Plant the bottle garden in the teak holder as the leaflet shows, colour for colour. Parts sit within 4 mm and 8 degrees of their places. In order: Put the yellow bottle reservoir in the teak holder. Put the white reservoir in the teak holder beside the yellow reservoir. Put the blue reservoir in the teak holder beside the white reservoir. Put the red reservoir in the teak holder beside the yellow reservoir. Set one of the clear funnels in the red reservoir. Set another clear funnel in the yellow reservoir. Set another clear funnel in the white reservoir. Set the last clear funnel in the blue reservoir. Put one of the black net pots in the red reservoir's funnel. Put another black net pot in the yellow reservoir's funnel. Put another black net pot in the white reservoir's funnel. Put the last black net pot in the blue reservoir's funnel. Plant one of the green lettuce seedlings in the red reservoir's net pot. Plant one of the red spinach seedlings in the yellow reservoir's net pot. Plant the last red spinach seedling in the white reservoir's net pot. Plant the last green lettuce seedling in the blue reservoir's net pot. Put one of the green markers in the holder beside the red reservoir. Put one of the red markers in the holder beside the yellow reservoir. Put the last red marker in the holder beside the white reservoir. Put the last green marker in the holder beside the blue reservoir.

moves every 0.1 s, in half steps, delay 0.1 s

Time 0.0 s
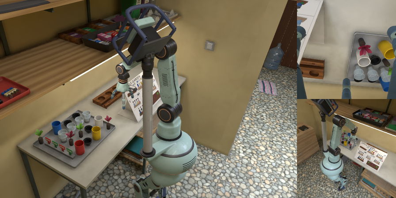C535 R476740587500600500423500437142t500418647i571541647m429541647e534624550

hold
B500500502
B500500506
B500500512
B500500518
B500500525
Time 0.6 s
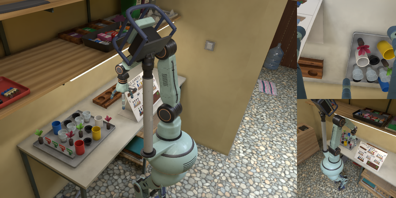C535 R475740585500600500424500435142t500418647i571541647m429541647e533624549

B500500531
B500500537
B500500542
B500500547
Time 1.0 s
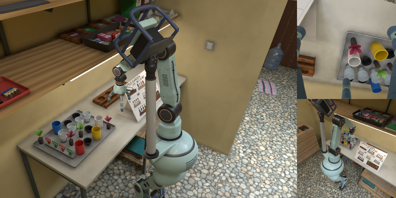C535 R471740579501600500430500429142t500418647i571541647m429541647e532624548

B500500552
B500500557
B500500562
B500500567
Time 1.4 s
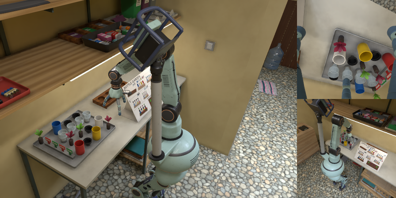C535 R466740567501600500442500419142t500418647i571541647m429541647e531624546

B500500570
B500500572
B500500575
B500500580
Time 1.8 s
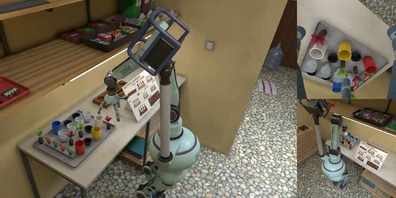C535 R461740547501600500462500407142t500418647i571541647m429541647e530624541

B500500582
B500500584
B500500585
B500500587
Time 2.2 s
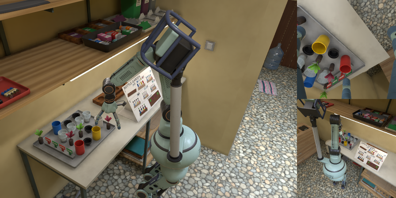C535 R462740526501600500486500401142t500418647i571541647m429541647e529624537

B500500587
B500500587
B500500585
B500500584
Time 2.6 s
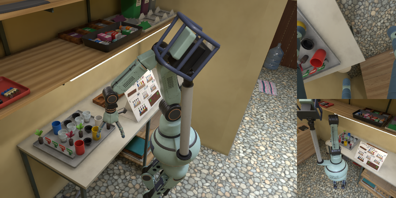C535 R467740507501600500509500400142t500418647i571541647m429541647e530624534

B500500584
B500500580
B500500578
B500500577
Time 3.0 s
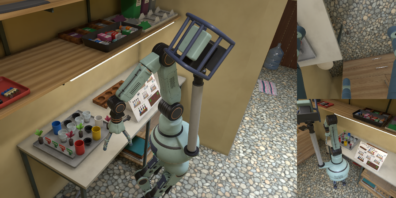C535 R477740488500600501534500406142t500418647i571541647m429541647e532624530

B500500573
B500500569
B500500567
B500500563
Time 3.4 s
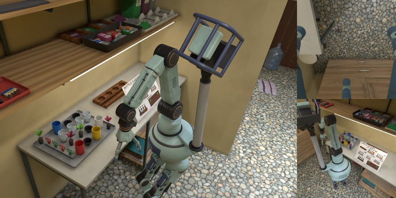C535 R490740474500600501554500416142t500418647i571541647m429541647e534624527

B500500559
B500500553
B500500548
B500500542
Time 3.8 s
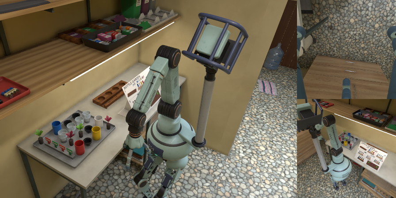C535 R504740464500600501569500428142t500418647i571541647m429541647e537624524

B500500538
B500500532
B500500525
B500500519
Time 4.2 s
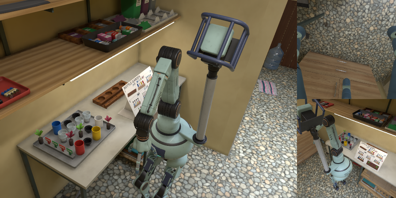C535 R512740460500600501576500435142t500418647i571541647m429541647e538624523

B500500513
B500500507
hold
hold
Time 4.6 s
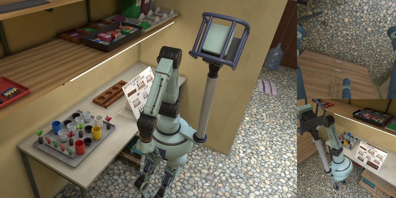C535 R515740459500600501578500438142t500418647i571541647m429541647e539624523

hold
R500504500
R501514502e500514500
R502528503e500532504
R502540503e500548504
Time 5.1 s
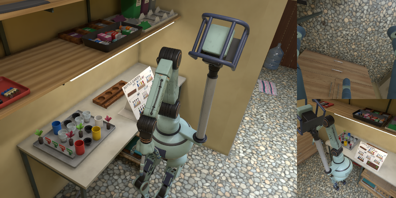C535 R515742459500600501578500438142t500418647i571541647m429541647e539625523

R501544502500500500500e499550503
R499550498e499550498
R498550497e499548498
R499542498e501544502
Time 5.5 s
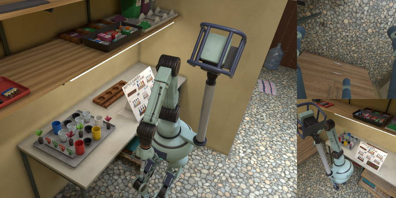C535 R515753459501600501578500438142t500418647i571541647m429541647e538635523

R500538500e500542504
R500540500e501542502
R499540498e501540502
R499544498e500542500
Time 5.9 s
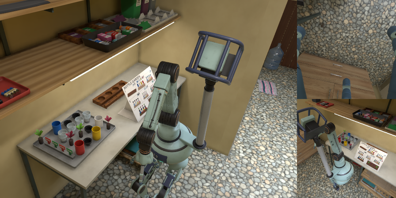C535 R515762459501600501578500438142t500418647i571541647m429541647e538645523

R500544500e500542500
R500542500e498540501
R500540500e498540501
R499542498e498540501
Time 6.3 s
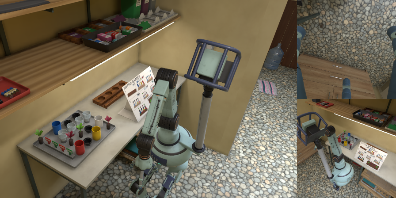C535 R515772459501600501578500438142t500418647i571541647m429541647e538656523

R499538498e499540503
R500526500e502536511
hold
hold
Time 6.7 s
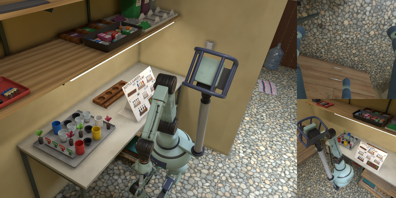C535 R515778459501600501578500438142t500418647i571541647m429541647e538663524

hold
R500504500500500500500
hold
hold
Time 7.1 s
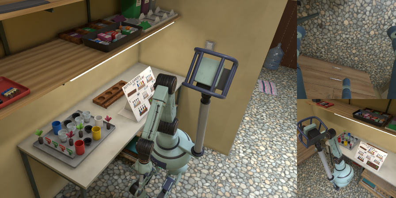C535 R515778459500600501578500438142t500418647i571541647m429541647e538663524

E491498
E472493
E444486
E413478
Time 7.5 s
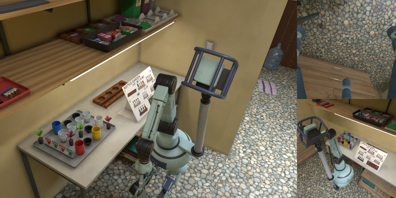C535 R515778459500600501579500438142t500418647i571541647m429541647e538663524

E385471
E361465
E346462
E338460
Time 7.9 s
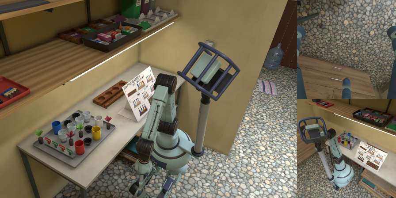C535 R515778459500600501578500438142t500418647i571541647m429541647e538663524

E338460
E347462
E364466
E386471
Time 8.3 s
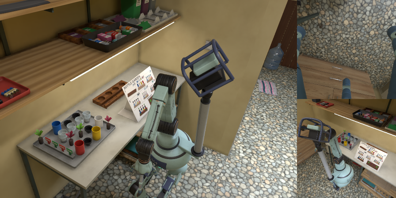C535 R515778459500600501578500438142t500418647i571541647m429541647e538663524

E415478
E447487
hold
hold
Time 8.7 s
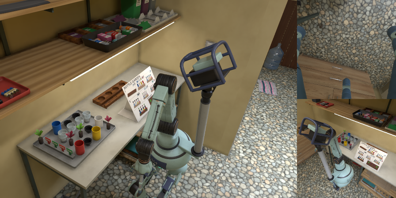C535 R515778459500600501578500438142t500418647i571541647m429541647e538663524

hold
hold
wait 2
R491500511500504500500t500503500i497498500m503498500
R478498525499508503500t500512500i490494500m510494500
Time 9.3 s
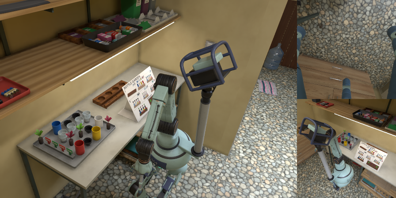C535 R515778459500600501578500438142t500418647i571541647m429541647e538663524

R460494544499514503500i490494500m510494500
R447490563501520504500t500510499i491495499m509495499
R436490576501526504500t500507499i491495499m509495499
R432490581500530507500t500506500i490495500m510495500
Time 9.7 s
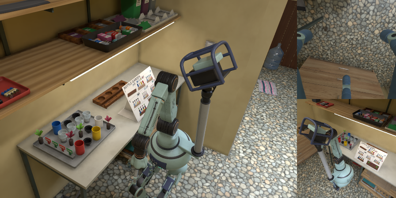C535 R507777468499600500572501431122t500430647i560534647m440534647e540662529

R432488581500534507500t500505500i489494500m511494500
R432488581500536507500t500506500i489494500m511494500
R434490577500536507500t500507500i490494500m510494500
R434490577500536510500t500508500i496497500m504497500
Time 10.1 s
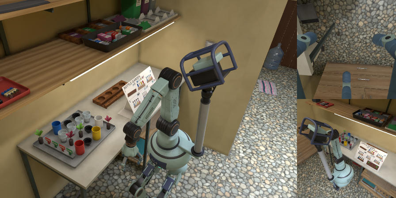C535 R490774487494600500550503413096t500439646i546527646m454527646e546660535

R437490575500536510500t500509500i496497500m504497500
R439490571498536508500t500509500
R439490571498536508500t500499500i496498500m504498500
R439490571498536508500t500508500i485492498m515492498
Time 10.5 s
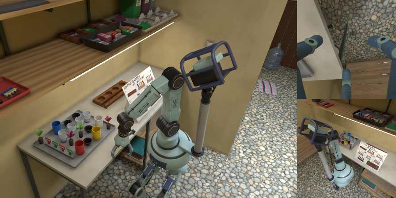C535 R479772501490599500528503404082t500448646i542524647m458524647e548660535

R439490571498536508500t500504500i496498500m504498500
R438490572496536508500t500514499i489494498m511494498
R436492573496536508500t500501500i508504501m493504501
R435490574496536508500t500498500i507504501m493504501
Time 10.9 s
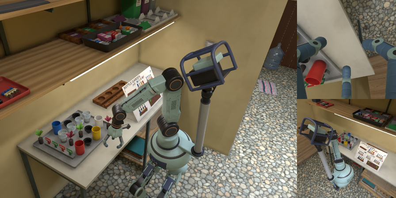C535 R466770516485599500502500400065t500455646i533519646m467519646e546661532

R436490576496536508500
R432490581496536508500
R430492582496534508500
R430494582496532508500
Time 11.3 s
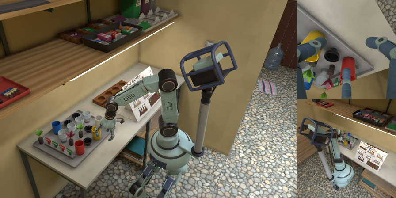C535 R451768532480598500476496403076t500453646i540523647m460523647e538662531

R432498578496528508500
R438502572495524506500
R457508551498514504500
R474512530499508503500
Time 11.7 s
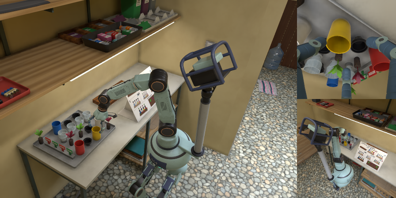C535 R437767549476597501456490411077t500453646i540523647m460523647e526664533

R489508512
hold
hold
hold
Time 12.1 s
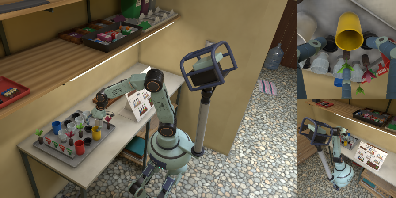C535 R433769553475597501453489412077t500453646i540523647m460523647e523665534

R504516495t500505500i496498500m504497500
R506532491
R505544494t500505500i495497500m504497500
R503548498t500505500i495497500m505498500
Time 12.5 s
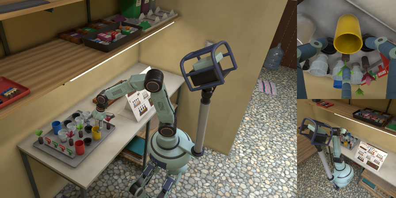C535 R434772552475597501453489412071t500456646i538522647m462522647e522666534

R502538499t500505500i495497500m505498500
R500520500t500505500i495497500m505498500
R500508500t500505500i495497500m505497500
Rt500505500i495497500m505497500
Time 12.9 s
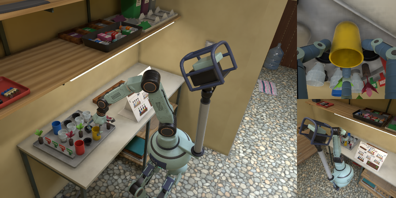C535 R434780552475597501453489412059t500462646i533519647m467519647e518667534

Rt500500501i499499500m502499500
Rt500503499i495497498m505497498
Rt500507498i491495497m509495497
Rt500510497i488493496m512493496
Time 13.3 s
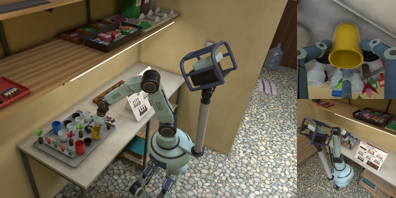C535 R434780552475597501453489412054t500464647i530517647m470518647e518667534

R500498500
R500486500
R500468500m510494497
R501438504502502499500
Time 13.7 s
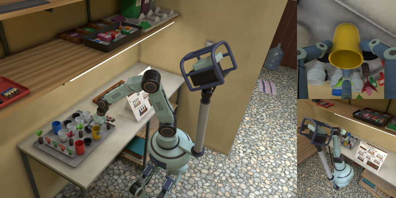C535 R434778552475597501453489412052t500465646i530517646m471517646e518667534

R499416513502506499500
R498412536500510500500
R496420561500514500500
R495442584500514500500
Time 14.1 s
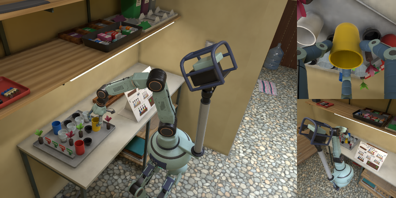C535 R434761557475597503449489415052t500465646i529517646m471517646e526664534

R493462599500516500500
R492484608500518500500
R490496609502518499500
R493504609502518499500
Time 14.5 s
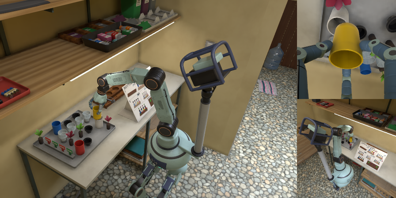C535 R433754579476597505439489422052t500465646i529517646m471517646e523665538

R493510607503520501500
R496512610503522501500
R497512612503522501500
R499512608501520502500
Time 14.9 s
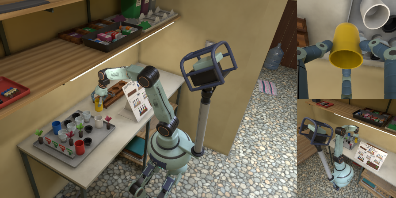C535 R431756605477597510426489433052t500465646i529517646m471517646e513669550

R502512608501522502500
R508510606502522499500
R510510607502522499500
R512512609501522502500
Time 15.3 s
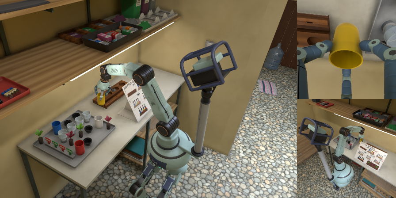C535 R432758626479597513418490444052t500465646i529517646m471517646e508672560

R513512607501522502500
R518510607503520501500i490493496m509493497
R519510606503520501500
R522512606501520502500
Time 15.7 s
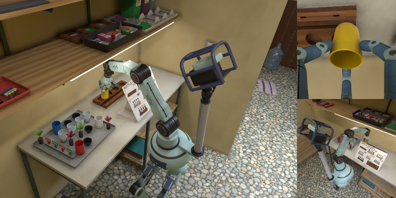C535 R435761649481597516410489457052t500465646i529517646m471517646e503678574

R524512605501520502500
R527512606502518499500
R527512606502518499500i492493497
R528514607501516502500
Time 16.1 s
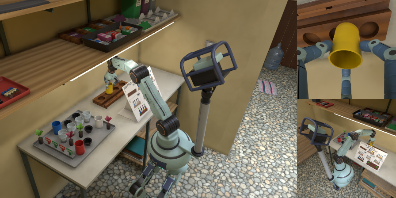C535 R441763672484597519405490471052t500465646i529516646m471516646e502687589

R528514604501514502500
R528518600503514501500
R524522591503512501500
R516522562501508502500
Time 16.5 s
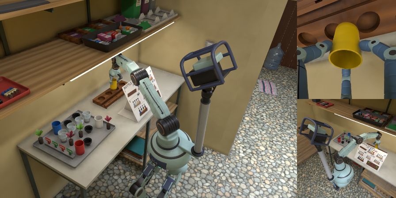C535 R447767694486597521402489481052t500465646i529516646m471516646e502702606

R511520536
R503510515
hold
hold
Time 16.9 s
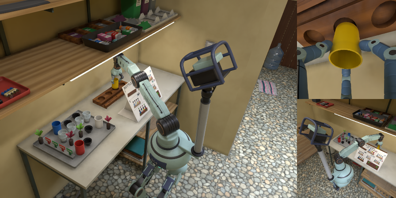C535 R449770701486597521402489484052t500465646i529516646m471516646e503712614

R501508502501502497500
R503520505501502494500
R502534503
R501540502
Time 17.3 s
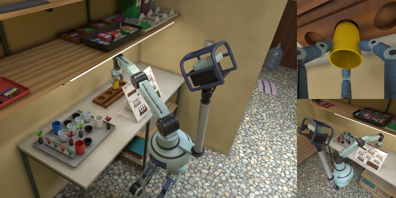C535 R449773702488597522402491485052t500465646i529516646m471516646e502713614

R500530500
R500518500
R500508500
hold
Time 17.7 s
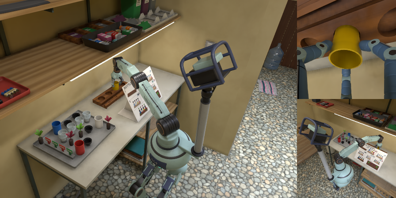C535 R449779702488597522402491484052t500465646i529516646m471516646e502714614

hold
R500500500499500498500t500505499i496497499m504497499
Rt500499500i500500501m501500500
R500498500t500498500i502501500m498501500
R500496500t500496500i503502500m496502500
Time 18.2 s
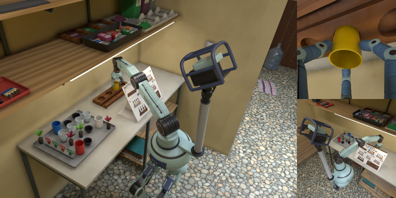C535 R449778702489597521402492484055t500463647i531517647m470517646e502715614

R500486500t500490500i510506500m490506500
R499472498t500489500i510506500m490506500
R498444494500498500500t500493500m493505500
R499426484500496500500t500498500i503503500
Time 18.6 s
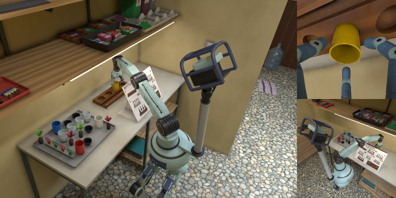C535 R449772701489597521402492484076t500453647i540522647m460523646e502714614

R494428456499496498500i501501500
R489442425496494498500
R485462404496492498500
R486482395496492498500
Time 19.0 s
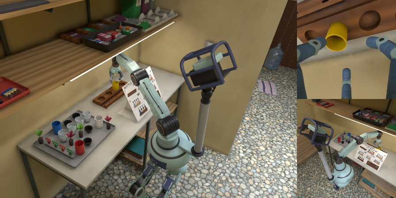C535 R447760690488597520402492480077t500453647i540523647m460523646e502703607

R486494391496492498500
R486500391496492498500
R486504391494490499500
R486508391493490497500
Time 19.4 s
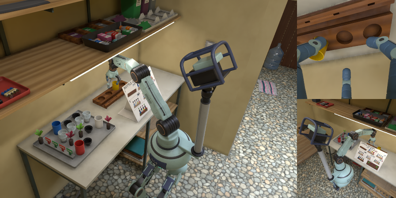C535 R444759663488598516404493473077t500453647i540523647m460524646e503684584

R484510392495490496500
R483510390495490496500
R484508389493490497500
R486508391493490497500
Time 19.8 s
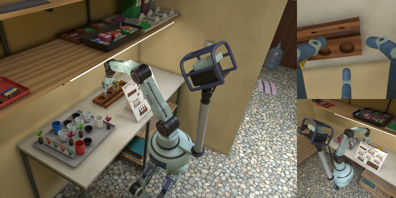C535 R441761642489599513406494467077t500453647i540523647m460524646e504678573

R486508391494490499500
R484508389494490499500
R484508392493490497500
R484510392493490497500
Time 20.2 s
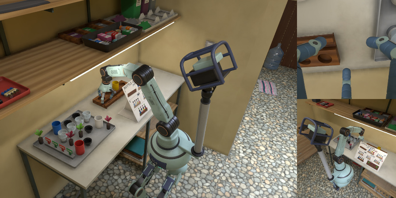C535 R438763616489599508409494460077t500453647i540523647m460524646e507672558

R483512390494492499500
R484514389494492499500
R486516395494492499500
R487518407497494499500
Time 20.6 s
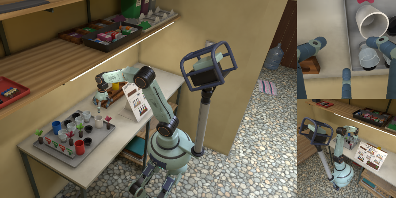C535 R435765595490599505411493455077t500453647i540523647m460524646e509670550

R490520432497496499500
R496518462
R499512484
hold
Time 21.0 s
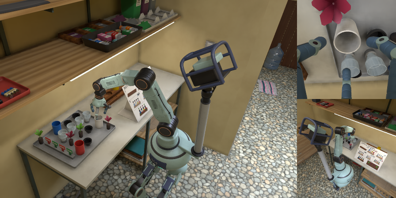C535 R433770582490599504412493453077t500453647i541523647m460524646e510670545

hold
hold
R500526500498500501500t500505500i496498500m504497500
R503548498
R503546498498498501500t500505500i496498500m504497500
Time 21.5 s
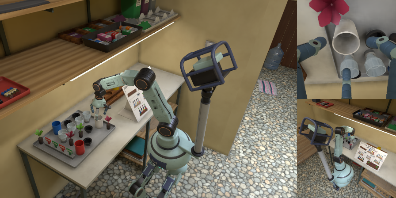C535 R433771582490599503412493453076t500454647i540523647m460523646e509670545

R502530499t500505500i496498500m504498500
R500516500t500505500i496498500m504498500
Rt500505500i496497500m504498500
Rt500505500i496497500m504498500
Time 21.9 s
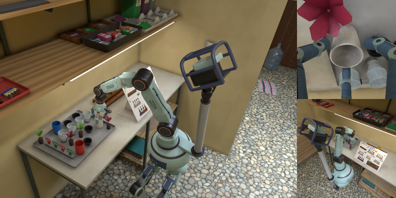C535 R433779582489599502412492453063t500461647i535520647m466520646e506672546

Rt500505500i496497500m504498500
Rt500505500i495498500m504498500
Rt500502500i499500500m504498500
Rt500503499i496498499m503498499
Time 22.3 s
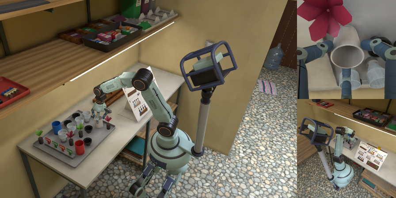C535 R433779582489599502412492453055t500466647i532518647m469518647e507672546

Rt500506498i492495498m507495498
R500498500t500509497i487492496m511493496
R500484500i488493496
R501468502m511494497
R501454509500502500500
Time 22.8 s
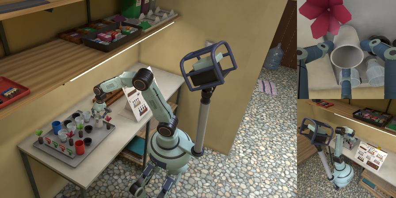C535 R434775582489599503412492452052t500467646i530517646m470517646e508671545

R500446522i490494497m511495497
R503452554500504500500
R505466584500506500500
R504480604502508499500
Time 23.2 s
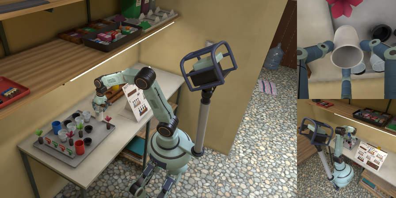C535 R434766590489599503411491455051t500467646i530517646m470517646e510670547

R504488611502510499500
R503496614500512500500
R505500613500512500500
R505502613503512501500
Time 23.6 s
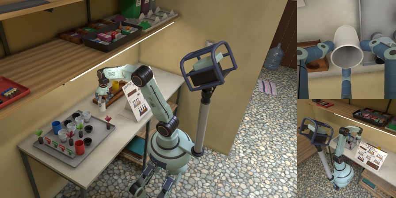C535 R435764614490599503408492462051t500467646i530517646m470517646e506673558

R504504611503512501500
R505504613502512499500
R505504613500510500500
R505504613501510502500
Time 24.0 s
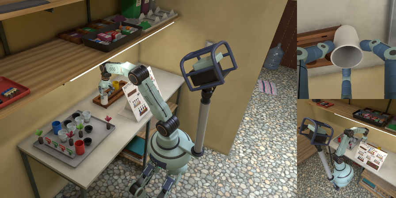C535 R436765638491599504405492470051t500467646i530517646m470517646e501680572

R506504610503512501500
R504504611503512501500
R504506611501510502500
R503512607501508502500
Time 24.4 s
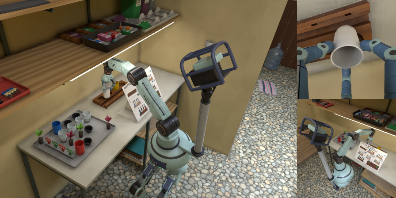C535 R437765662491599505403492477051t500467646i530517646m470517646e497692590

R505516599501506502500
R502518569503504501500
R501516540
R500510517500502500500
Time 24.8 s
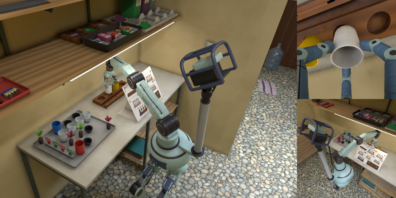C535 R437769680491599506402492481051t500467646i530517646m471517646e496710607

Ri490493497
hold
hold
hold
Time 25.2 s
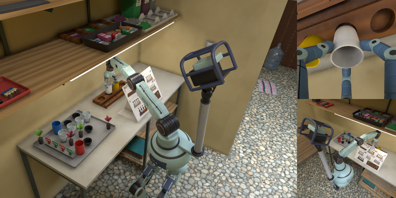C535 R438770682491599506402492482051t500467646i530517646m471517646e496714609

R499506498
R499514498499500498500
R500526500
R500538500
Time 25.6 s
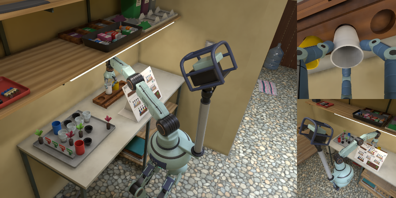C535 R437772681491600505402493482051t500467646i530516646m471517646e496714609

R500532500
R500518500
R500508500
hold
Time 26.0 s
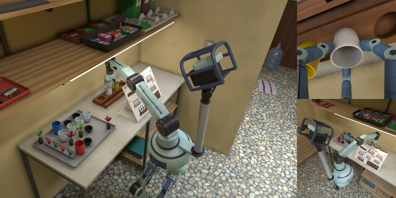C535 R438777682492600505402493482051t500467646i530516646m471517646e495714609

hold
Rt500504499i494497498m505498499
R498500501t500500501i499500500m500500501
Rt500498500i502501500m498501500
R500496500t500496500i504502500m496502500
R500488500t500489500i509505500m491505500
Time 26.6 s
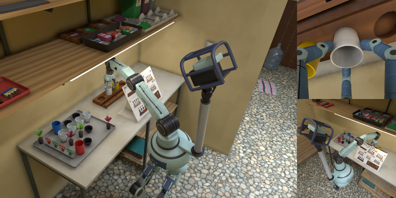C535 R437777682492600505402493482055t500465647i532517647m469518646e495714609

R499476498t500487500i509506500m489506500
R497460492t500491500m493504500
R490448482500498500500
R475454457498496501500i501501500m499501500
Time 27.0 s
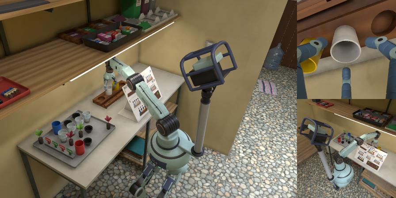C535 R437772681492600505402493482076t500454647i540522647m460523646e495714609

R460464431499496503500
R448476414499496503500
R446486408499496503500
R446494408499494503500
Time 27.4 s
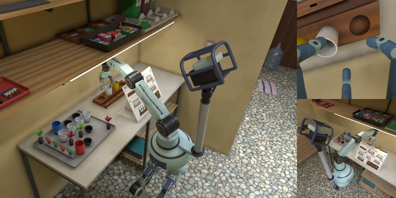C535 R429764668490599505403491479077t500453647i541523647m460523646e493705600

R445496406501494504500
R446500408501494504500
R445500407498494504500
R446500408498492504500
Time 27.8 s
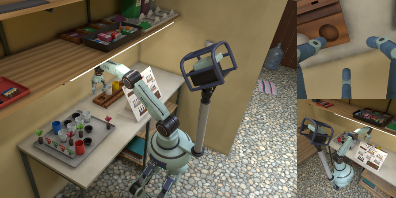C535 R417763648487599505404489475077t500453647i541523647m460523646e490696586

R445502409501492504500
R445502409501494504500
R446502408499494506500
R445500407499492506500
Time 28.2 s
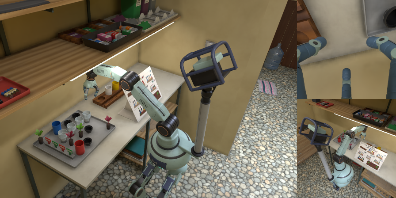C535 R406764628484599504406486470077t500453647i541523647m460523646e487694576

R445500407501492504500
R445502407501492504500
R446502408499494506500
R446500411499494506500
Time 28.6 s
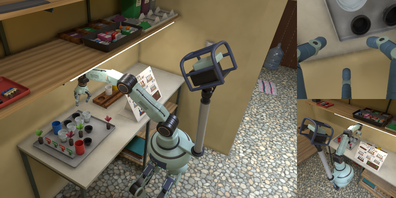C535 R394764607481598504408483465077t500453647i541523647m460523646e483694566

R445502409501494504500
R448502410501494504500
R445502407501494504500
R446504408501494504500
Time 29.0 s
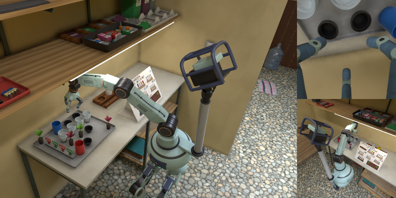C535 R382764588477597503410480461077t500453647i541523647m460523646e479697558

R446506411499494503500
R447510413499494503500
R453514421
R466516443499498503500
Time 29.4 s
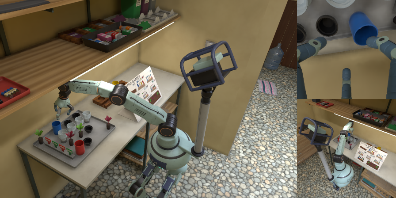C535 R369766566475597503412479457077t500453647i541523647m460523646e470709550

R481516469
R491508487
hold
R500500500
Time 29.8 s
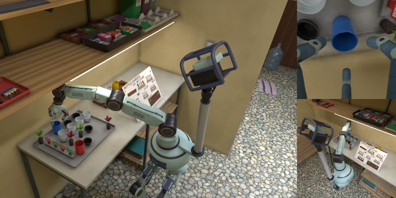C535 R365768560475597503413478456077t500453647i541523647m460523646e468713549

hold
hold
R499532503498500501500t500505500i496498500m504497500
R498562504
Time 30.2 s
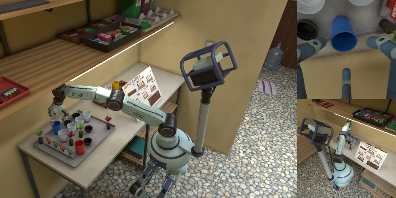C535 R365769560474597502413478456077t500453647i541523647m460523646e468712549

R498560504t500505500i496498500m504497500
R498540501t500505500i496498500m504498500
R500518500t500505500i496498500m504498500
Rt500505500i496498500m504498500
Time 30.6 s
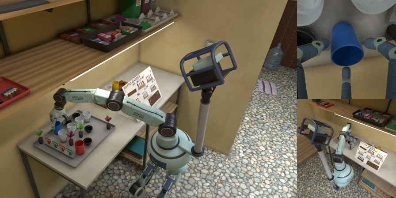C535 R365780560474597502413477457067t500459647i537521647m464521646e468713549

Rt500505500i496497500m504498500
Rt500505500i496497500m504498500
Rt500505500i496497500m504498500
Rt500501500i499500500m501500500
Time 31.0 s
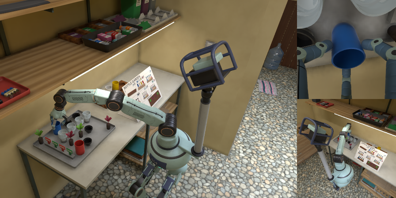C535 R365780560474597502413477457057t500465647i533519647m468518647e468713548

Rt500503499i495498499m504498499
Rt500507497i491495497m508495497
R500498500t500510497i488493496m512493496
R500486500
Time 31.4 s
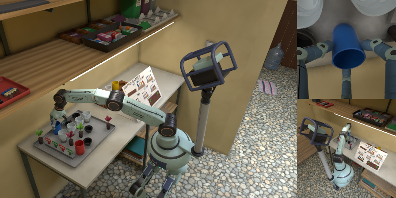C535 R365780560474597502413477457054t500467646i531518646m469518646e468713548

R501472502t500508498
R503456505
R509446513500502500500m509494498
R524450539500504500500
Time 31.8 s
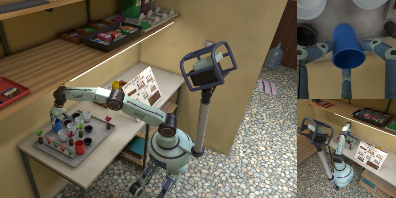C535 R366773561474596502413477457052t500467646i531518646m471517646e468712549

R540462565500506500500
R551474584500508500500
R554486589500508500500
R554494589500510500500
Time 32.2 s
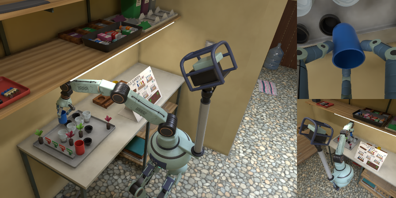C535 R374766576474596503411477461052t500467646i530518646m470517646e474702553

R556498592502512499500
R555500591502512499500
R554502589500512500500
R555502591499512498500
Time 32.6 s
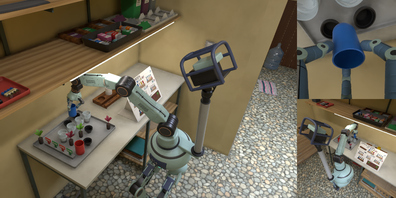C535 R388765598473596505408476470052t500467646i530518646m470517646e483692560

R555502593501512497500
R555502594502512499500
R556502592502512499500
R556502592500512500500
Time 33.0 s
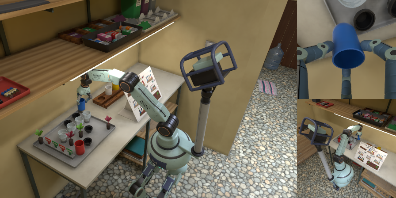C535 R398766615474596507406477477052t500467646i530518646m470517646e487689566

R554502592500512500500i491493497m510495497
R552502590502512499500
R556504592502512499500
R556506592500510500500
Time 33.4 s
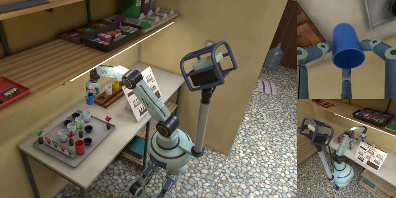C535 R410766635475596510404477485052t500467646i531517646m471517646e491689574

R554506592500510500500
R551508589502510499500
R546514578502506499500
R534516557502504499500
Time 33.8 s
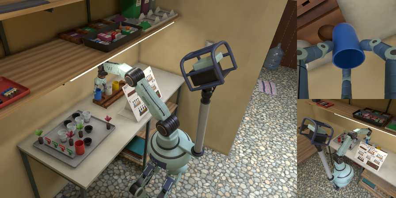C535 R422768657476596511403477492052t500467646i531517646m471517646e495691586

R521516534m508494498
R509510513500502500500
hold
Ri490495497
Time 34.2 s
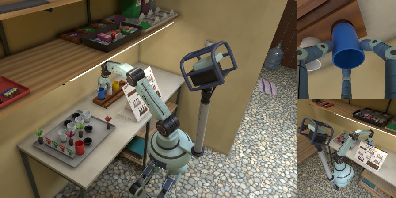C535 R425771661476597511403477493052t500467646i531517646m471517646e496693589

hold
hold
hold
R500504500504500499500
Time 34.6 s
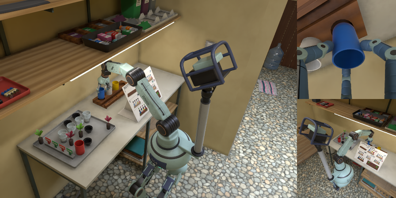C535 R425771661476597512403477494052t500467646i530517646m470517646e496693589

R502512499
R501526497504500499500
R500538500
R500534500
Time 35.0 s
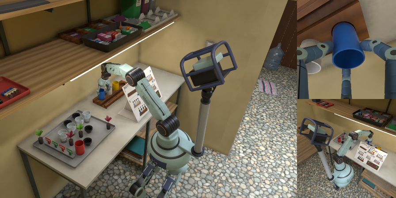C535 R425775661477596514403478493052t500467646i530517646m470517646e495692588

R500520500
R500508500
hold
hold
Rt500504499i495497499m505497499
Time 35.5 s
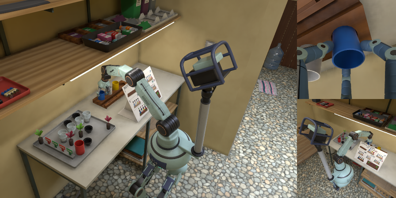C535 R425778661477596515403478493052t500467646i530517646m470517646e494693589

R500500500t500499500i500499500m501500500
R500498500t500498500i502501500m498501500
R500496500t500496500i504502500m497502500
R500484500t500489500i509505500m491505500
R499470498t500488500i510506500m490506500
R500458493t500491500i506504500m493505500
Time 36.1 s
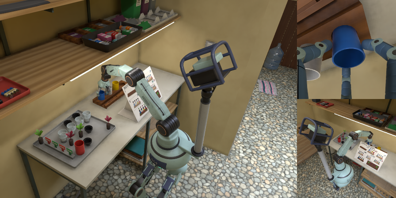C535 R425776661477596515403478493066t500459646i536521646m464520647e495692588

R499454481499498498500
R498464451499496498500t500499500m499501500
R495476419500494500500
R495486397499490498500
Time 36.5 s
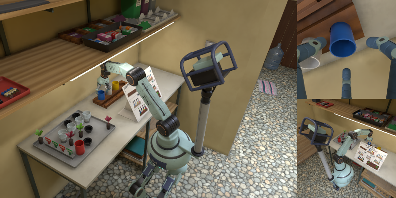C535 R425768654477596514403478491077t500453646i540523646m459523647e497686580

R495492387499488498500
R494496385498488497500
R494498385498488497500
R494500385498488497500
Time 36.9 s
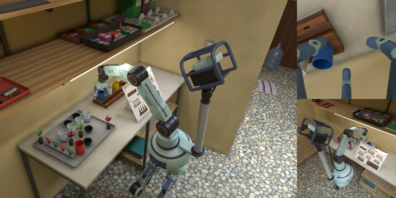C535 R424766633477597512404479484077t500453646i540523646m459524647e500679569

R492500386496486498500
R492498386496486498500
R493498388498486497500
R494500385498484497500
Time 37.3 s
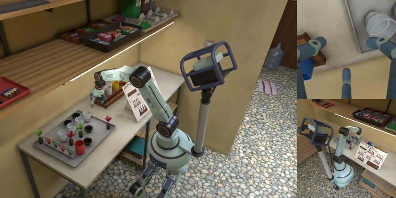C535 R423766608477597509405480475077t500453646i540523646m459524647e504674556

R495500387498484497500
R493500388496484498500
R493500388496484498500
R493498388496484498500
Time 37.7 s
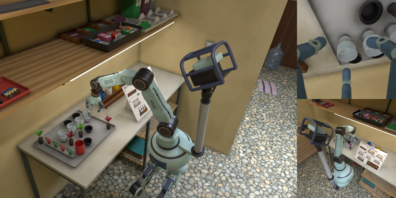C535 R421766583478597506409482464077t500453646i540523646m459524647e508671545

R494498385496484498500
R494500385496486498500
R493500384498484497500
R494500385498484497500
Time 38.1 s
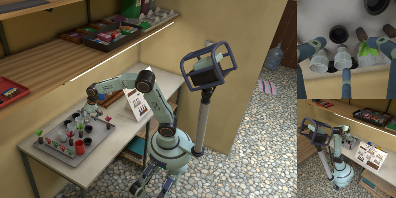C535 R420766555480598501413483453077t500453646i540523646m459524647e511670536

R492498386496486498500
R492498386497486499500
R494500385497486499500
R494502385496488498500
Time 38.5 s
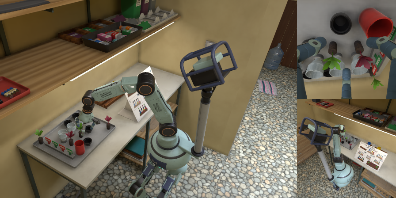C535 R419766533481598499418484445077t500453646i540523646m459524647e511670531

R494504390496490498500
R493508388496490498500
R494510400497490499500
R495514429
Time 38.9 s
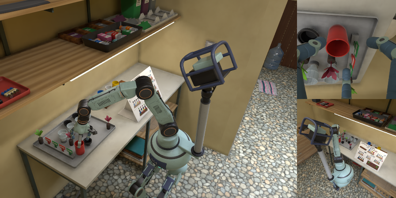C535 R418766509483598496422484439077t500453646i540523646m459524647e508673525

R497516456
R499510481497498499500
hold
hold
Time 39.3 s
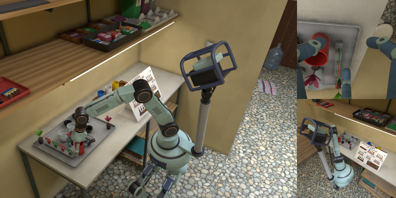C535 R417769498483598495424484437077t500453646i540523646m459524647e506675522

hold
B495495500
B487487500
B478478501
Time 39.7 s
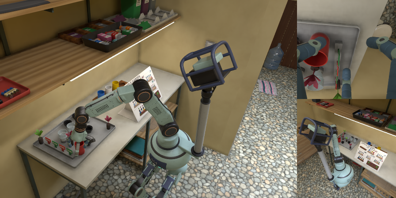C535 R417769499483598495424484437077t500453646i540523646m459524647e506675525

B474474501
B475475500
B480480500
B488488500
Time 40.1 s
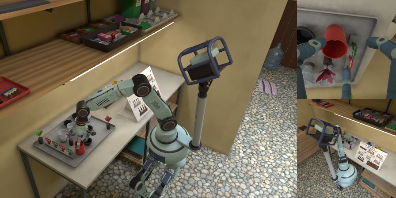C535 R415769513483598494424483437077t500453646i540523646m459524647e504675537

hold
hold
hold
hold
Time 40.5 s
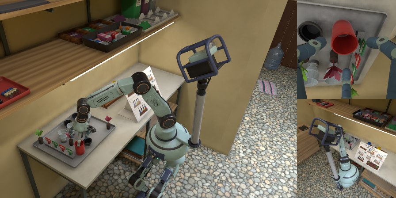C535 R415769517483598494424483437077t500453646i540523646m459524647e504675541

hold
hold
hold
R498528504t500505500i496497500m504497500
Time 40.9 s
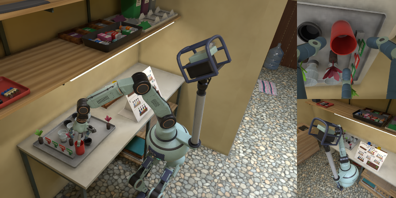C535 R415769517483598494424483437077t500453646i540523646m459524647e504675541

R496552508
R496552505t500505500m504498500
R498534501t500505500i496498500m505498500
R500516500t500505500i496498500m505498500
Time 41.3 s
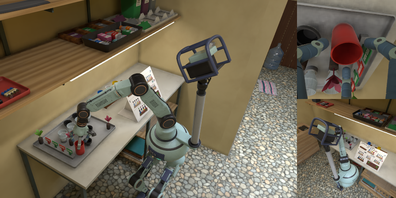C535 R415778518484598494424484437068t500458646i537521646m463521647e501677540

Rt500505500m504497500
Rt500505500i496498500m504497500
Rt500505500i496498500m504497500
Rt500505500m505498500
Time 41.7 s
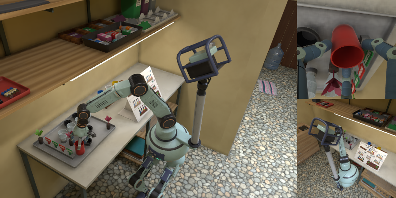C535 R414779518483598494424483437056t500465647i532519646m468518647e500678540

Rt500499500i501500500m505498500
Rt500502499i497498499m504498498
Rt500506498i492495498m508495497
R500498500t500510497i487493496m510494496
R500484500i488494497m509494497
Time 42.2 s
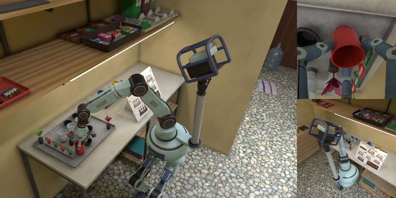C535 R414779518483598494424483437054t500465646i532518646m471517646e500678540

R500466500500502500500
R501434502500504500500t500508498
R502410503500506500500
R503394508500508500500m510495497
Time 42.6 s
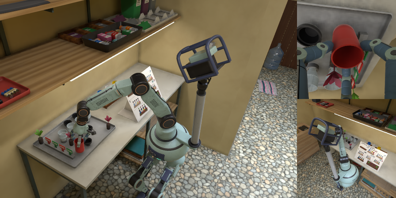C535 R414769518483598494423483438051t500467646i530518646m471516646e505675542

R505394514500510500500
R507400524500510500500
R513416540500510500500
R518450558500510500500
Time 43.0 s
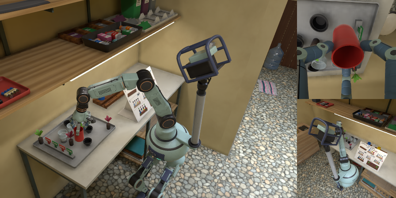C535 R415749521482598495420483443051t500467646i530517646m471516646e510671544

R522482575502510499500
R527502588502512499500
R530506601500514500500
R535506607500514500500
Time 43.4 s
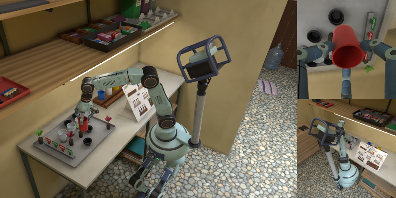C535 R421743539482598497415483451051t500467646i530517646m471516646e519666549

R534506610502516499500
R533508608502516499500
R533508608502516499500
R532508607502516499500
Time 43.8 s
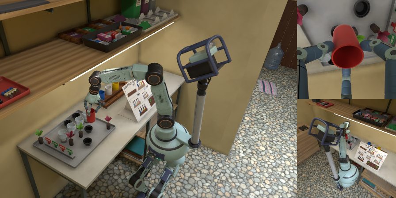C535 R427744560482598498410482460051t500467646i530517646m471516646e523664552

R534508610502518499500
R534508610502518499500
R532508607502518499500
R533508608502518499500
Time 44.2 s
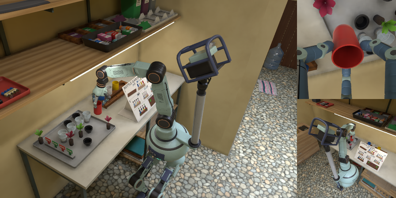C535 R435746583482598500406482471051t500467646i530517646m471516646e526663554

R532508607502518499500
R532508607503518498500i491494497
R530508608504518499500
R530508608503518501500
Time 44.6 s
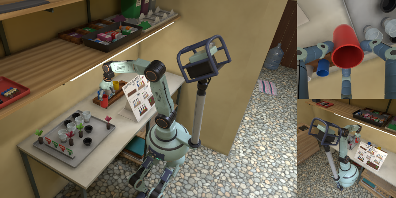C535 R442748607482598502403483484051t500467646i530517646m471516646e523664559

R532506607502518499500
R534508610502518499500
R533508608502518499500
R531508609502518499500
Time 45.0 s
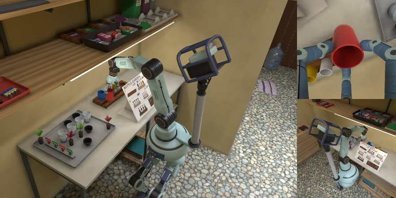C535 R449749630483598505401483497051t500467646i530517646m471516646e520665568

R531508609502518499500
R532508607503518501500
R534508606503518501500
R533508608502518499500
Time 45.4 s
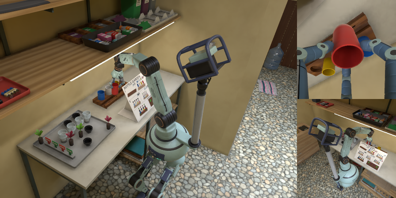C535 R457751656484598508402483512051t500467646i530517646m471516646e515669584

R533508608500516500500
R531508609501516502500
R530506608503516501500
R525506611502514499500
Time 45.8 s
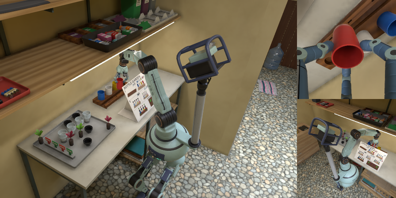C535 R463752677485598509404483522051t500467646i530517646m471516646e513673596

R516508612502514499500
R502508613503514501500
R489506607503512501500
R482512597501512502500
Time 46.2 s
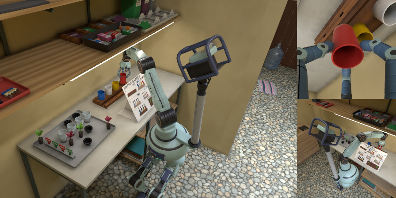C535 R466754701486598511407484533051t500467646i530517646m471516646e512685616

R479524590501510502500
R484548565503508501500i490495497m509494498
R489570541503508501500
R492560520501506502500
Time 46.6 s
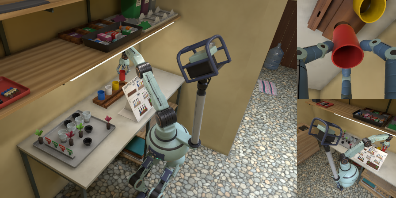C535 R463762721488598512410484540051t500467646i530517646m471516646e508708636

R496542508
R498522501
R500506500
hold
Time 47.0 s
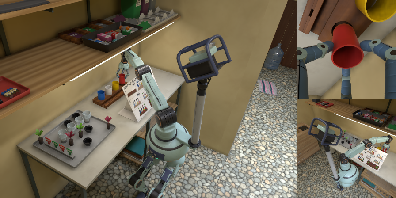C535 R462770723487598512411483542051t500467646i530517646m471516646e508710636

hold
R499506498503502498500
R501516497
R501530497503500498500
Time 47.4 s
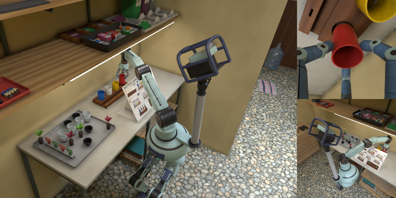C535 R462771722488598514411483542051t500467646i530517646m471516646e507708635

R501538502
R500532500
R500520500
R500510500
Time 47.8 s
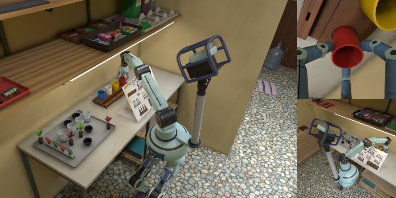C535 R462777722489598515411483542051t500467646i530517646m471516646e507708635

hold
Ri492493498m510495497
hold
R500502500t500506499i494495499m508496498
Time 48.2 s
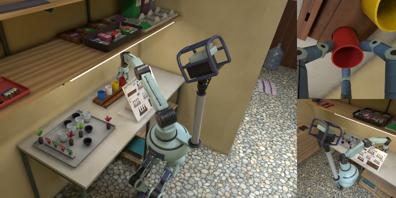C535 R462778723489598515411483542051t500467646i530517646m471516646e507708635

Rt500502499i497499499m502498499
R500500500t500499500i500501500m499500500
Rt500497500i502502500m497501500
R500496500t500495500i504502500m496502500
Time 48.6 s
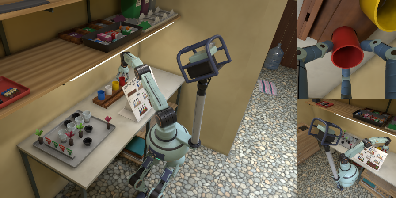C535 R462778723489598515411483542054t500466646i531518646m469517647e507708635

R500486500t500487500i511506500m488507500
R499472498m491506500
R496462491500498500500t500492501i506503501
R491460477500494500500
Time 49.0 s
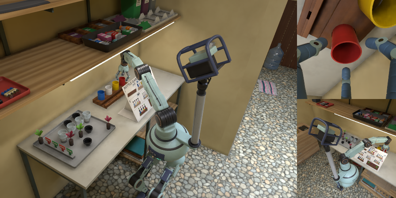C535 R462772722489598515410483541077t500453646i540524646m460523647e507707634

R478468447500490500500
R466480419501484502500
R459488402503480501500
R457494398502476499500
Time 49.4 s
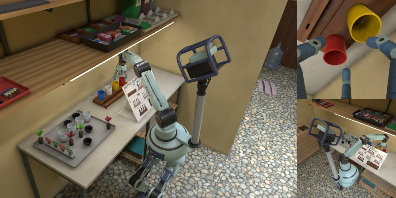C535 R457768709486598515407482533078t500452647i540523647m459523647e506697626

R455496395500472500500
R456498397500472500500
R458498396502470499500
R456500394502470499500
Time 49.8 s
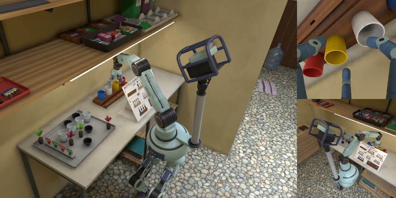C535 R446767684483598514402482510078t500452647i540523647m459523647e503683605

R456500394502468499500
R457498398502468499500
R456498397502466499500
R456500397502466499500
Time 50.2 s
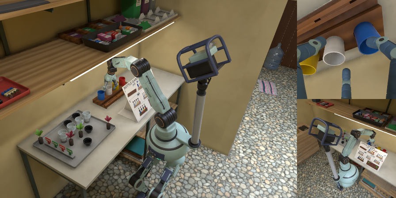C535 R437767661481598512402483486078t500452647i540523647m459523647e502677591

R456500397502468499500
R458498396502468499500
R458498396502468499500
R454500394502468499500
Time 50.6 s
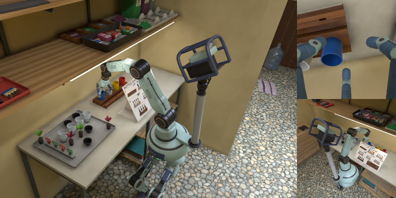C535 R428767641480598509408484465078t500452647i540523647m459523647e502675583

R455500395502470499500
R455500395502470499500
R456500394502472499500
R456504397502474499500
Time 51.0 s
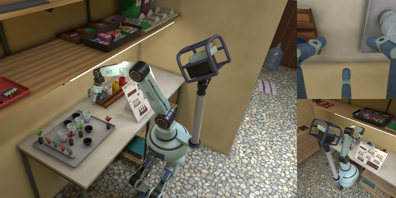C535 R418767616479598507419487443078t500452647i540523647m459523647e501674571

R458506400502478499500
R462510410500482500500
R472514434500488500500
R483516461500494500500
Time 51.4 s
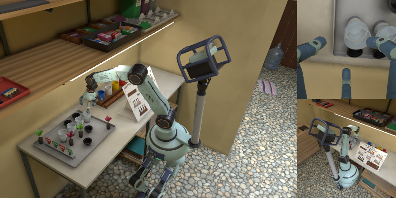C535 R410768598479598505427488433078t500452647i540523647m459523647e499675566

R493510483
hold
hold
hold
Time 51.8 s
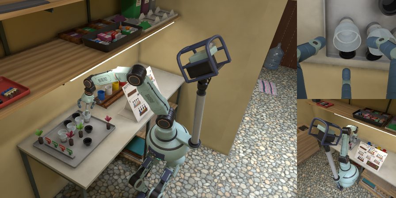C535 R409770594479598505428488432078t500452647i540523647m459523647e498676564

R502530499498498501500t500505500i496497500m504498500
R505556497497496499500
R503554498t500505500i495497500m504498500
R501534497500500500500t500506500i495498500m504498500
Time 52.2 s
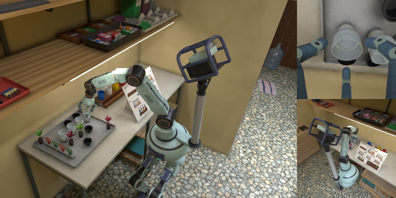C535 R410778594479598504429487431071t500457647i538521647m462522647e496677565

R500518500t500506500i495498500m504498500
R500506500t500506500i495498500m504498500
Rt500506500i495497500m504498500
Rt500506500i495497500m504497500
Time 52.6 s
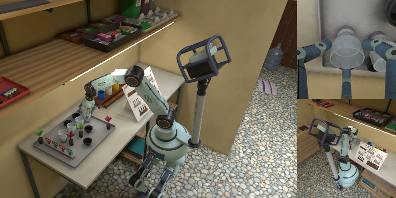C535 R409781594479598504429487431058t500464647i532519647m466519647e494678565

Rt500503500i499499500m504497500
Rt500500499m505497500
Rt500505498i495497498m503498499
Rt500509498i490494497m507496498
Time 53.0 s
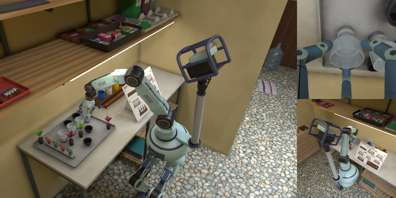C535 R409781594479598504429487431055t500465647i532518647m469518647e494678565

R500498500t500512497i486492496m510494497
R500484500m511494496
R501468502i488491496
R502450511500502500500
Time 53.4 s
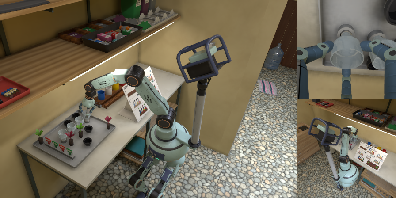C535 R409778594479598504429487431052t500467647i529518647m470517646e495678565

R500438524
R502440557500506500500
R504452587500508500500
R504462604500510500500
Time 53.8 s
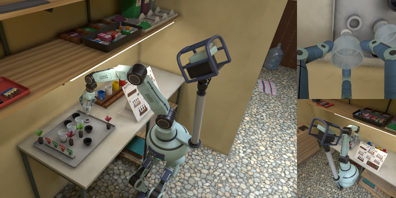C535 R410765606479598505426487434052t500467647i530517647m470517646e498675568

R503470610500512500500
R504476611502512499500
R505480613502514499500
R506482612500514500500
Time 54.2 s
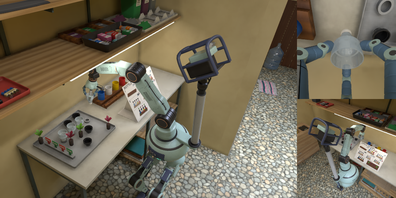C535 R411760627480598506421488440052t500467647i530517647m470517646e496678577

R509482612501514502500
R515482611503514501500
R520482607502514499500
R529480606500516500500
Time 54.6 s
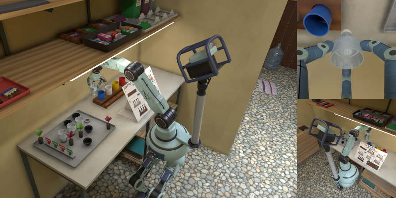C535 R413756651481598508415488448052t500467647i530517647m470517646e493683590

R537480608500516500500
R545480605501514502500
R549482600503514501500
R557482597502516499500
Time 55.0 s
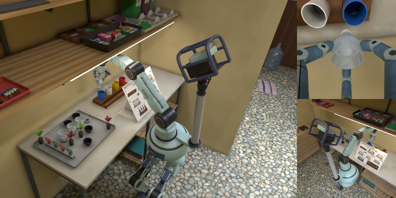C535 R423751677482598511409487459052t500467647i530517647m470517646e494691606

R561482592500516500500
R566482588500514500500
R570482585502514499500
R576484586502514499500
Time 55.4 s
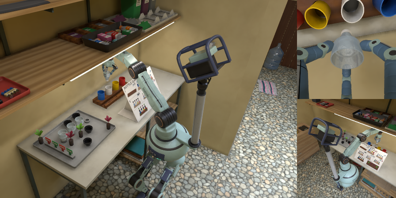C535 R437747696483598512405488470052t500467647i530517647m470517646e499696619

R575488584500512500500
R576496586500512500500
R574508583502512499500
R564528572502510499500
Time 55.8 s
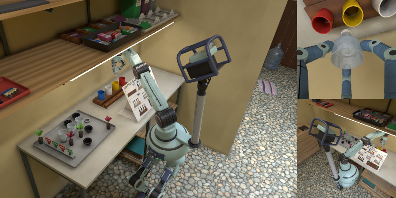C535 R452745712484598514403488477052t500467647i530517647m470517646e504703629

R552546559500508500500i488493496m509494498
R531546535
R513536515
R502520503503502501500
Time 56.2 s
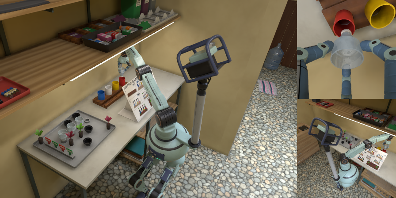C535 R461754723485598514402488482052t500467647i529518646m470517646e509711638

hold
hold
hold
R503520498
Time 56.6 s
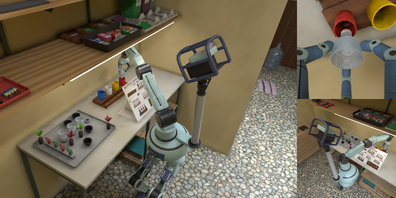C535 R461756723485598516402488483052t500467647i529518646m469517646e509708636

R508540497
R506560498
R502570499
R500552500
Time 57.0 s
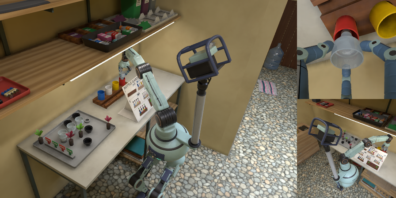C535 R462766722485598515402487483052t500467647i529518646m469517646e509705634

R500526500
R502508499
hold
R500502500
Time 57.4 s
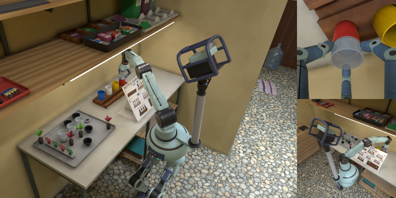C535 R462771722485598516402488483052t500467647i529518646m469517646e508705634

hold
Rt500507498i492493498m508496498
Rt500502499i497498499m503498499
R500500500t500499500i501501500m499501500
R500498500t500497500i503502500m497502500
R498496501t500495500i504502500m496502500
R498486501t500486500i512506500m489506500
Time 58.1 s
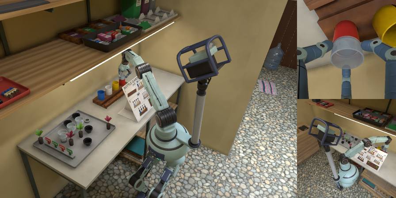C535 R462771722485598516402488483058t500464647i532520647m467519646e508705634

R500472500t500488500i509504500m492505500
R500454493499498498500t500493500m495503500
R495446482499496498500m499501500
R487452453500492500500
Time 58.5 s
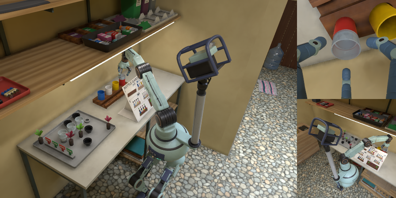C535 R462763721485598515402488482077t500453647i540524647m459523646e509705634

R480464421502488499500
R474480399501484497500
R472492393499482496500
R473500390499480496500
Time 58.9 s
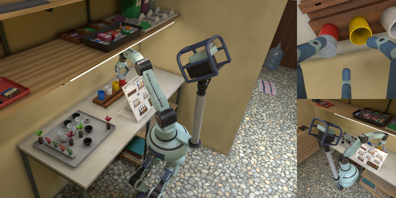C535 R458757704485598515405489472077t500453647i540524647m459523646e508691621

R474504392499480496500
R472506393499478496500
R471508394499478496500
R468508393498476497500
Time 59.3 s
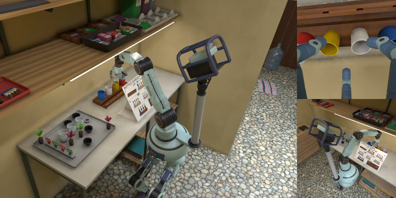C535 R452758680485598513410492457077t500453647i540524647m459523646e507679603

R467506392498476497500
R465508396499476496500
R462508395499474496500
R459508395497474495500
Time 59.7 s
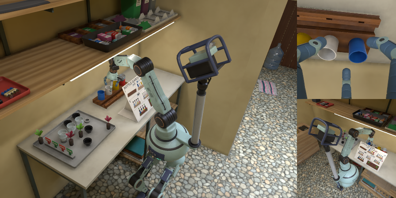C535 R444760657486598511419495442077t500453647i540524647m459523646e507673588

R458508396497474495500
R454508398497476495500
R451508397497476495500
R449506401498476497500
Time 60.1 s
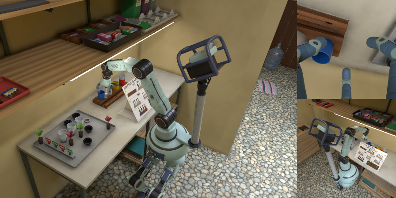C535 R434762632489599506433497426077t500453647i540524647m459523646e505672576

R445508402498474497500
R443508403498476497500
R442508404498478497500
R442508404497478495500
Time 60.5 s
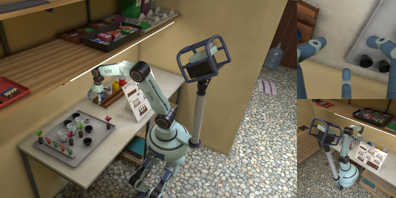C535 R423763613490599504445498416077t500453647i540524647m459523646e502673571

R441510407497480495500
R441510407498480497500
R440512405498482497500
R443516410496484498500
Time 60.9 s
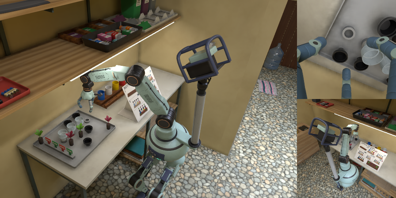C535 R411765592494600502459499409077t500453647i540524647m459523646e495677566

R448520417497486499500
R461520439497490499500
R478518464
R493510486498498501500
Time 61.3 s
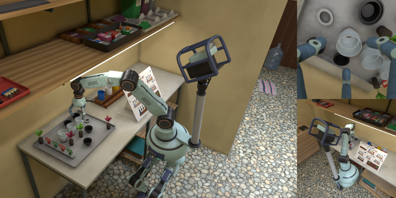C535 R401769577496600500467499406077t500453647i540524647m459523646e487684562

R498504497
R500500500
hold
R500504500t500505500i496497500m504498500
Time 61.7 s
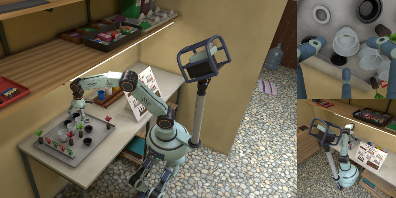C535 R400770576495600500467498406077t500453647i540524647m459523646e486685561

R498526501
R497548502t500505500i496497500m504498500
R497546502t500505500i496497500m504498500
R498532501t500505500i496498500m504498500
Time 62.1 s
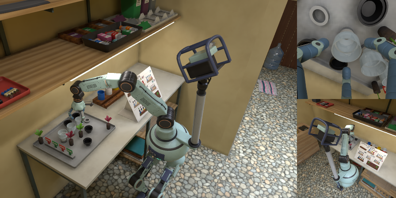C535 R400778576495600500467498406067t500459647i536521647m463521647e484687561

R500514500t500505500i496498500m504498500
Rt500505500i495498500m504497500
Rt500505500i495498500m504497500
R500500500t500506500i496497500m504497500
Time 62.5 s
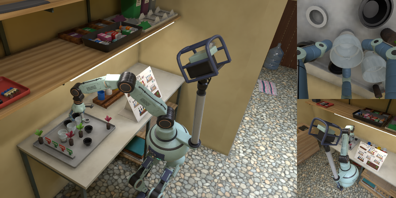C535 R400780576495600500467498406057t500464647i532519647m467519647e484687561

Rt500505500i496497500m504498500
Rt500503499i496497499m504498499
Rt500506497i491495497m508495497
Rt500509497i488493496m512493496
R500498500
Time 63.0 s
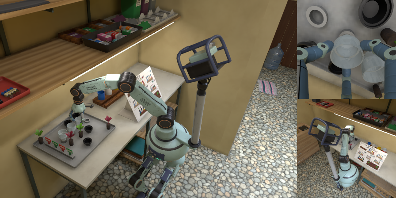C535 R400780576495600500467498406052t500467646i530517647m469517646e484687561

R500484500
R501468502
R501450509501504502500m510494497
R504440524502506499500
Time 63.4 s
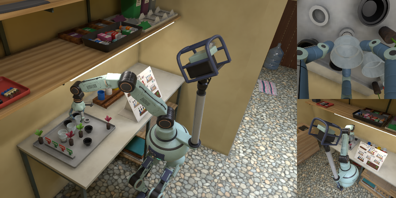C535 R400773577494600500466498406051t500467646i529517646m470517646e486685562

R510442554502512499500
R517450585500518500500
R521464602500522500500
R521472609500524500500
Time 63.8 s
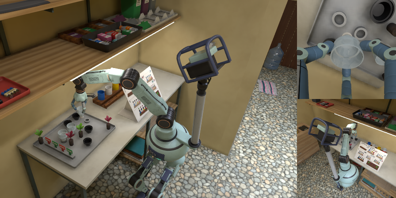C535 R403762593495600501455499411051t500467646i529517646m470517646e488683568

R521478612500524500500
R523484611500526500500
R524484610502528499500
R528484607502528499500
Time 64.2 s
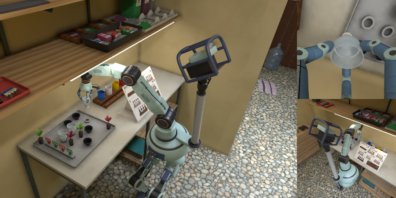C535 R408758617495600502438498421051t500467646i529517646m470517646e489684578

R530486608500530500500
R534486610500532500500
R536484606502530499500
R541484605502530499500
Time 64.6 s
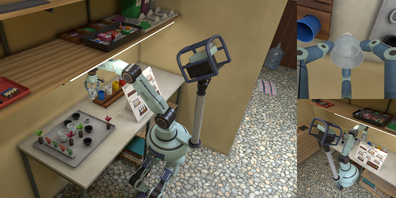C535 R414755637496600502424498435051t500467646i529517646m470517646e489686587

R545484605500532500500
R549486603500532500500
R552486600502530499500
R555484598503528501500
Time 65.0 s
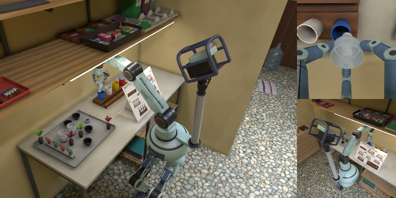C535 R424752660497600503411498455051t500467646i529517646m470517646e491689599

R558484596503526501500
R560486595500526500500
R558490596500526500500
R558496596502524499500
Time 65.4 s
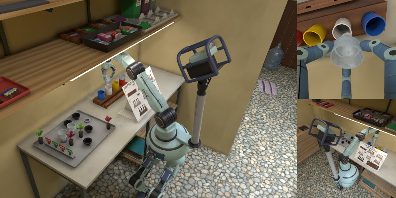C535 R437749681497600504404498473051t500467646i529517646m470517646e495693611

R558506591502520499500
R551518581500516500500
R534526557500512500500
R518528529
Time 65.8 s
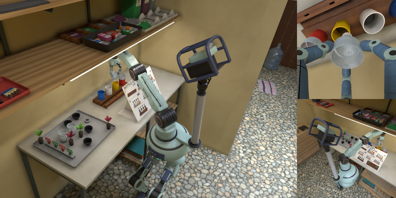C535 R449751700498600504401499487051t500467646i529517646m470517646e499704626

R505518507502502499500
hold
R500500500
hold
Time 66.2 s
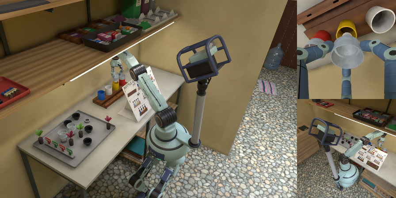C535 R450754702499600505401499489051t500467646i529517646m470517646e499706628

R500504500
R501522502499500503500
R501544504
R499562503
R498570501501500502500
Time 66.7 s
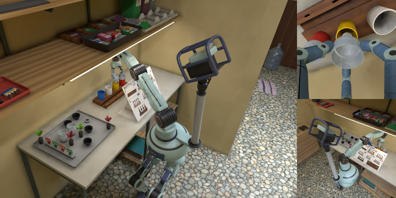C535 R450759702497600505401498489051t500467646i529517646m470517646e500705627

R500552500
R500526500
hold
R499504498
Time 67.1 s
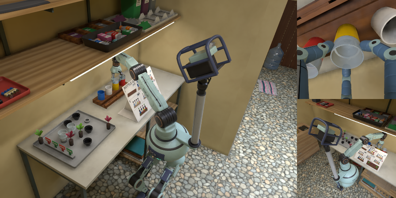C535 R450770702497600505401497489051t500467646i529517646m470517646e499704626

hold
R500502500
Rt500506498i492495497m507495498
Rt500502499i497498499m503498499
R500500500t500499500i501501500m499501500
Rt500497500i503502500m497502500
R500496500t500495500i504502500m496503500
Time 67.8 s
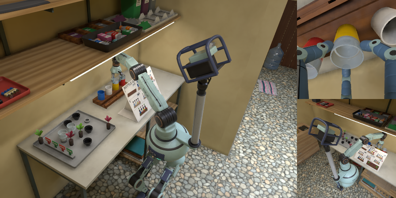C535 R450770702497600505401497489054t500466646i530518646m469518646e499704626

R500486500t500486500i511506500m489507500
R499474498t500489500i509505500m492505500
R496462491500498500500
R493454478500496500500
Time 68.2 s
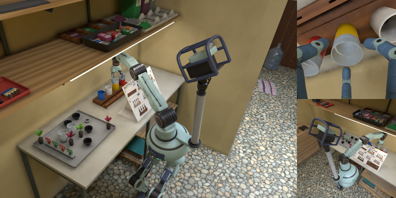C535 R450767702497600505401497489074t500455646i538522646m461523646e499703626

R479458449499494498500i501500500
R466470422499492498500
R459482405500490500500
R459494402500488500500
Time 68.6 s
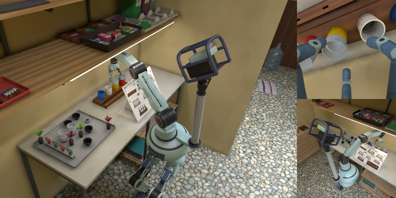C535 R445759692497600505401498485077t500453646i541523646m459524646e498696618

R461500401499486498500
R458504400499486498500
R457506398499486498500
R457508398497484499500
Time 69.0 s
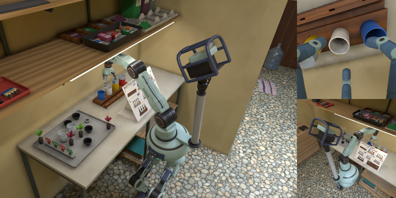C535 R436758668497600505403499474077t500453646i541523646m459524646e496685599

R458508400497484499500
R459508402499484498500
R460508403499484498500
R460508399497482499500
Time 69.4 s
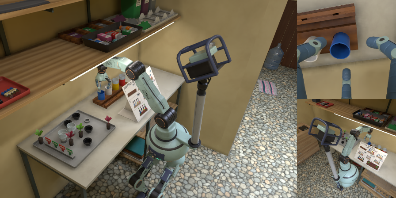C535 R428760649498600504407499464077t500453646i541523646m459524646e495682590

R458508400497482499500
R457508398499484498500
R458508400499484498500
R459508402497482499500
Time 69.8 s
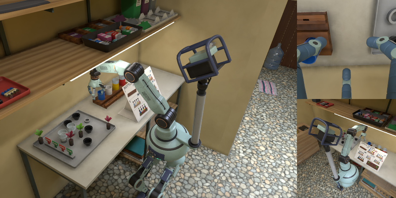C535 R418762624498600503413500451077t500453646i541523646m459524646e492681578

R459508402497484499500
R458508400497484499500
R459508402497484499500
R458508400497484499500
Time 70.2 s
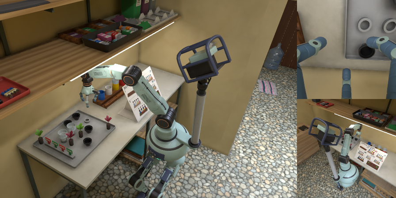C535 R410763605499600502419500442077t500453646i541523646m459524646e490682572

R457508398497486499500
R458508400497486499500
R459510402497488499500
R459514402499488498500
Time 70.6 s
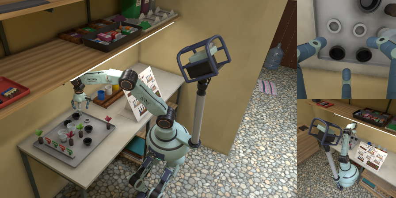C535 R400765581500600501426500432077t500453646i541523646m459524646e483688563

R461516408500490500500
R464518416498490501500
R475518439
R485518464
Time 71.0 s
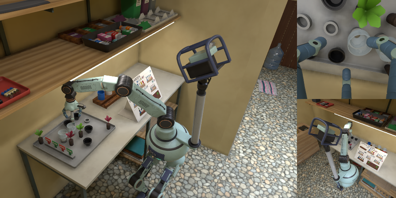C535 R393768564500600501431501427077t500453646i541523646m459524646e479693558

R494512485498498501500
hold
hold
hold
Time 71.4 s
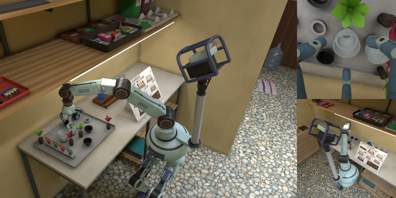C535 R391771559500600500432500426077t500453646i541523646m459524646e477695556

R498524501t500505500i496498500m504498500
R498544501
R497544499t500505500i496498500m504497500
R499530498t500505500i496498500m504497500
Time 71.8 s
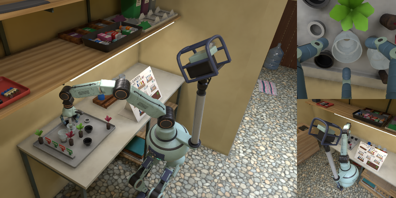C535 R390778559500600500432500426070t500458646i537522646m462522646e476697556

R500514500t500505500i496498500m504498500
Rt500505500i496498500m504498500
Rt500505500i496497500m504498500
Rt500505500i496497500m504498500
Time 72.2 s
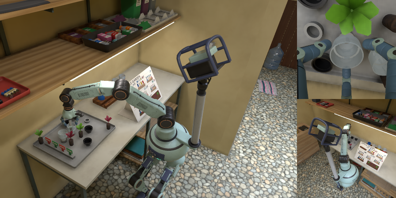C535 R391780559500600500432500426061t500463646i534520646m466520646e475697556

Rt500505500i496497500m504498500
Rt500505500i496498500m504498500
Rt500501500i498499500m502499500
Rt500504498i494496498m506496498
R500498500t500507498i489494497m510494497
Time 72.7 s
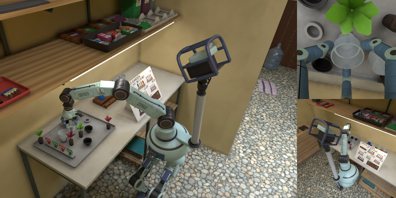C535 R391779559500600500432500426054t500467647i531518647m469518647e476697556

R500486500t500509497i488493496m511493496
R501470502
R504460509499502498500i490494497m510494497
R509454520499504498500
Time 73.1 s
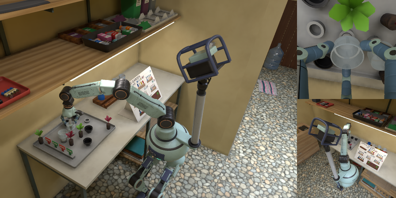C535 R391774559500600500432500427051t500468646i530517646m470517646e477696556

R518460548500508500500
R529466577502512499500
R536472594502516499500
R539476599500518500500
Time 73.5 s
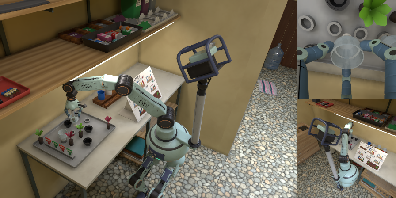C535 R395767571500600500427500431051t500468646i530517646m470517646e480692560

R539478599500518500500
R539478602500518500500
R539480602502520499500
R539480602502522499500
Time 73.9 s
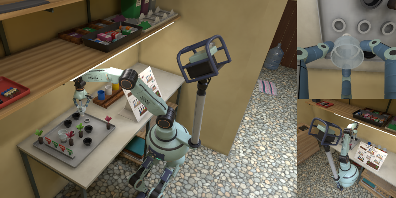C535 R405762596500600499417499444051t500468646i530517646m470517646e487685570

R539480602502524499500
R540482601502524499500
R540482601502524499500
R540480604500524500500
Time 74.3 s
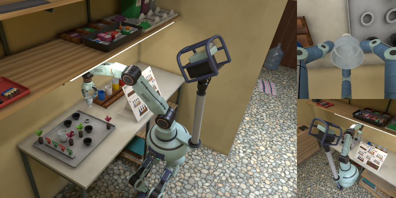C535 R412758615500600500409500458051t500468646i530517646m470517646e489683576

R540480604500524500500
R539480602502522499500
R539480602502522499500
R539482602500522500500
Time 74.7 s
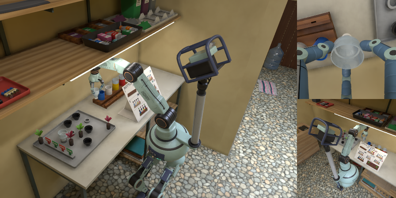C535 R421753638500600500403500474051t500468646i530517646m470517646e491683586

R539482602500522500500
R540484604502520499500
R539488602502518499500
R539492599502518499500
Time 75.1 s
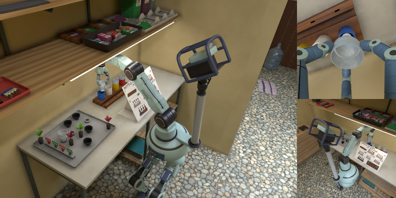C535 R429750660500600500401500489051t500468646i530517646m470517646e493688599

R538502595500516500500
R534514588500514500500i491493497m510495498
R522524560
R510526529502504499500
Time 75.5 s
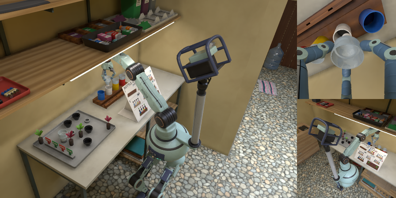C535 R437751680500600499400500501051t500468646i530517646m470517646e494697614

R503516508
R501506502
hold
hold
R500520500502500503500
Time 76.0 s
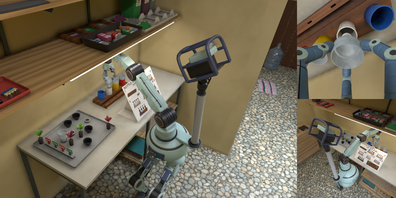C535 R438754682501600500400501501051t500468646i530517646m471518646e494699616

R502544499503500505500
R501562497
R499570498
R498554501
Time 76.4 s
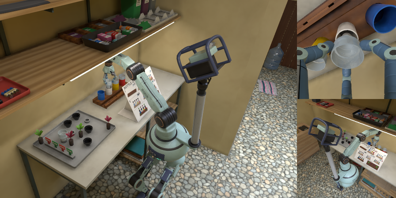C535 R438762681498600501400498501051t500468646i530517646m471518646e494696614

R500526500
R500508500
Ri490494497m509494497
hold
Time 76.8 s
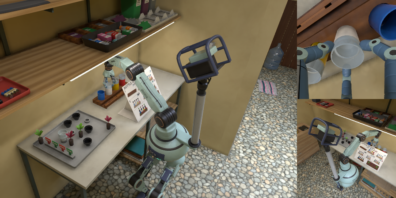C535 R438770682498600501400498501051t500468646i530517646m471518646e493697614

hold
Rt500504499i495497499m504497499
R500500500t500501500i500500501m500500501
R500498500t500498500i502501500m498501500
R500496500t500496500i503502500m497502500
R500486500t500488500i509505500m491505500
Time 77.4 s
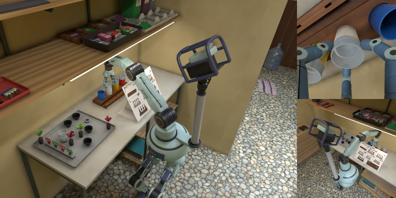C535 R437769682498600501400498501055t500466646i532518647m469518647e493697614

R501472497t500487500i510506500m490506500
R498452489t500491500i507505500m493504500
R491434477500496500500
R480438450500494500500
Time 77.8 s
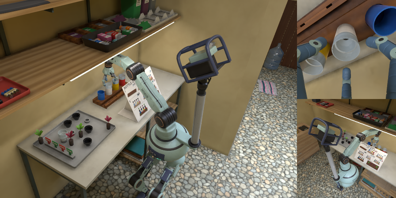C535 R437761680498600501400498501077t500454646i541523647m460523647e494696613

R469452427500494500500
R462472410499492498500
R462486402497490499500
R461496401498490501500
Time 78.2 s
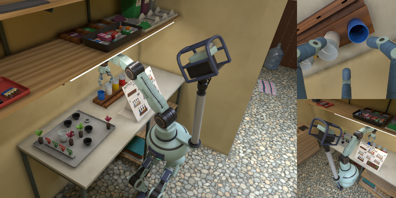C535 R430752664499600501400499495077t500454646i541524647m460523647e494689604

R460502399500490500500
R459506397499490498500
R458508400499490498500
R459510402500490500500
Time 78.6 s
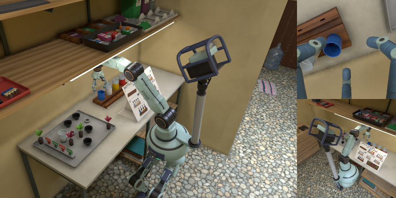C535 R422753642499600501401499488077t500454646i541524647m460523647e492684591

R461508401498488501500
R461508401497488499500
R459508402497488499500
R460510403500488500500
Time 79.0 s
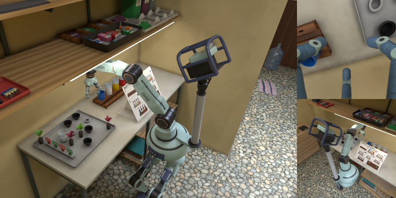C535 R413755620499600501402499480077t500454646i541524647m460523647e491683580

R460510399500488500500
R460508399498488501500
R458508400498488501500
R459510402497488499500
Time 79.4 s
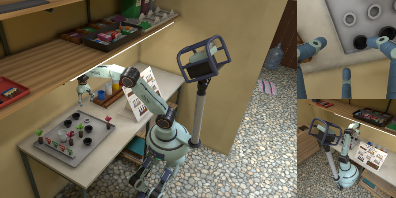C535 R403757596499600501405499470077t500454646i541524647m460523647e487685570

R460510399499490498500
R461508401500490500500
R460508399498490501500
R461512401498490501500
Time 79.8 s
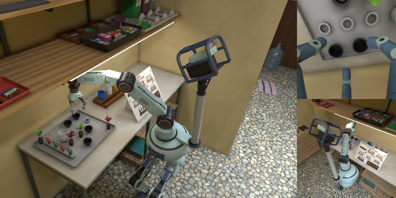C535 R395759574500600501407500462077t500454646i541524647m460523647e481690562

R460514403498490501500
R459516402497490499500
R462520405499492498500
R464532408500492500500
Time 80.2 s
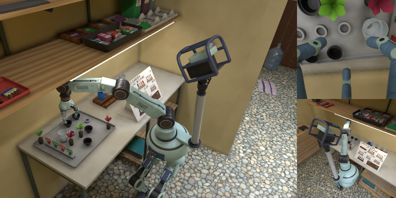C535 R387762555500600500410500457077t500454646i541524647m460523647e475697557

R468538422498494501500
R479538449498496501500
R489532476
R495518493
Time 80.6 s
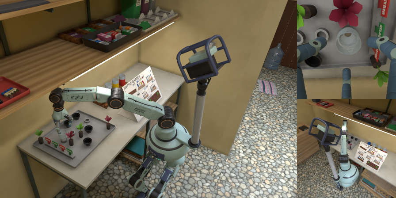C535 R382769541500600500412500453077t500454646i541524647m460523647e468710551

hold
hold
hold
R501522502t500505500i496497500m504497500
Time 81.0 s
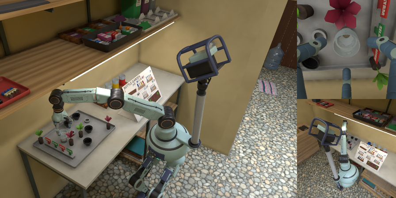C535 R381771541500600500412500453077t500454646i541524647m460523647e468711550

R501544502500498500500
R500544500t500505500i496497500m504497500
R500530500t500505500i495498500m505498500
R500514500t500505500i495498500m505498500
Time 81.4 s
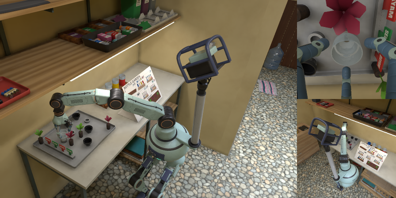C535 R381778541500600500412500452068t500458646i537521647m463521647e468711550

R500504500t500505500i495498500m505498500
Rt500505500i495497500m504497500
Rt500505500i495497500m504497500
Rt500505500i495497500m504497500
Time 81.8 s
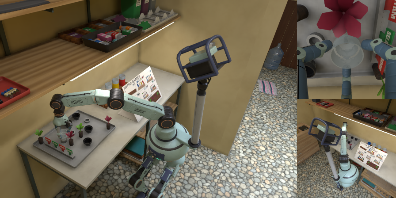C535 R381780541500600500412500452056t500465646i532519647m469518647e468711550

Rt500501500i498499500m502499500
Rt500504499i494496498m506497498
Rt500507497i490494496m510494496
R500498500t500509497i488493496m512493496
R500486500
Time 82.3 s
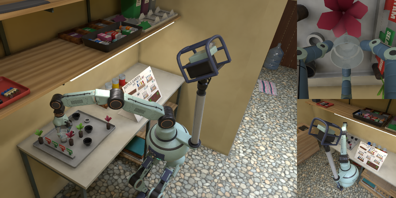C535 R381780541500600500412500452052t500466646i530517646m470517646e468711550

R501472502
R503460508
R507456517500502500500
R516462545
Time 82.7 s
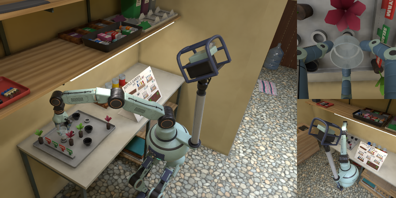C535 R382772543500600500412500453051t500466646i529517646m471517646e469709551

R524470571499504498500
R531474588499506498500
R536478594500506500500
R536482599502506499500
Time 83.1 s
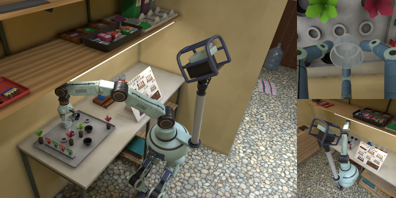C535 R388766560500600499410499456051t500466646i529517646m471517646e475697558

R537482600502506499500
R536484602502506499500
R536484599500506500500
R536484599500508500500
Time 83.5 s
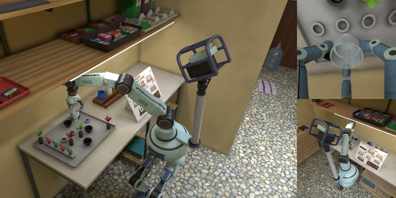C535 R396762582500600499408499460051t500466646i529517646m471517646e481690566

R535484597502508499500
R536486599502508499500
R537484600502508499500
R536484599502508499500
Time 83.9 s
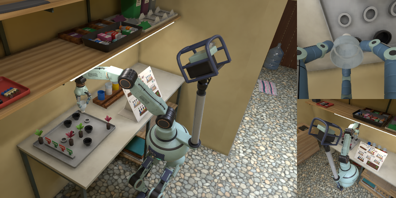C535 R403759601500600499406499465051t500466646i529517646m471517646e484687572

R536486599502508499500
R535486600502508499500
R536484599500508500500
R537484600500506500500i490493497m510494497
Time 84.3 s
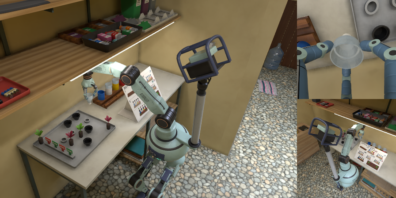C535 R411756623500600500404500471051t500466646i529517646m471517646e487686581

R535486597502506499500
R535488600502506499500
R535490597502506499500
R534492596500506500500
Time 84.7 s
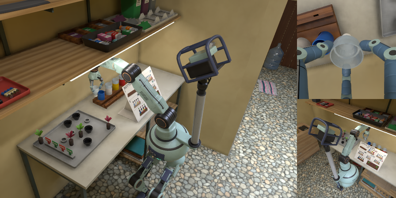C535 R419753644500600499403500475051t500466646i530517646m471517646e489688592

R532498585500504500500
R524506563
R512510535
R504506517
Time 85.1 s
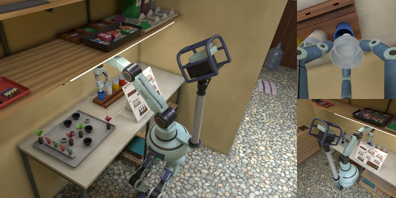C535 R424753660500600499403500478051t500466646i530517646m471517646e489693602

R501502504503502501500
hold
hold
hold
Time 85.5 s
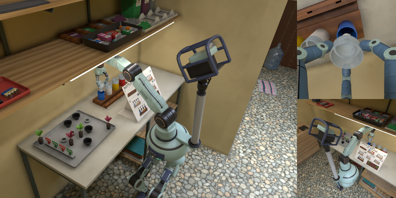C535 R425754661500600500402500478051t500466646i530517646m471517646e490693603

hold
R502522499
R501546497
R501564497
R502570499
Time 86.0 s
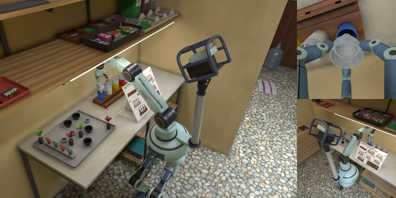C535 R425760661500600500402500478051t500466646i530517646m471517646e489693602

R500554500
R500526500
R500510500
hold
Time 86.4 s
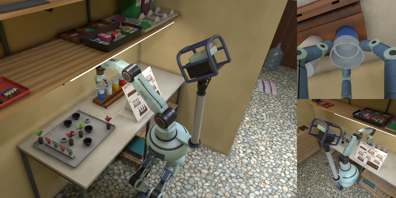C535 R425770661500600500402500478051t500466646i530517646m471517646e488694602

hold
R500500500t500504499i495496499m505497499
Rt500499500i499500500m501500500
R500498500t500498500i502501500m498501500
R500496500t500496500i504502500m496502500
R500486500t500490500i509505500m491505500
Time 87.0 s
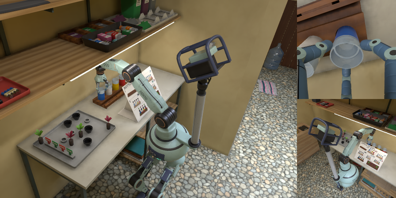C535 R425769661500600500402500478055t500464646i531518647m469518647e488694602

R499474498t500490500i509505500m491506500
R496464491i506504500m493504500
R488460479m497502500
R472470452498500501500
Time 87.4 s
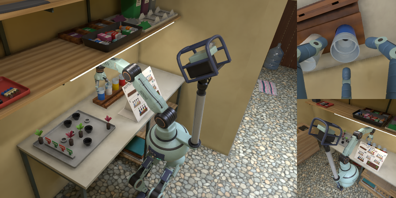C535 R424763659500600500402500479075t500454646i539522647m461523647e489693602

R458486425499500503500
R451502410499500503500
R448510407499500503500
R448518407499502503500
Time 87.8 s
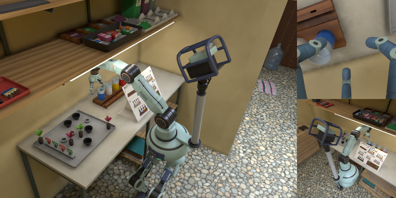C535 R415761643498600500402498479075t500454646i539523647m460523647e487690594

R449520409499502506500
R449522409
R449524409499500503500
R447526408501500504500
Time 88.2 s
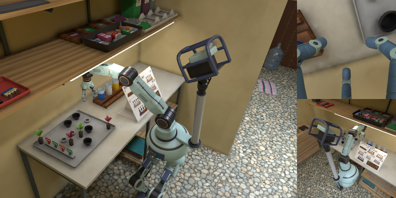C535 R404765623496600500402496480075t500454646i539523647m460523647e484690585

R448524407499502506500
R449524409
R449526409498500504500
R448526410499500506500
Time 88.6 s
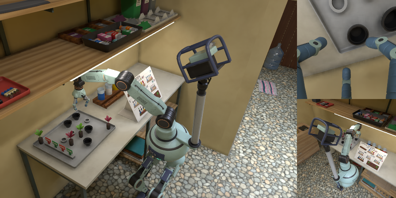C535 R393771603494600500402494480075t500454646i539523647m460523647e479694576

R449528409
R454530415499502503500
R458532425499502503500
R468528447499500503500
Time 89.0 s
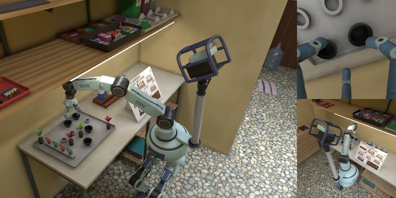C535 R382777584491600501402492481075t500454646i539523647m460523647e473700569

R481522469
R493512486
hold
hold
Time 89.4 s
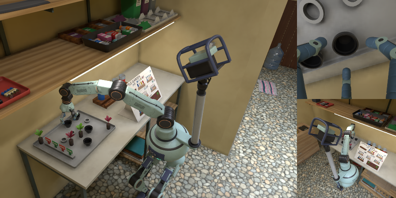C535 R379781578491600501402491481075t500454646i539523647m460523647e470705566

hold
R498522504499500503500t500505500i496497500m504498500
R497544507
R499544506i496497500m504497500
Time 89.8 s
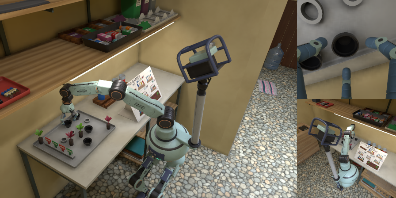C535 R378785578489599500402490481072t500456646i538522647m462522647e470705566

R498528501t500505500i495498500m504497500
R500514500i495498500m504497500
Rt500504500i495498500m505498500
R500500500500502500500t500504500i495497500m505498500
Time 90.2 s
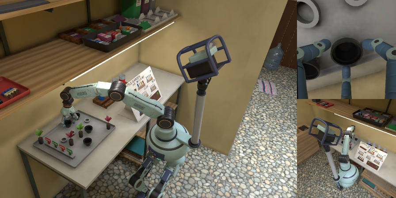C535 R378790579489599500402490481060t500462646i533519647m466519647e469707566

Rt500504500i495497500m505498500
Rt500504500i495497500m504497500
Rt500502500i497498499m503498499
Rt500505499i493496498m507496498
Rt500508498i489493496m512493496
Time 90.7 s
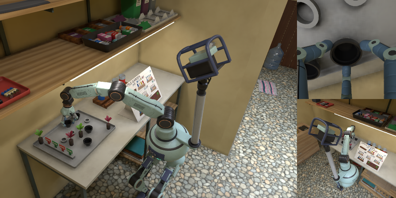C535 R378790579489599500402489482054t500464647i530517647m469518647e469707566

R500498500t500509497
R500486500i489494496
R501468502m510494497
R505440507500502500500
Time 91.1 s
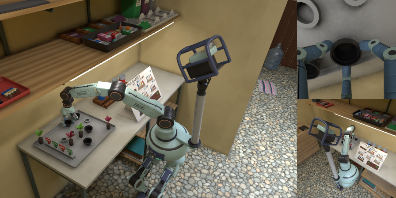C535 R378789579489599500402490482051t500465646i529516647m471517646e469707566

R510422518500506500500
R524420542500510500500
R537432564500512500500
R548446581500514500500
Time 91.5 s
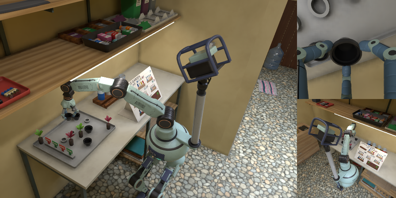C535 R381774583489599501402489486051t500465646i529516646m471517646e473701568

R551458589502516499500
R555470594502518499500
R554478596500518500500
R553482595500518500500
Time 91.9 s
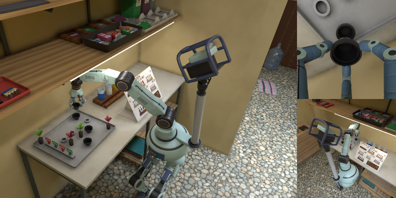C535 R392764602489599502401489498051t500465646i529516646m471517646e481691574

R555484594502520499500
R555484594502520499500
R555484594502520499500
R555484594502520499500
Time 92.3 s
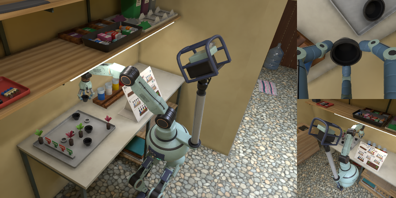C535 R403761623489599504401489512051t500465646i529516646m471517646e487686581

R555484594500522500500
R554484596500522500500
R555484598502522499500
R556484595502520499500
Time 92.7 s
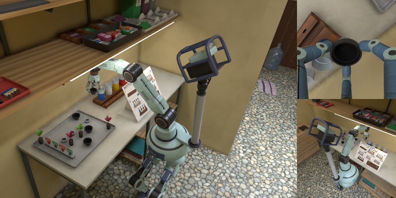C535 R415757643490599505405489528051t500465646i528516646m471517646e491684589

R556486595500520500500
R553486595500520500500
R553486595502522499500
R556484595502522499500
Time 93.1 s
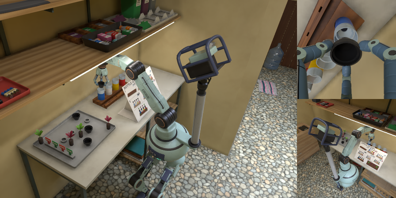C535 R428753667491599507411489544051t500465646i528516646m471517646e496687602

R555484594501520502500i490495497m510493497
R556484595501518502500
R554486596502516499500
R554492596502516499500
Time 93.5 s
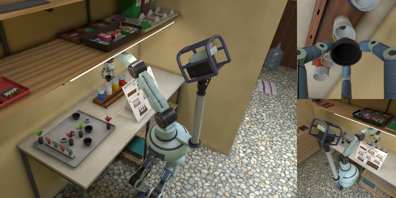C535 R439750685491599508417488555051t500465646i528516646m471517646e498690611

R554498596500516500500
R551508589500514500500
R545518580503512501500
R531526556
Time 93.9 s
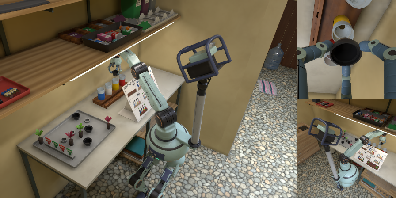C535 R452750707493599509425488565051t500465646i528517646m471516646e503707631

R516526528500504500500
R504516509
hold
hold
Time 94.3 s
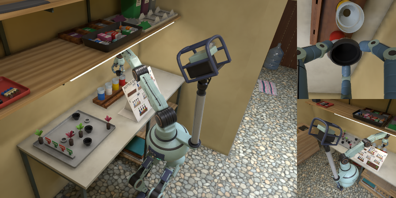C535 R455754713493599510427488567051t500465646i528517646m471516646e503711634

hold
hold
hold
B496500500
B484499500
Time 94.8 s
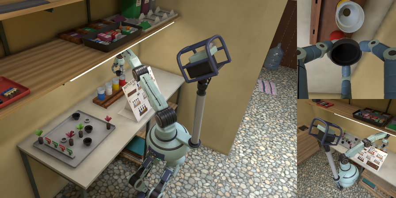C535 R455754713493599510427488567051t500465646i528517646m471516646e503711634

B472498501
B468497501
B477498500
hold
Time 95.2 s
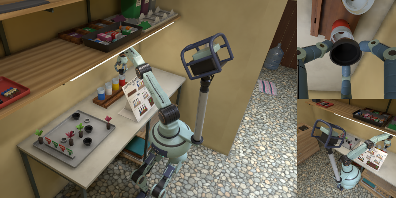C535 R461755723493599510427488567051t500465646i528517646m471516646e509710642

hold
hold
hold
hold
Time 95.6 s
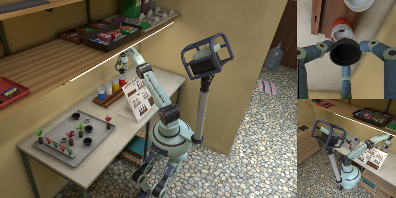C535 R461754722493599510427488567051t500465646i528517646m471516646e510711644

hold
hold
R502516499
R502534499i491494497m511495497
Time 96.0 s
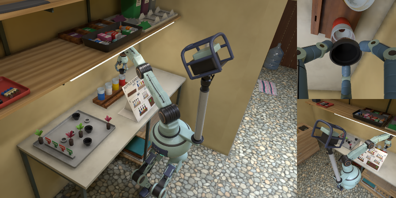C535 R461756723493599510427488567051t500465646i528517646m471516646e510709643

R502544499
R500544500
R500536500
R500522500
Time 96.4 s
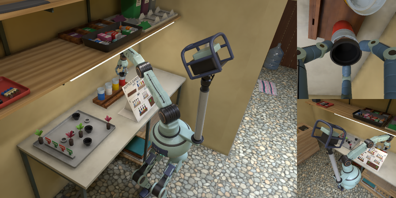C535 R462764723493599510427488567051t500465646i529516646m471517646e510707641

hold
hold
hold
Rt500506499i492496498m507495498
R500498500t500502499i497499499m503498499
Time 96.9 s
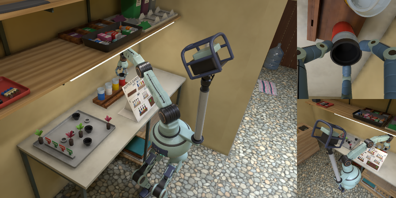C535 R462766722493599510427488567051t500465646i529516646m471517646e510707641

Rt500499500i501501500m499501500
R500496500t500497500i503502500m497502500
R500486500t500495500i504502500m496503500
R499472498t500488500i511506500m489506500
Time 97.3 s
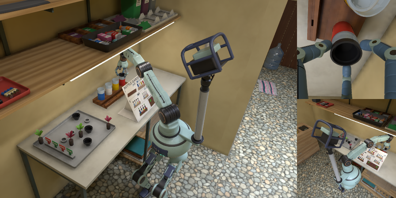C535 R462765722493599510427488567056t500463646i531517646m469519647e510707641

R493452490500496500500t500492500i509505500m491504500
R485436474500492500500i506504500m494503500
R469444448501488497500
R455464424501484497500
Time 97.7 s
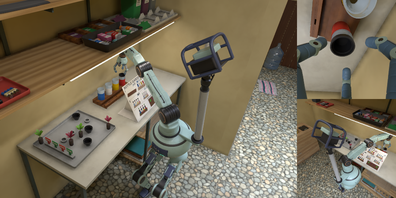C535 R459754719493599510424488564075t500454646i540522647m460523647e510705640

R446484411499482498500
R442498404499480498500
R443510406499480496500
R444518407499478496500
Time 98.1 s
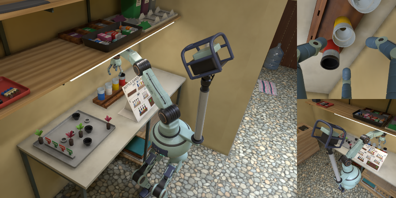C535 R446752697494599509415490551075t500454646i540523647m460523647e504692623

R441520407499476498500
R443520406499476498500
R443520406498476497500
R444520407498476497500
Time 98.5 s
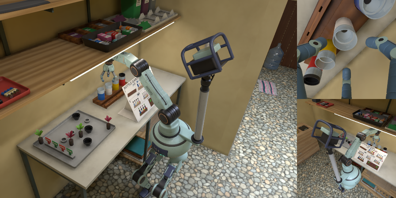C535 R436756679494600508407492537075t500454646i540523647m460523647e501689614

R444522407498474497500
R444520407498474497500
R442520409496476498500
R441522407496476498500
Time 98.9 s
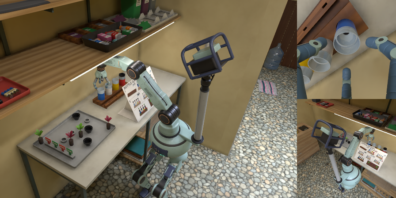C535 R423760659496600506402495519075t500454646i540523647m460523647e496688604

R443522406498474497500
R444522407498474497500
R445520409496476498500
R444522407497478499500
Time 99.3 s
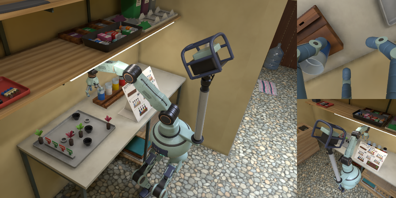C535 R409766636497600503400498498075t500454646i540523647m460523647e488693595

R444522407499478498500
R443524406498478497500
R443528410496480498500
R446534414497482499500
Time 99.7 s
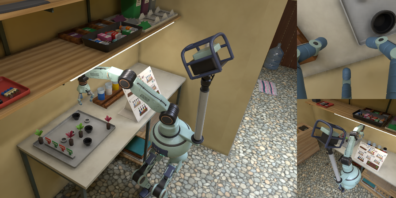C535 R399770618499600502401499484075t500454646i540523647m460523647e482698589

R451540417497484499500
R457546427497486499500
R470544453
R486534480500496500500
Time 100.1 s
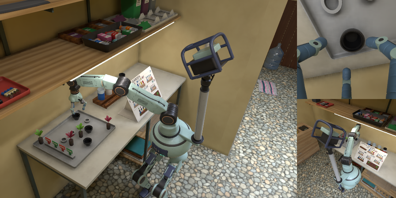C535 R389779601500600500404500473075t500454646i540523647m460523647e474709584

R495518493
R499506498
hold
hold
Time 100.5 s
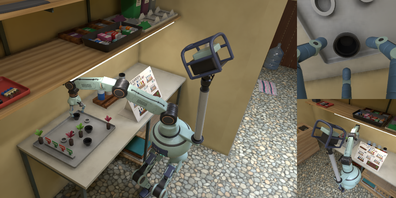C535 R388783600500600501404500472075t500454646i540523647m460523647e473712583

R499520503497500499500t500505501i496498500m504497500
R498538501
R498540501i496498500m504497500
R500526500t500505500i496498500m504498500
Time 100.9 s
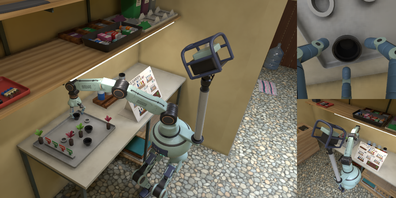C535 R388788600501600499404500472068t500458647i537521647m463521647e472714583

R500512500t500506500i496498500m504498500
Rt500506500i496498500m504498500
Rt500506500i496498500m504497500
Rt500506500i496497500m504497500
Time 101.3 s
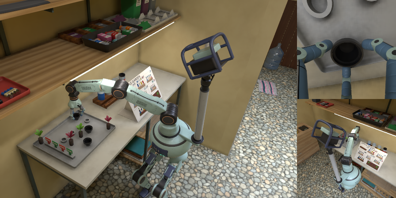C535 R388790600500600499404500472058t500465647i533519647m467519647e472715583

Rt500506500i496497500m504497500
Rt500502499i498499499m503499499
Rt500505498i493496498m507496498
Rt500508496i489494496m511494496
R500498500t500510497i488493496m512493496
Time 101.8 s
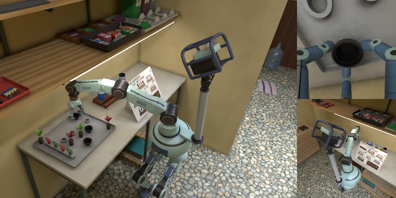C535 R388790600500600499404500472053t500468647i531518646m469518647e472715583

R500486500i489493497
R500468500t500508498
R502442503
R507420510500502500500
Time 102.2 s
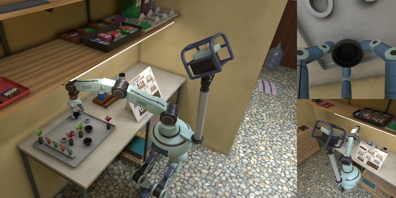C535 R388785600500600499404500472051t500469646i530518646m470517646e473713583

R517410525
R525410541500504500500
R536424560
R545442573500504500500
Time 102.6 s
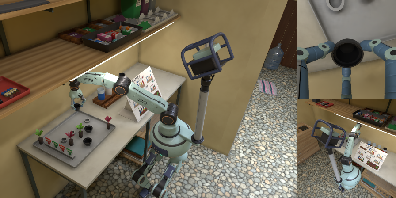C535 R391768605500600499404500474051t500469646i530518646m470517646e476708586

R549458583500504500500
R552470586501504497500
R554478589501506497500
R557484590
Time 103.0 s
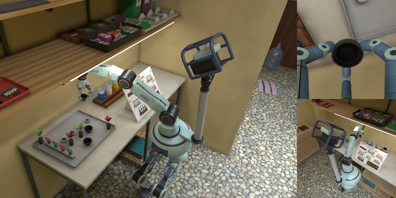C535 R401758622500600499403499476051t500469646i530518646m470517646e482699592

R558488591500506500500
R556488593502506499500
R556490593502506499500
R555490591502506499500
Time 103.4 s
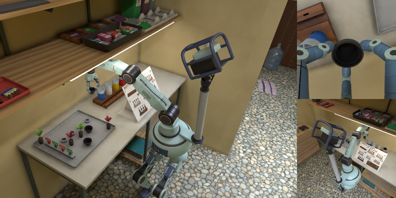C535 R413755642500600499402500480051t500469646i530518646m470517646e489694600

R554490589
R555490591500504500500
R555490591500506500500
R555488588502506499500
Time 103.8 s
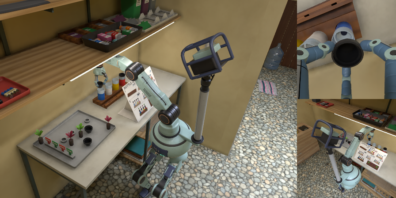C535 R425753662500600499401500484051t500469646i530518646m470517646e494693609

R557490590502506499500
R556492593
R556496593500504500500
R554502589500504500500
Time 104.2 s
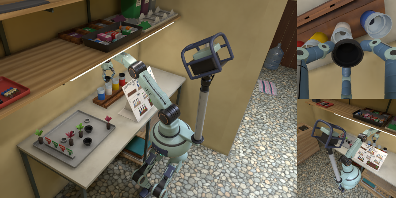C535 R437751681500600499401500488051t500469646i530518646m470517646e498696620

R550512584502504499500
R546524575
R530528547500502500500
R514526524
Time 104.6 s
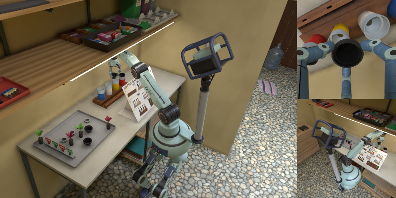C535 R448753699500600499400500490051t500469646i530518646m470517646e502704633

R505516507
R501506502502500499500
hold
hold
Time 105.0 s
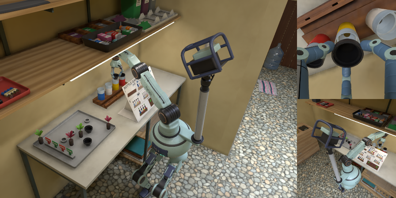C535 R450757702500600499400500491051t500469646i530518646m470517646e502706635

R500506500
R499516498
R499530498
R500542500
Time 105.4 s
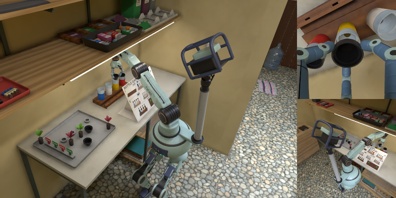C535 R450759702500600499400500491051t500469646i530518646m470517646e502705634

R500536500
R500520500
R500508500
R500502500
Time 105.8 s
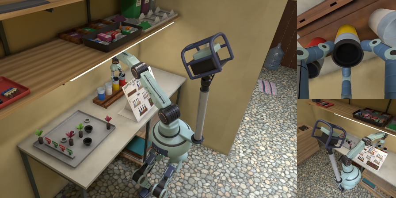C535 R450766702500600499400500491051t500469646i530518646m470517646e502705633

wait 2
Rt500506498i492496498m508496498
R500498500t500502499i497499499m503499499
Rt500499500i501500500m499501500
R500494500t500497500i503501500m497502500
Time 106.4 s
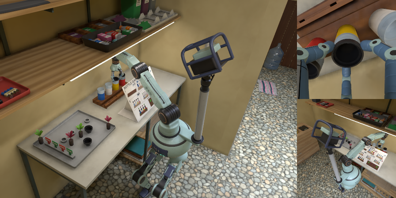C535 R450766702500600499400500491052t500468646i530518646m470517646e502704633

R500484500t500495500i504502500m496502500
R499474496t500485500i511506500m490506500
R495466479500496500500t500488500i507504500m493504500
R491462458500492500500t500492500
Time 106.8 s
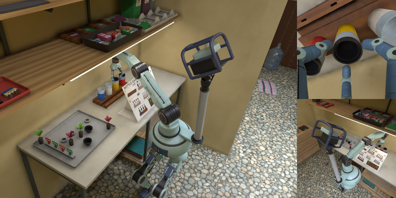C535 R450762702500600499400500491063t500462646i535520646m465520646e502704633

R482470428500488500500
R475486400500486500500
R473500390500482500500
R474506387500480500500
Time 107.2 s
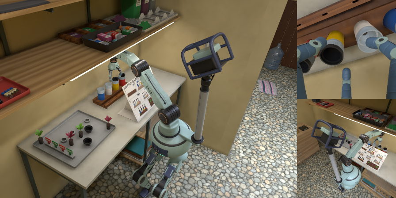C535 R446757688500600500401500483075t500454646i540523646m461523646e502693621

R473512390499480498500
R474514392499478498500
R473516390498476501500
R474516387498476501500
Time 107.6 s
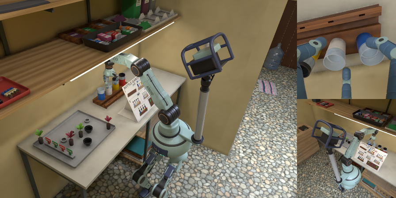C535 R441759664500600500405500468075t500454646i540523646m461523646e503683604

R474516387499476498500
R473516393499476498500
R473518390498476501500
R474516392498476501500
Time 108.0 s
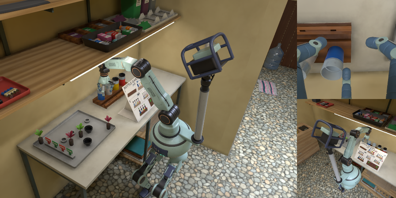C535 R435763640501600500413501451075t500454646i540523646m460523646e503678591

R473516390500474500500
R472518388500474500500
R473516390497476499500
R474516392497478499500
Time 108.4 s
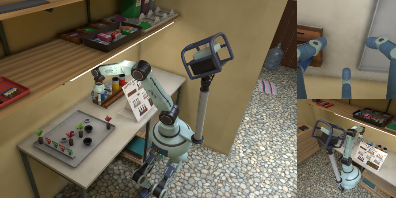C535 R429767616500600501424501436075t500454646i540523646m460523646e504676580

R473518390498478501500
R474518392498478501500
R474522392500480500500
R474528394500482500500
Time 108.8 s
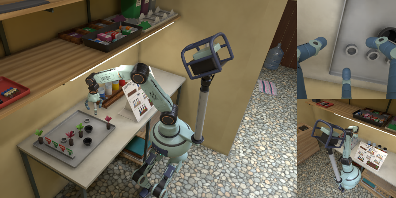C535 R424770592500600500435500424075t500454646i540523646m460523646e502677571

R475538400498484501500
R479544413498486501500
R485542440498490501500
R492534471
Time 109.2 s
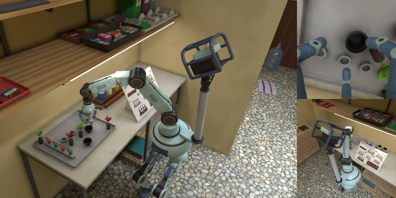C535 R419778571500600501445501416075t500454646i540523646m460523646e498681564

R499520491
R500506500
hold
hold
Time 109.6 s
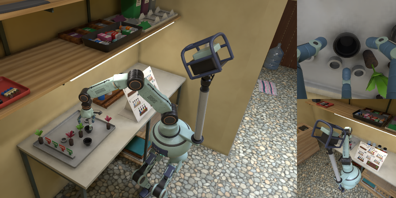C535 R418783567500600500447500415075t500454646i540523646m460523646e496683562

R500520500500498500500t500505500i496498500m504498500
R500538500
R499536498t500505500i496498500m504498500
R499522498t500505500i496498500m504498500
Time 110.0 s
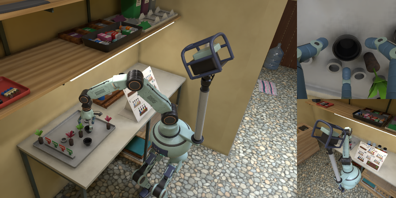C535 R418788567500600500447500415068t500458646i537521646m463521646e494685562

R500512500t500505500i496497500m504498500
Rt500505500i496497500m504498500
Rt500505500i496497500m504497500
Rt500505500i496498500m504497500
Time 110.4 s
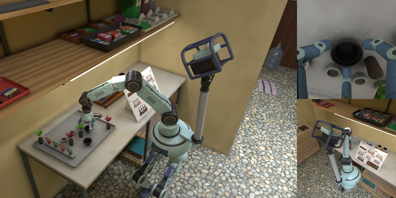C535 R418790567500600500447500415060t500463647i533519646m467520646e494685562

Rt500505500i496498500m504498500
Rt500501500i499500500m501500500
Rt500503499i495497499m505497499
Rt500507498i491494497m509494497
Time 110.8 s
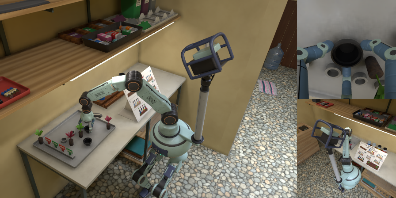C535 R418790567500600500447500415054t500466647i531518647m469518647e494685562

R500498500t500509497i488493496m511493496
R500484500
R501468502m510494497
R503452508
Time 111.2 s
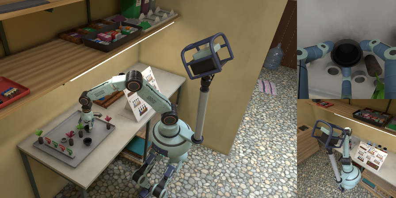C535 R418788567500600500447500415051t500467646i530517646m471517646e494685562

R504442519
R507438549499504498500
R513444579
R517456595500506500500
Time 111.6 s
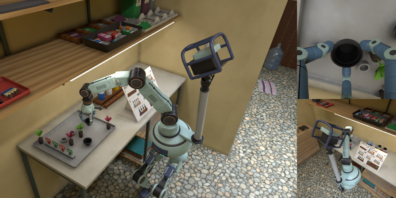C535 R419775575500600500446500416051t500467646i530517646m471517646e498681565

R517464600502506499500
R518470604502506499500
R517472607502506499500
R517474607500508500500
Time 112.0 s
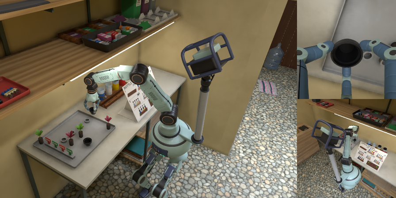C535 R423768596500600499442500418051t500467646i530517646m471517646e501678572

R517476607500508500500
R517478607502508499500
R518476604502508499500
R518476604502508499500
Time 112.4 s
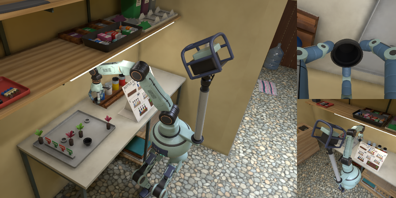C535 R426762620500600499438500422051t500467646i530517646m471517646e502678581

R517478602502508499500
R518476604502508499500
R518476604501508502500
R518478604501508502500
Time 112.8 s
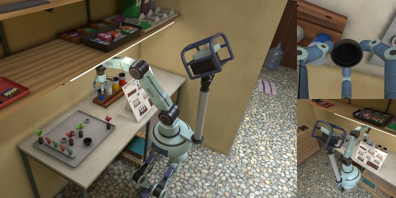C535 R430757642501600499433500426051t500467646i530517646m471517646e501680592

R519480609502506499500
R517484607502506499500
R516488605500506500500
R518498601500506500500
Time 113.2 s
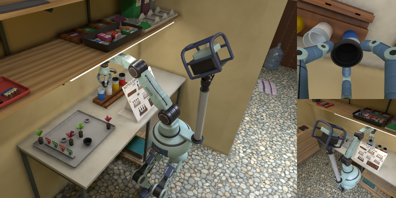C535 R434753665500600499429500429051t500467646i530517646m471517646e499687606

R515512589
R510522556503502501500
R506524530503502501500
R501514509
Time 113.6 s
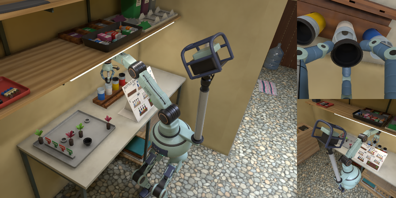C535 R437756682500600499428500431051t500467646i530517646m471517646e497696620

hold
hold
hold
R502508499
R503520498
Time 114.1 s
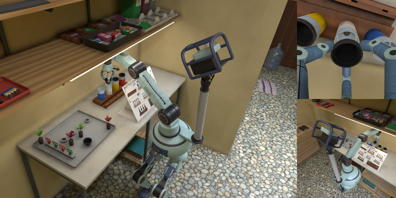C535 R437757682500600500427500431051t500467646i530517646m471517646e497696620

R503534498
R500542500
R500536500
R500522500
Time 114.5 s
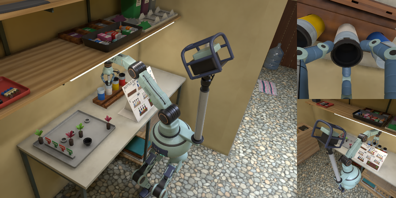C535 R437765682500600500427500431051t500467646i530517646m471517646e497696619

R500508500
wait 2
R500500500t500504499i495497499m505497499
Rt500499500i500500501m501500500
R500498500t500498500i502501500m498501500
R500496500t500496500i503502500m496502500
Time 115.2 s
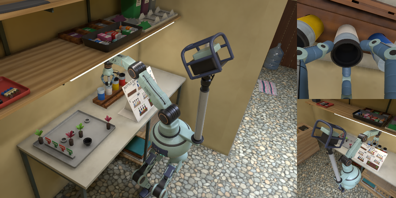C535 R437766682500600500427500431053t500466646i531517647m470518646e497696619

R500488500t500489500i509505499m491505500
R499476498t500489500i509505500m491505500
R493462486i506504500m494504500
R483454465
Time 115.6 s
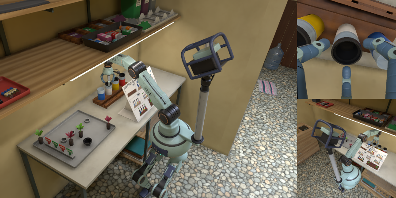C535 R437763682500600500427500431069t500457646i537521646m463521646e497696619

R471458437
R461470415
R456480404
R455488402
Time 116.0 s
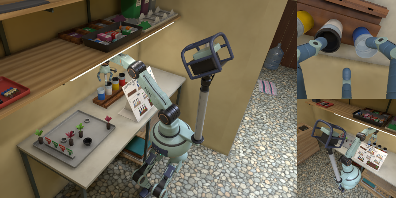C535 R431755669500600500427500431075t500454646i539523646m461523646e496692611

R454492401498498501500
R455496402
R457498401
R458500400
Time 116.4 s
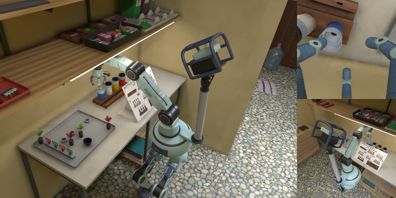C535 R422753648500600500428500431075t500454646i539523646m461523646e494688600

R463498399
R469498398500498500500
R475498396
R479498395
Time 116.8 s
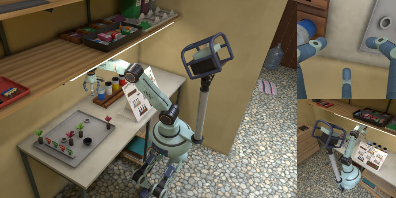C535 R414753626500600501428501430075t500454646i539523646m461523646e493687589

R484498392
R491498392497498499500
R500498393
R504498393
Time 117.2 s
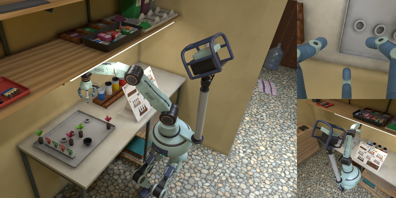C535 R410752600500600500429501430075t500454646i539523646m461523646e495683576

R509498392
R514498393
R521498393498498501500
R524500394
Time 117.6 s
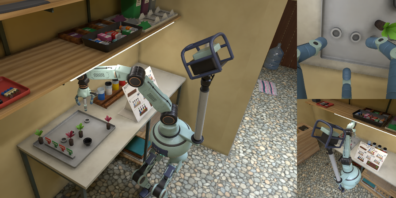C535 R412752580500600500429500430075t500454646i539523646m461523646e498681568

R525506395
R524514397
R521530403499498498500
R520546409
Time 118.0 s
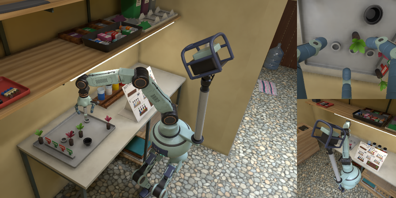C535 R418754554500600500430500429075t500454646i539523646m461523646e504678558

R517566423
R515580437
R509588457
R505588475
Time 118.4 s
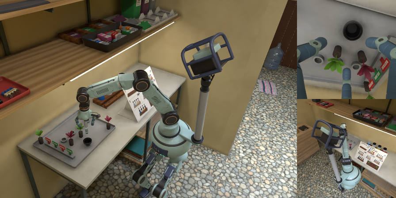C535 R422767540500600500430501428075t500454646i539523646m461523646e504679553

R502568489
R502544496
R502520499
hold
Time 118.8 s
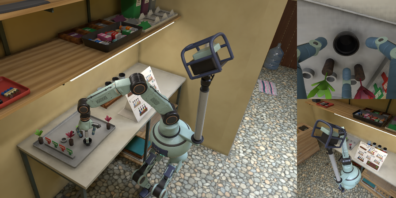C535 R422782536501600500430501428075t500454646i539523646m461523646e500683551

hold
hold
R499520503t500505500i496498500m504497500
R499538503500498500500
R499538503i496498500
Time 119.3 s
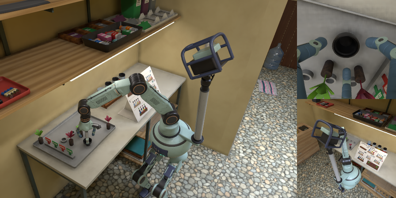C535 R422784536500600500430500428074t500455646i539522646m461523646e499683551

R500524500t500504500i496498500m504498500
R500512500t500504500i496498500m504498500
Rt500504500i496497500m504498500
Rt500504500i496497500m504498500
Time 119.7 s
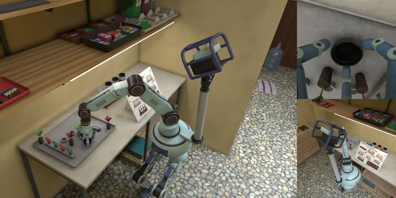C535 R422790536500600500431500428061t500461646i533520646m467520646e497685551

Rt500504500i496497500m504498500
Rt500504500i496498500m504498500
Rt500499500i500501500m500499500
Rt500502499i496498499m504498499
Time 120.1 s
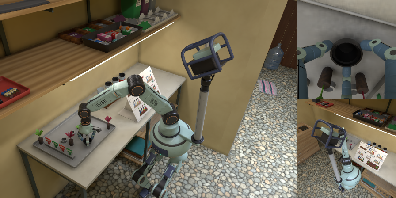C535 R422790536500600500431500428054t500465646i531517647m469518646e497685551

Rt500506498i492495497m508495497
R500498500t500509498i488493497m511493497
R500484500i489494497
R500464500
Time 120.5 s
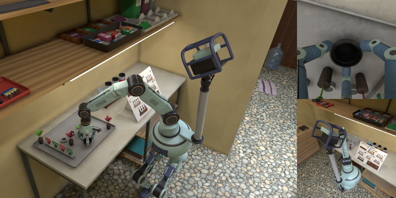C535 R422790536500600500431500428052t500465646i529517646m470517646e497685551

R499434503500504500500t500508498m510495497
R497410507500506500500
R496398519500508500500
R495396535500510500500
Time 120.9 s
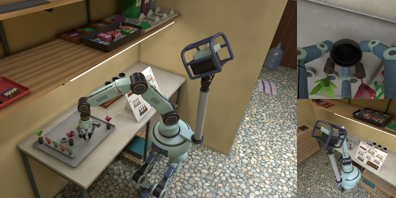C535 R422777537500600500429500429051t500466646i528517646m471516646e501681552

R491406557500512500500
R487422577500512500500
R483446592502512499500
R481468603502514499500
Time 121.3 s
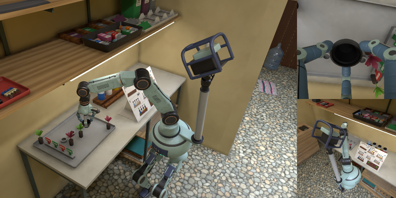C535 R420756549499600499424499435051t500466646i528517646m471516646e506677557

R480486608500516500500
R480494613500516500500
R483500613502516499500
R486502614502516499500
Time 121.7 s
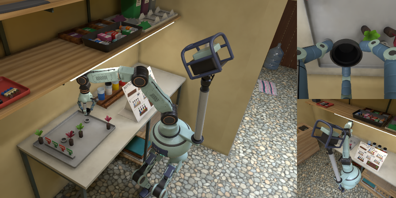C535 R416752571500600499417499444051t500466646i528517646m471516646e502678565

R492502612501516502500
R498502613501516502500
R501500611502516499500
R503502614502516499500
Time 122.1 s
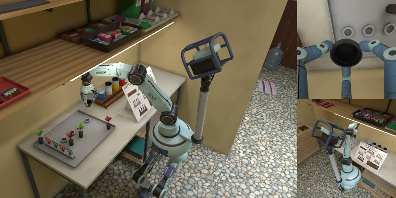C535 R414752596500600499411499455051t500466646i528517646m471517646e498680575

R509502615503514501500
R516502615501514502500
R519502613500514500500i491493497
R521502612502514499500
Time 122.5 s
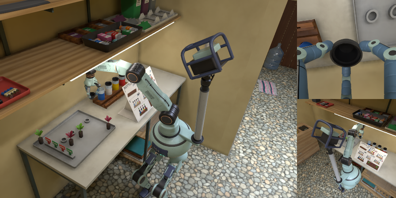C535 R416752621500600499406500465051t500466646i528517646m471517646e495683586

R522502611503514501500
R524504610501512502500
R523508605500510500500
R522514599502510499500
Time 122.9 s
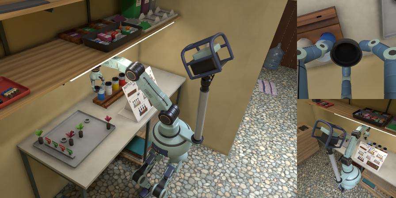C535 R421753645500600499403499474051t500466646i529516646m471517646e494688598

R516516569
R509516538
R504510517
R500504507500502500500
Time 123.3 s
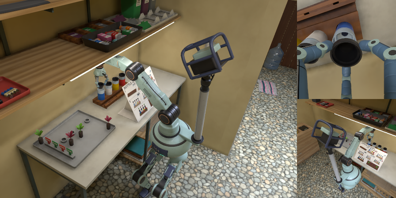C535 R424756660500600500402500479051t500466646i529516646m471517646e493693608

R500500500i490495497
hold
hold
R502508499
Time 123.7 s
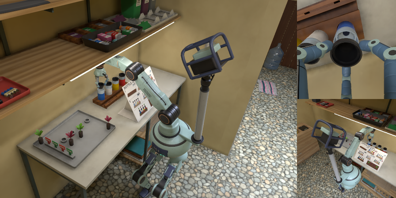C535 R424757661500600500402500479051t500466646i529516646m471517646e493693608

R503518501
R503532501
R502542499
R500536500
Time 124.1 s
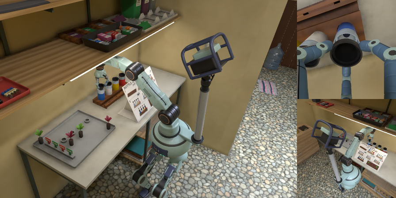C535 R425762661500600500402500479051t500466646i529516646m471517646e493693608

R500522500
hold
hold
hold
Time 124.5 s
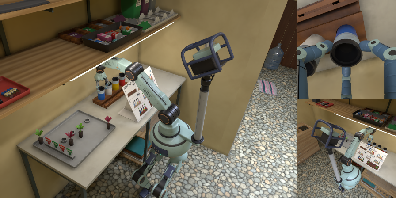C535 R425766661500600500402500479051t500466646i529517646m471517646e493693608

Rt500506499i493496498m507496498
R500498500t500502499i498499499m502499499
Rt500499500i501501500m499501500
R500496500t500497500i503501500m497502500
R500486500t500495500i504502500m496502500
R498474497t500488500i511506500m490506500
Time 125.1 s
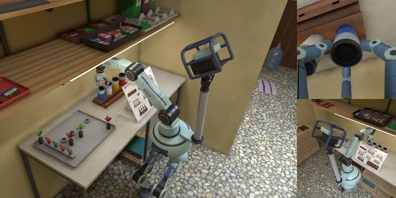C535 R425765661500600500402500479055t500464646i530518646m469518646e493693608

R494462485500498500500t500491500i509505500m492505500
R486456466500494500500t500495500i506504500
R474464438501490502500
R466480414499488503500
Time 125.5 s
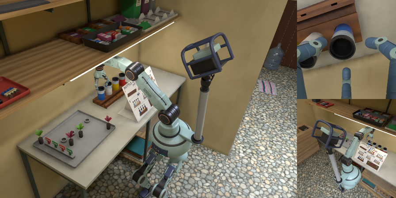C535 R423757656500600500403500476075t500454646i539523646m461523646e493691603

R459492402499486503500
R458502400499486503500
R462508398499486503500
R463510397499484503500
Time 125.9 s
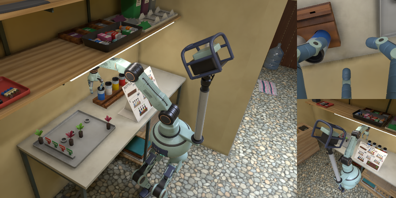C535 R415756638498600500405498468075t500454646i539523646m460523646e492688595

R469510398499482503500
R472510398499482503500
R478508394499482503500
R484508395499482503500
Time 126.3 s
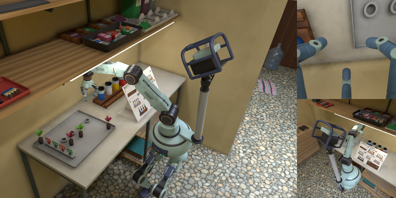C535 R408758615496600500410497456075t500454646i539523646m460523646e492687584

R489510391499482503500
R493510391499482503500
R500510393499484503500
R503508391499484503500
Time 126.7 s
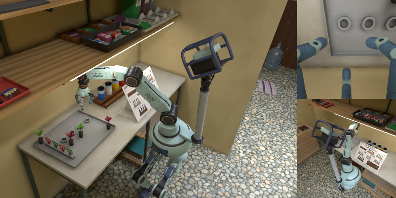C535 R405760592494600500417495444075t500454646i539523646m460523646e493684574

R506510392499486503500
R505512395499486503500
R506516399499488503500
R506520409498490501500
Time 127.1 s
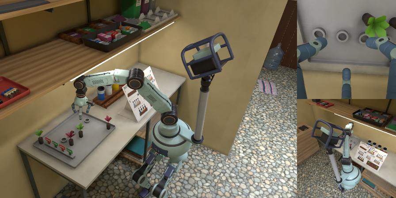C535 R406762568492600500424494436075t500454646i539523646m460523646e496682564

R505522436500494500500
R502520464500496500500
R500510486
hold
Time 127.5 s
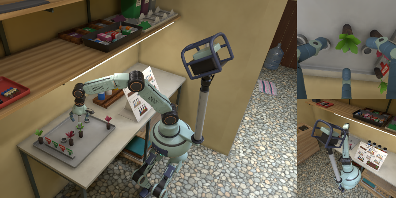C535 R407767554492600500427494432075t500454646i539523646m460523646e497683559

hold
R500500500
R500506500t500505500i496497500m504497500
R500534500
R500564500498500501500
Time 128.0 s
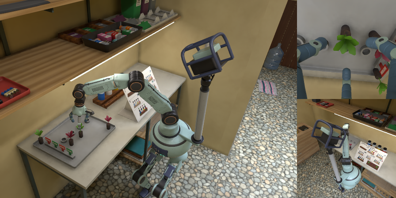C535 R407767553491600499428493431074t500455646i539523646m461523646e497683559

R500582500t500504500i496498500m504498500
R500582500t500504500i496498500m504498500
R500560500t500504500i496498500
R500538500t500504500i496498500m504498500
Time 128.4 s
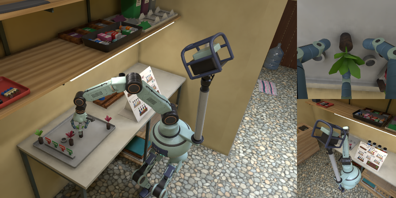C535 R407783553491600499428493431063t500461646i534520646m465520646e493687558

R500518500t500504500i496498500m504498500
Rt500504500i496498500
Rt500504500i496498500m504498500
Rt500504500i496498500m504498500
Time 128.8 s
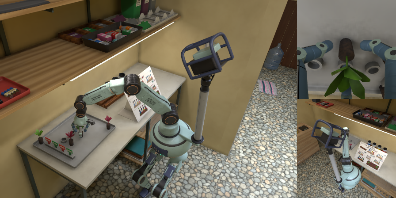C535 R407788553491600499428493431053t500466646i530517646m470517646e491688558

Rt500504500i496498500
Rt500504500i496498500m503498500
Rt500504500i496498500m503498500
Rt500504500i496498500m503498500
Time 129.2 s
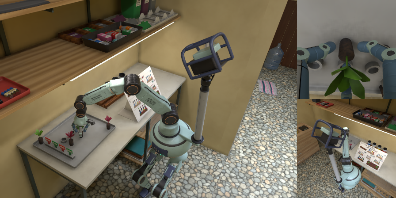C535 R407788553491600499428492431043t500471646i525515646m473515646e492688558

Rt500504500i496497500m503498500
Rt500504500i496497500m503498500
Rt500504500i496497500m503498500
Rt500504500i496498500m503498500
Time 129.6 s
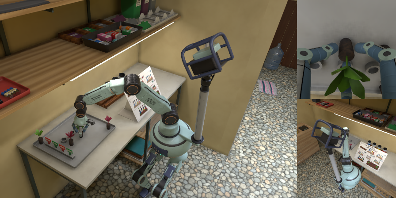C535 R407788553491600499428492432034t500476646i521512646m477513646e492688558

Rt500504500i496498500m498501500
Rt500504500i496498500
Rt500504500i496497500
Rt500504500i496497500
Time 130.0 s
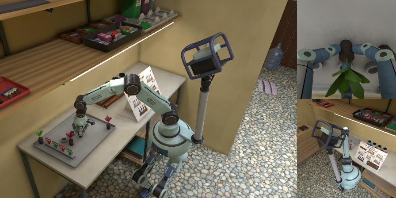C535 R407788553491600499428492432027t500481646i516510647m476513646e492688558

R500498500t500504500i495497500
R500484500t500501500i498499499m502499500
R501464502t500503498i494497497m507496498
R502434506499504498500t500505497i493496495m510494496
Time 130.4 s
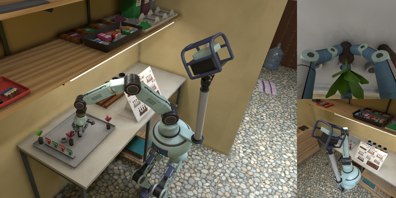C535 R407787553491600499428492431025t500483647i514508647m475514646e492688558

R501410516500508500500t500506497i492496496m510494496
R502406538500512500500t500507497i492496496
R503414561500514500500i491497496m510494496
R503430585500516500500t500508497i490496495m511494496
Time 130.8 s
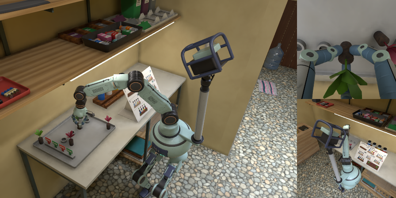C535 R408770557491600499424492436023t500484646i513507646m476513646e497683560

R505448599502516499500m512493496
R505466606502516499500i490495495
R502478610502518499500t500506497i491496496m511494496
R503484614500520500500t500505498i492497497m509494497
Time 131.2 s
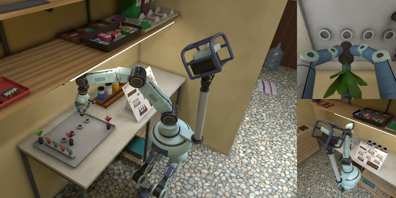C535 R408758577491600500417492445022t500484646i513507646m476513646e499680567

R505490613500520500500
R506492612503520501500i493497497m509495497
R507492616503522501500
R510492614503522501500
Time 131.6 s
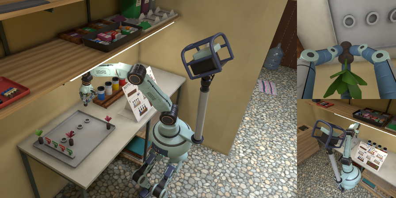C535 R409755602491600501409492458023t500484646i513508646m476513646e498681577

R515492614502522499500
R518490611500524500500
R522492611501524502500
R530492611503522501500
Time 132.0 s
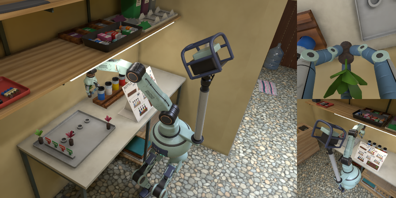C535 R412753627491600503404492474023t500484646i513507646m476513646e496683587

R533490608503522501500
R536490606501522502500m510494496
R541490605500524500500
R545492605500524500500
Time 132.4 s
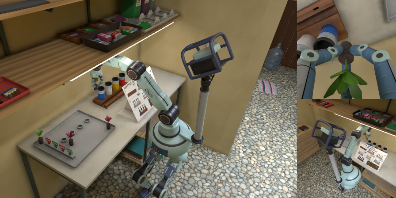C535 R419751650491599505401492491023t500484646i513507646m476513646e497685598

R549492600503522501500
R554490601503522501500i493498497
R558492599500520500500
R561492596500520500500
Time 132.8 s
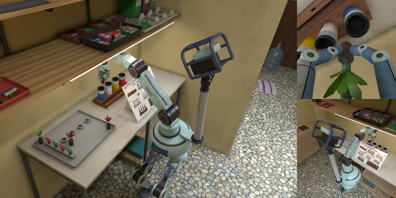C535 R430749673492599507401491508022t500484646i513507646m476513646e499688610

R562492594503520501500
R563492595503520501500
R563494595500518500500
R563498595500516500500
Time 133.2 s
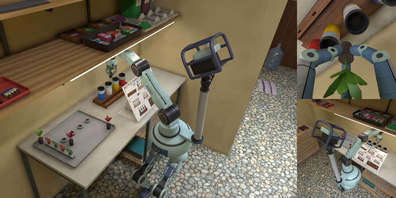C535 R445747696493599508403491524022t500484646i513508646m476513646e504695626

R564502594500516500500
R561512589502514499500
R554524582502512499500t499506497m512493495
R533530552500508500500t499507497i491497496
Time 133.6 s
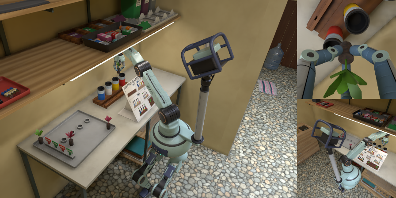C535 R457748714494599509406491534022t500484646i513508646m476513646e508704638

R518530526t499506497i493498497
R506516508503502501500t499505498i494499498m510495497
Rt499505498
R500500500t499505498i493498497m511494496
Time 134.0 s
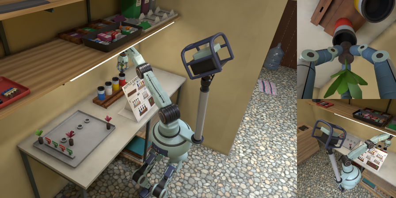C535 R462753721494599510408491538023t500484646i513508647m476513646e510709643

Rt499505498i494498497
R500502500
R501510497496500498500
R501524497495500496500
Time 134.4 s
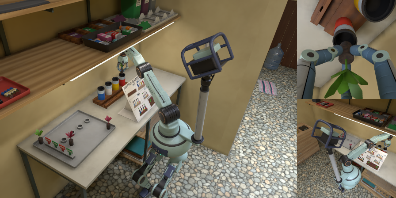C535 R462754721494599509408491538023t500484646i513508647m477513646e510710643

R500540500495500496500
R500544500496500498500
R500532500
R500516500
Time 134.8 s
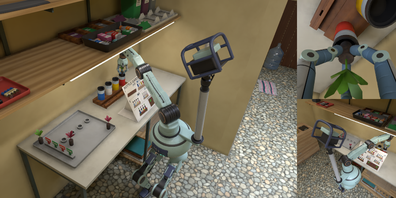C535 R462761721496600506408494538023t500484646i513508647m477513646e509712644

hold
hold
hold
Rt500503498i495499498m508495496
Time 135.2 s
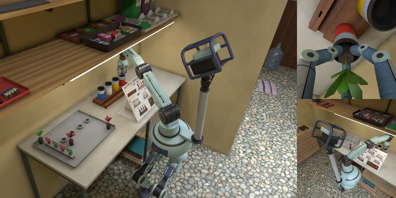C535 R462763721496600506408494538023t500484646i513508647m477513646e509711643

R498498501t500501499i498500499m503498499
R498494501t500499500i501501500m499501500
R500494500t500497500i503502500m497502500
Rt500495500i504503500m496503500
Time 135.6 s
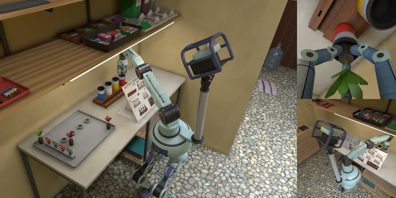C535 R462762721496600506408494538025t500483646i514508647m475514647e509712644

R500498500t500481500i517510500m486508500
R500492500t500474500i524514500m480512500
R500486500t500478500m485508500
R500484500501500502500t500488500m495503500
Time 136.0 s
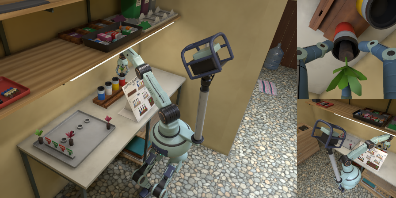C535 R462760721496600506408494538064t500461646i531519647m461523647e509712644

R502484499m502499500
R502482499504500502500
R500482500i501500500
R500482500504500502500
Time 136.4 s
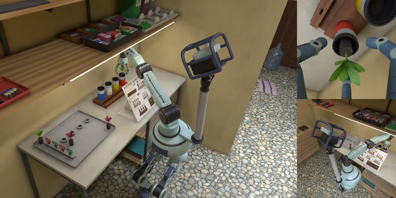C535 R462757721495600508408492538076t500454646i540523647m460523647e509710643

R500484500504500502500
R500478500504500502500
R500470500504500502500
R499454498505500504500
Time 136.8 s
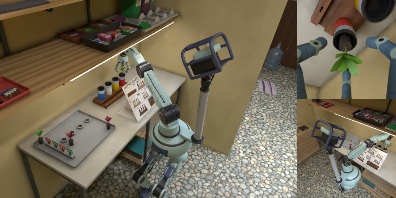C535 R462752721493599511408490537076t500454646i540523647m460523647e510707642

R495440493505500504500
R476444475504498502500
R452464455500496500500
R432480435497494499500
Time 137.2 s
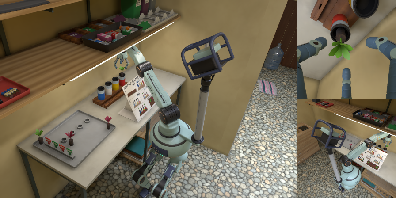C535 R458741718491599514408487536076t500454646i540523647m460523647e510705640

R423496427497494499500
R420504422497494499500
R420508422497492499500
R417514421497492499500
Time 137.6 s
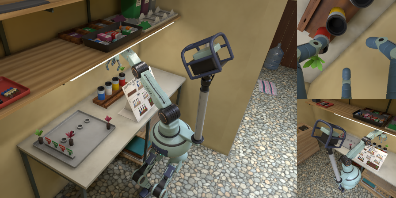C535 R442740702491599511406488532076t500454646i540523647m460523647e503703633

R417514421497492499500
R417516421498490501500
R421516423499490503500
R420514419499492503500
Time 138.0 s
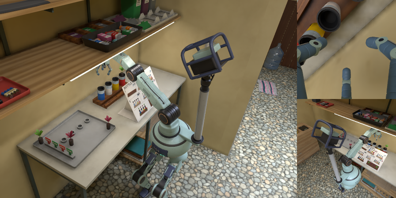C535 R424744685491599510404488526076t500454646i540523647m460523647e494705625

R424514417499492503500
R430518412498490501500
R442518404497490499500
R459518397496490498500
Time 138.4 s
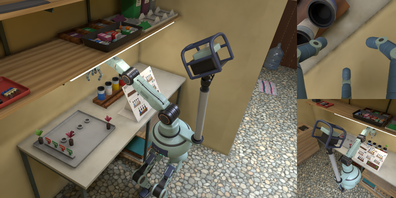C535 R408747666489599509403488520076t500454646i540523647m460523647e486708616

R478518394495490496500
R500518391494490492500
R520518394493490490500
R538516396494490492500
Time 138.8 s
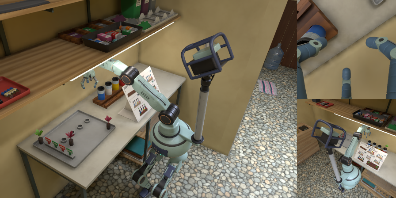C535 R405751643494600505401493513076t500454646i540523647m460523647e486699602

R553514401494490492500
R562514407495492493500
R565516412497492495500
R570514411498492497500
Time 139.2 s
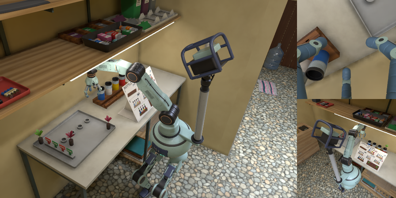C535 R417755621498600502400498506076t500454646i540523647m460523647e495684587

R570514411498492497500
R570514411498492497500
R568516412498492497500
R568516412499492498500
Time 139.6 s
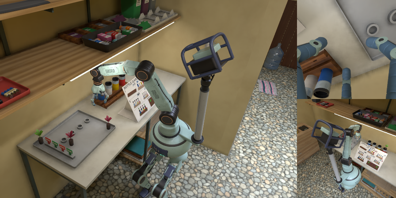C535 R432758602499600501400499500076t500454646i540523647m460523647e510672574

R568518412499492498500
R567520413498494497500
R561524422498496497500
R542524445
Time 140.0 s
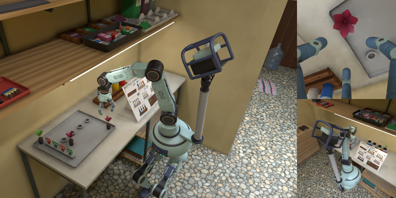C535 R447762583500600500400500495076t500454646i540523647m460523647e523666565

R525520469497498499500
R510512486
hold
hold
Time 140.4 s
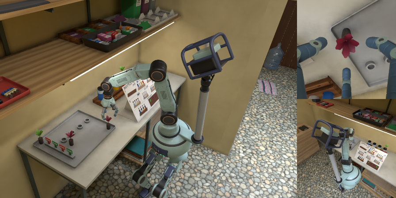C535 R452766577500600500400500494076t500454646i540523647m460523647e529665562

hold
R498536501t500505500i496497500m504497500
R498572501502500499500
R498586501t500505500i496498500m504497500
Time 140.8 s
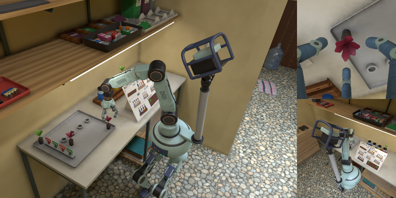C535 R451773577501600500400501494070t500458647i538521647m462521647e524666563

R500582500t500505500i495498500m505498500
R500562500t500505500i495498500m505498500
R500538500t500505500i496497500m505498500
R500516500t500505500i496497500m505497500
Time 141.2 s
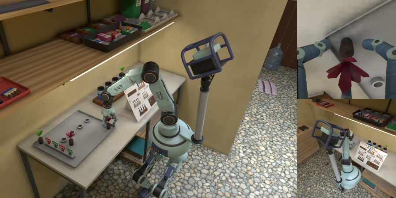C535 R451786577501600500400501494060t500463647i533519647m467519647e518669563

Rt500505500i495497500m505497500
R503500501t500505500m505497500
Rt500505500i495498500m505497500
R500500500t500505500i495497500m505497500
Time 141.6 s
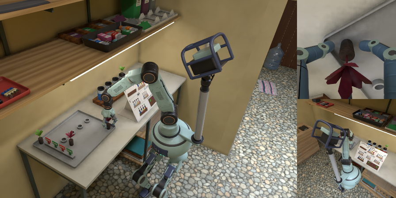C535 R452788577501600500400501494048t500469647i528516647m472516647e517669563

Rt500505500i495497500m505497500
Rt500505500i495497500m505497500
Rt500505500i495497500m505497500
Rt500505500i495497500m505497500
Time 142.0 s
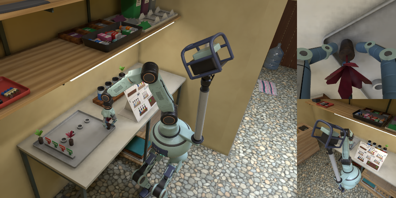C535 R452787577501600500400501494033t500476647i522513647m479512647e517669563

Rt500505500i495497500m505497500
Rt500505500i495497500m505497500
Rt500505500i495497500m505497500
Rt500502499i496497498m505497498
Rt500505497i492495495m509495495
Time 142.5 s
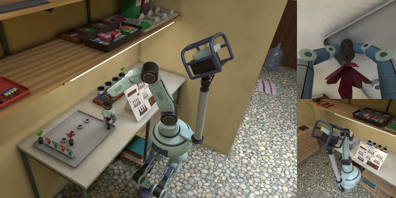C535 R452787577501600500400501494025t500480647i518511648m482510648e517669563

Rt500508495i488493493m512493492
Rt500509496m511494494
R500498500i489495495
R500486500
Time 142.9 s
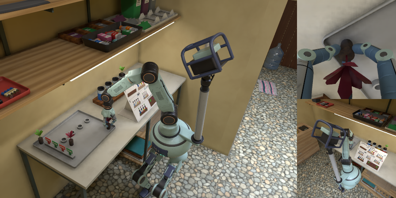C535 R452788577501600500400501494023t500480646i518510646m484510646e517669563

R498470501m510494495
R496452505
R489440515
R474438540
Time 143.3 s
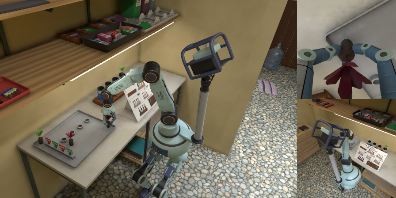C535 R451781578500600500400500494023t500480646i518510646m483510646e520668563

R455444562
R445456576500502500500
R443464583
R441468587
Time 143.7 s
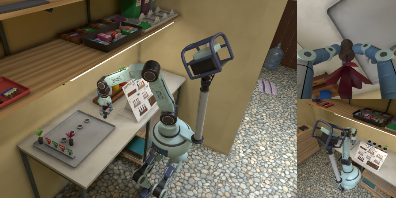C535 R443769590501600500400501494023t500480646i518510646m483510646e517669567

R439474585
R438476586501502502500
R441476587
R445476589
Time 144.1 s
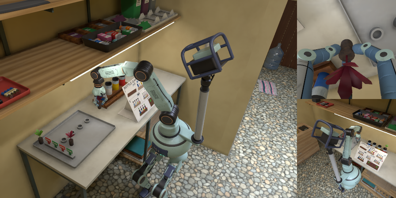C535 R430763608500600499400500495023t500480646i518510646m483510646e506675576

R450476593502502499500
R460476593
R470474598501502502500
R485472602
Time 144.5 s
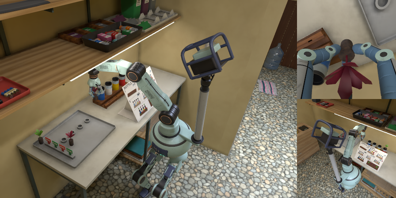C535 R419758628501600500400501496023t500480646i518510646m483510646e495684589

R500472602
R516472601501502502500
R529474599
R543474594
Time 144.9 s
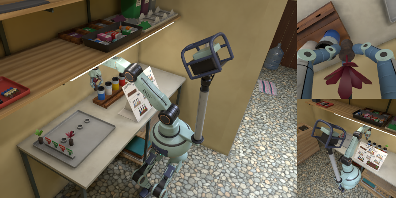C535 R419751653500600499400500497023t500480646i518510646m483510646e491694607

R552474593502502499500
R555476588
R557476590
R558478589501502502500
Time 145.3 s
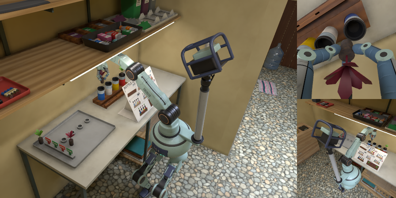C535 R428746670500600500400500498023t500480646i518510646m483510646e494697615

R559482590
R559492590503502501500
R556506585
R547526572
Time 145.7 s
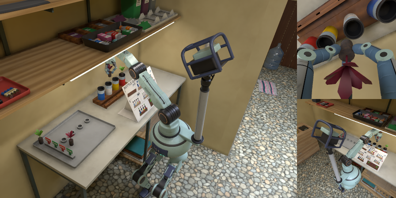C535 R441742690499600501400499500023t500480646i518510646m483510646e499703629

R536542556
R519544531499500498500
R508534512
R502520503
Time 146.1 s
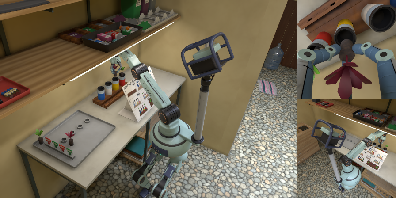C535 R449749702499600500400499499023t500480646i518510646m483510646e502709636

hold
hold
hold
R501514497
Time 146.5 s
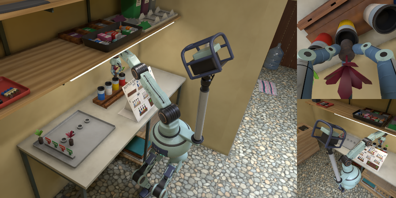C535 R449752703500600500400500500023t500480646i518510646m483510646e502708636

R501528497
R502540499i489493495
R500544500
R500534500
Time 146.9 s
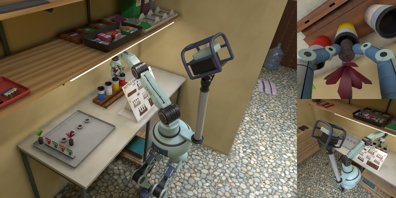C535 R450759702500600500400500500023t500480646i518510646m483509646e502705634

R500520500
hold
R500502500
hold
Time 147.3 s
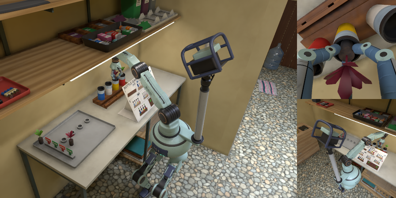C535 R450762702500600500400500500023t500480646i518510646m483509646e502704633

hold
R500498500t500506497i492495496m507496497
Rt500502499i497498499m503499499
R500496500t500499500i501501500m499501500
R500494500t500497500i503502500m497502500
Rt500495500i504502500m496502500
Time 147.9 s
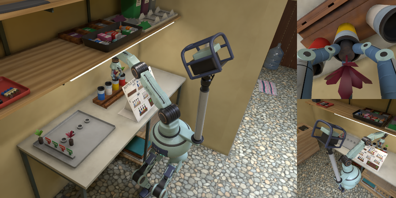C535 R450762702500600500400500500025t500479646i519510647m483510647e502704633

R500498500t500483500i515509500m485509500
R500492500t500477500i520512500m479512500
R500486500
R500484500i509506500
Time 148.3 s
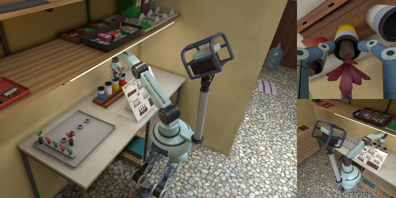C535 R450761702500600500400500500054t500464647i531517647m471517647e502704633

R500484500499500498500t500497500
R500484500
R500486500500500500500
R502484499
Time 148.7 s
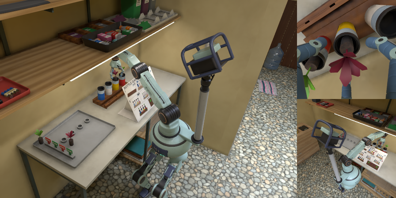C535 R450757702500600500400500500075t500454646i539523647m460523647e502705634

R500482500
R500478500501500502500
R500474500
R501458497501500502500
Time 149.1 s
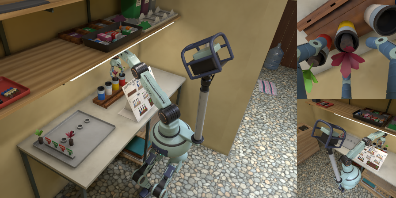C535 R450753702500600500400500500076t500454646i539523647m460523647e502705634

R498448494503500501500
R486460473
R472480444499500498500
R460494421497498499500
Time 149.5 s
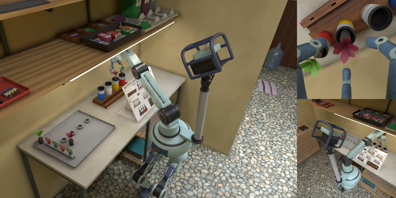C535 R448744700499600502400499500076t500454646i539523647m460523647e502705634

R453502406497498499500
R453506399499498498500
R453510399499496498500
R451512400
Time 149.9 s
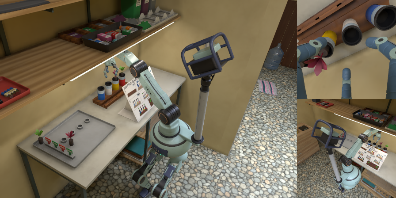C535 R439744680500600501400500498076t500454646i539523647m460523647e500694619

R451512400498498501500
R452512397498496501500
R455512400
R454514398500496500500
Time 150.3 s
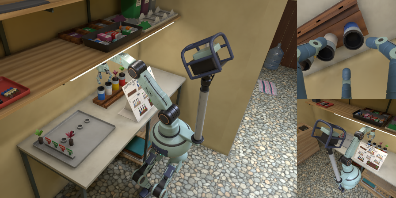C535 R429747659500600500400500496076t500454646i539523647m460523647e497688605

R455514400
R459514397497496499500
R461512393
R464512394498496501500
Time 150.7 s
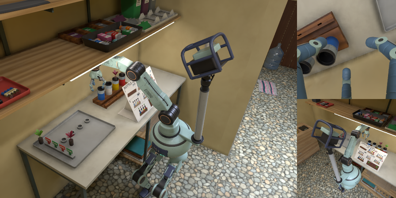C535 R419750637501600500400501493076t500454646i539523647m460523647e495686594

R466512397
R467514394500496500500
R468514393
R471512394498496501500
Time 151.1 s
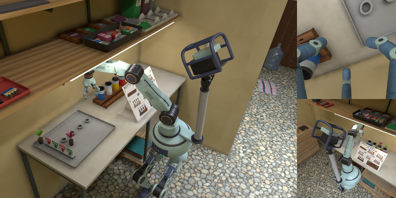C535 R412753613501600500400501491076t500454646i539523647m460523647e493685583

R473512390
R476512390498496501500
R476514390
R479514391499496498500
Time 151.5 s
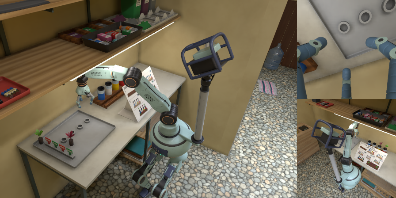C535 R405756587500600500401500488076t500454646i539523647m460523647e491687572

R481512391
R480512390498498501500
R480514390498498501500
R481516391498496501500
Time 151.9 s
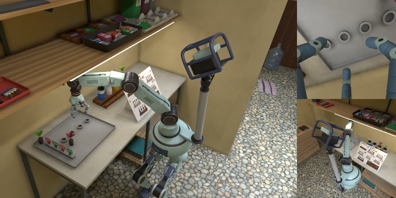C535 R402758566501600500401501486076t500454646i539523647m460523647e488690565

R483518393
R482520396498498501500
R483524405
R488522433
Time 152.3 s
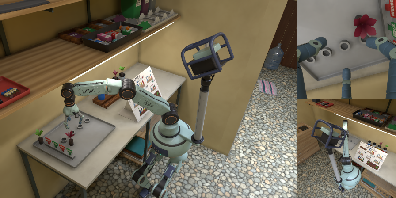C535 R397763540500600500401501484076t500454646i539523647m460523647e482701554

R494520463
R497512485
R499504496500498500500
hold
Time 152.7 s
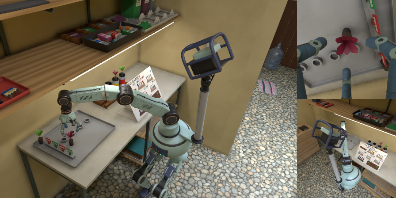C535 R396766533500600500401500484076t500454646i539523647m460523647e481703551

hold
R500534500497500499500t500505500i496497500m504497500
R501568502
R499584503t500505500i495497500m504497500
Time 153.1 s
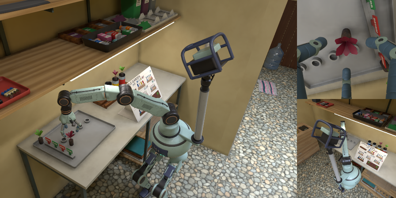C535 R396771533501600499401501483072t500456646i538522647m461522647e481704551

R500582500t500505500i495497500m505498500
R500562500t500505500i495497500m505498500
R500536500t500505500i495497500m505498500
R500516500t500505500i495497500m504497500
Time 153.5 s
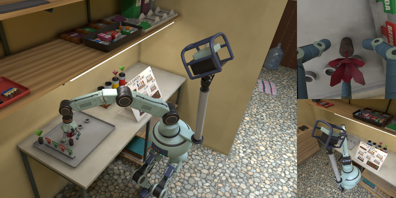C535 R396786533501600499401501483060t500462647i532519647m467520647e479706551

Rt500505500i495497500m504497500
R500500500t500505500i495497500m504497500
Rt500505500i495497500m505497500
Rt500505500i495497500m505498500
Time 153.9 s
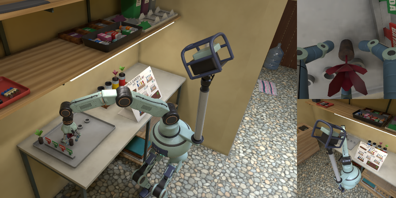C535 R396787533501600499401501483049t500468646i527516647m471517647e479706551

Rt500505500i495497500m505498500
Rt500505500i495497499m505497500
Rt500505500i494497499m504497500
Rt500505500i495497500m504497500
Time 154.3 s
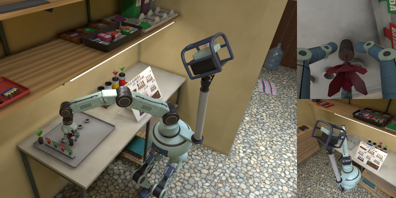C535 R396787533501600499401501483035t500475646i521512647m477513647e479706551

Rt500505500i496498500m505497500
Rt500505500i496498500m505497500
Rt500505500i495497500m505497500
Rt500502499i496498498m503498498
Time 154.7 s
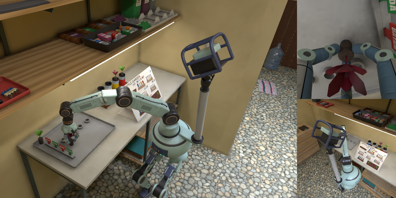C535 R396787533501600499401500483026t500479647i517510647m481511647e479706551

Rt500505497i492496496m508496496
Rt500508495i489493493m512493493
Rm512494494
R500498500t500505498i493496497m508496497
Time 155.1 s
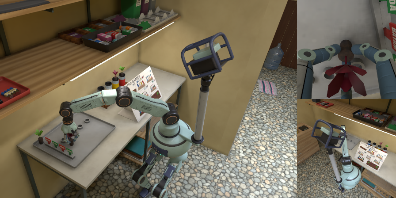C535 R396787533501600499401501483023t500480646i516509646m481510646e479706551

R500486500
R501470502m507496497
R502458511
R506456523
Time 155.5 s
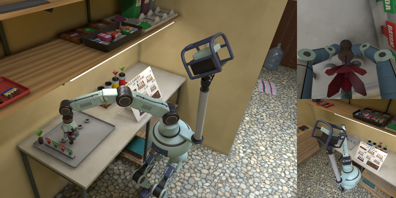C535 R396783533501600499401500483024t500480646i516509646m481510647e480705551

R512458550500502500500
R521464577
R527468596500502500500
R528470602500504500500t500507498i492496496m509495496
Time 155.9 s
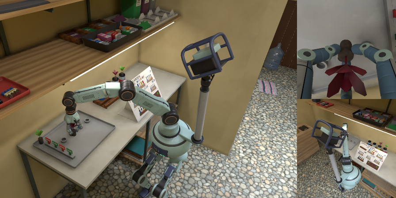C535 R400775546500600499401500484024t500480646i516509646m481510647e484698555

R528474602502504499500t500508497i490495495m510495495
R528476602502504499500i489494495m511494495
R529476606502504499500
R530476603502504499500
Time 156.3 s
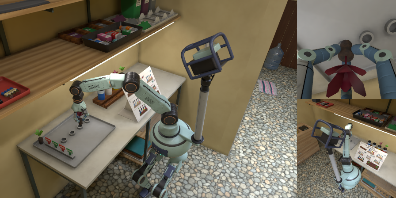C535 R406769568500600499401500487023t500480646i516509646m482510646e490688564

R530478603502504499500i490494495
R528478602502504499500
R528478605502506499500
R529476606
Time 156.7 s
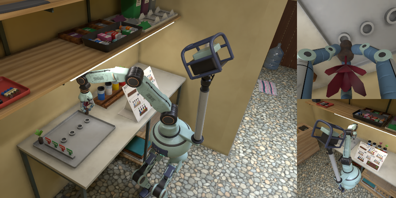C535 R413764594500600499400500491023t500480646i516509646m482510646e495683574

R529476606500504500500
R528476605500506500500
R530478603502506499500
R530478603502504499500
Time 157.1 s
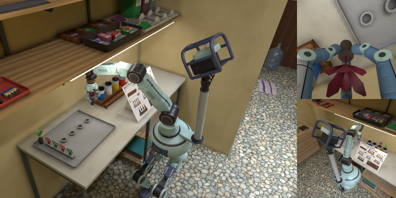C535 R419758616500600499400500495023t500480646i516509646m482510646e498681583

R528478605502504499500
R528478605502506499500
R528478605
R529476606502504499500
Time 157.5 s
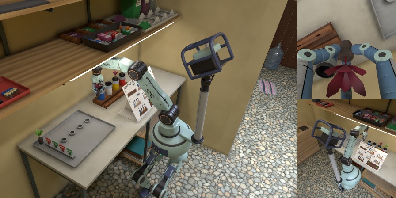C535 R425754636500600499400500498023t500480646i516509646m482510646e498682591

R530478603500504500500
R530480603500504500500
R529484606502504499500
R529490606503504501500
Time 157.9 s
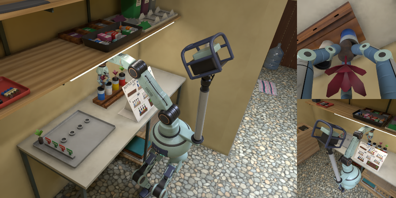C535 R431749659500600499400500500023t500480646i516509646m482510646e498686603

R527500600
R524510585500502500500
R516520559
R508526529502502499500
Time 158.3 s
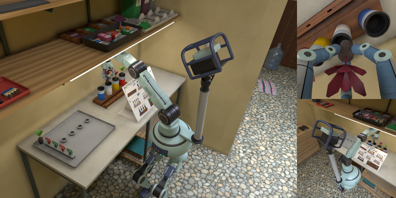C535 R436750679500600498400500503023t500480646i516509646m482510646e498694618

R503516508
hold
hold
R499510503
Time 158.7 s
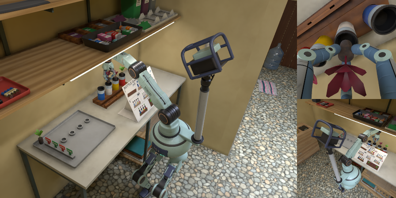C535 R437753681501600499400501503023t500480646i516509646m482510646e498696620

R499522503
R500536500
R500544500
R500534500
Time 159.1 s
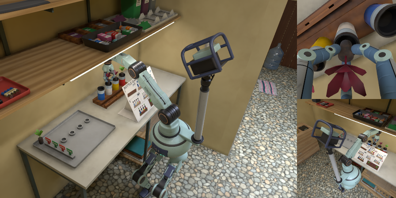C535 R437760681501600499400501503023t500480646i516509646m482510646e497696620

R500518500
hold
R500502500
hold
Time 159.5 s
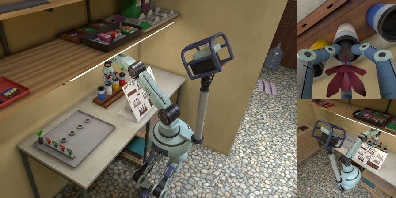C535 R437762681501600499400501503023t500480646i516509646m482510646e497697619

hold
R500500500t500506497i492496496m508495496
R500498500t500502499i497498499m503498499
R500496500t500499500i501501500m499501500
R500494500t500497500i503502500m497502500
Rt500495500i504502500m496503500
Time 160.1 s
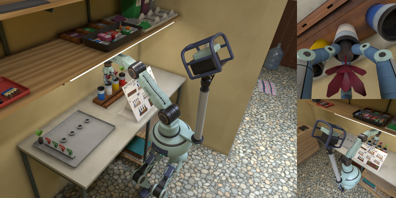C535 R437762681501600499400501503026t500479646i517510647m480511647e497696619

R500496500t500483500i516509500m485509500
R500492500t500477500i522513500m481511500
R500488500i518511500
R500486500
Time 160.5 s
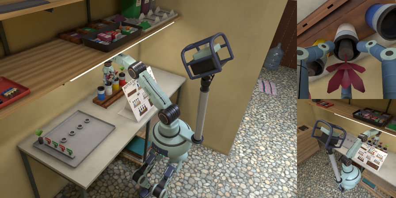C535 R437761681501600499400501503054t500464647i529517647m469518647e497696619

R500484500t500497500m497502500
R500484500
R500484500
R500484500
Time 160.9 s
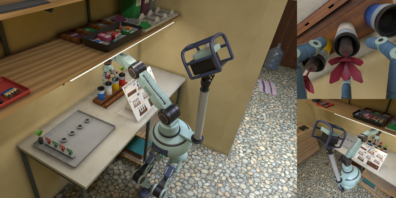C535 R437757681501600499400501503075t500454646i539523647m460523647e497696620

R500484500
R500484500
R500480500
R500464500
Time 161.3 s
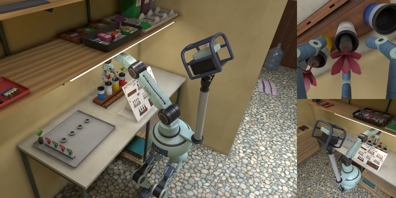C535 R437754681501600499400501503075t500454646i539523647m460523647e498696620

R499450496
R492456481500498500500
R481474465500494500500
R465494439500490500500
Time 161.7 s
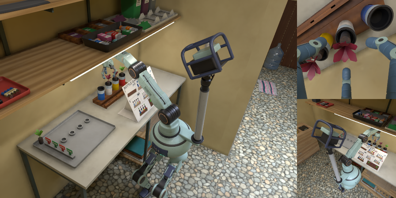C535 R436745680501600500400501503075t500454646i539523647m460523647e498697620

R453510418500486500500
R450516409500482500500
R447520408498480501500
R447522408498480501500
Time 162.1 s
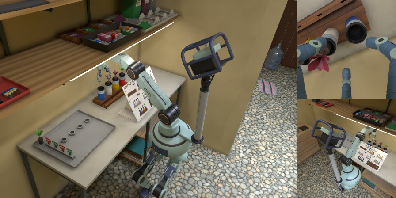C535 R427746664501600500400501492075t500454646i539523647m460523647e495693610

R448522407500478500500
R448524407501478502500
R450524409499478503500
R448524407498478501500
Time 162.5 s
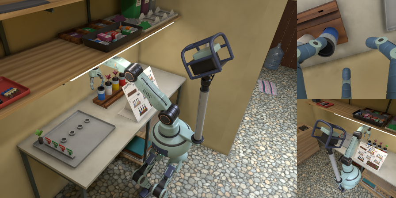C535 R415752642500600500403500475075t500454646i539523647m460523647e490692597

R448526407500478500500
R448528410500480500500
R449528411498482501500
R451530415498484501500
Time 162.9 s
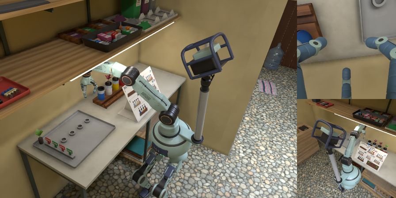C535 R405757624500600500408500461075t500454646i539523647m460523647e486695591

R457530423500486500500
R469528444500490500500
R484522470
R494514487
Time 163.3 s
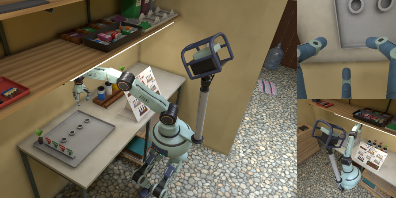C535 R396763608501600500412501452075t500454646i539523647m460523647e480701585

hold
hold
hold
B501500500
B506500500
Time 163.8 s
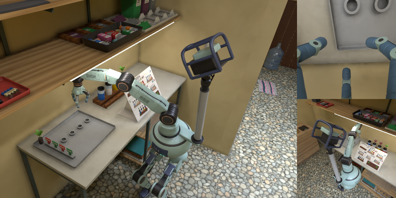C535 R395765606500600500412500452075t500454646i539523647m460523647e479701585

B515501500
B526502500
B537503500
B546504500
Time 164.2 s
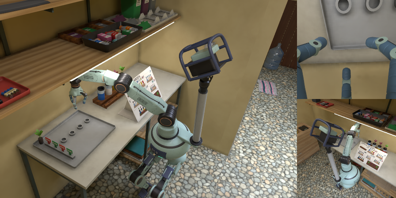C535 R391765600500600500412500452075t500454646i539523647m460523647e476701580

B554505500
B560505500
B563505500
B567506500
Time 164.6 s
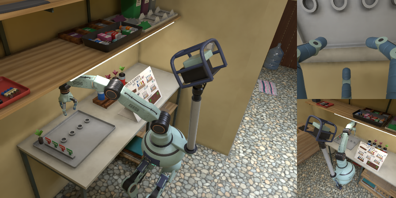C535 R378765580500600500412500452075t500454646i539523647m460523647e464701561

B566506500
B565505500
B563505500
B558505500
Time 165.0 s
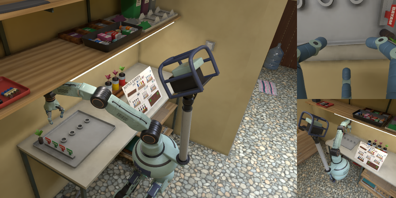C535 R362765556500600500412500452075t500454646i539523647m460523647e448701537

B552505500
B544504500
B535503500
B525502500
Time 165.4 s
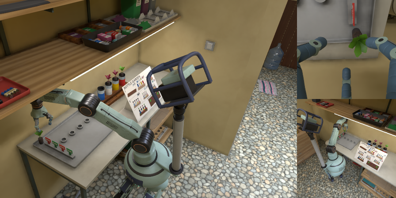C535 R350765538500600500412500452075t500454646i539523647m460523647e435701518

B514501500
hold
hold
hold
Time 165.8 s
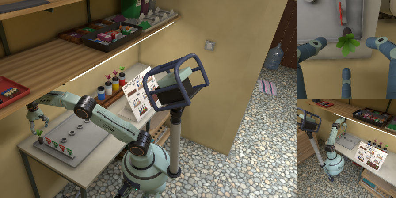C535 R347765534500600500412500452075t500454646i539523647m460523647e431701512

hold
hold
hold
hold
R498540497t500505500i496497500m504497500
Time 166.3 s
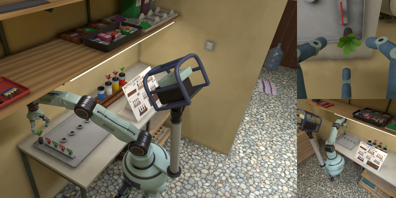C535 R347765534500600500412500452075t500454646i539523647m460523647e431701512

R494578495
R494592495t500505500i496497500m505498500
R499586498t500505500i495498500m505498500
R500564500t500505500i495498500m505498500
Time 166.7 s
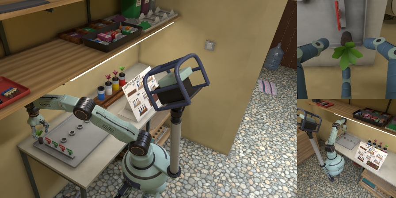C535 R346778533500600500412500452067t500458646i536520647m464521647e430703511

R500538500t500505500i495498500m505497500
R500516500t500505500i496497500m505497500
Rt500505500i496497500m505497500
Rt500505500i496497500m505497500
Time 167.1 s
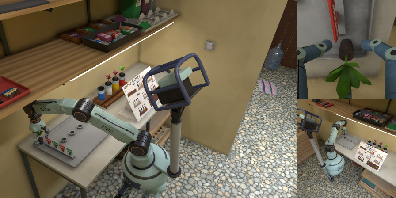C535 R347787533500600500412500452055t500464647i531518647m469518647e428705511

Rt500505500i495497500m505497500
Rt500505500i495497500m505497500
Rt500505500i495497500m505497500
Rt500505500i495497500m505497500
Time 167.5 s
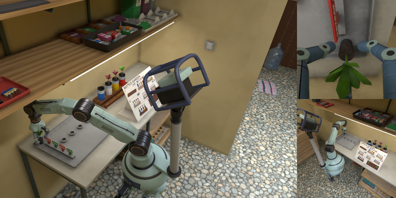C535 R347787533500600500412500452042t500471646i526515647m475515647e428705511

Rt500505500i495497500m505497500
Rt500505500i495497500m505497500
Rt500505500i495497500m505497500
Rt500505500i495497500m505497500
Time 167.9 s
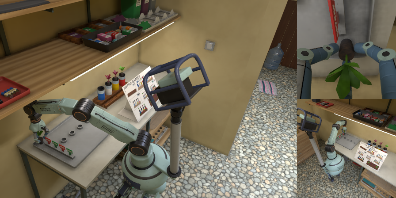C535 R347787533500600500412500452029t500477646i520511647m481511647e429705511

Rt500502500i499500500m501499500
Rt500503498i495497497m505497497
Rt500506497i491495495m509494495
Rt500508496i488493494m512493493
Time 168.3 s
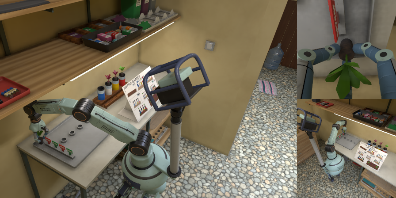C535 R347787533500600500412500452025t500479646i518510647m483510647e429705511

hold
R500498500m511494495
R500484500t500508497
R501466502
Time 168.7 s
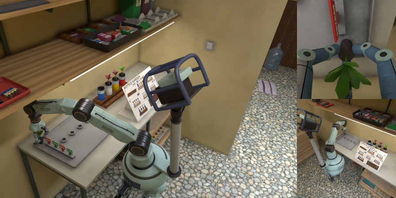C535 R347787533500600500412500452023t500479646i518510646m483510646e429705511

R506448508
R512436521500502500500
R527434547500506500500
R541440574500508500500
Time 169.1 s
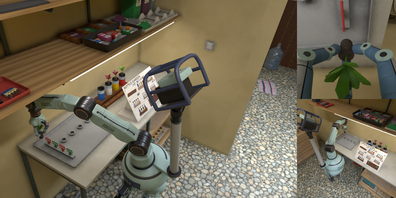C535 R349774538500600500411500454023t500480646i517510646m483510646e432700513

R549448590500508500500
R552456593499510498500
R553462595499512498500
R552466593502510499500
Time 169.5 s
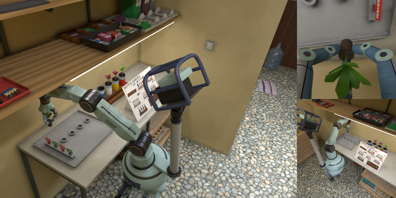C535 R359765556500600499409500459023t500480646i517510646m483510646e437695519

R554468594502510499500
R556470595502512499500
R555470598502512499500
R553470595500510500500
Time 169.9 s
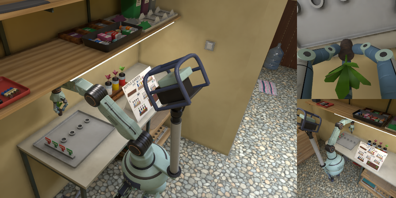C535 R371758576500600500406500467023t500480646i517510646m483510646e443691528

R554470596500510500500
R555472598502510499500
R554476596502510499500
R548482588500508500500
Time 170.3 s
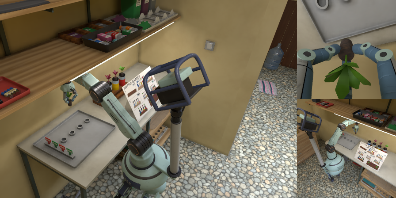C535 R382751597500600500403500474023t500480646i517510646m483510646e447692538

R536494563
R522504539502502499500
R510506518
hold
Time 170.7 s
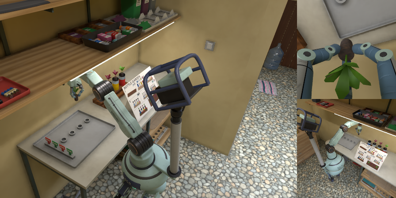C535 R389750609500600500403500477023t500480646i517510646m483510646e450696548

hold
hold
B496500500
B487499500
B475498500
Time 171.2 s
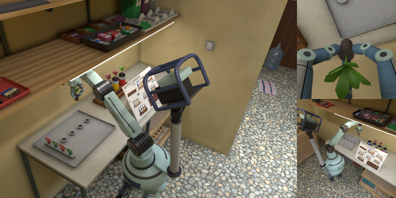C535 R389750610500600500403500477023t500480646i517510646m483510646e450696548

B462497500
B452497500
B443496499
B438496499
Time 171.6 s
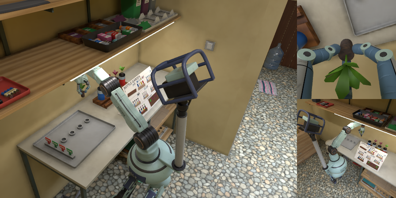C535 R399751624500600500403500477023t500480646i517510646m483510646e459696560

B436495500
B439495500
B442496500
B449497499
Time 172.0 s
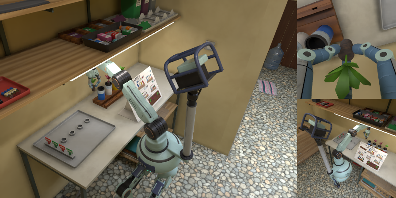C535 R416751650500600500403500477023t500480646i517510646m483510646e477696588

B459497499
B472498500
B486499500
hold
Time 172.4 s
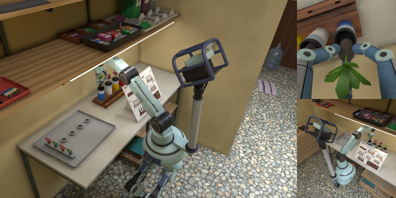C535 R424751661500600500403500478023t500480646i517510646m483510646e484696598

hold
hold
hold
hold
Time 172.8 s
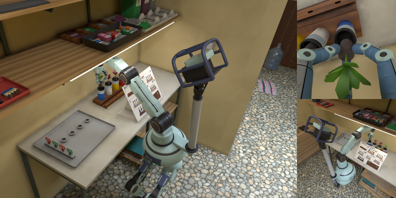C535 R424751660500600500403500478023t500480646i517510646m483510646e485696599

hold
hold
R502518503
R503538505
R502550503
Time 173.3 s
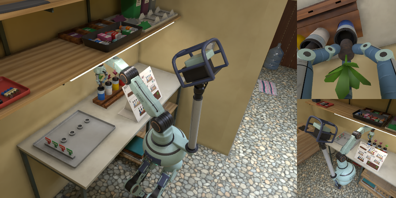C535 R424752661500600500403500478023t500480646i517510646m483510646e485696599

R501548502
R500534500
R500518500
R500508500
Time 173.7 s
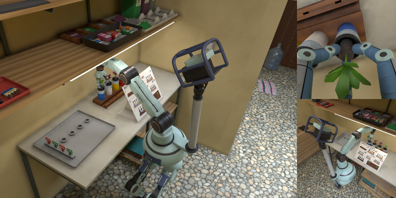C535 R425761661500600500403500478023t500480646i517510646m483510646e485696598

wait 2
R500500500t500504498i495497498m505496498
R500498500t500499500i499500500m501500500
R500496500t500498500i502501500m498501500
R500494500t500496500i504502500m497502500
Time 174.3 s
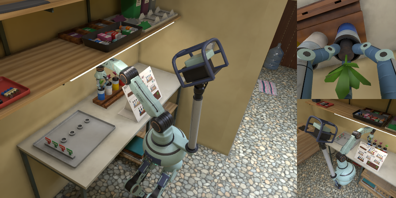C535 R425762661500600500403500478025t500479646i518510646m483510647e485696598

Rt500490500i509506500m490506500
R500496500t500478500i519511500m480512500
R500492500t500480500i519511500m481511500
R500488500i513508500
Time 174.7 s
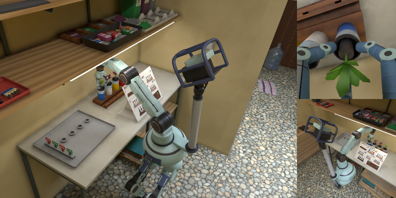C535 R425761661500600500403500478046t500468647i527515647m474515647e485696598

R500484500
R500484500
R500484500
R500484500
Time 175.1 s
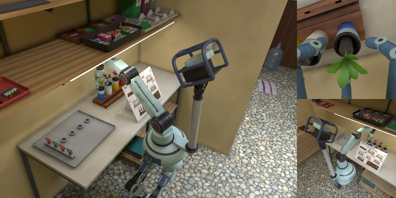C535 R425758661500600500403500478075t500454646i539523647m461523647e485696598

R500484500
R500484500
R500482500
R500476500
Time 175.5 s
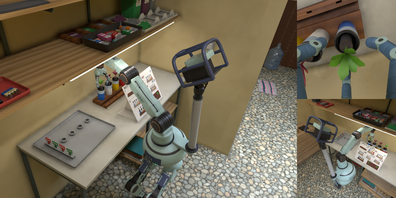C535 R425755661500600500403500478075t500454646i539523647m461523647e485696598

R500462500
R501448502
R499452513502504503500
R495464528508508509500
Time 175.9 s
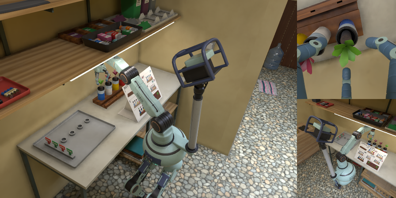C535 R425747661500600500403500478075t500454646i539523647m461523647e485697600

R489476547515512514500
R484486562518516519500
R485494573520518522500
R485496581520522522500
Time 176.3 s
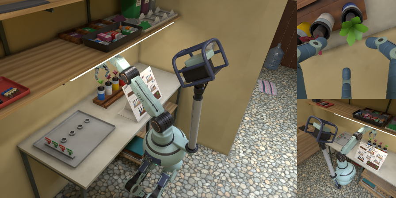C535 R422741671491599510401492486075t500454646i539523647m461523647e486698603

R491494582516524520500
R503496585514526517500
R534494574508528512500
R567492558501530509500
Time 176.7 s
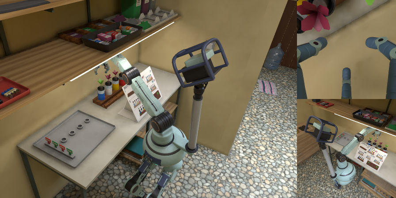C535 R421740689480595524402479501075t500454646i539523647m460523647e488704610

R587490542495530503500
R599490534490532500500
R598496532489530498500
R594496530489524498500
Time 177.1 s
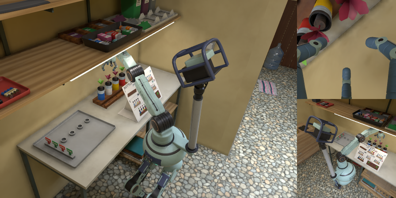C535 R438738699483595526406477524075t500454646i539523647m460523647e496699613

R575500524487518495500
R557506519485512493500
R540514516488508494500
R526518509493506497500
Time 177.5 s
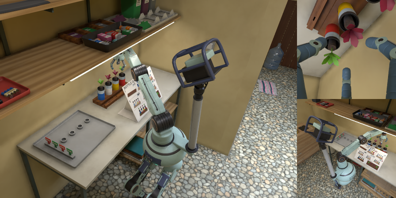C535 R455738705489598519410482540075t500454646i539523647m460523647e502703620

R514512503
R504502499499500498500
R500500500
hold
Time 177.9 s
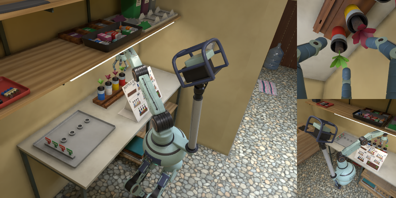C535 R459740706491598516411485543075t500454646i539523647m460523647e503705623

hold
hold
hold
B497498500
B486491500
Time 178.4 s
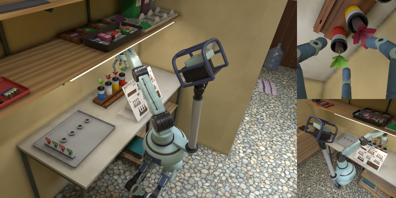C535 R459740706491598516411485542075t500454646i539523647m460523647e503705623

B473483500
B465479500
B466480499
B476486499
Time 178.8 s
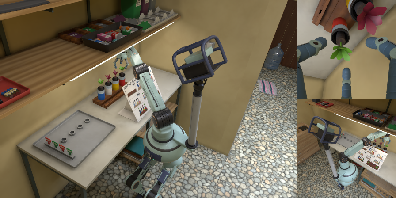C535 R460741717491598516411485542075t500454646i539523647m460523647e504705634

hold
hold
hold
hold
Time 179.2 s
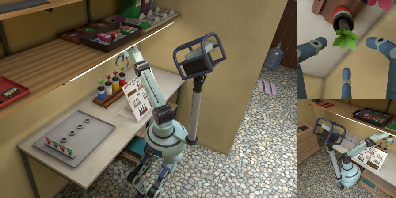C535 R461740725491598516411485543075t500454646i539523647m460523647e505705641

hold
hold
hold
R500486500503500501500
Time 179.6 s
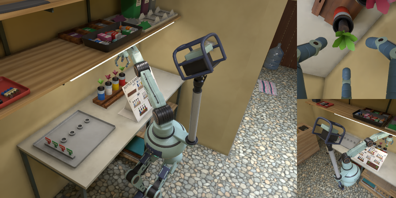C535 R461740724491598516411485543075t500454646i539523647m460523647e505705641

R500476500504500502500
R499494498
R499518498497500499500
R498518501
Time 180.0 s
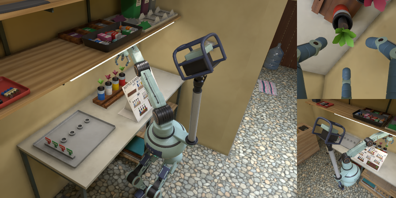C535 R461738724490598518411484542075t500454646i539523647m460523647e506704640

R499508503
hold
hold
R500524500496500498500
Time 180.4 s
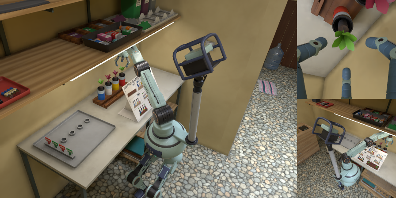C535 R461740724491598516411485542075t500454646i539523647m460523647e505704640

R500548500492500496500
R498558501491500494500
R498558501491500494500
R498554501492500496500
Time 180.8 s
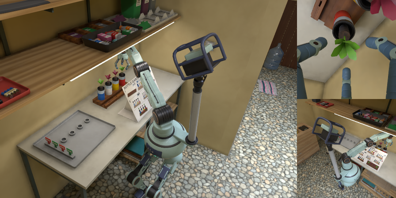C535 R461750724494599511410490543075t500454646i539523647m460523647e504709643

R501548502493500497500
R500528500496500498500
R500510500
hold
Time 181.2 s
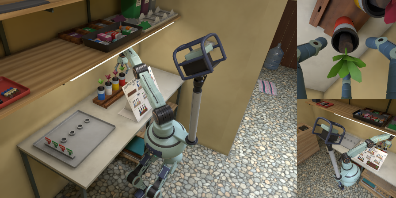C535 R461758724496600507410494544075t500454646i539523647m460523647e503712644

hold
R501508497497500499500t500505500i496497500m504497500
R502516496496500498500
R501514497496500498500t500505500i496497500m505497500
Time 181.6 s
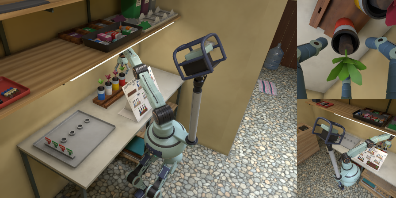C535 R461759724497600506410494544071t500456646i538522647m462522647e503713644

Rt500505500i495498500m505498500
Rt500505500i495498500m505498500
Rt500505500i495497500m505497500
Rt500505500i495497500m505497500
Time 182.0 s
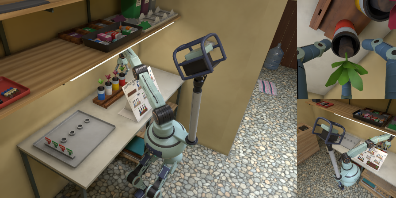C535 R461760723497600505410496544059t500463646i533519647m467519647e503714645

Rt500505500i495497500m505497500
Rt500504500i495497500m505497500
Rt500504500i495497500m505497500
Rt500504500i495497500m505497500
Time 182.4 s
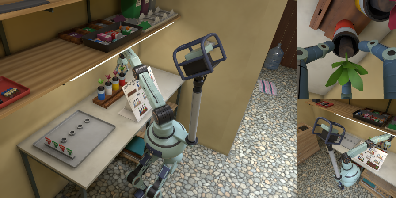C535 R462760723497600504410496544046t500468646i527516647m473516647e503714645

Rt500504500i495497500m505497500
Rt500504501i495497500m505497500
Rt500504501i495497500m505497500
R500506500t500505500i495497500m505497500
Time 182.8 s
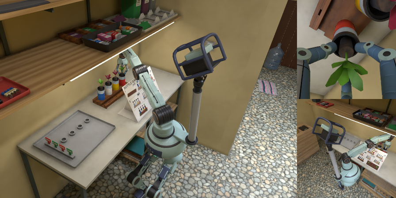C535 R462760723497600504410496544034t500473647i521512647m479512647e503714645

R500512500499500498500t500506500i495497500m505497500
R500510500t500506500i495497500m505497500
Rt500501499i499499499m502499499
Rt500504498i495497497m506497497
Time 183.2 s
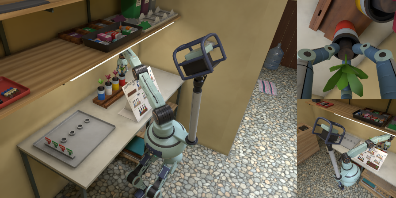C535 R462762723498600504410497544025t500478648i517510648m483510648e503715645

Rt500507497i490494495m510494495
Rt500510496i488493494m512493494
Rt500509496
hold
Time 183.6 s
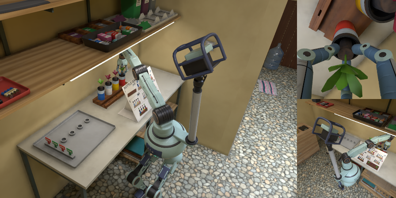C535 R462762723498600504410497544023t500479647i517509646m484510647e503715645

hold
R502496499
R501494497
R502496496
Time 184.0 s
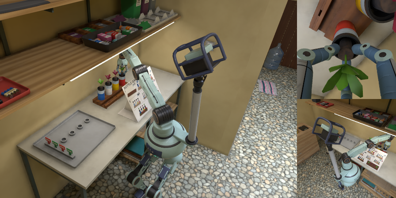C535 R462762723498600504410497544023t500479646i517509646m484510647e503715645

R501502494
R501504497
R499504498
R500504500
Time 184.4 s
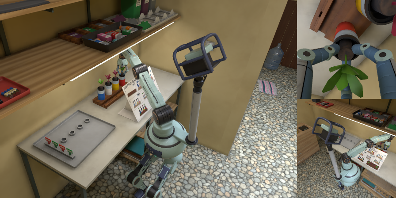C535 R462762722498600504410497544023t500479646i517509646m484510647e503712644

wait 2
Rt500504498i494497497m506497497
Rt500501500i499500500m501500500
Rt500498500i502501500m498501500
Rt500496500i504502500m496502500
Rt500489500i510506500m489506500
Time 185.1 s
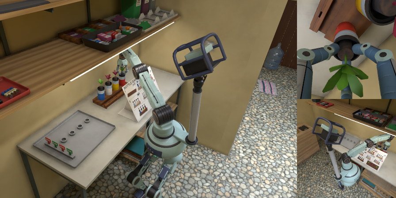C535 R462762722498600504410497544026t500477647i518510647m483510647e503712644

Rt500478500i520511500m479512500
Ri517510500m483510500
R500500500i514508500
Rt500498500i505503500
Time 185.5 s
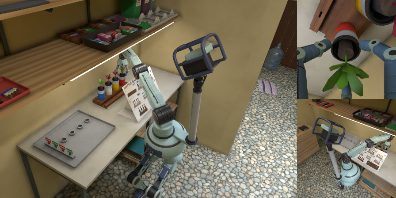C535 R462762722498600504410497544063t500459647i533519647m466520647e503712644

Ri501501500
Rt500502500
R500498500
R500496500
R500496500
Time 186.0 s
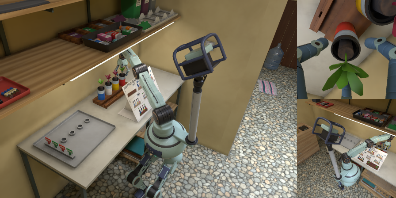C535 R462762722498600504410497544071t500457647i538522647m463522647e503712644

R500496500
hold
R500496500501500502500
R500490500
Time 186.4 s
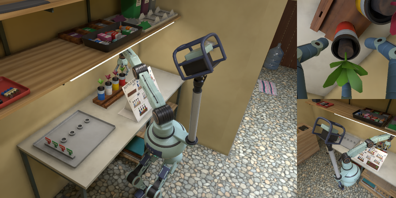C535 R462761722498600504410497544071t500457647i538522647m463522647e503712644

R500484500501500502500
R500484500503500501500
R500482500503500501500
R501482497504500502500
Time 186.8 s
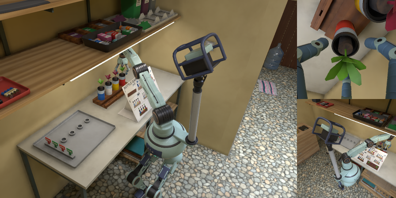C535 R462758723497600505410495544071t500457647i538522647m463522647e503710643

R500484500504500502500
R502482499504500502500
R500482500504500502500
R500482500
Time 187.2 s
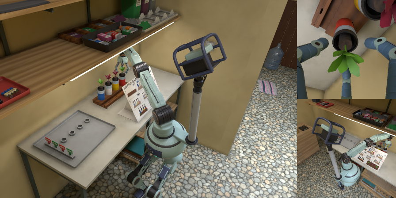C535 R462755722496600508410493543071t500457647i538522647m463522647e504707641

R500480500501500502500
R500470500504500502500
R497462495
R491458484501498502500
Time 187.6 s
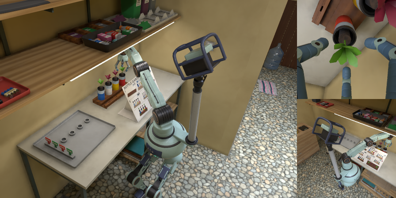C535 R462750722494599510410490543071t500457647i538522647m463522647e504705640

R476466465499494498500
R455476439496488498500
R440488417495486496500
R436494408494484495500
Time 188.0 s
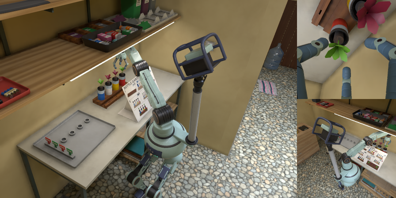C535 R457743715494599510408491539071t500457647i538522647m463522647e502701636

R436498408494482495500
R435498406494480495500
R434498405495480496500
R435500406496478498500
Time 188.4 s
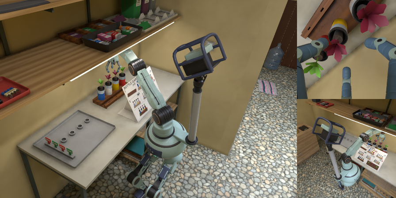C535 R443742695497600505404496527071t500457647i538522647m463522647e496693623

R435500406497476499500
R435500409500478500500
R434500405500476500500
R435500406499476498500
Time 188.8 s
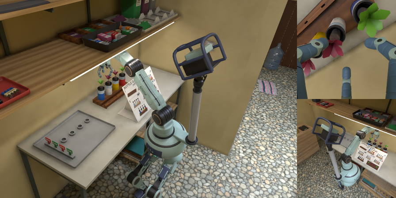C535 R429742675498600504401497511071t500457647i538522647m463522647e491688611

R437500405499474498500
R440500406500474500500
R446502404498476501500
R448504400498474501500
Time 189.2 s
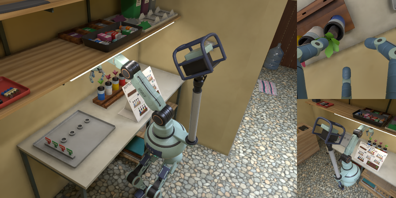C535 R414742652498600504401498489071t500457647i538522647m463522647e485687598

R453506397499474498500
R459506395499474498500
R463508394500474500500
R468510391498472501500
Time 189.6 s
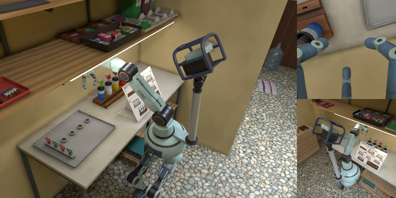C535 R405743632498600503404499473071t500457647i538522647m463522647e483686590

R474510392497474499500
R480512390499474498500
R483514388499474498500
R490514388499474498500
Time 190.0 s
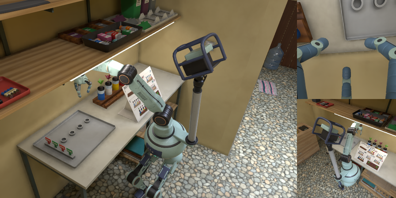C535 R399745608498600502411499454071t500457647i538522647m463522647e483684579

R496516389499474498500
R500514388497474499500
R503516388497476499500
R506518389500476500500
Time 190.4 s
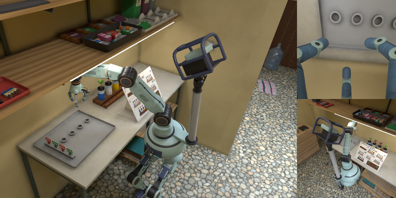C535 R398749581499600501423500436071t500457647i538522647m463522647e485682566

R507520388500476500500
R509518389497478499500
R507522388497478499500
R507526391499480498500
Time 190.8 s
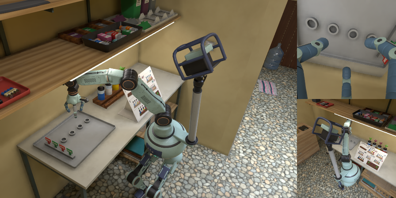C535 R400753560499600501434500425070t500457647i538522647m463522647e487681559

R508534392499482498500
R507542398499482498500
R507554408497482499500
R506566421497484499500
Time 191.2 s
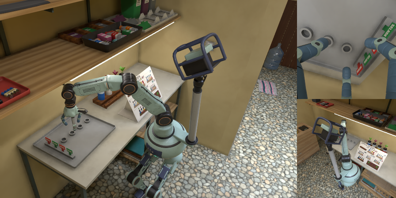C535 R401760537500600501445501416070t500457647i538522647m463522647e486684550

R504566446497488499500
R502550474
R502532492500498500500
R502514499500498500500
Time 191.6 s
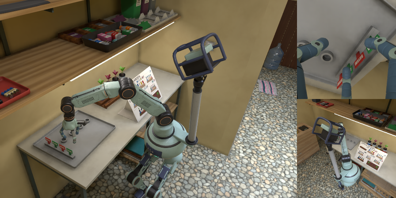C535 R402773524500600500453500412070t500457647i538522647m463522647e484688545

hold
R498498501
hold
hold
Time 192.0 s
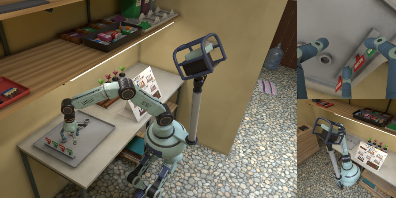C535 R402775524500600500454500411070t500457647i538522647m463522647e483689545

B504503500
B514509500
B526517500
B532521499
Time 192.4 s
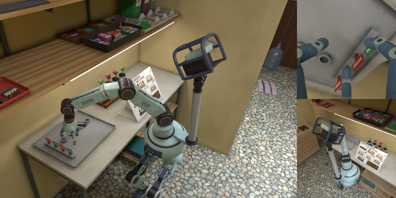C535 R402774520500600500454500411070t500457647i538522647m463522647e483688539

B531520499
B521514500
hold
hold
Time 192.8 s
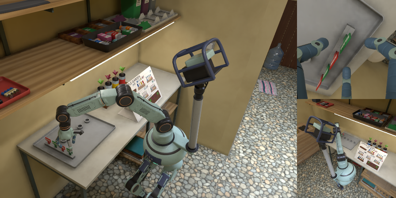C535 R400775506500600500454501411070t500457647i538522647m463522647e482689528

hold
hold
hold
hold
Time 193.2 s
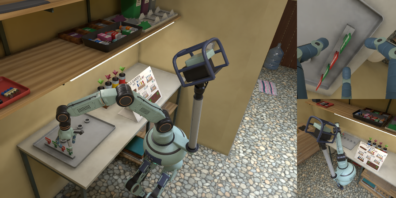C535 R401774507500600500454500411070t500457647i538522647m463522647e482689528

hold
R498516501t500505500i496497500m504497500
R498534501500498500500
R499542503t500505500i495497500m505497500
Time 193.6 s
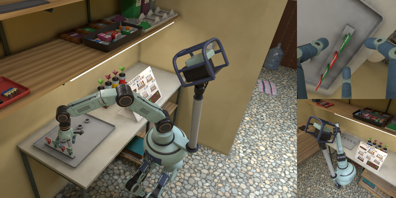C535 R400777507500600500454500411067t500459647i536521647m464521647e481690528

R501540502t500505500i495497500m505497500
R500530500t500505500i495497500m505497500
R500518500t500505500i495497500m505497500
R500508500t500505500i495497500m505497500
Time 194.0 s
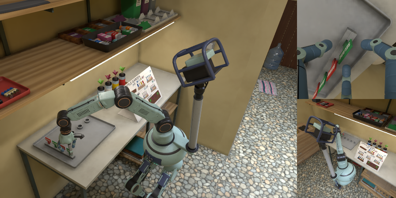C535 R400784507500600500454500411054t500465647i531517647m470517647e479691527

Rt500505500i495497500m505497500
Rt500505500i495497500m505497500
Rt500505500i495497500m505497500
Rt500505500i495497500m505497500
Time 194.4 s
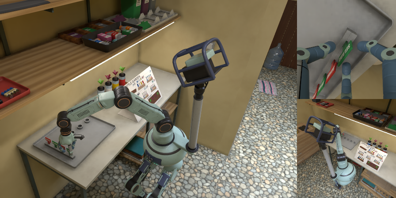C535 R400785507500600500454500411041t500471647i525514647m475514647e479691527

Rt500505500i495497500m505497500
Rt500505500i495497500m505497500
Rt500505500i495497500m505497500
Rt500505500i495497500m505497500
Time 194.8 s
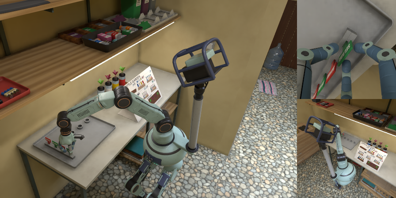C535 R400785507500600500454500411028t500477647i519511647m481511647e479691527

Rt500505500i495497500m505497500
Rt500505500i495497500m505497500
Rt500505500i495497500m505497500
Rt500505500i495497500m506497500
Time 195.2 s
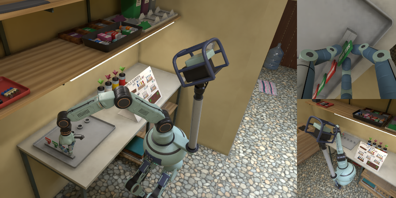C535 R400785507500600500454500411017t500483647i514508647m486508647e479691527

Rt500505500i494497499m506497499
Rt500505500i494497499m506497499
Rt500505500i495497500m505497500
Rt500502499i499499499m501499499
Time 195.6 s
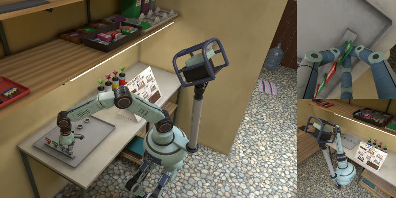C535 R400785507500600500454500411004t500488647i508505647m492505647e479691527

Rt500505497i495496496m505496496
Rt500508495i491494493m509494493
Rt500509495i490493493m510493493
hold
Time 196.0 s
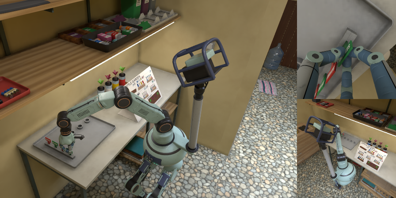C535 R400785507500600500454500411001t500490646i506504646m494504646e479691527

hold
R500486500i491494495
R501470502
R504458509500502500500
R508458521500504500500
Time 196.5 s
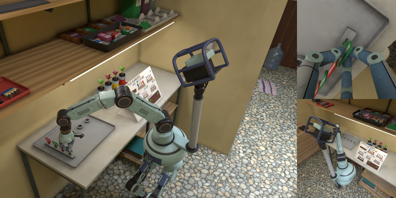C535 R401781508500600500454500411001t500490646i506504646m494504646e480690527

R518468551500508500500
R530480579500512500500
R538488597500516500500
R539492602502518499500
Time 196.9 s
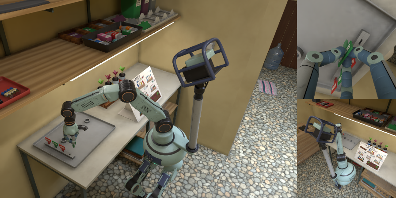C535 R405774520500600500448499415001t500490646i506504646m494504646e486684532

R539496602502520499500
R539498602502520499500
R540498604502522499500t500509495i492493494m508493494
R541498605500524500500
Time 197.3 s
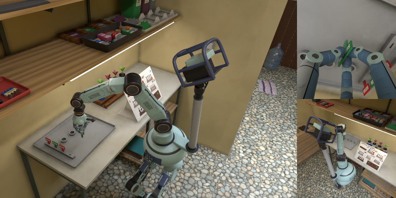C535 R414774543500600500436500423001t500490646i506504646m494504646e493676539

R540498604500524500500
R539498602502524499500
R539500602502526499500
R540500604502526499500
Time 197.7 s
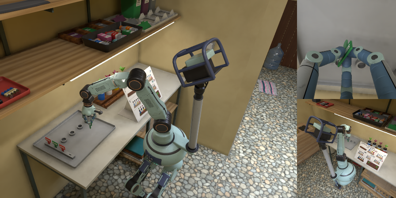C535 R423773565500600499423499436001t500490646i506504646m494504646e498672546

R540498604502526499500
R539498605502528499500
R537498603502528499500
R539498602502528499500
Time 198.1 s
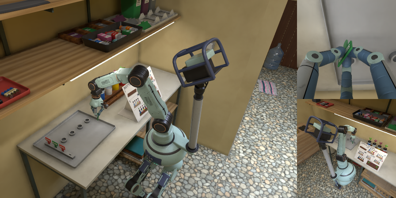C535 R431773588500600499411499454001t500490646i506504646m494504646e500670553

R539500602502528499500
R541500605502528499500
R541500605502528499500i493493495m508493495
R541498605502530499500
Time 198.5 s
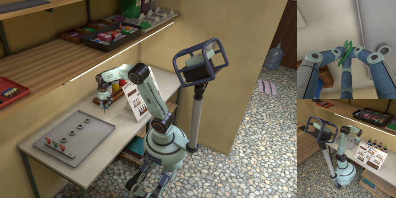C535 R441773613500600499403500475001t500490646i506504646m494504646e501671563

R539500605502530499500
R537500603502526499500
R539498602502526499500
R541498601503528501500
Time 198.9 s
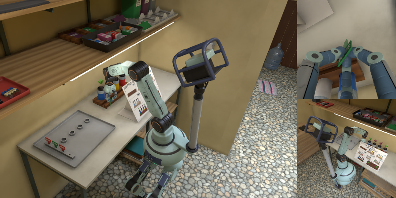C535 R450772636500600499400500497001t500489646i506504646m494504646e500674575

R539500602503526501500
R540500604502526499500
R540500604502526499500
R540498604502526499500
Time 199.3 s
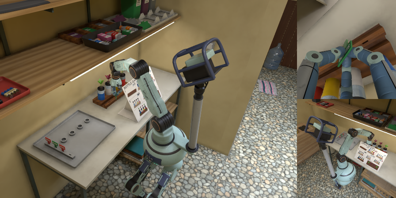C535 R457772655500600499401500514001t500489646i506504646m494504646e500677585

R540498604500524500500
R539500602501522502500
R540500604503522501500m507492495
R541500605502522499500
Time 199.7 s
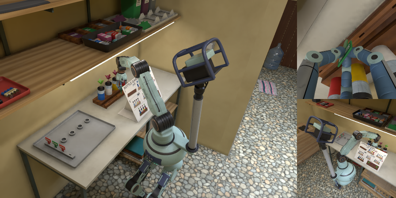C535 R466772678500600499405500531001t500489646i506504646m494504646e502684601

R540502604502520499500
R540504604503520501500
R537506599501518502500
R534510591500514500500
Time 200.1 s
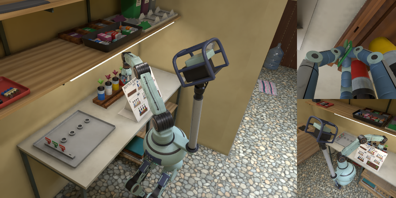C535 R474772700500600500411500546001t500489646i506503646m494503646e505696618

R524516566502510499500
R515518539
R507510517503502501500
hold
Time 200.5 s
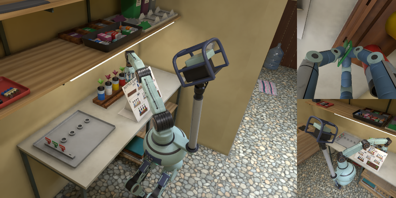C535 R479775712501600500414501551001t500489646i506503646m494503646e509712630

hold
Rt500510495i494493496
hold
R501502497
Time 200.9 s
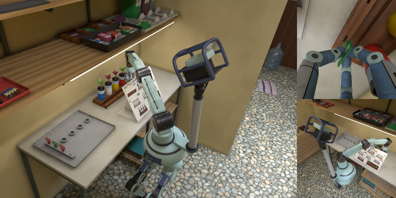C535 R479775712500600500414500551001t500489646i506503646m494503646e509712631

R501504497t500509496i490495494m510494494
R501504497
R500506500
R500506500
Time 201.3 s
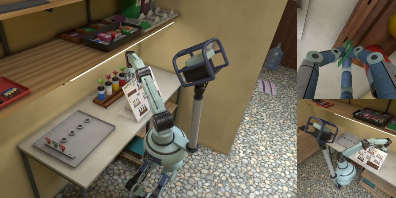C535 R479776712500600500414500551001t500489646i506504646m494504646e509711630

hold
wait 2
R500498500
R502498499
R502500499
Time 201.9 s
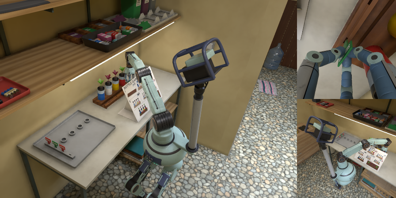C535 R479777712500600500414500551001t500489646i506504646m494504646e509711630

R500504500
hold
hold
hold
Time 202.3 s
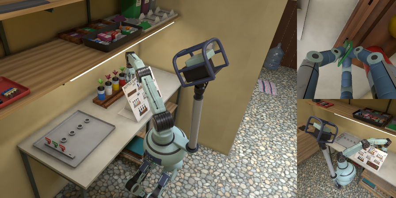C535 R479777712500600500414500551001t500489646i506504646m494504646e509711630

R500508500
R501516502
R501524502
R501526502
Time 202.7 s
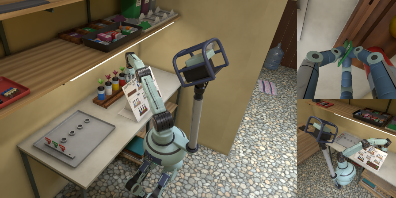C535 R479779712500600500414500551001t500489646i506504646m494504646e509711630

R500520500
R500512500
hold
R500502500
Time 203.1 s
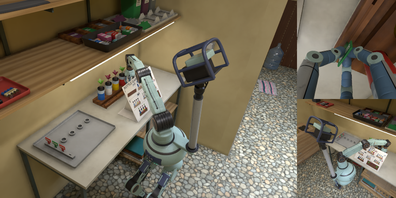C535 R479783712500600500414500551001t500489646i506504646m494504646e508712630

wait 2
Rt500504498i495497497m505497497
R500500500t500500499i499500500m501500500
R500498500t500498500i502501500m498501500
R500496500t500496500i504502500m496502500
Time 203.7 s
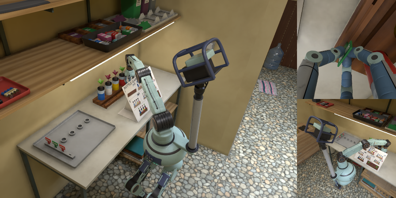C535 R480783712500600500414500551003t500488647i507505646m493505646e508712630

R500486500t500490500i510505500m490505500
R499474498t500487499i511506500m488506500
R496464491500498500500t500492500i510505501
R490460478500496500500t500498500
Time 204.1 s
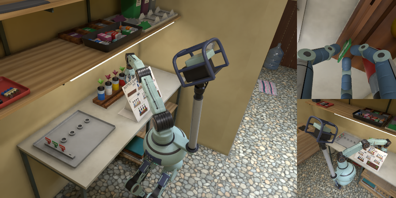C535 R479779712500600500414500551023t500477646i516509646m484509646e509711630

R477468450500492500500
R464480423500488500500
R455488407500484500500
R453492401497482499500
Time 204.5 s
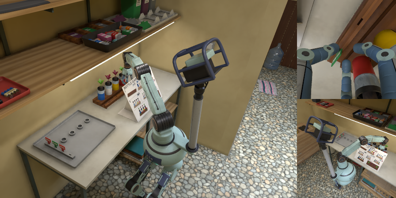C535 R473773699500600501411500545029t500477646i520511647m480511646e506700621

R452496399497480499500
R452498399500478500500
R452498399500476500500
R453496401497478499500
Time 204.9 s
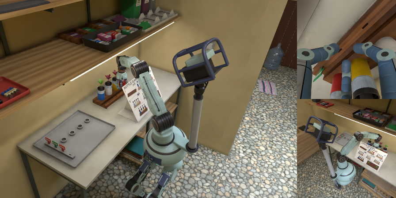C535 R463773678500600501405500530029t500477646i520511647m480511646e502687605

R453498401497478499500
R452500399498476501500
R453498401500474500500
R453498401500474500500
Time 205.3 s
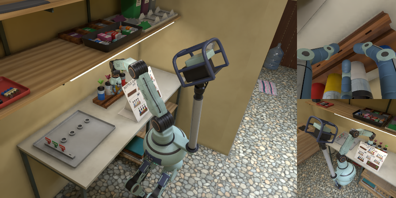C535 R453772656500600501401500513029t500477646i520511647m480511646e499679590

R454498398497472499500
R452498399497472499500
R453498401498472501500
R452498399498472501500
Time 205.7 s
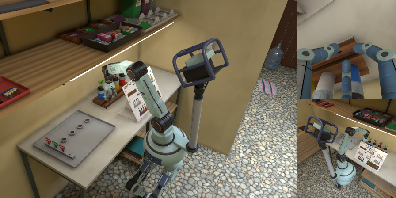C535 R443772634500600500400500492029t500477646i520511647m480511646e497675577

R453498401498472501500
R452500399500472500500
R453500401500472500500
R452498399497472499500
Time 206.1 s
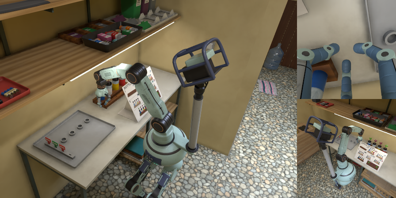C535 R433772613500600501404500472029t500477646i520511647m480511646e497673566

R453498401497472499500
R452498399498472501500
R452498399498472501500
R453500401498474501500
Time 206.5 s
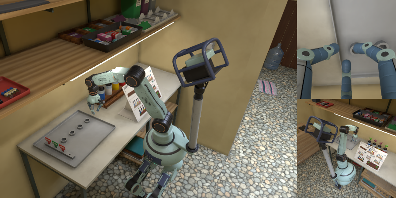C535 R423771591500600501412500452029t500477646i520511647m480511646e495674557

R454500398498474501500
R455498400498474501500
R453498401499474498500
R454500403500476500500
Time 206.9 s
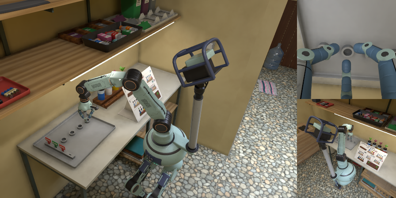C535 R412771566501600501425501434029t500477646i520511647m480511646e490677548

R453500401498476501500
R453498401498476501500
R453500401498478501500
R453500401498480501500
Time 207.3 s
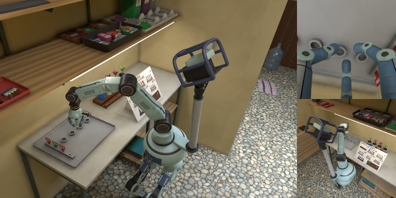C535 R402771545500600501438501422029t500477646i520511647m480511646e484682542

R452502399498480501500
R454504403498480501500
R457506406498484501500
R460510414498486501500
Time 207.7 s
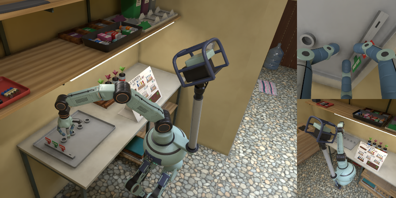C535 R393771526500600501448501414029t500477646i520511647m480511646e478689536

R471514437498490501500
R482516464498494501500
R491510484
hold
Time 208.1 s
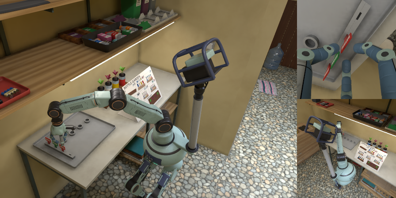C535 R387774514500600500454500411029t500477646i520511647m480511646e472698531

hold
hold
hold
hold
R499518503t500505500i495497500m504498500
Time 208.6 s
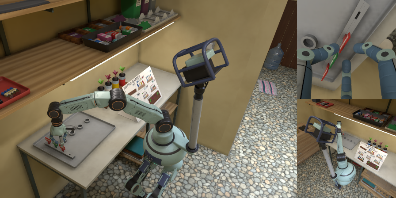C535 R387774514500600500454500411029t500477646i520511647m480511646e472699531

R499536503501498497500
R498542501t500505500
R500538500500500500500t500505500i495497499m504498500
R501530502t500505500i495497499m504498500
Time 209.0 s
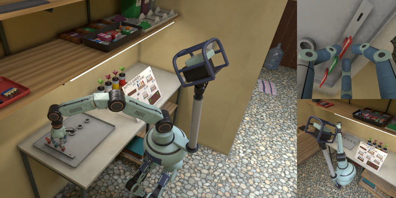C535 R387780514501600500454500411020t500482646i516509647m484509646e470701531

R500520500t500505500i495498500m504498500
Rt500505500i496498500m504498500
Rt500505500i496498500m504498500
Rt500505500i496497500m504498500
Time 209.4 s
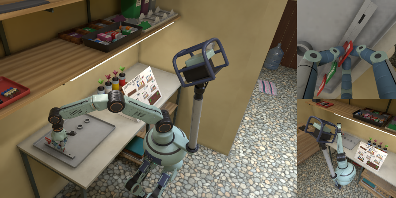C535 R387785514501600500454500411009t500488647i510506647m488507646e470702530

Rt500499500i500499500m504497500
Rt500499500m504497500
Rt500499499i501500499m505496499
Rm505496499
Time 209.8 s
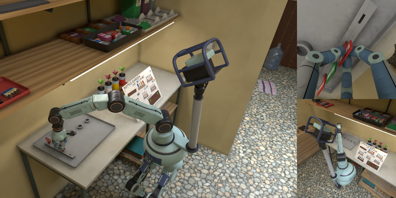C535 R387785514501600500454500411005t500488647i509505647m492505647e470702530

Rt500505498i495497498m503497498
Rt500509497i491495496m506496496
Rt500511495i488493494m508494494
R500498500i490493494m509494493
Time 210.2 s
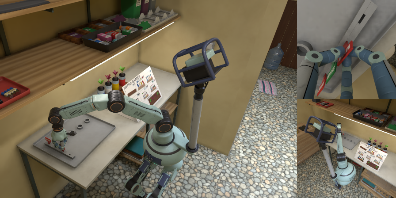C535 R387785514501600500454500411001t500489647i507505646m494504646e470702530

R500486500t500510495i490493494
R501470502m509493494
R503454508500502500500
R508444519500506500500
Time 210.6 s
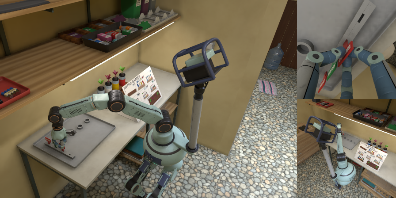C535 R387782514500600500454500411001t500490647i506505646m494504646e470701531

R521450544500510500500
R534462574500514500500
R542476592500520500500
R544486598500522500500
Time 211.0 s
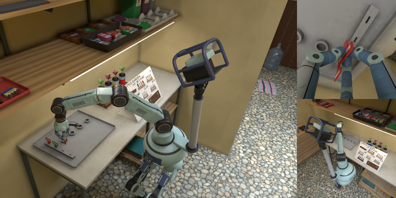C535 R391771524500600500448500415001t500490647i506505646m494504646e476692535

R544494598502522499500
R546498602501524497500
R545500600501526497500
R543500601502526499500
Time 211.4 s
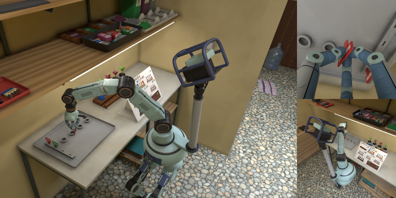C535 R402770548500600499432500427001t500490647i506505646m494504646e486681544

R546502602502528499500
R546502602502530499500
R546500602502530499500
R545500603502530499500
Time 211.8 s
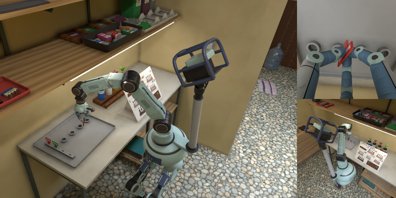C535 R411770567500600499420500440001t500490647i506505646m494504646e490677549

R546502602502530499500
R544502598502530499500
R546502602502532499500
R546502602502532499500
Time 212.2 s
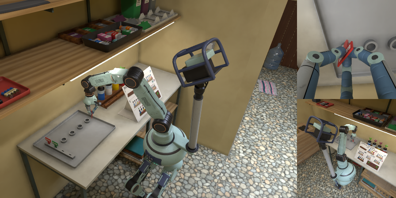C535 R421770589501600499408500460001t500490647i506505646m494504646e494675556

R546502602502532499500
R545502603503532501500
R545502603501532502500
R546502602500532500500
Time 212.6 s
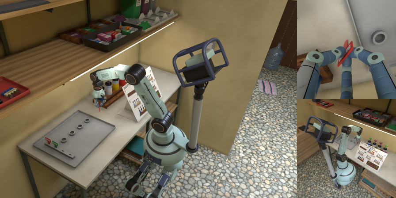C535 R430771611500600500401500483001t500490647i506505646m494504646e495674565

R547500599502530499500
R546502602502530499500
R545502600502528499500
R546502602502528499500
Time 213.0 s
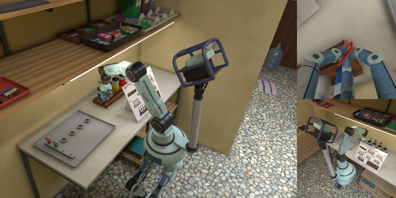C535 R440771633500600499400500506001t500490647i506505646m494504646e496676575

R546502602502528499500
R546502602502528499500
R544502598502526499500
R546502602503524501500
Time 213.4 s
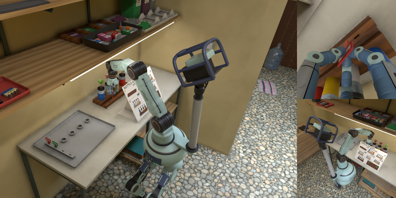C535 R450771655501600499404501527001t500490647i506505646m494504646e497680589

R545504600501522502500
R545506600500522500500
R544510596502520499500
R540512586502516499500
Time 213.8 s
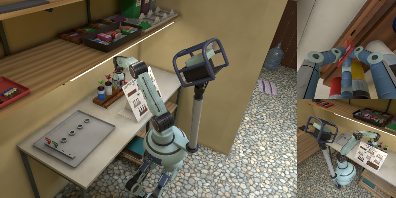C535 R460772677500600499410501543001t500490647i506505646m494504646e500687604

R529514563503510501500
R515516536503506501500
R505510514
hold
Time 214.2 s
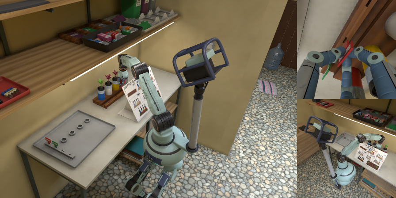C535 R467775691500600500414501551001t500490647i506505646m494504646e502695614

hold
R500500500
hold
R502500499
R503502498
R503504498
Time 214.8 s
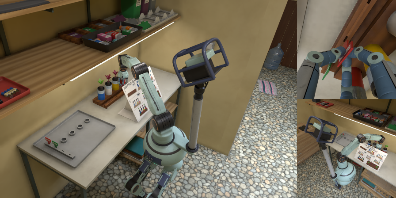C535 R467776692500600500414500551001t500490647i506505646m494504646e502695614

R502508499
hold
hold
hold
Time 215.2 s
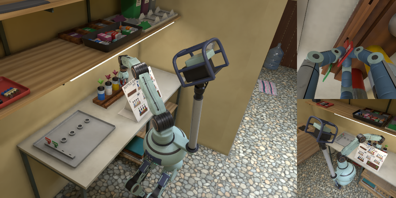C535 R467777691501600500414500551001t500490647i506505646m494504646e502695614

R500510500
R500520500
R500526500
R500526500
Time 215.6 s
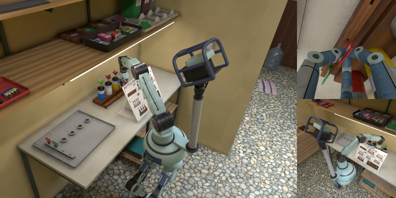C535 R467779691500600500414500551001t500490647i506505646m494504646e502695614

R500520500
R498512501
hold
R500502500
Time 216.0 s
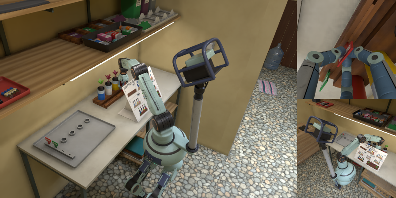C535 R467783692500600500414500551001t500490647i506505646m494504646e501697615

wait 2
R500500500t500505497i495497497m504497497
Rt500501500i499500500m501500500
R500498500t500498500i502501500m498501500
R500496500t500496500i504502500m496502500
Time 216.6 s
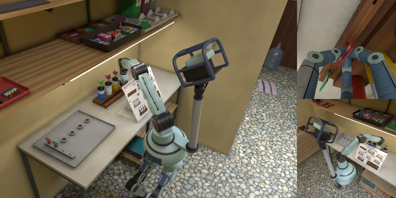C535 R467783691501600500414500551003t500489647i507506646m493505647e501696615

R500486500t500490500i509504500m490505500
R499474498t500487499i511505500m488506500
R495458493500498500500t500491500i510504501
R491448484500494500500t500497500
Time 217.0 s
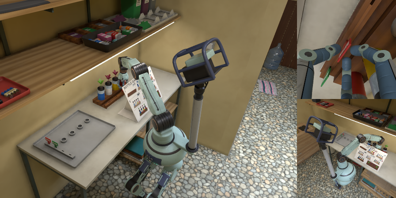C535 R467778691500600500414500551026t500477646i517510646m483510646e502695614

R480452458500488500500
R468464430500482500500
R458476412499478498500
R453486404497474499500
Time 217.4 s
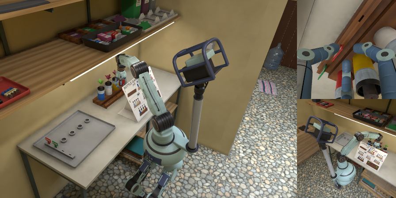C535 R462770680500600501409500542029t500477647i519511647m481511646e501689607

R453494401498472501500
R456498404500472500500
R454498403499470498500
R453500404497468499500
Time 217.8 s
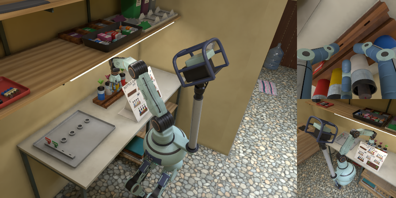C535 R451768656501600501402500519029t500477647i520511647m480511646e498679588

R453502404498468501500
R449502402498466501500
R447502403499466498500
R448502407499466498500
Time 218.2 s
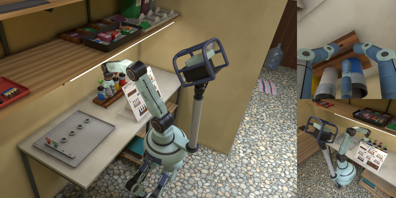C535 R441769638500600500400500497029t500477647i520511647m480511646e497677579

R445502409498464501500
R442502409498464501500
R440502410498464501500
R438502411498464501500
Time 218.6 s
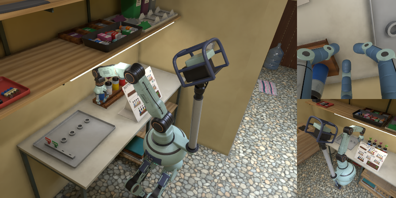C535 R429769618501600501404501471029t500477647i520511647m480511646e494676569

R436502411498464501500
R435502414498466501500
R432502416498466501500
R430502417498466501500
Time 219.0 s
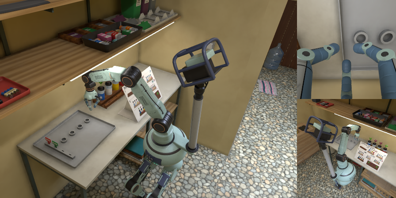C535 R415770599500600500415500447029t500477647i520511647m480511646e489678562

R431502421498468501500
R430502420500468500500
R428502421500470500500
R428504421498472501500
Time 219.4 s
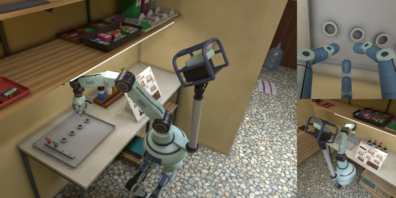C535 R400770582501600501431501428029t500477647i520511647m480511646e481684557

R426506422498472501500
R429508423498474501500
R430510424498478501500
R438512431499482503500
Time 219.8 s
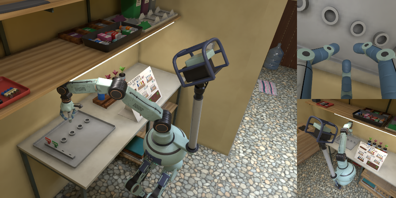C535 R385771564501600500447501415029t500477647i520511647m480511646e471695553

R455516453499488503500
R473516472498492501500
R489510488
hold
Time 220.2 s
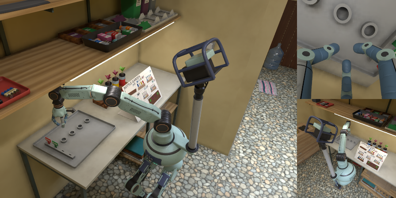C535 R376774555501600500454500411029t500477647i520511647m480511646e463707551

R500500500
hold
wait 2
B504500500
B515502500
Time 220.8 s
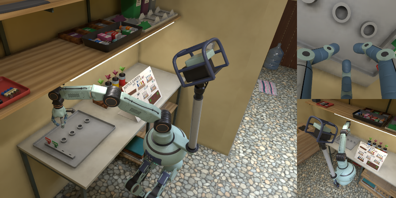C535 R376774555500600499454500411029t500477647i520511647m480511646e463707551

B531505500
B544507500
B551508500
B551508500
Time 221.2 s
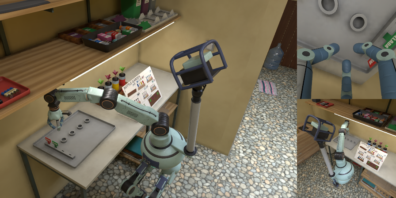C535 R370774545500600499454499411029t500477647i520511647m480511646e457707540

B543507500
B530504500
B514502500
hold
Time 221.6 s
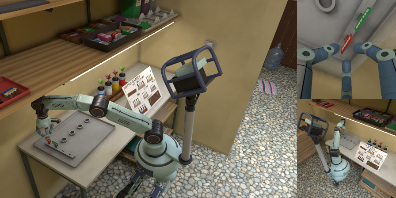C535 R360775528500600500454500411029t500477647i520511647m480511646e447707524

hold
hold
hold
hold
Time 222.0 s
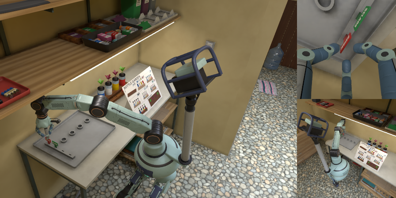C535 R360774528500600499454500411029t500477647i520511647m480511646e447707524

hold
R500518500t500504500i496498500m503498500
R500534500t500505500i495498500m504498500
R500542500t500506500i495497500m504498500
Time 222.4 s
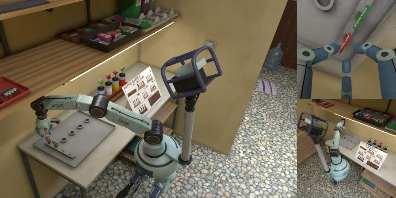C535 R360776528500600499454500411028t500478647i519511647m481511646e447707523

R500538500t500506500i495497500m504498500
R500530500t500505500i495497500m504497500
R500518500t500505500i495497500m504497500
R500508500t500505500i495497500m504497500
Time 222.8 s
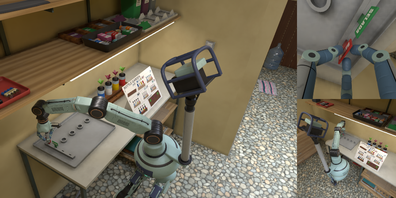C535 R360784528500600499454500411015t500485647i513508647m486509647e446709523

Rt500505500i495497500m504498500
Rt500506500i495497500m504498500
Rt500500499i499499499m505497500
Rm505497500
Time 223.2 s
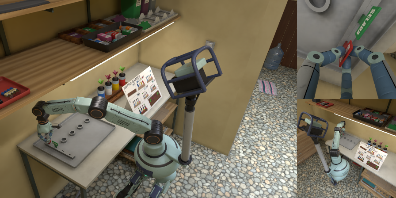C535 R360785528500600499454500411006t500490648i509506648m489507647e446709523

Rm506496499
Rt500504498i496497498m502498498
Rt500508497i492495496m504497496
Rt500511496i488493494m508495494
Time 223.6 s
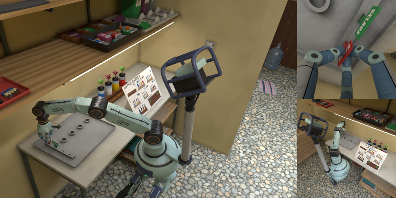C535 R360785528500600499454500411003t500488647i508505647m494504647e446709523

Rt500511495i489492493m510493493
R500498500i490492494
R500486500i491492494
R500470500
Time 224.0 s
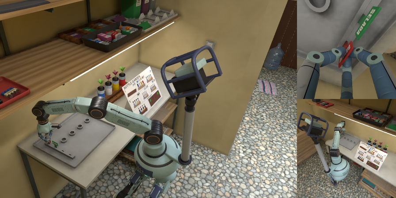C535 R360784528500600499454500411001t500490647i506505646m493505646e446709523

R506460505
R517458517500504500500
R537468543500512500500
R556478566502518499500
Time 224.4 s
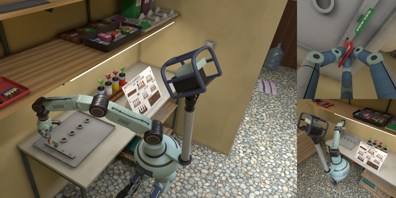C535 R362777530500600500453500412001t500490647i506505646m493505646e448705523

R568488577502522499500
R573492581500524500500
R574494582500526500500
R574496582502528499500
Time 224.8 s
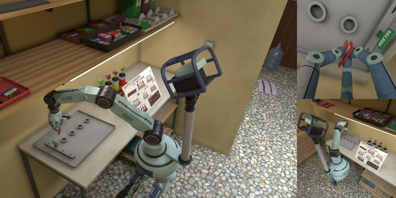C535 R376774545500600500440500420001t500490647i506505646m493505646e459691528

R573498584501530497500i492491494m509492494
R574498585499532498500
R571498585500532500500
R570498583502534499500
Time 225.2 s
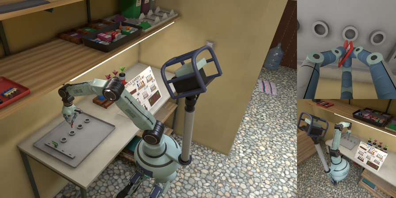C535 R392773564500600499423499436001t500490647i506504646m494505646e468682533

R569498586502534499500
R566498588501534497500
R564498589501536497500
R563500590502536499500
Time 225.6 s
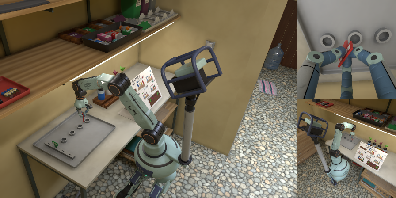C535 R407773583500600499409499458001t500490647i506504646m494505646e475678539

R562498593502536499500
R559498595502536499500
R558498598502536499500
R556498598502536499500
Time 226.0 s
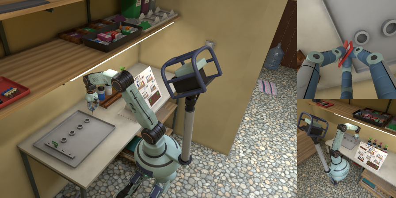C535 R420773602500600500401500484001t500490647i506504646m494505646e478677547

R554498596500534500500
R554500599500534500500i492491494m508492495
R550500600502532499500
R547498599502532499500
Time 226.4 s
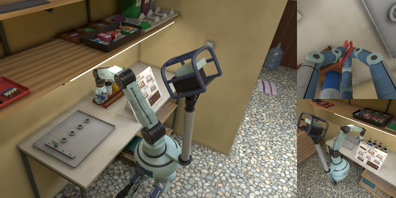C535 R432772624500600499400500510001t500490647i506504646m494504646e481679559

R547498599502532499500
R548500601502530499500
R548502601500526500500
R547502599501524502500
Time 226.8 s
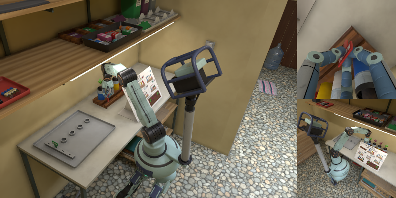C535 R444772648500600499406501535001t500490647i506504646m494504647e484688577

R544506596503524501500
R540510586502520499500
R530514564502512499500
R516516537503506501500
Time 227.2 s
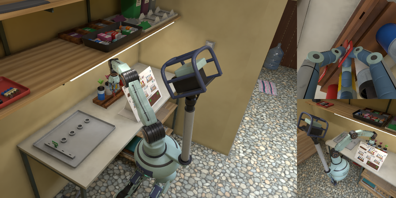C535 R453774668500600499413501550001t500490647i506504646m494504647e488698591

R506510515
hold
R500500500500500500500i493490494m507492494
hold
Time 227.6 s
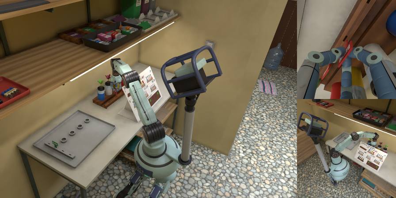C535 R454775671500600500414500551001t500490647i506504646m494504647e488700592

hold
R501502497
R504504495
R502506496
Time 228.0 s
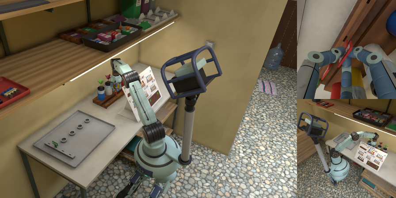C535 R454776671500600500414500551001t500490647i506504646m494504646e488700592

R500508500
hold
hold
hold
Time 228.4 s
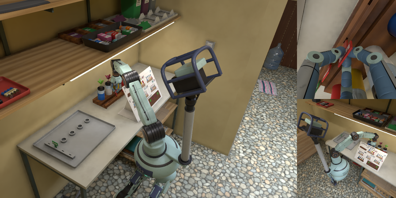C535 R454777671500600500414500551001t500490647i506504646m494504646e488699592

R500510500t500511494m506493495
R500520500
R500528500
R500528500
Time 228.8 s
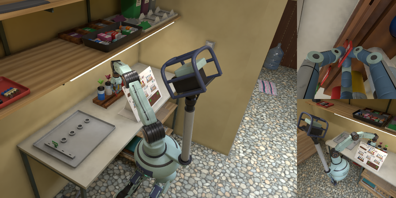C535 R455781671500600500414500551001t500490647i506504646m493504646e488700592

R500520500
R500512500
hold
hold
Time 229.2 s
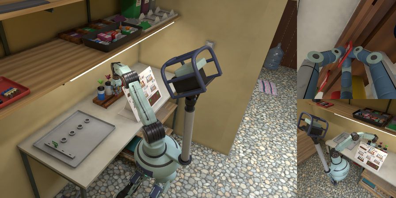C535 R455783671500600500414500551001t500490647i506504646m493504646e487701593

Rt500508496i495493496m504494497
R500500500t500503499i498498499m501498499
R500498500t500499500i501501500m499501500
R500496500t500497500i503501500m497502500
R500486500t500495500i505502500m496502500
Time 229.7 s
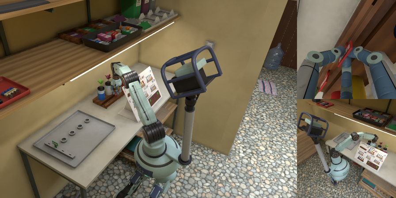C535 R455783671500600500414500551003t500488647i507505646m492505646e487701593

R499474498t500487499i514507500m487507500
R496464491500498500500t500489499m489506500
R489458481500496500500t500494499i509505500
R475468454500490500500t500499500
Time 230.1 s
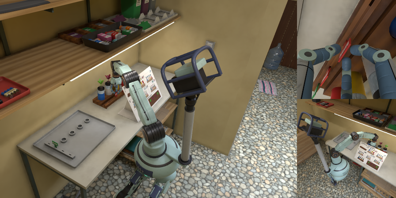C535 R454778670500600500414500551024t500478646i517510646m484510646e488699591

R459480426500482500500
R450488410500478500500
R449492406499476498500
R448496404499474498500
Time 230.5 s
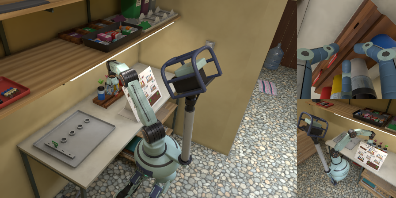C535 R446773656500600501408500540030t500477646i520512646m480512646e485690580

R447498403498472501500
R447498403498470501500
R446498401499468498500
R446498401499466498500
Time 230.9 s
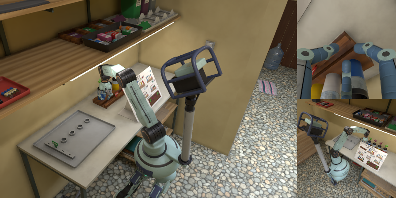C535 R434772633500600501402500518030t500477646i520512646m480512646e480681563

R447498403498466501500
R448498404498466501500
R447498406498466501500
R447500403497464499500
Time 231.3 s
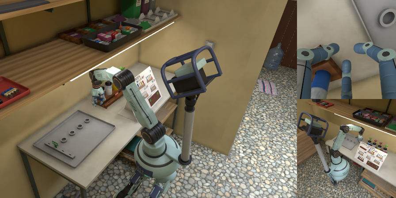C535 R424772614500600501400500495030t500477646i520512646m480512646e479679553

R448500404499464498500
R447498403500464500500
R448498404498464501500
R448498404498464501500
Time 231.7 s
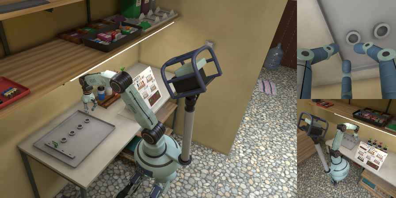C535 R412772593501600501405501468030t500477646i520512646m480512646e476677543

R446498401498464501500
R448498404498466501500
R447500403498466501500
R447500403500468500500
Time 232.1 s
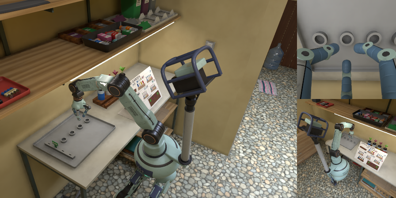C535 R401772572500600500417500445030t500477646i520512646m480512646e473678534

R446500404500468500500
R446500401498468501500
R447500403497470499500
R447500403498474501500
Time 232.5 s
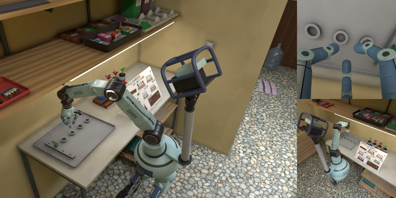C535 R390772551500600501433501426030t500477646i520512646m480512646e469681527

R448504404498476501500
R451506408498478501500
R455510417500480500500
R467514438500486500500
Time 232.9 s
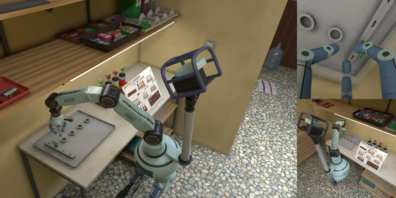C535 R379772530500600500447500415030t500477646i520512646m480512646e462687521

R482516466498494501500
R493510486
hold
hold
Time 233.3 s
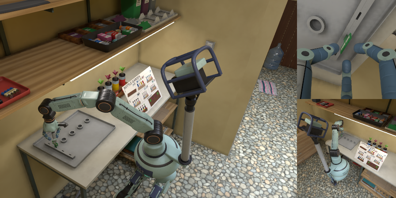C535 R374775521500600500453500412030t500477646i520512646m480512646e458692518

hold
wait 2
R499500503
hold
hold
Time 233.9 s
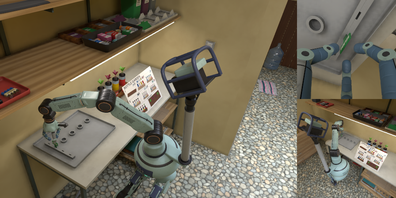C535 R374775521500600500453500412030t500477646i520512646m480512646e458692518

hold
R501516497500498500500t500504500i496498500m503498500
R501532497500496500500
R499540498t500504500i496498500m503498500
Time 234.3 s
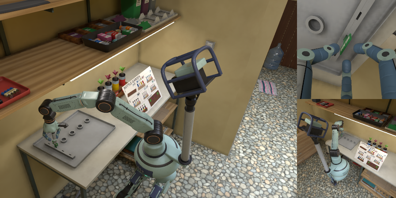C535 R374777521500600500454500411027t500479646i519511646m481511646e458692518

R498538501t500504500i496498500m504498500
R500530500t500504500i496498500m504498500
R500518500t500504500i496498500m504498500
R500508500t500504500i496497500m504498500
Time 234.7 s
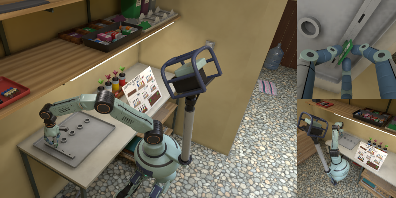C535 R374784521500600500455500411017t500484646i514509646m485509646e456694517

Rt500504500i496497500m504498500
Rt500504500i496497500m504497500
Rt500504500i496498500m504497500
Rt500505500i496498500m504497500
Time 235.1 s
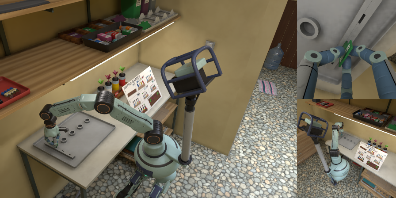C535 R374785521500600500455500411007t500488647i510506647m489506647e456695517

Rt500499500i499500500m504497500
Rm505497500
Rt500503498i497497498m502498498
Rt500509497i493495496m505497496
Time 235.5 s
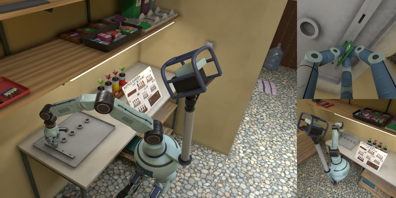C535 R374785521500600500455500411004t500488647i508506647m493504647e456695517

Rt500512495i489493494m507495494
R500498500t500511495i489493493m509494494
R500484500i490492494m508493494
R501468502i491492494
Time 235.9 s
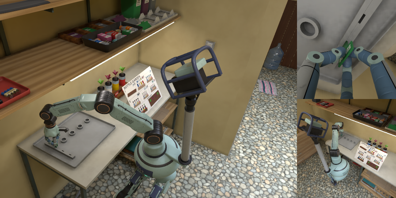C535 R374784521500600500455500411001t500491646i506505646m494505646e456695517

R507460510500502500500
R513460523500506500500
R526468552500514500500
R540480579500522500500
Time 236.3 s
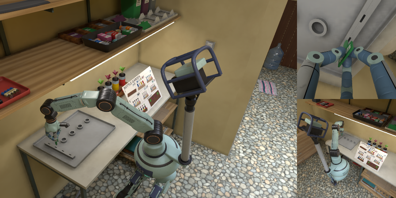C535 R376776525500600500452500412001t500491647i506505646m494505646e459691518

R550488597500528500500
R551492598501532497500
R553494602501536497500
R552496600502536499500i492491494m507492495
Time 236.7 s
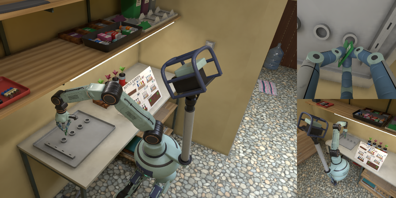C535 R386774545500600500434500425001t500491647i506505646m494505646e466684525

R553498602502538499500
R550498597500538500500
R549498595500538500500
R548498593502538499500
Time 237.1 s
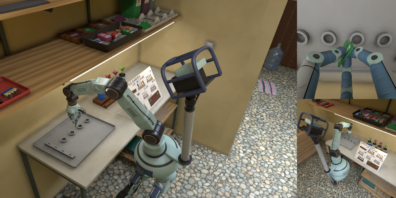C535 R397773567500600499415499447001t500490647i506505646m493504646e471680532

R548498591502538499500
R547498589502538499500
R548498591502540499500
R548500591502540499500
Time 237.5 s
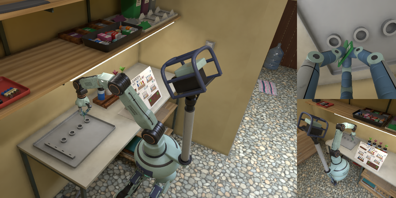C535 R408773587500600500404500473001t500490647i506505646m493504646e474678540

R548500591502538499500
R548498593500538500500
R548496593500540500500
R550498597502540499500
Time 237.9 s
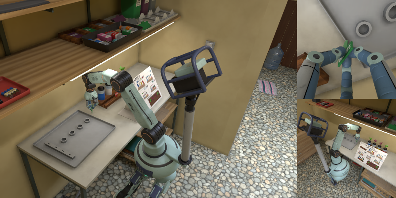C535 R418772606500600499400500502001t500490647i506505646m493504646e476679549

R551500598502538499500
R552500600502536499500i493491494m506492495
R553500602502534499500
R553500602501532502500
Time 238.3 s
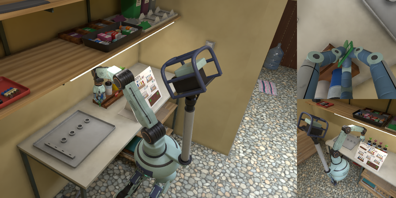C535 R429772628501600500405501530001t500490647i506504646m493504646e479682561

R551504598501530502500
R547510592502526499500
R533514565502516499500
R519516538502508499500
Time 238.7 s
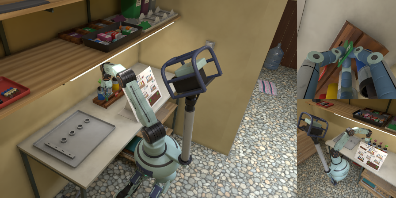C535 R440774648500600499413501549001t500490647i506504646m493504646e482688574

R509510516
hold
R500500500501500502500i494491495m506492496
hold
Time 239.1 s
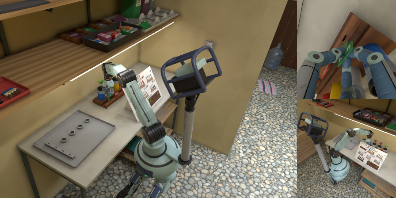C535 R441775651501600500414501551001t500490647i506504646m493504646e482690578

hold
R504502495
R506504491
R505506494
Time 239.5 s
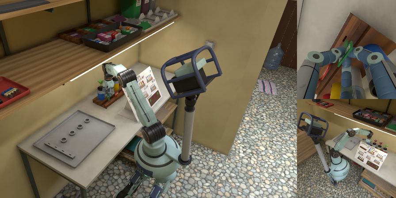C535 R442776651500600500414500551001t500490647i506504646m493504646e482689577

R503508498
hold
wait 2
R498502501
Rt500511494i495491495m505492496
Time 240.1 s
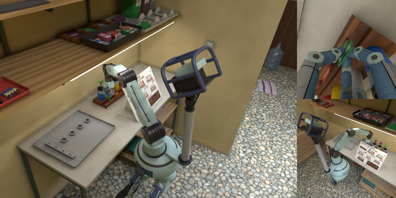C535 R442777650500600500414500551001t500490647i506504646m493504646e482689577

R500504500
R500504500
hold
hold
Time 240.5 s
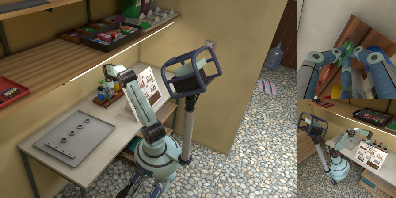C535 R442777650500600500414500551001t500490647i506504646m493504646e482689577

hold
R500506500
R501514502
R501522502
R501526502
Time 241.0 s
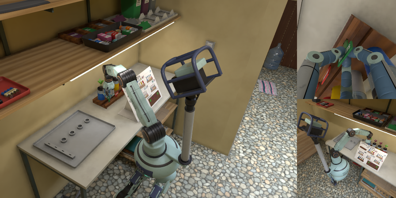C535 R442779650500600500414500551001t500490647i506504646m493504646e482690578

R500520500
R500512500
hold
hold
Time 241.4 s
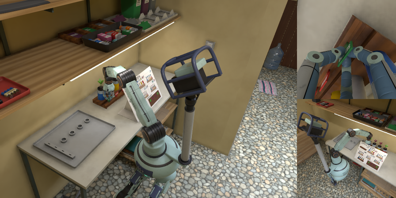C535 R442783650500600500414500551001t500490647i506504646m494504646e482691579

Rt500509496i496494497m503494497
R500500500t500503499i499498499m501498499
R500498500t500499500i501500500m499501500
R500496500t500497500i503501500m497502500
R500486500t500495500i504502500m495502500
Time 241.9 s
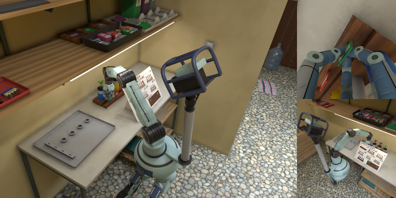C535 R442783650500600500414500551003t500488647i507505646m493505646e482691578

R500474500t500484499i516509500m483509500
R501462494t500476499i525514500m475514500
R501454484t500479499i521512500m479512500
R502450457t500488500
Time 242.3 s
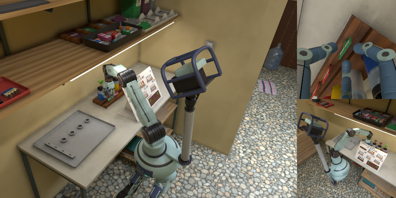C535 R442777650500600500414500551042t500469647i524514646m475514647e482689577

R504450429
R507456412
R508458402
R499460401
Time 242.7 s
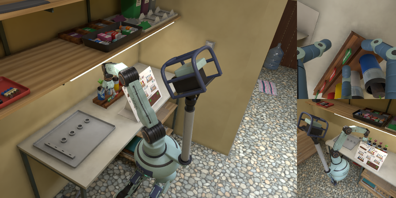C535 R444766634500600501414499551060t500462647i532519646m467519646e486679565

R489458400
R476458402
R463460409
R450460413
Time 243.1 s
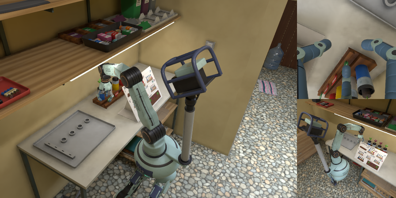C535 R440757613500600501414499551060t500462647i533519646m467519646e490670548

R441462419
R439468423
R446476433
R461492451
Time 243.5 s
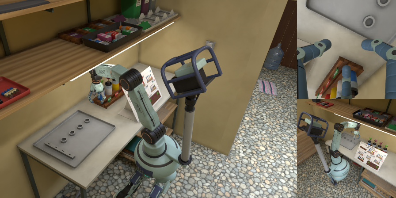C535 R428750596500600501414500551060t500462647i533519646m467519646e490669538

R479506473
R490508490
hold
hold
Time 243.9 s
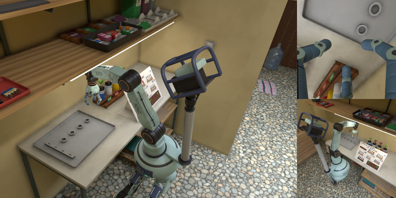C535 R424750591500600500414500551060t500462647i533519646m467519646e489669535

hold
hold
hold
hold
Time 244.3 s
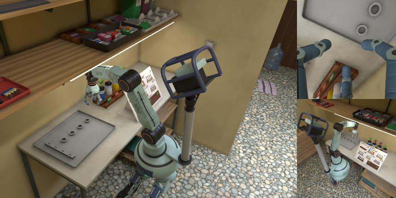C535 R424750591500600500414500551060t500462647i533519646m467519646e489669536

hold
hold
hold
hold
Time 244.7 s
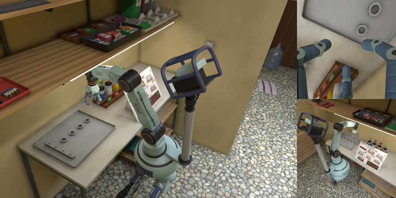C535 R424750591500600500414500551060t500462647i533519646m467519646e489669536

done
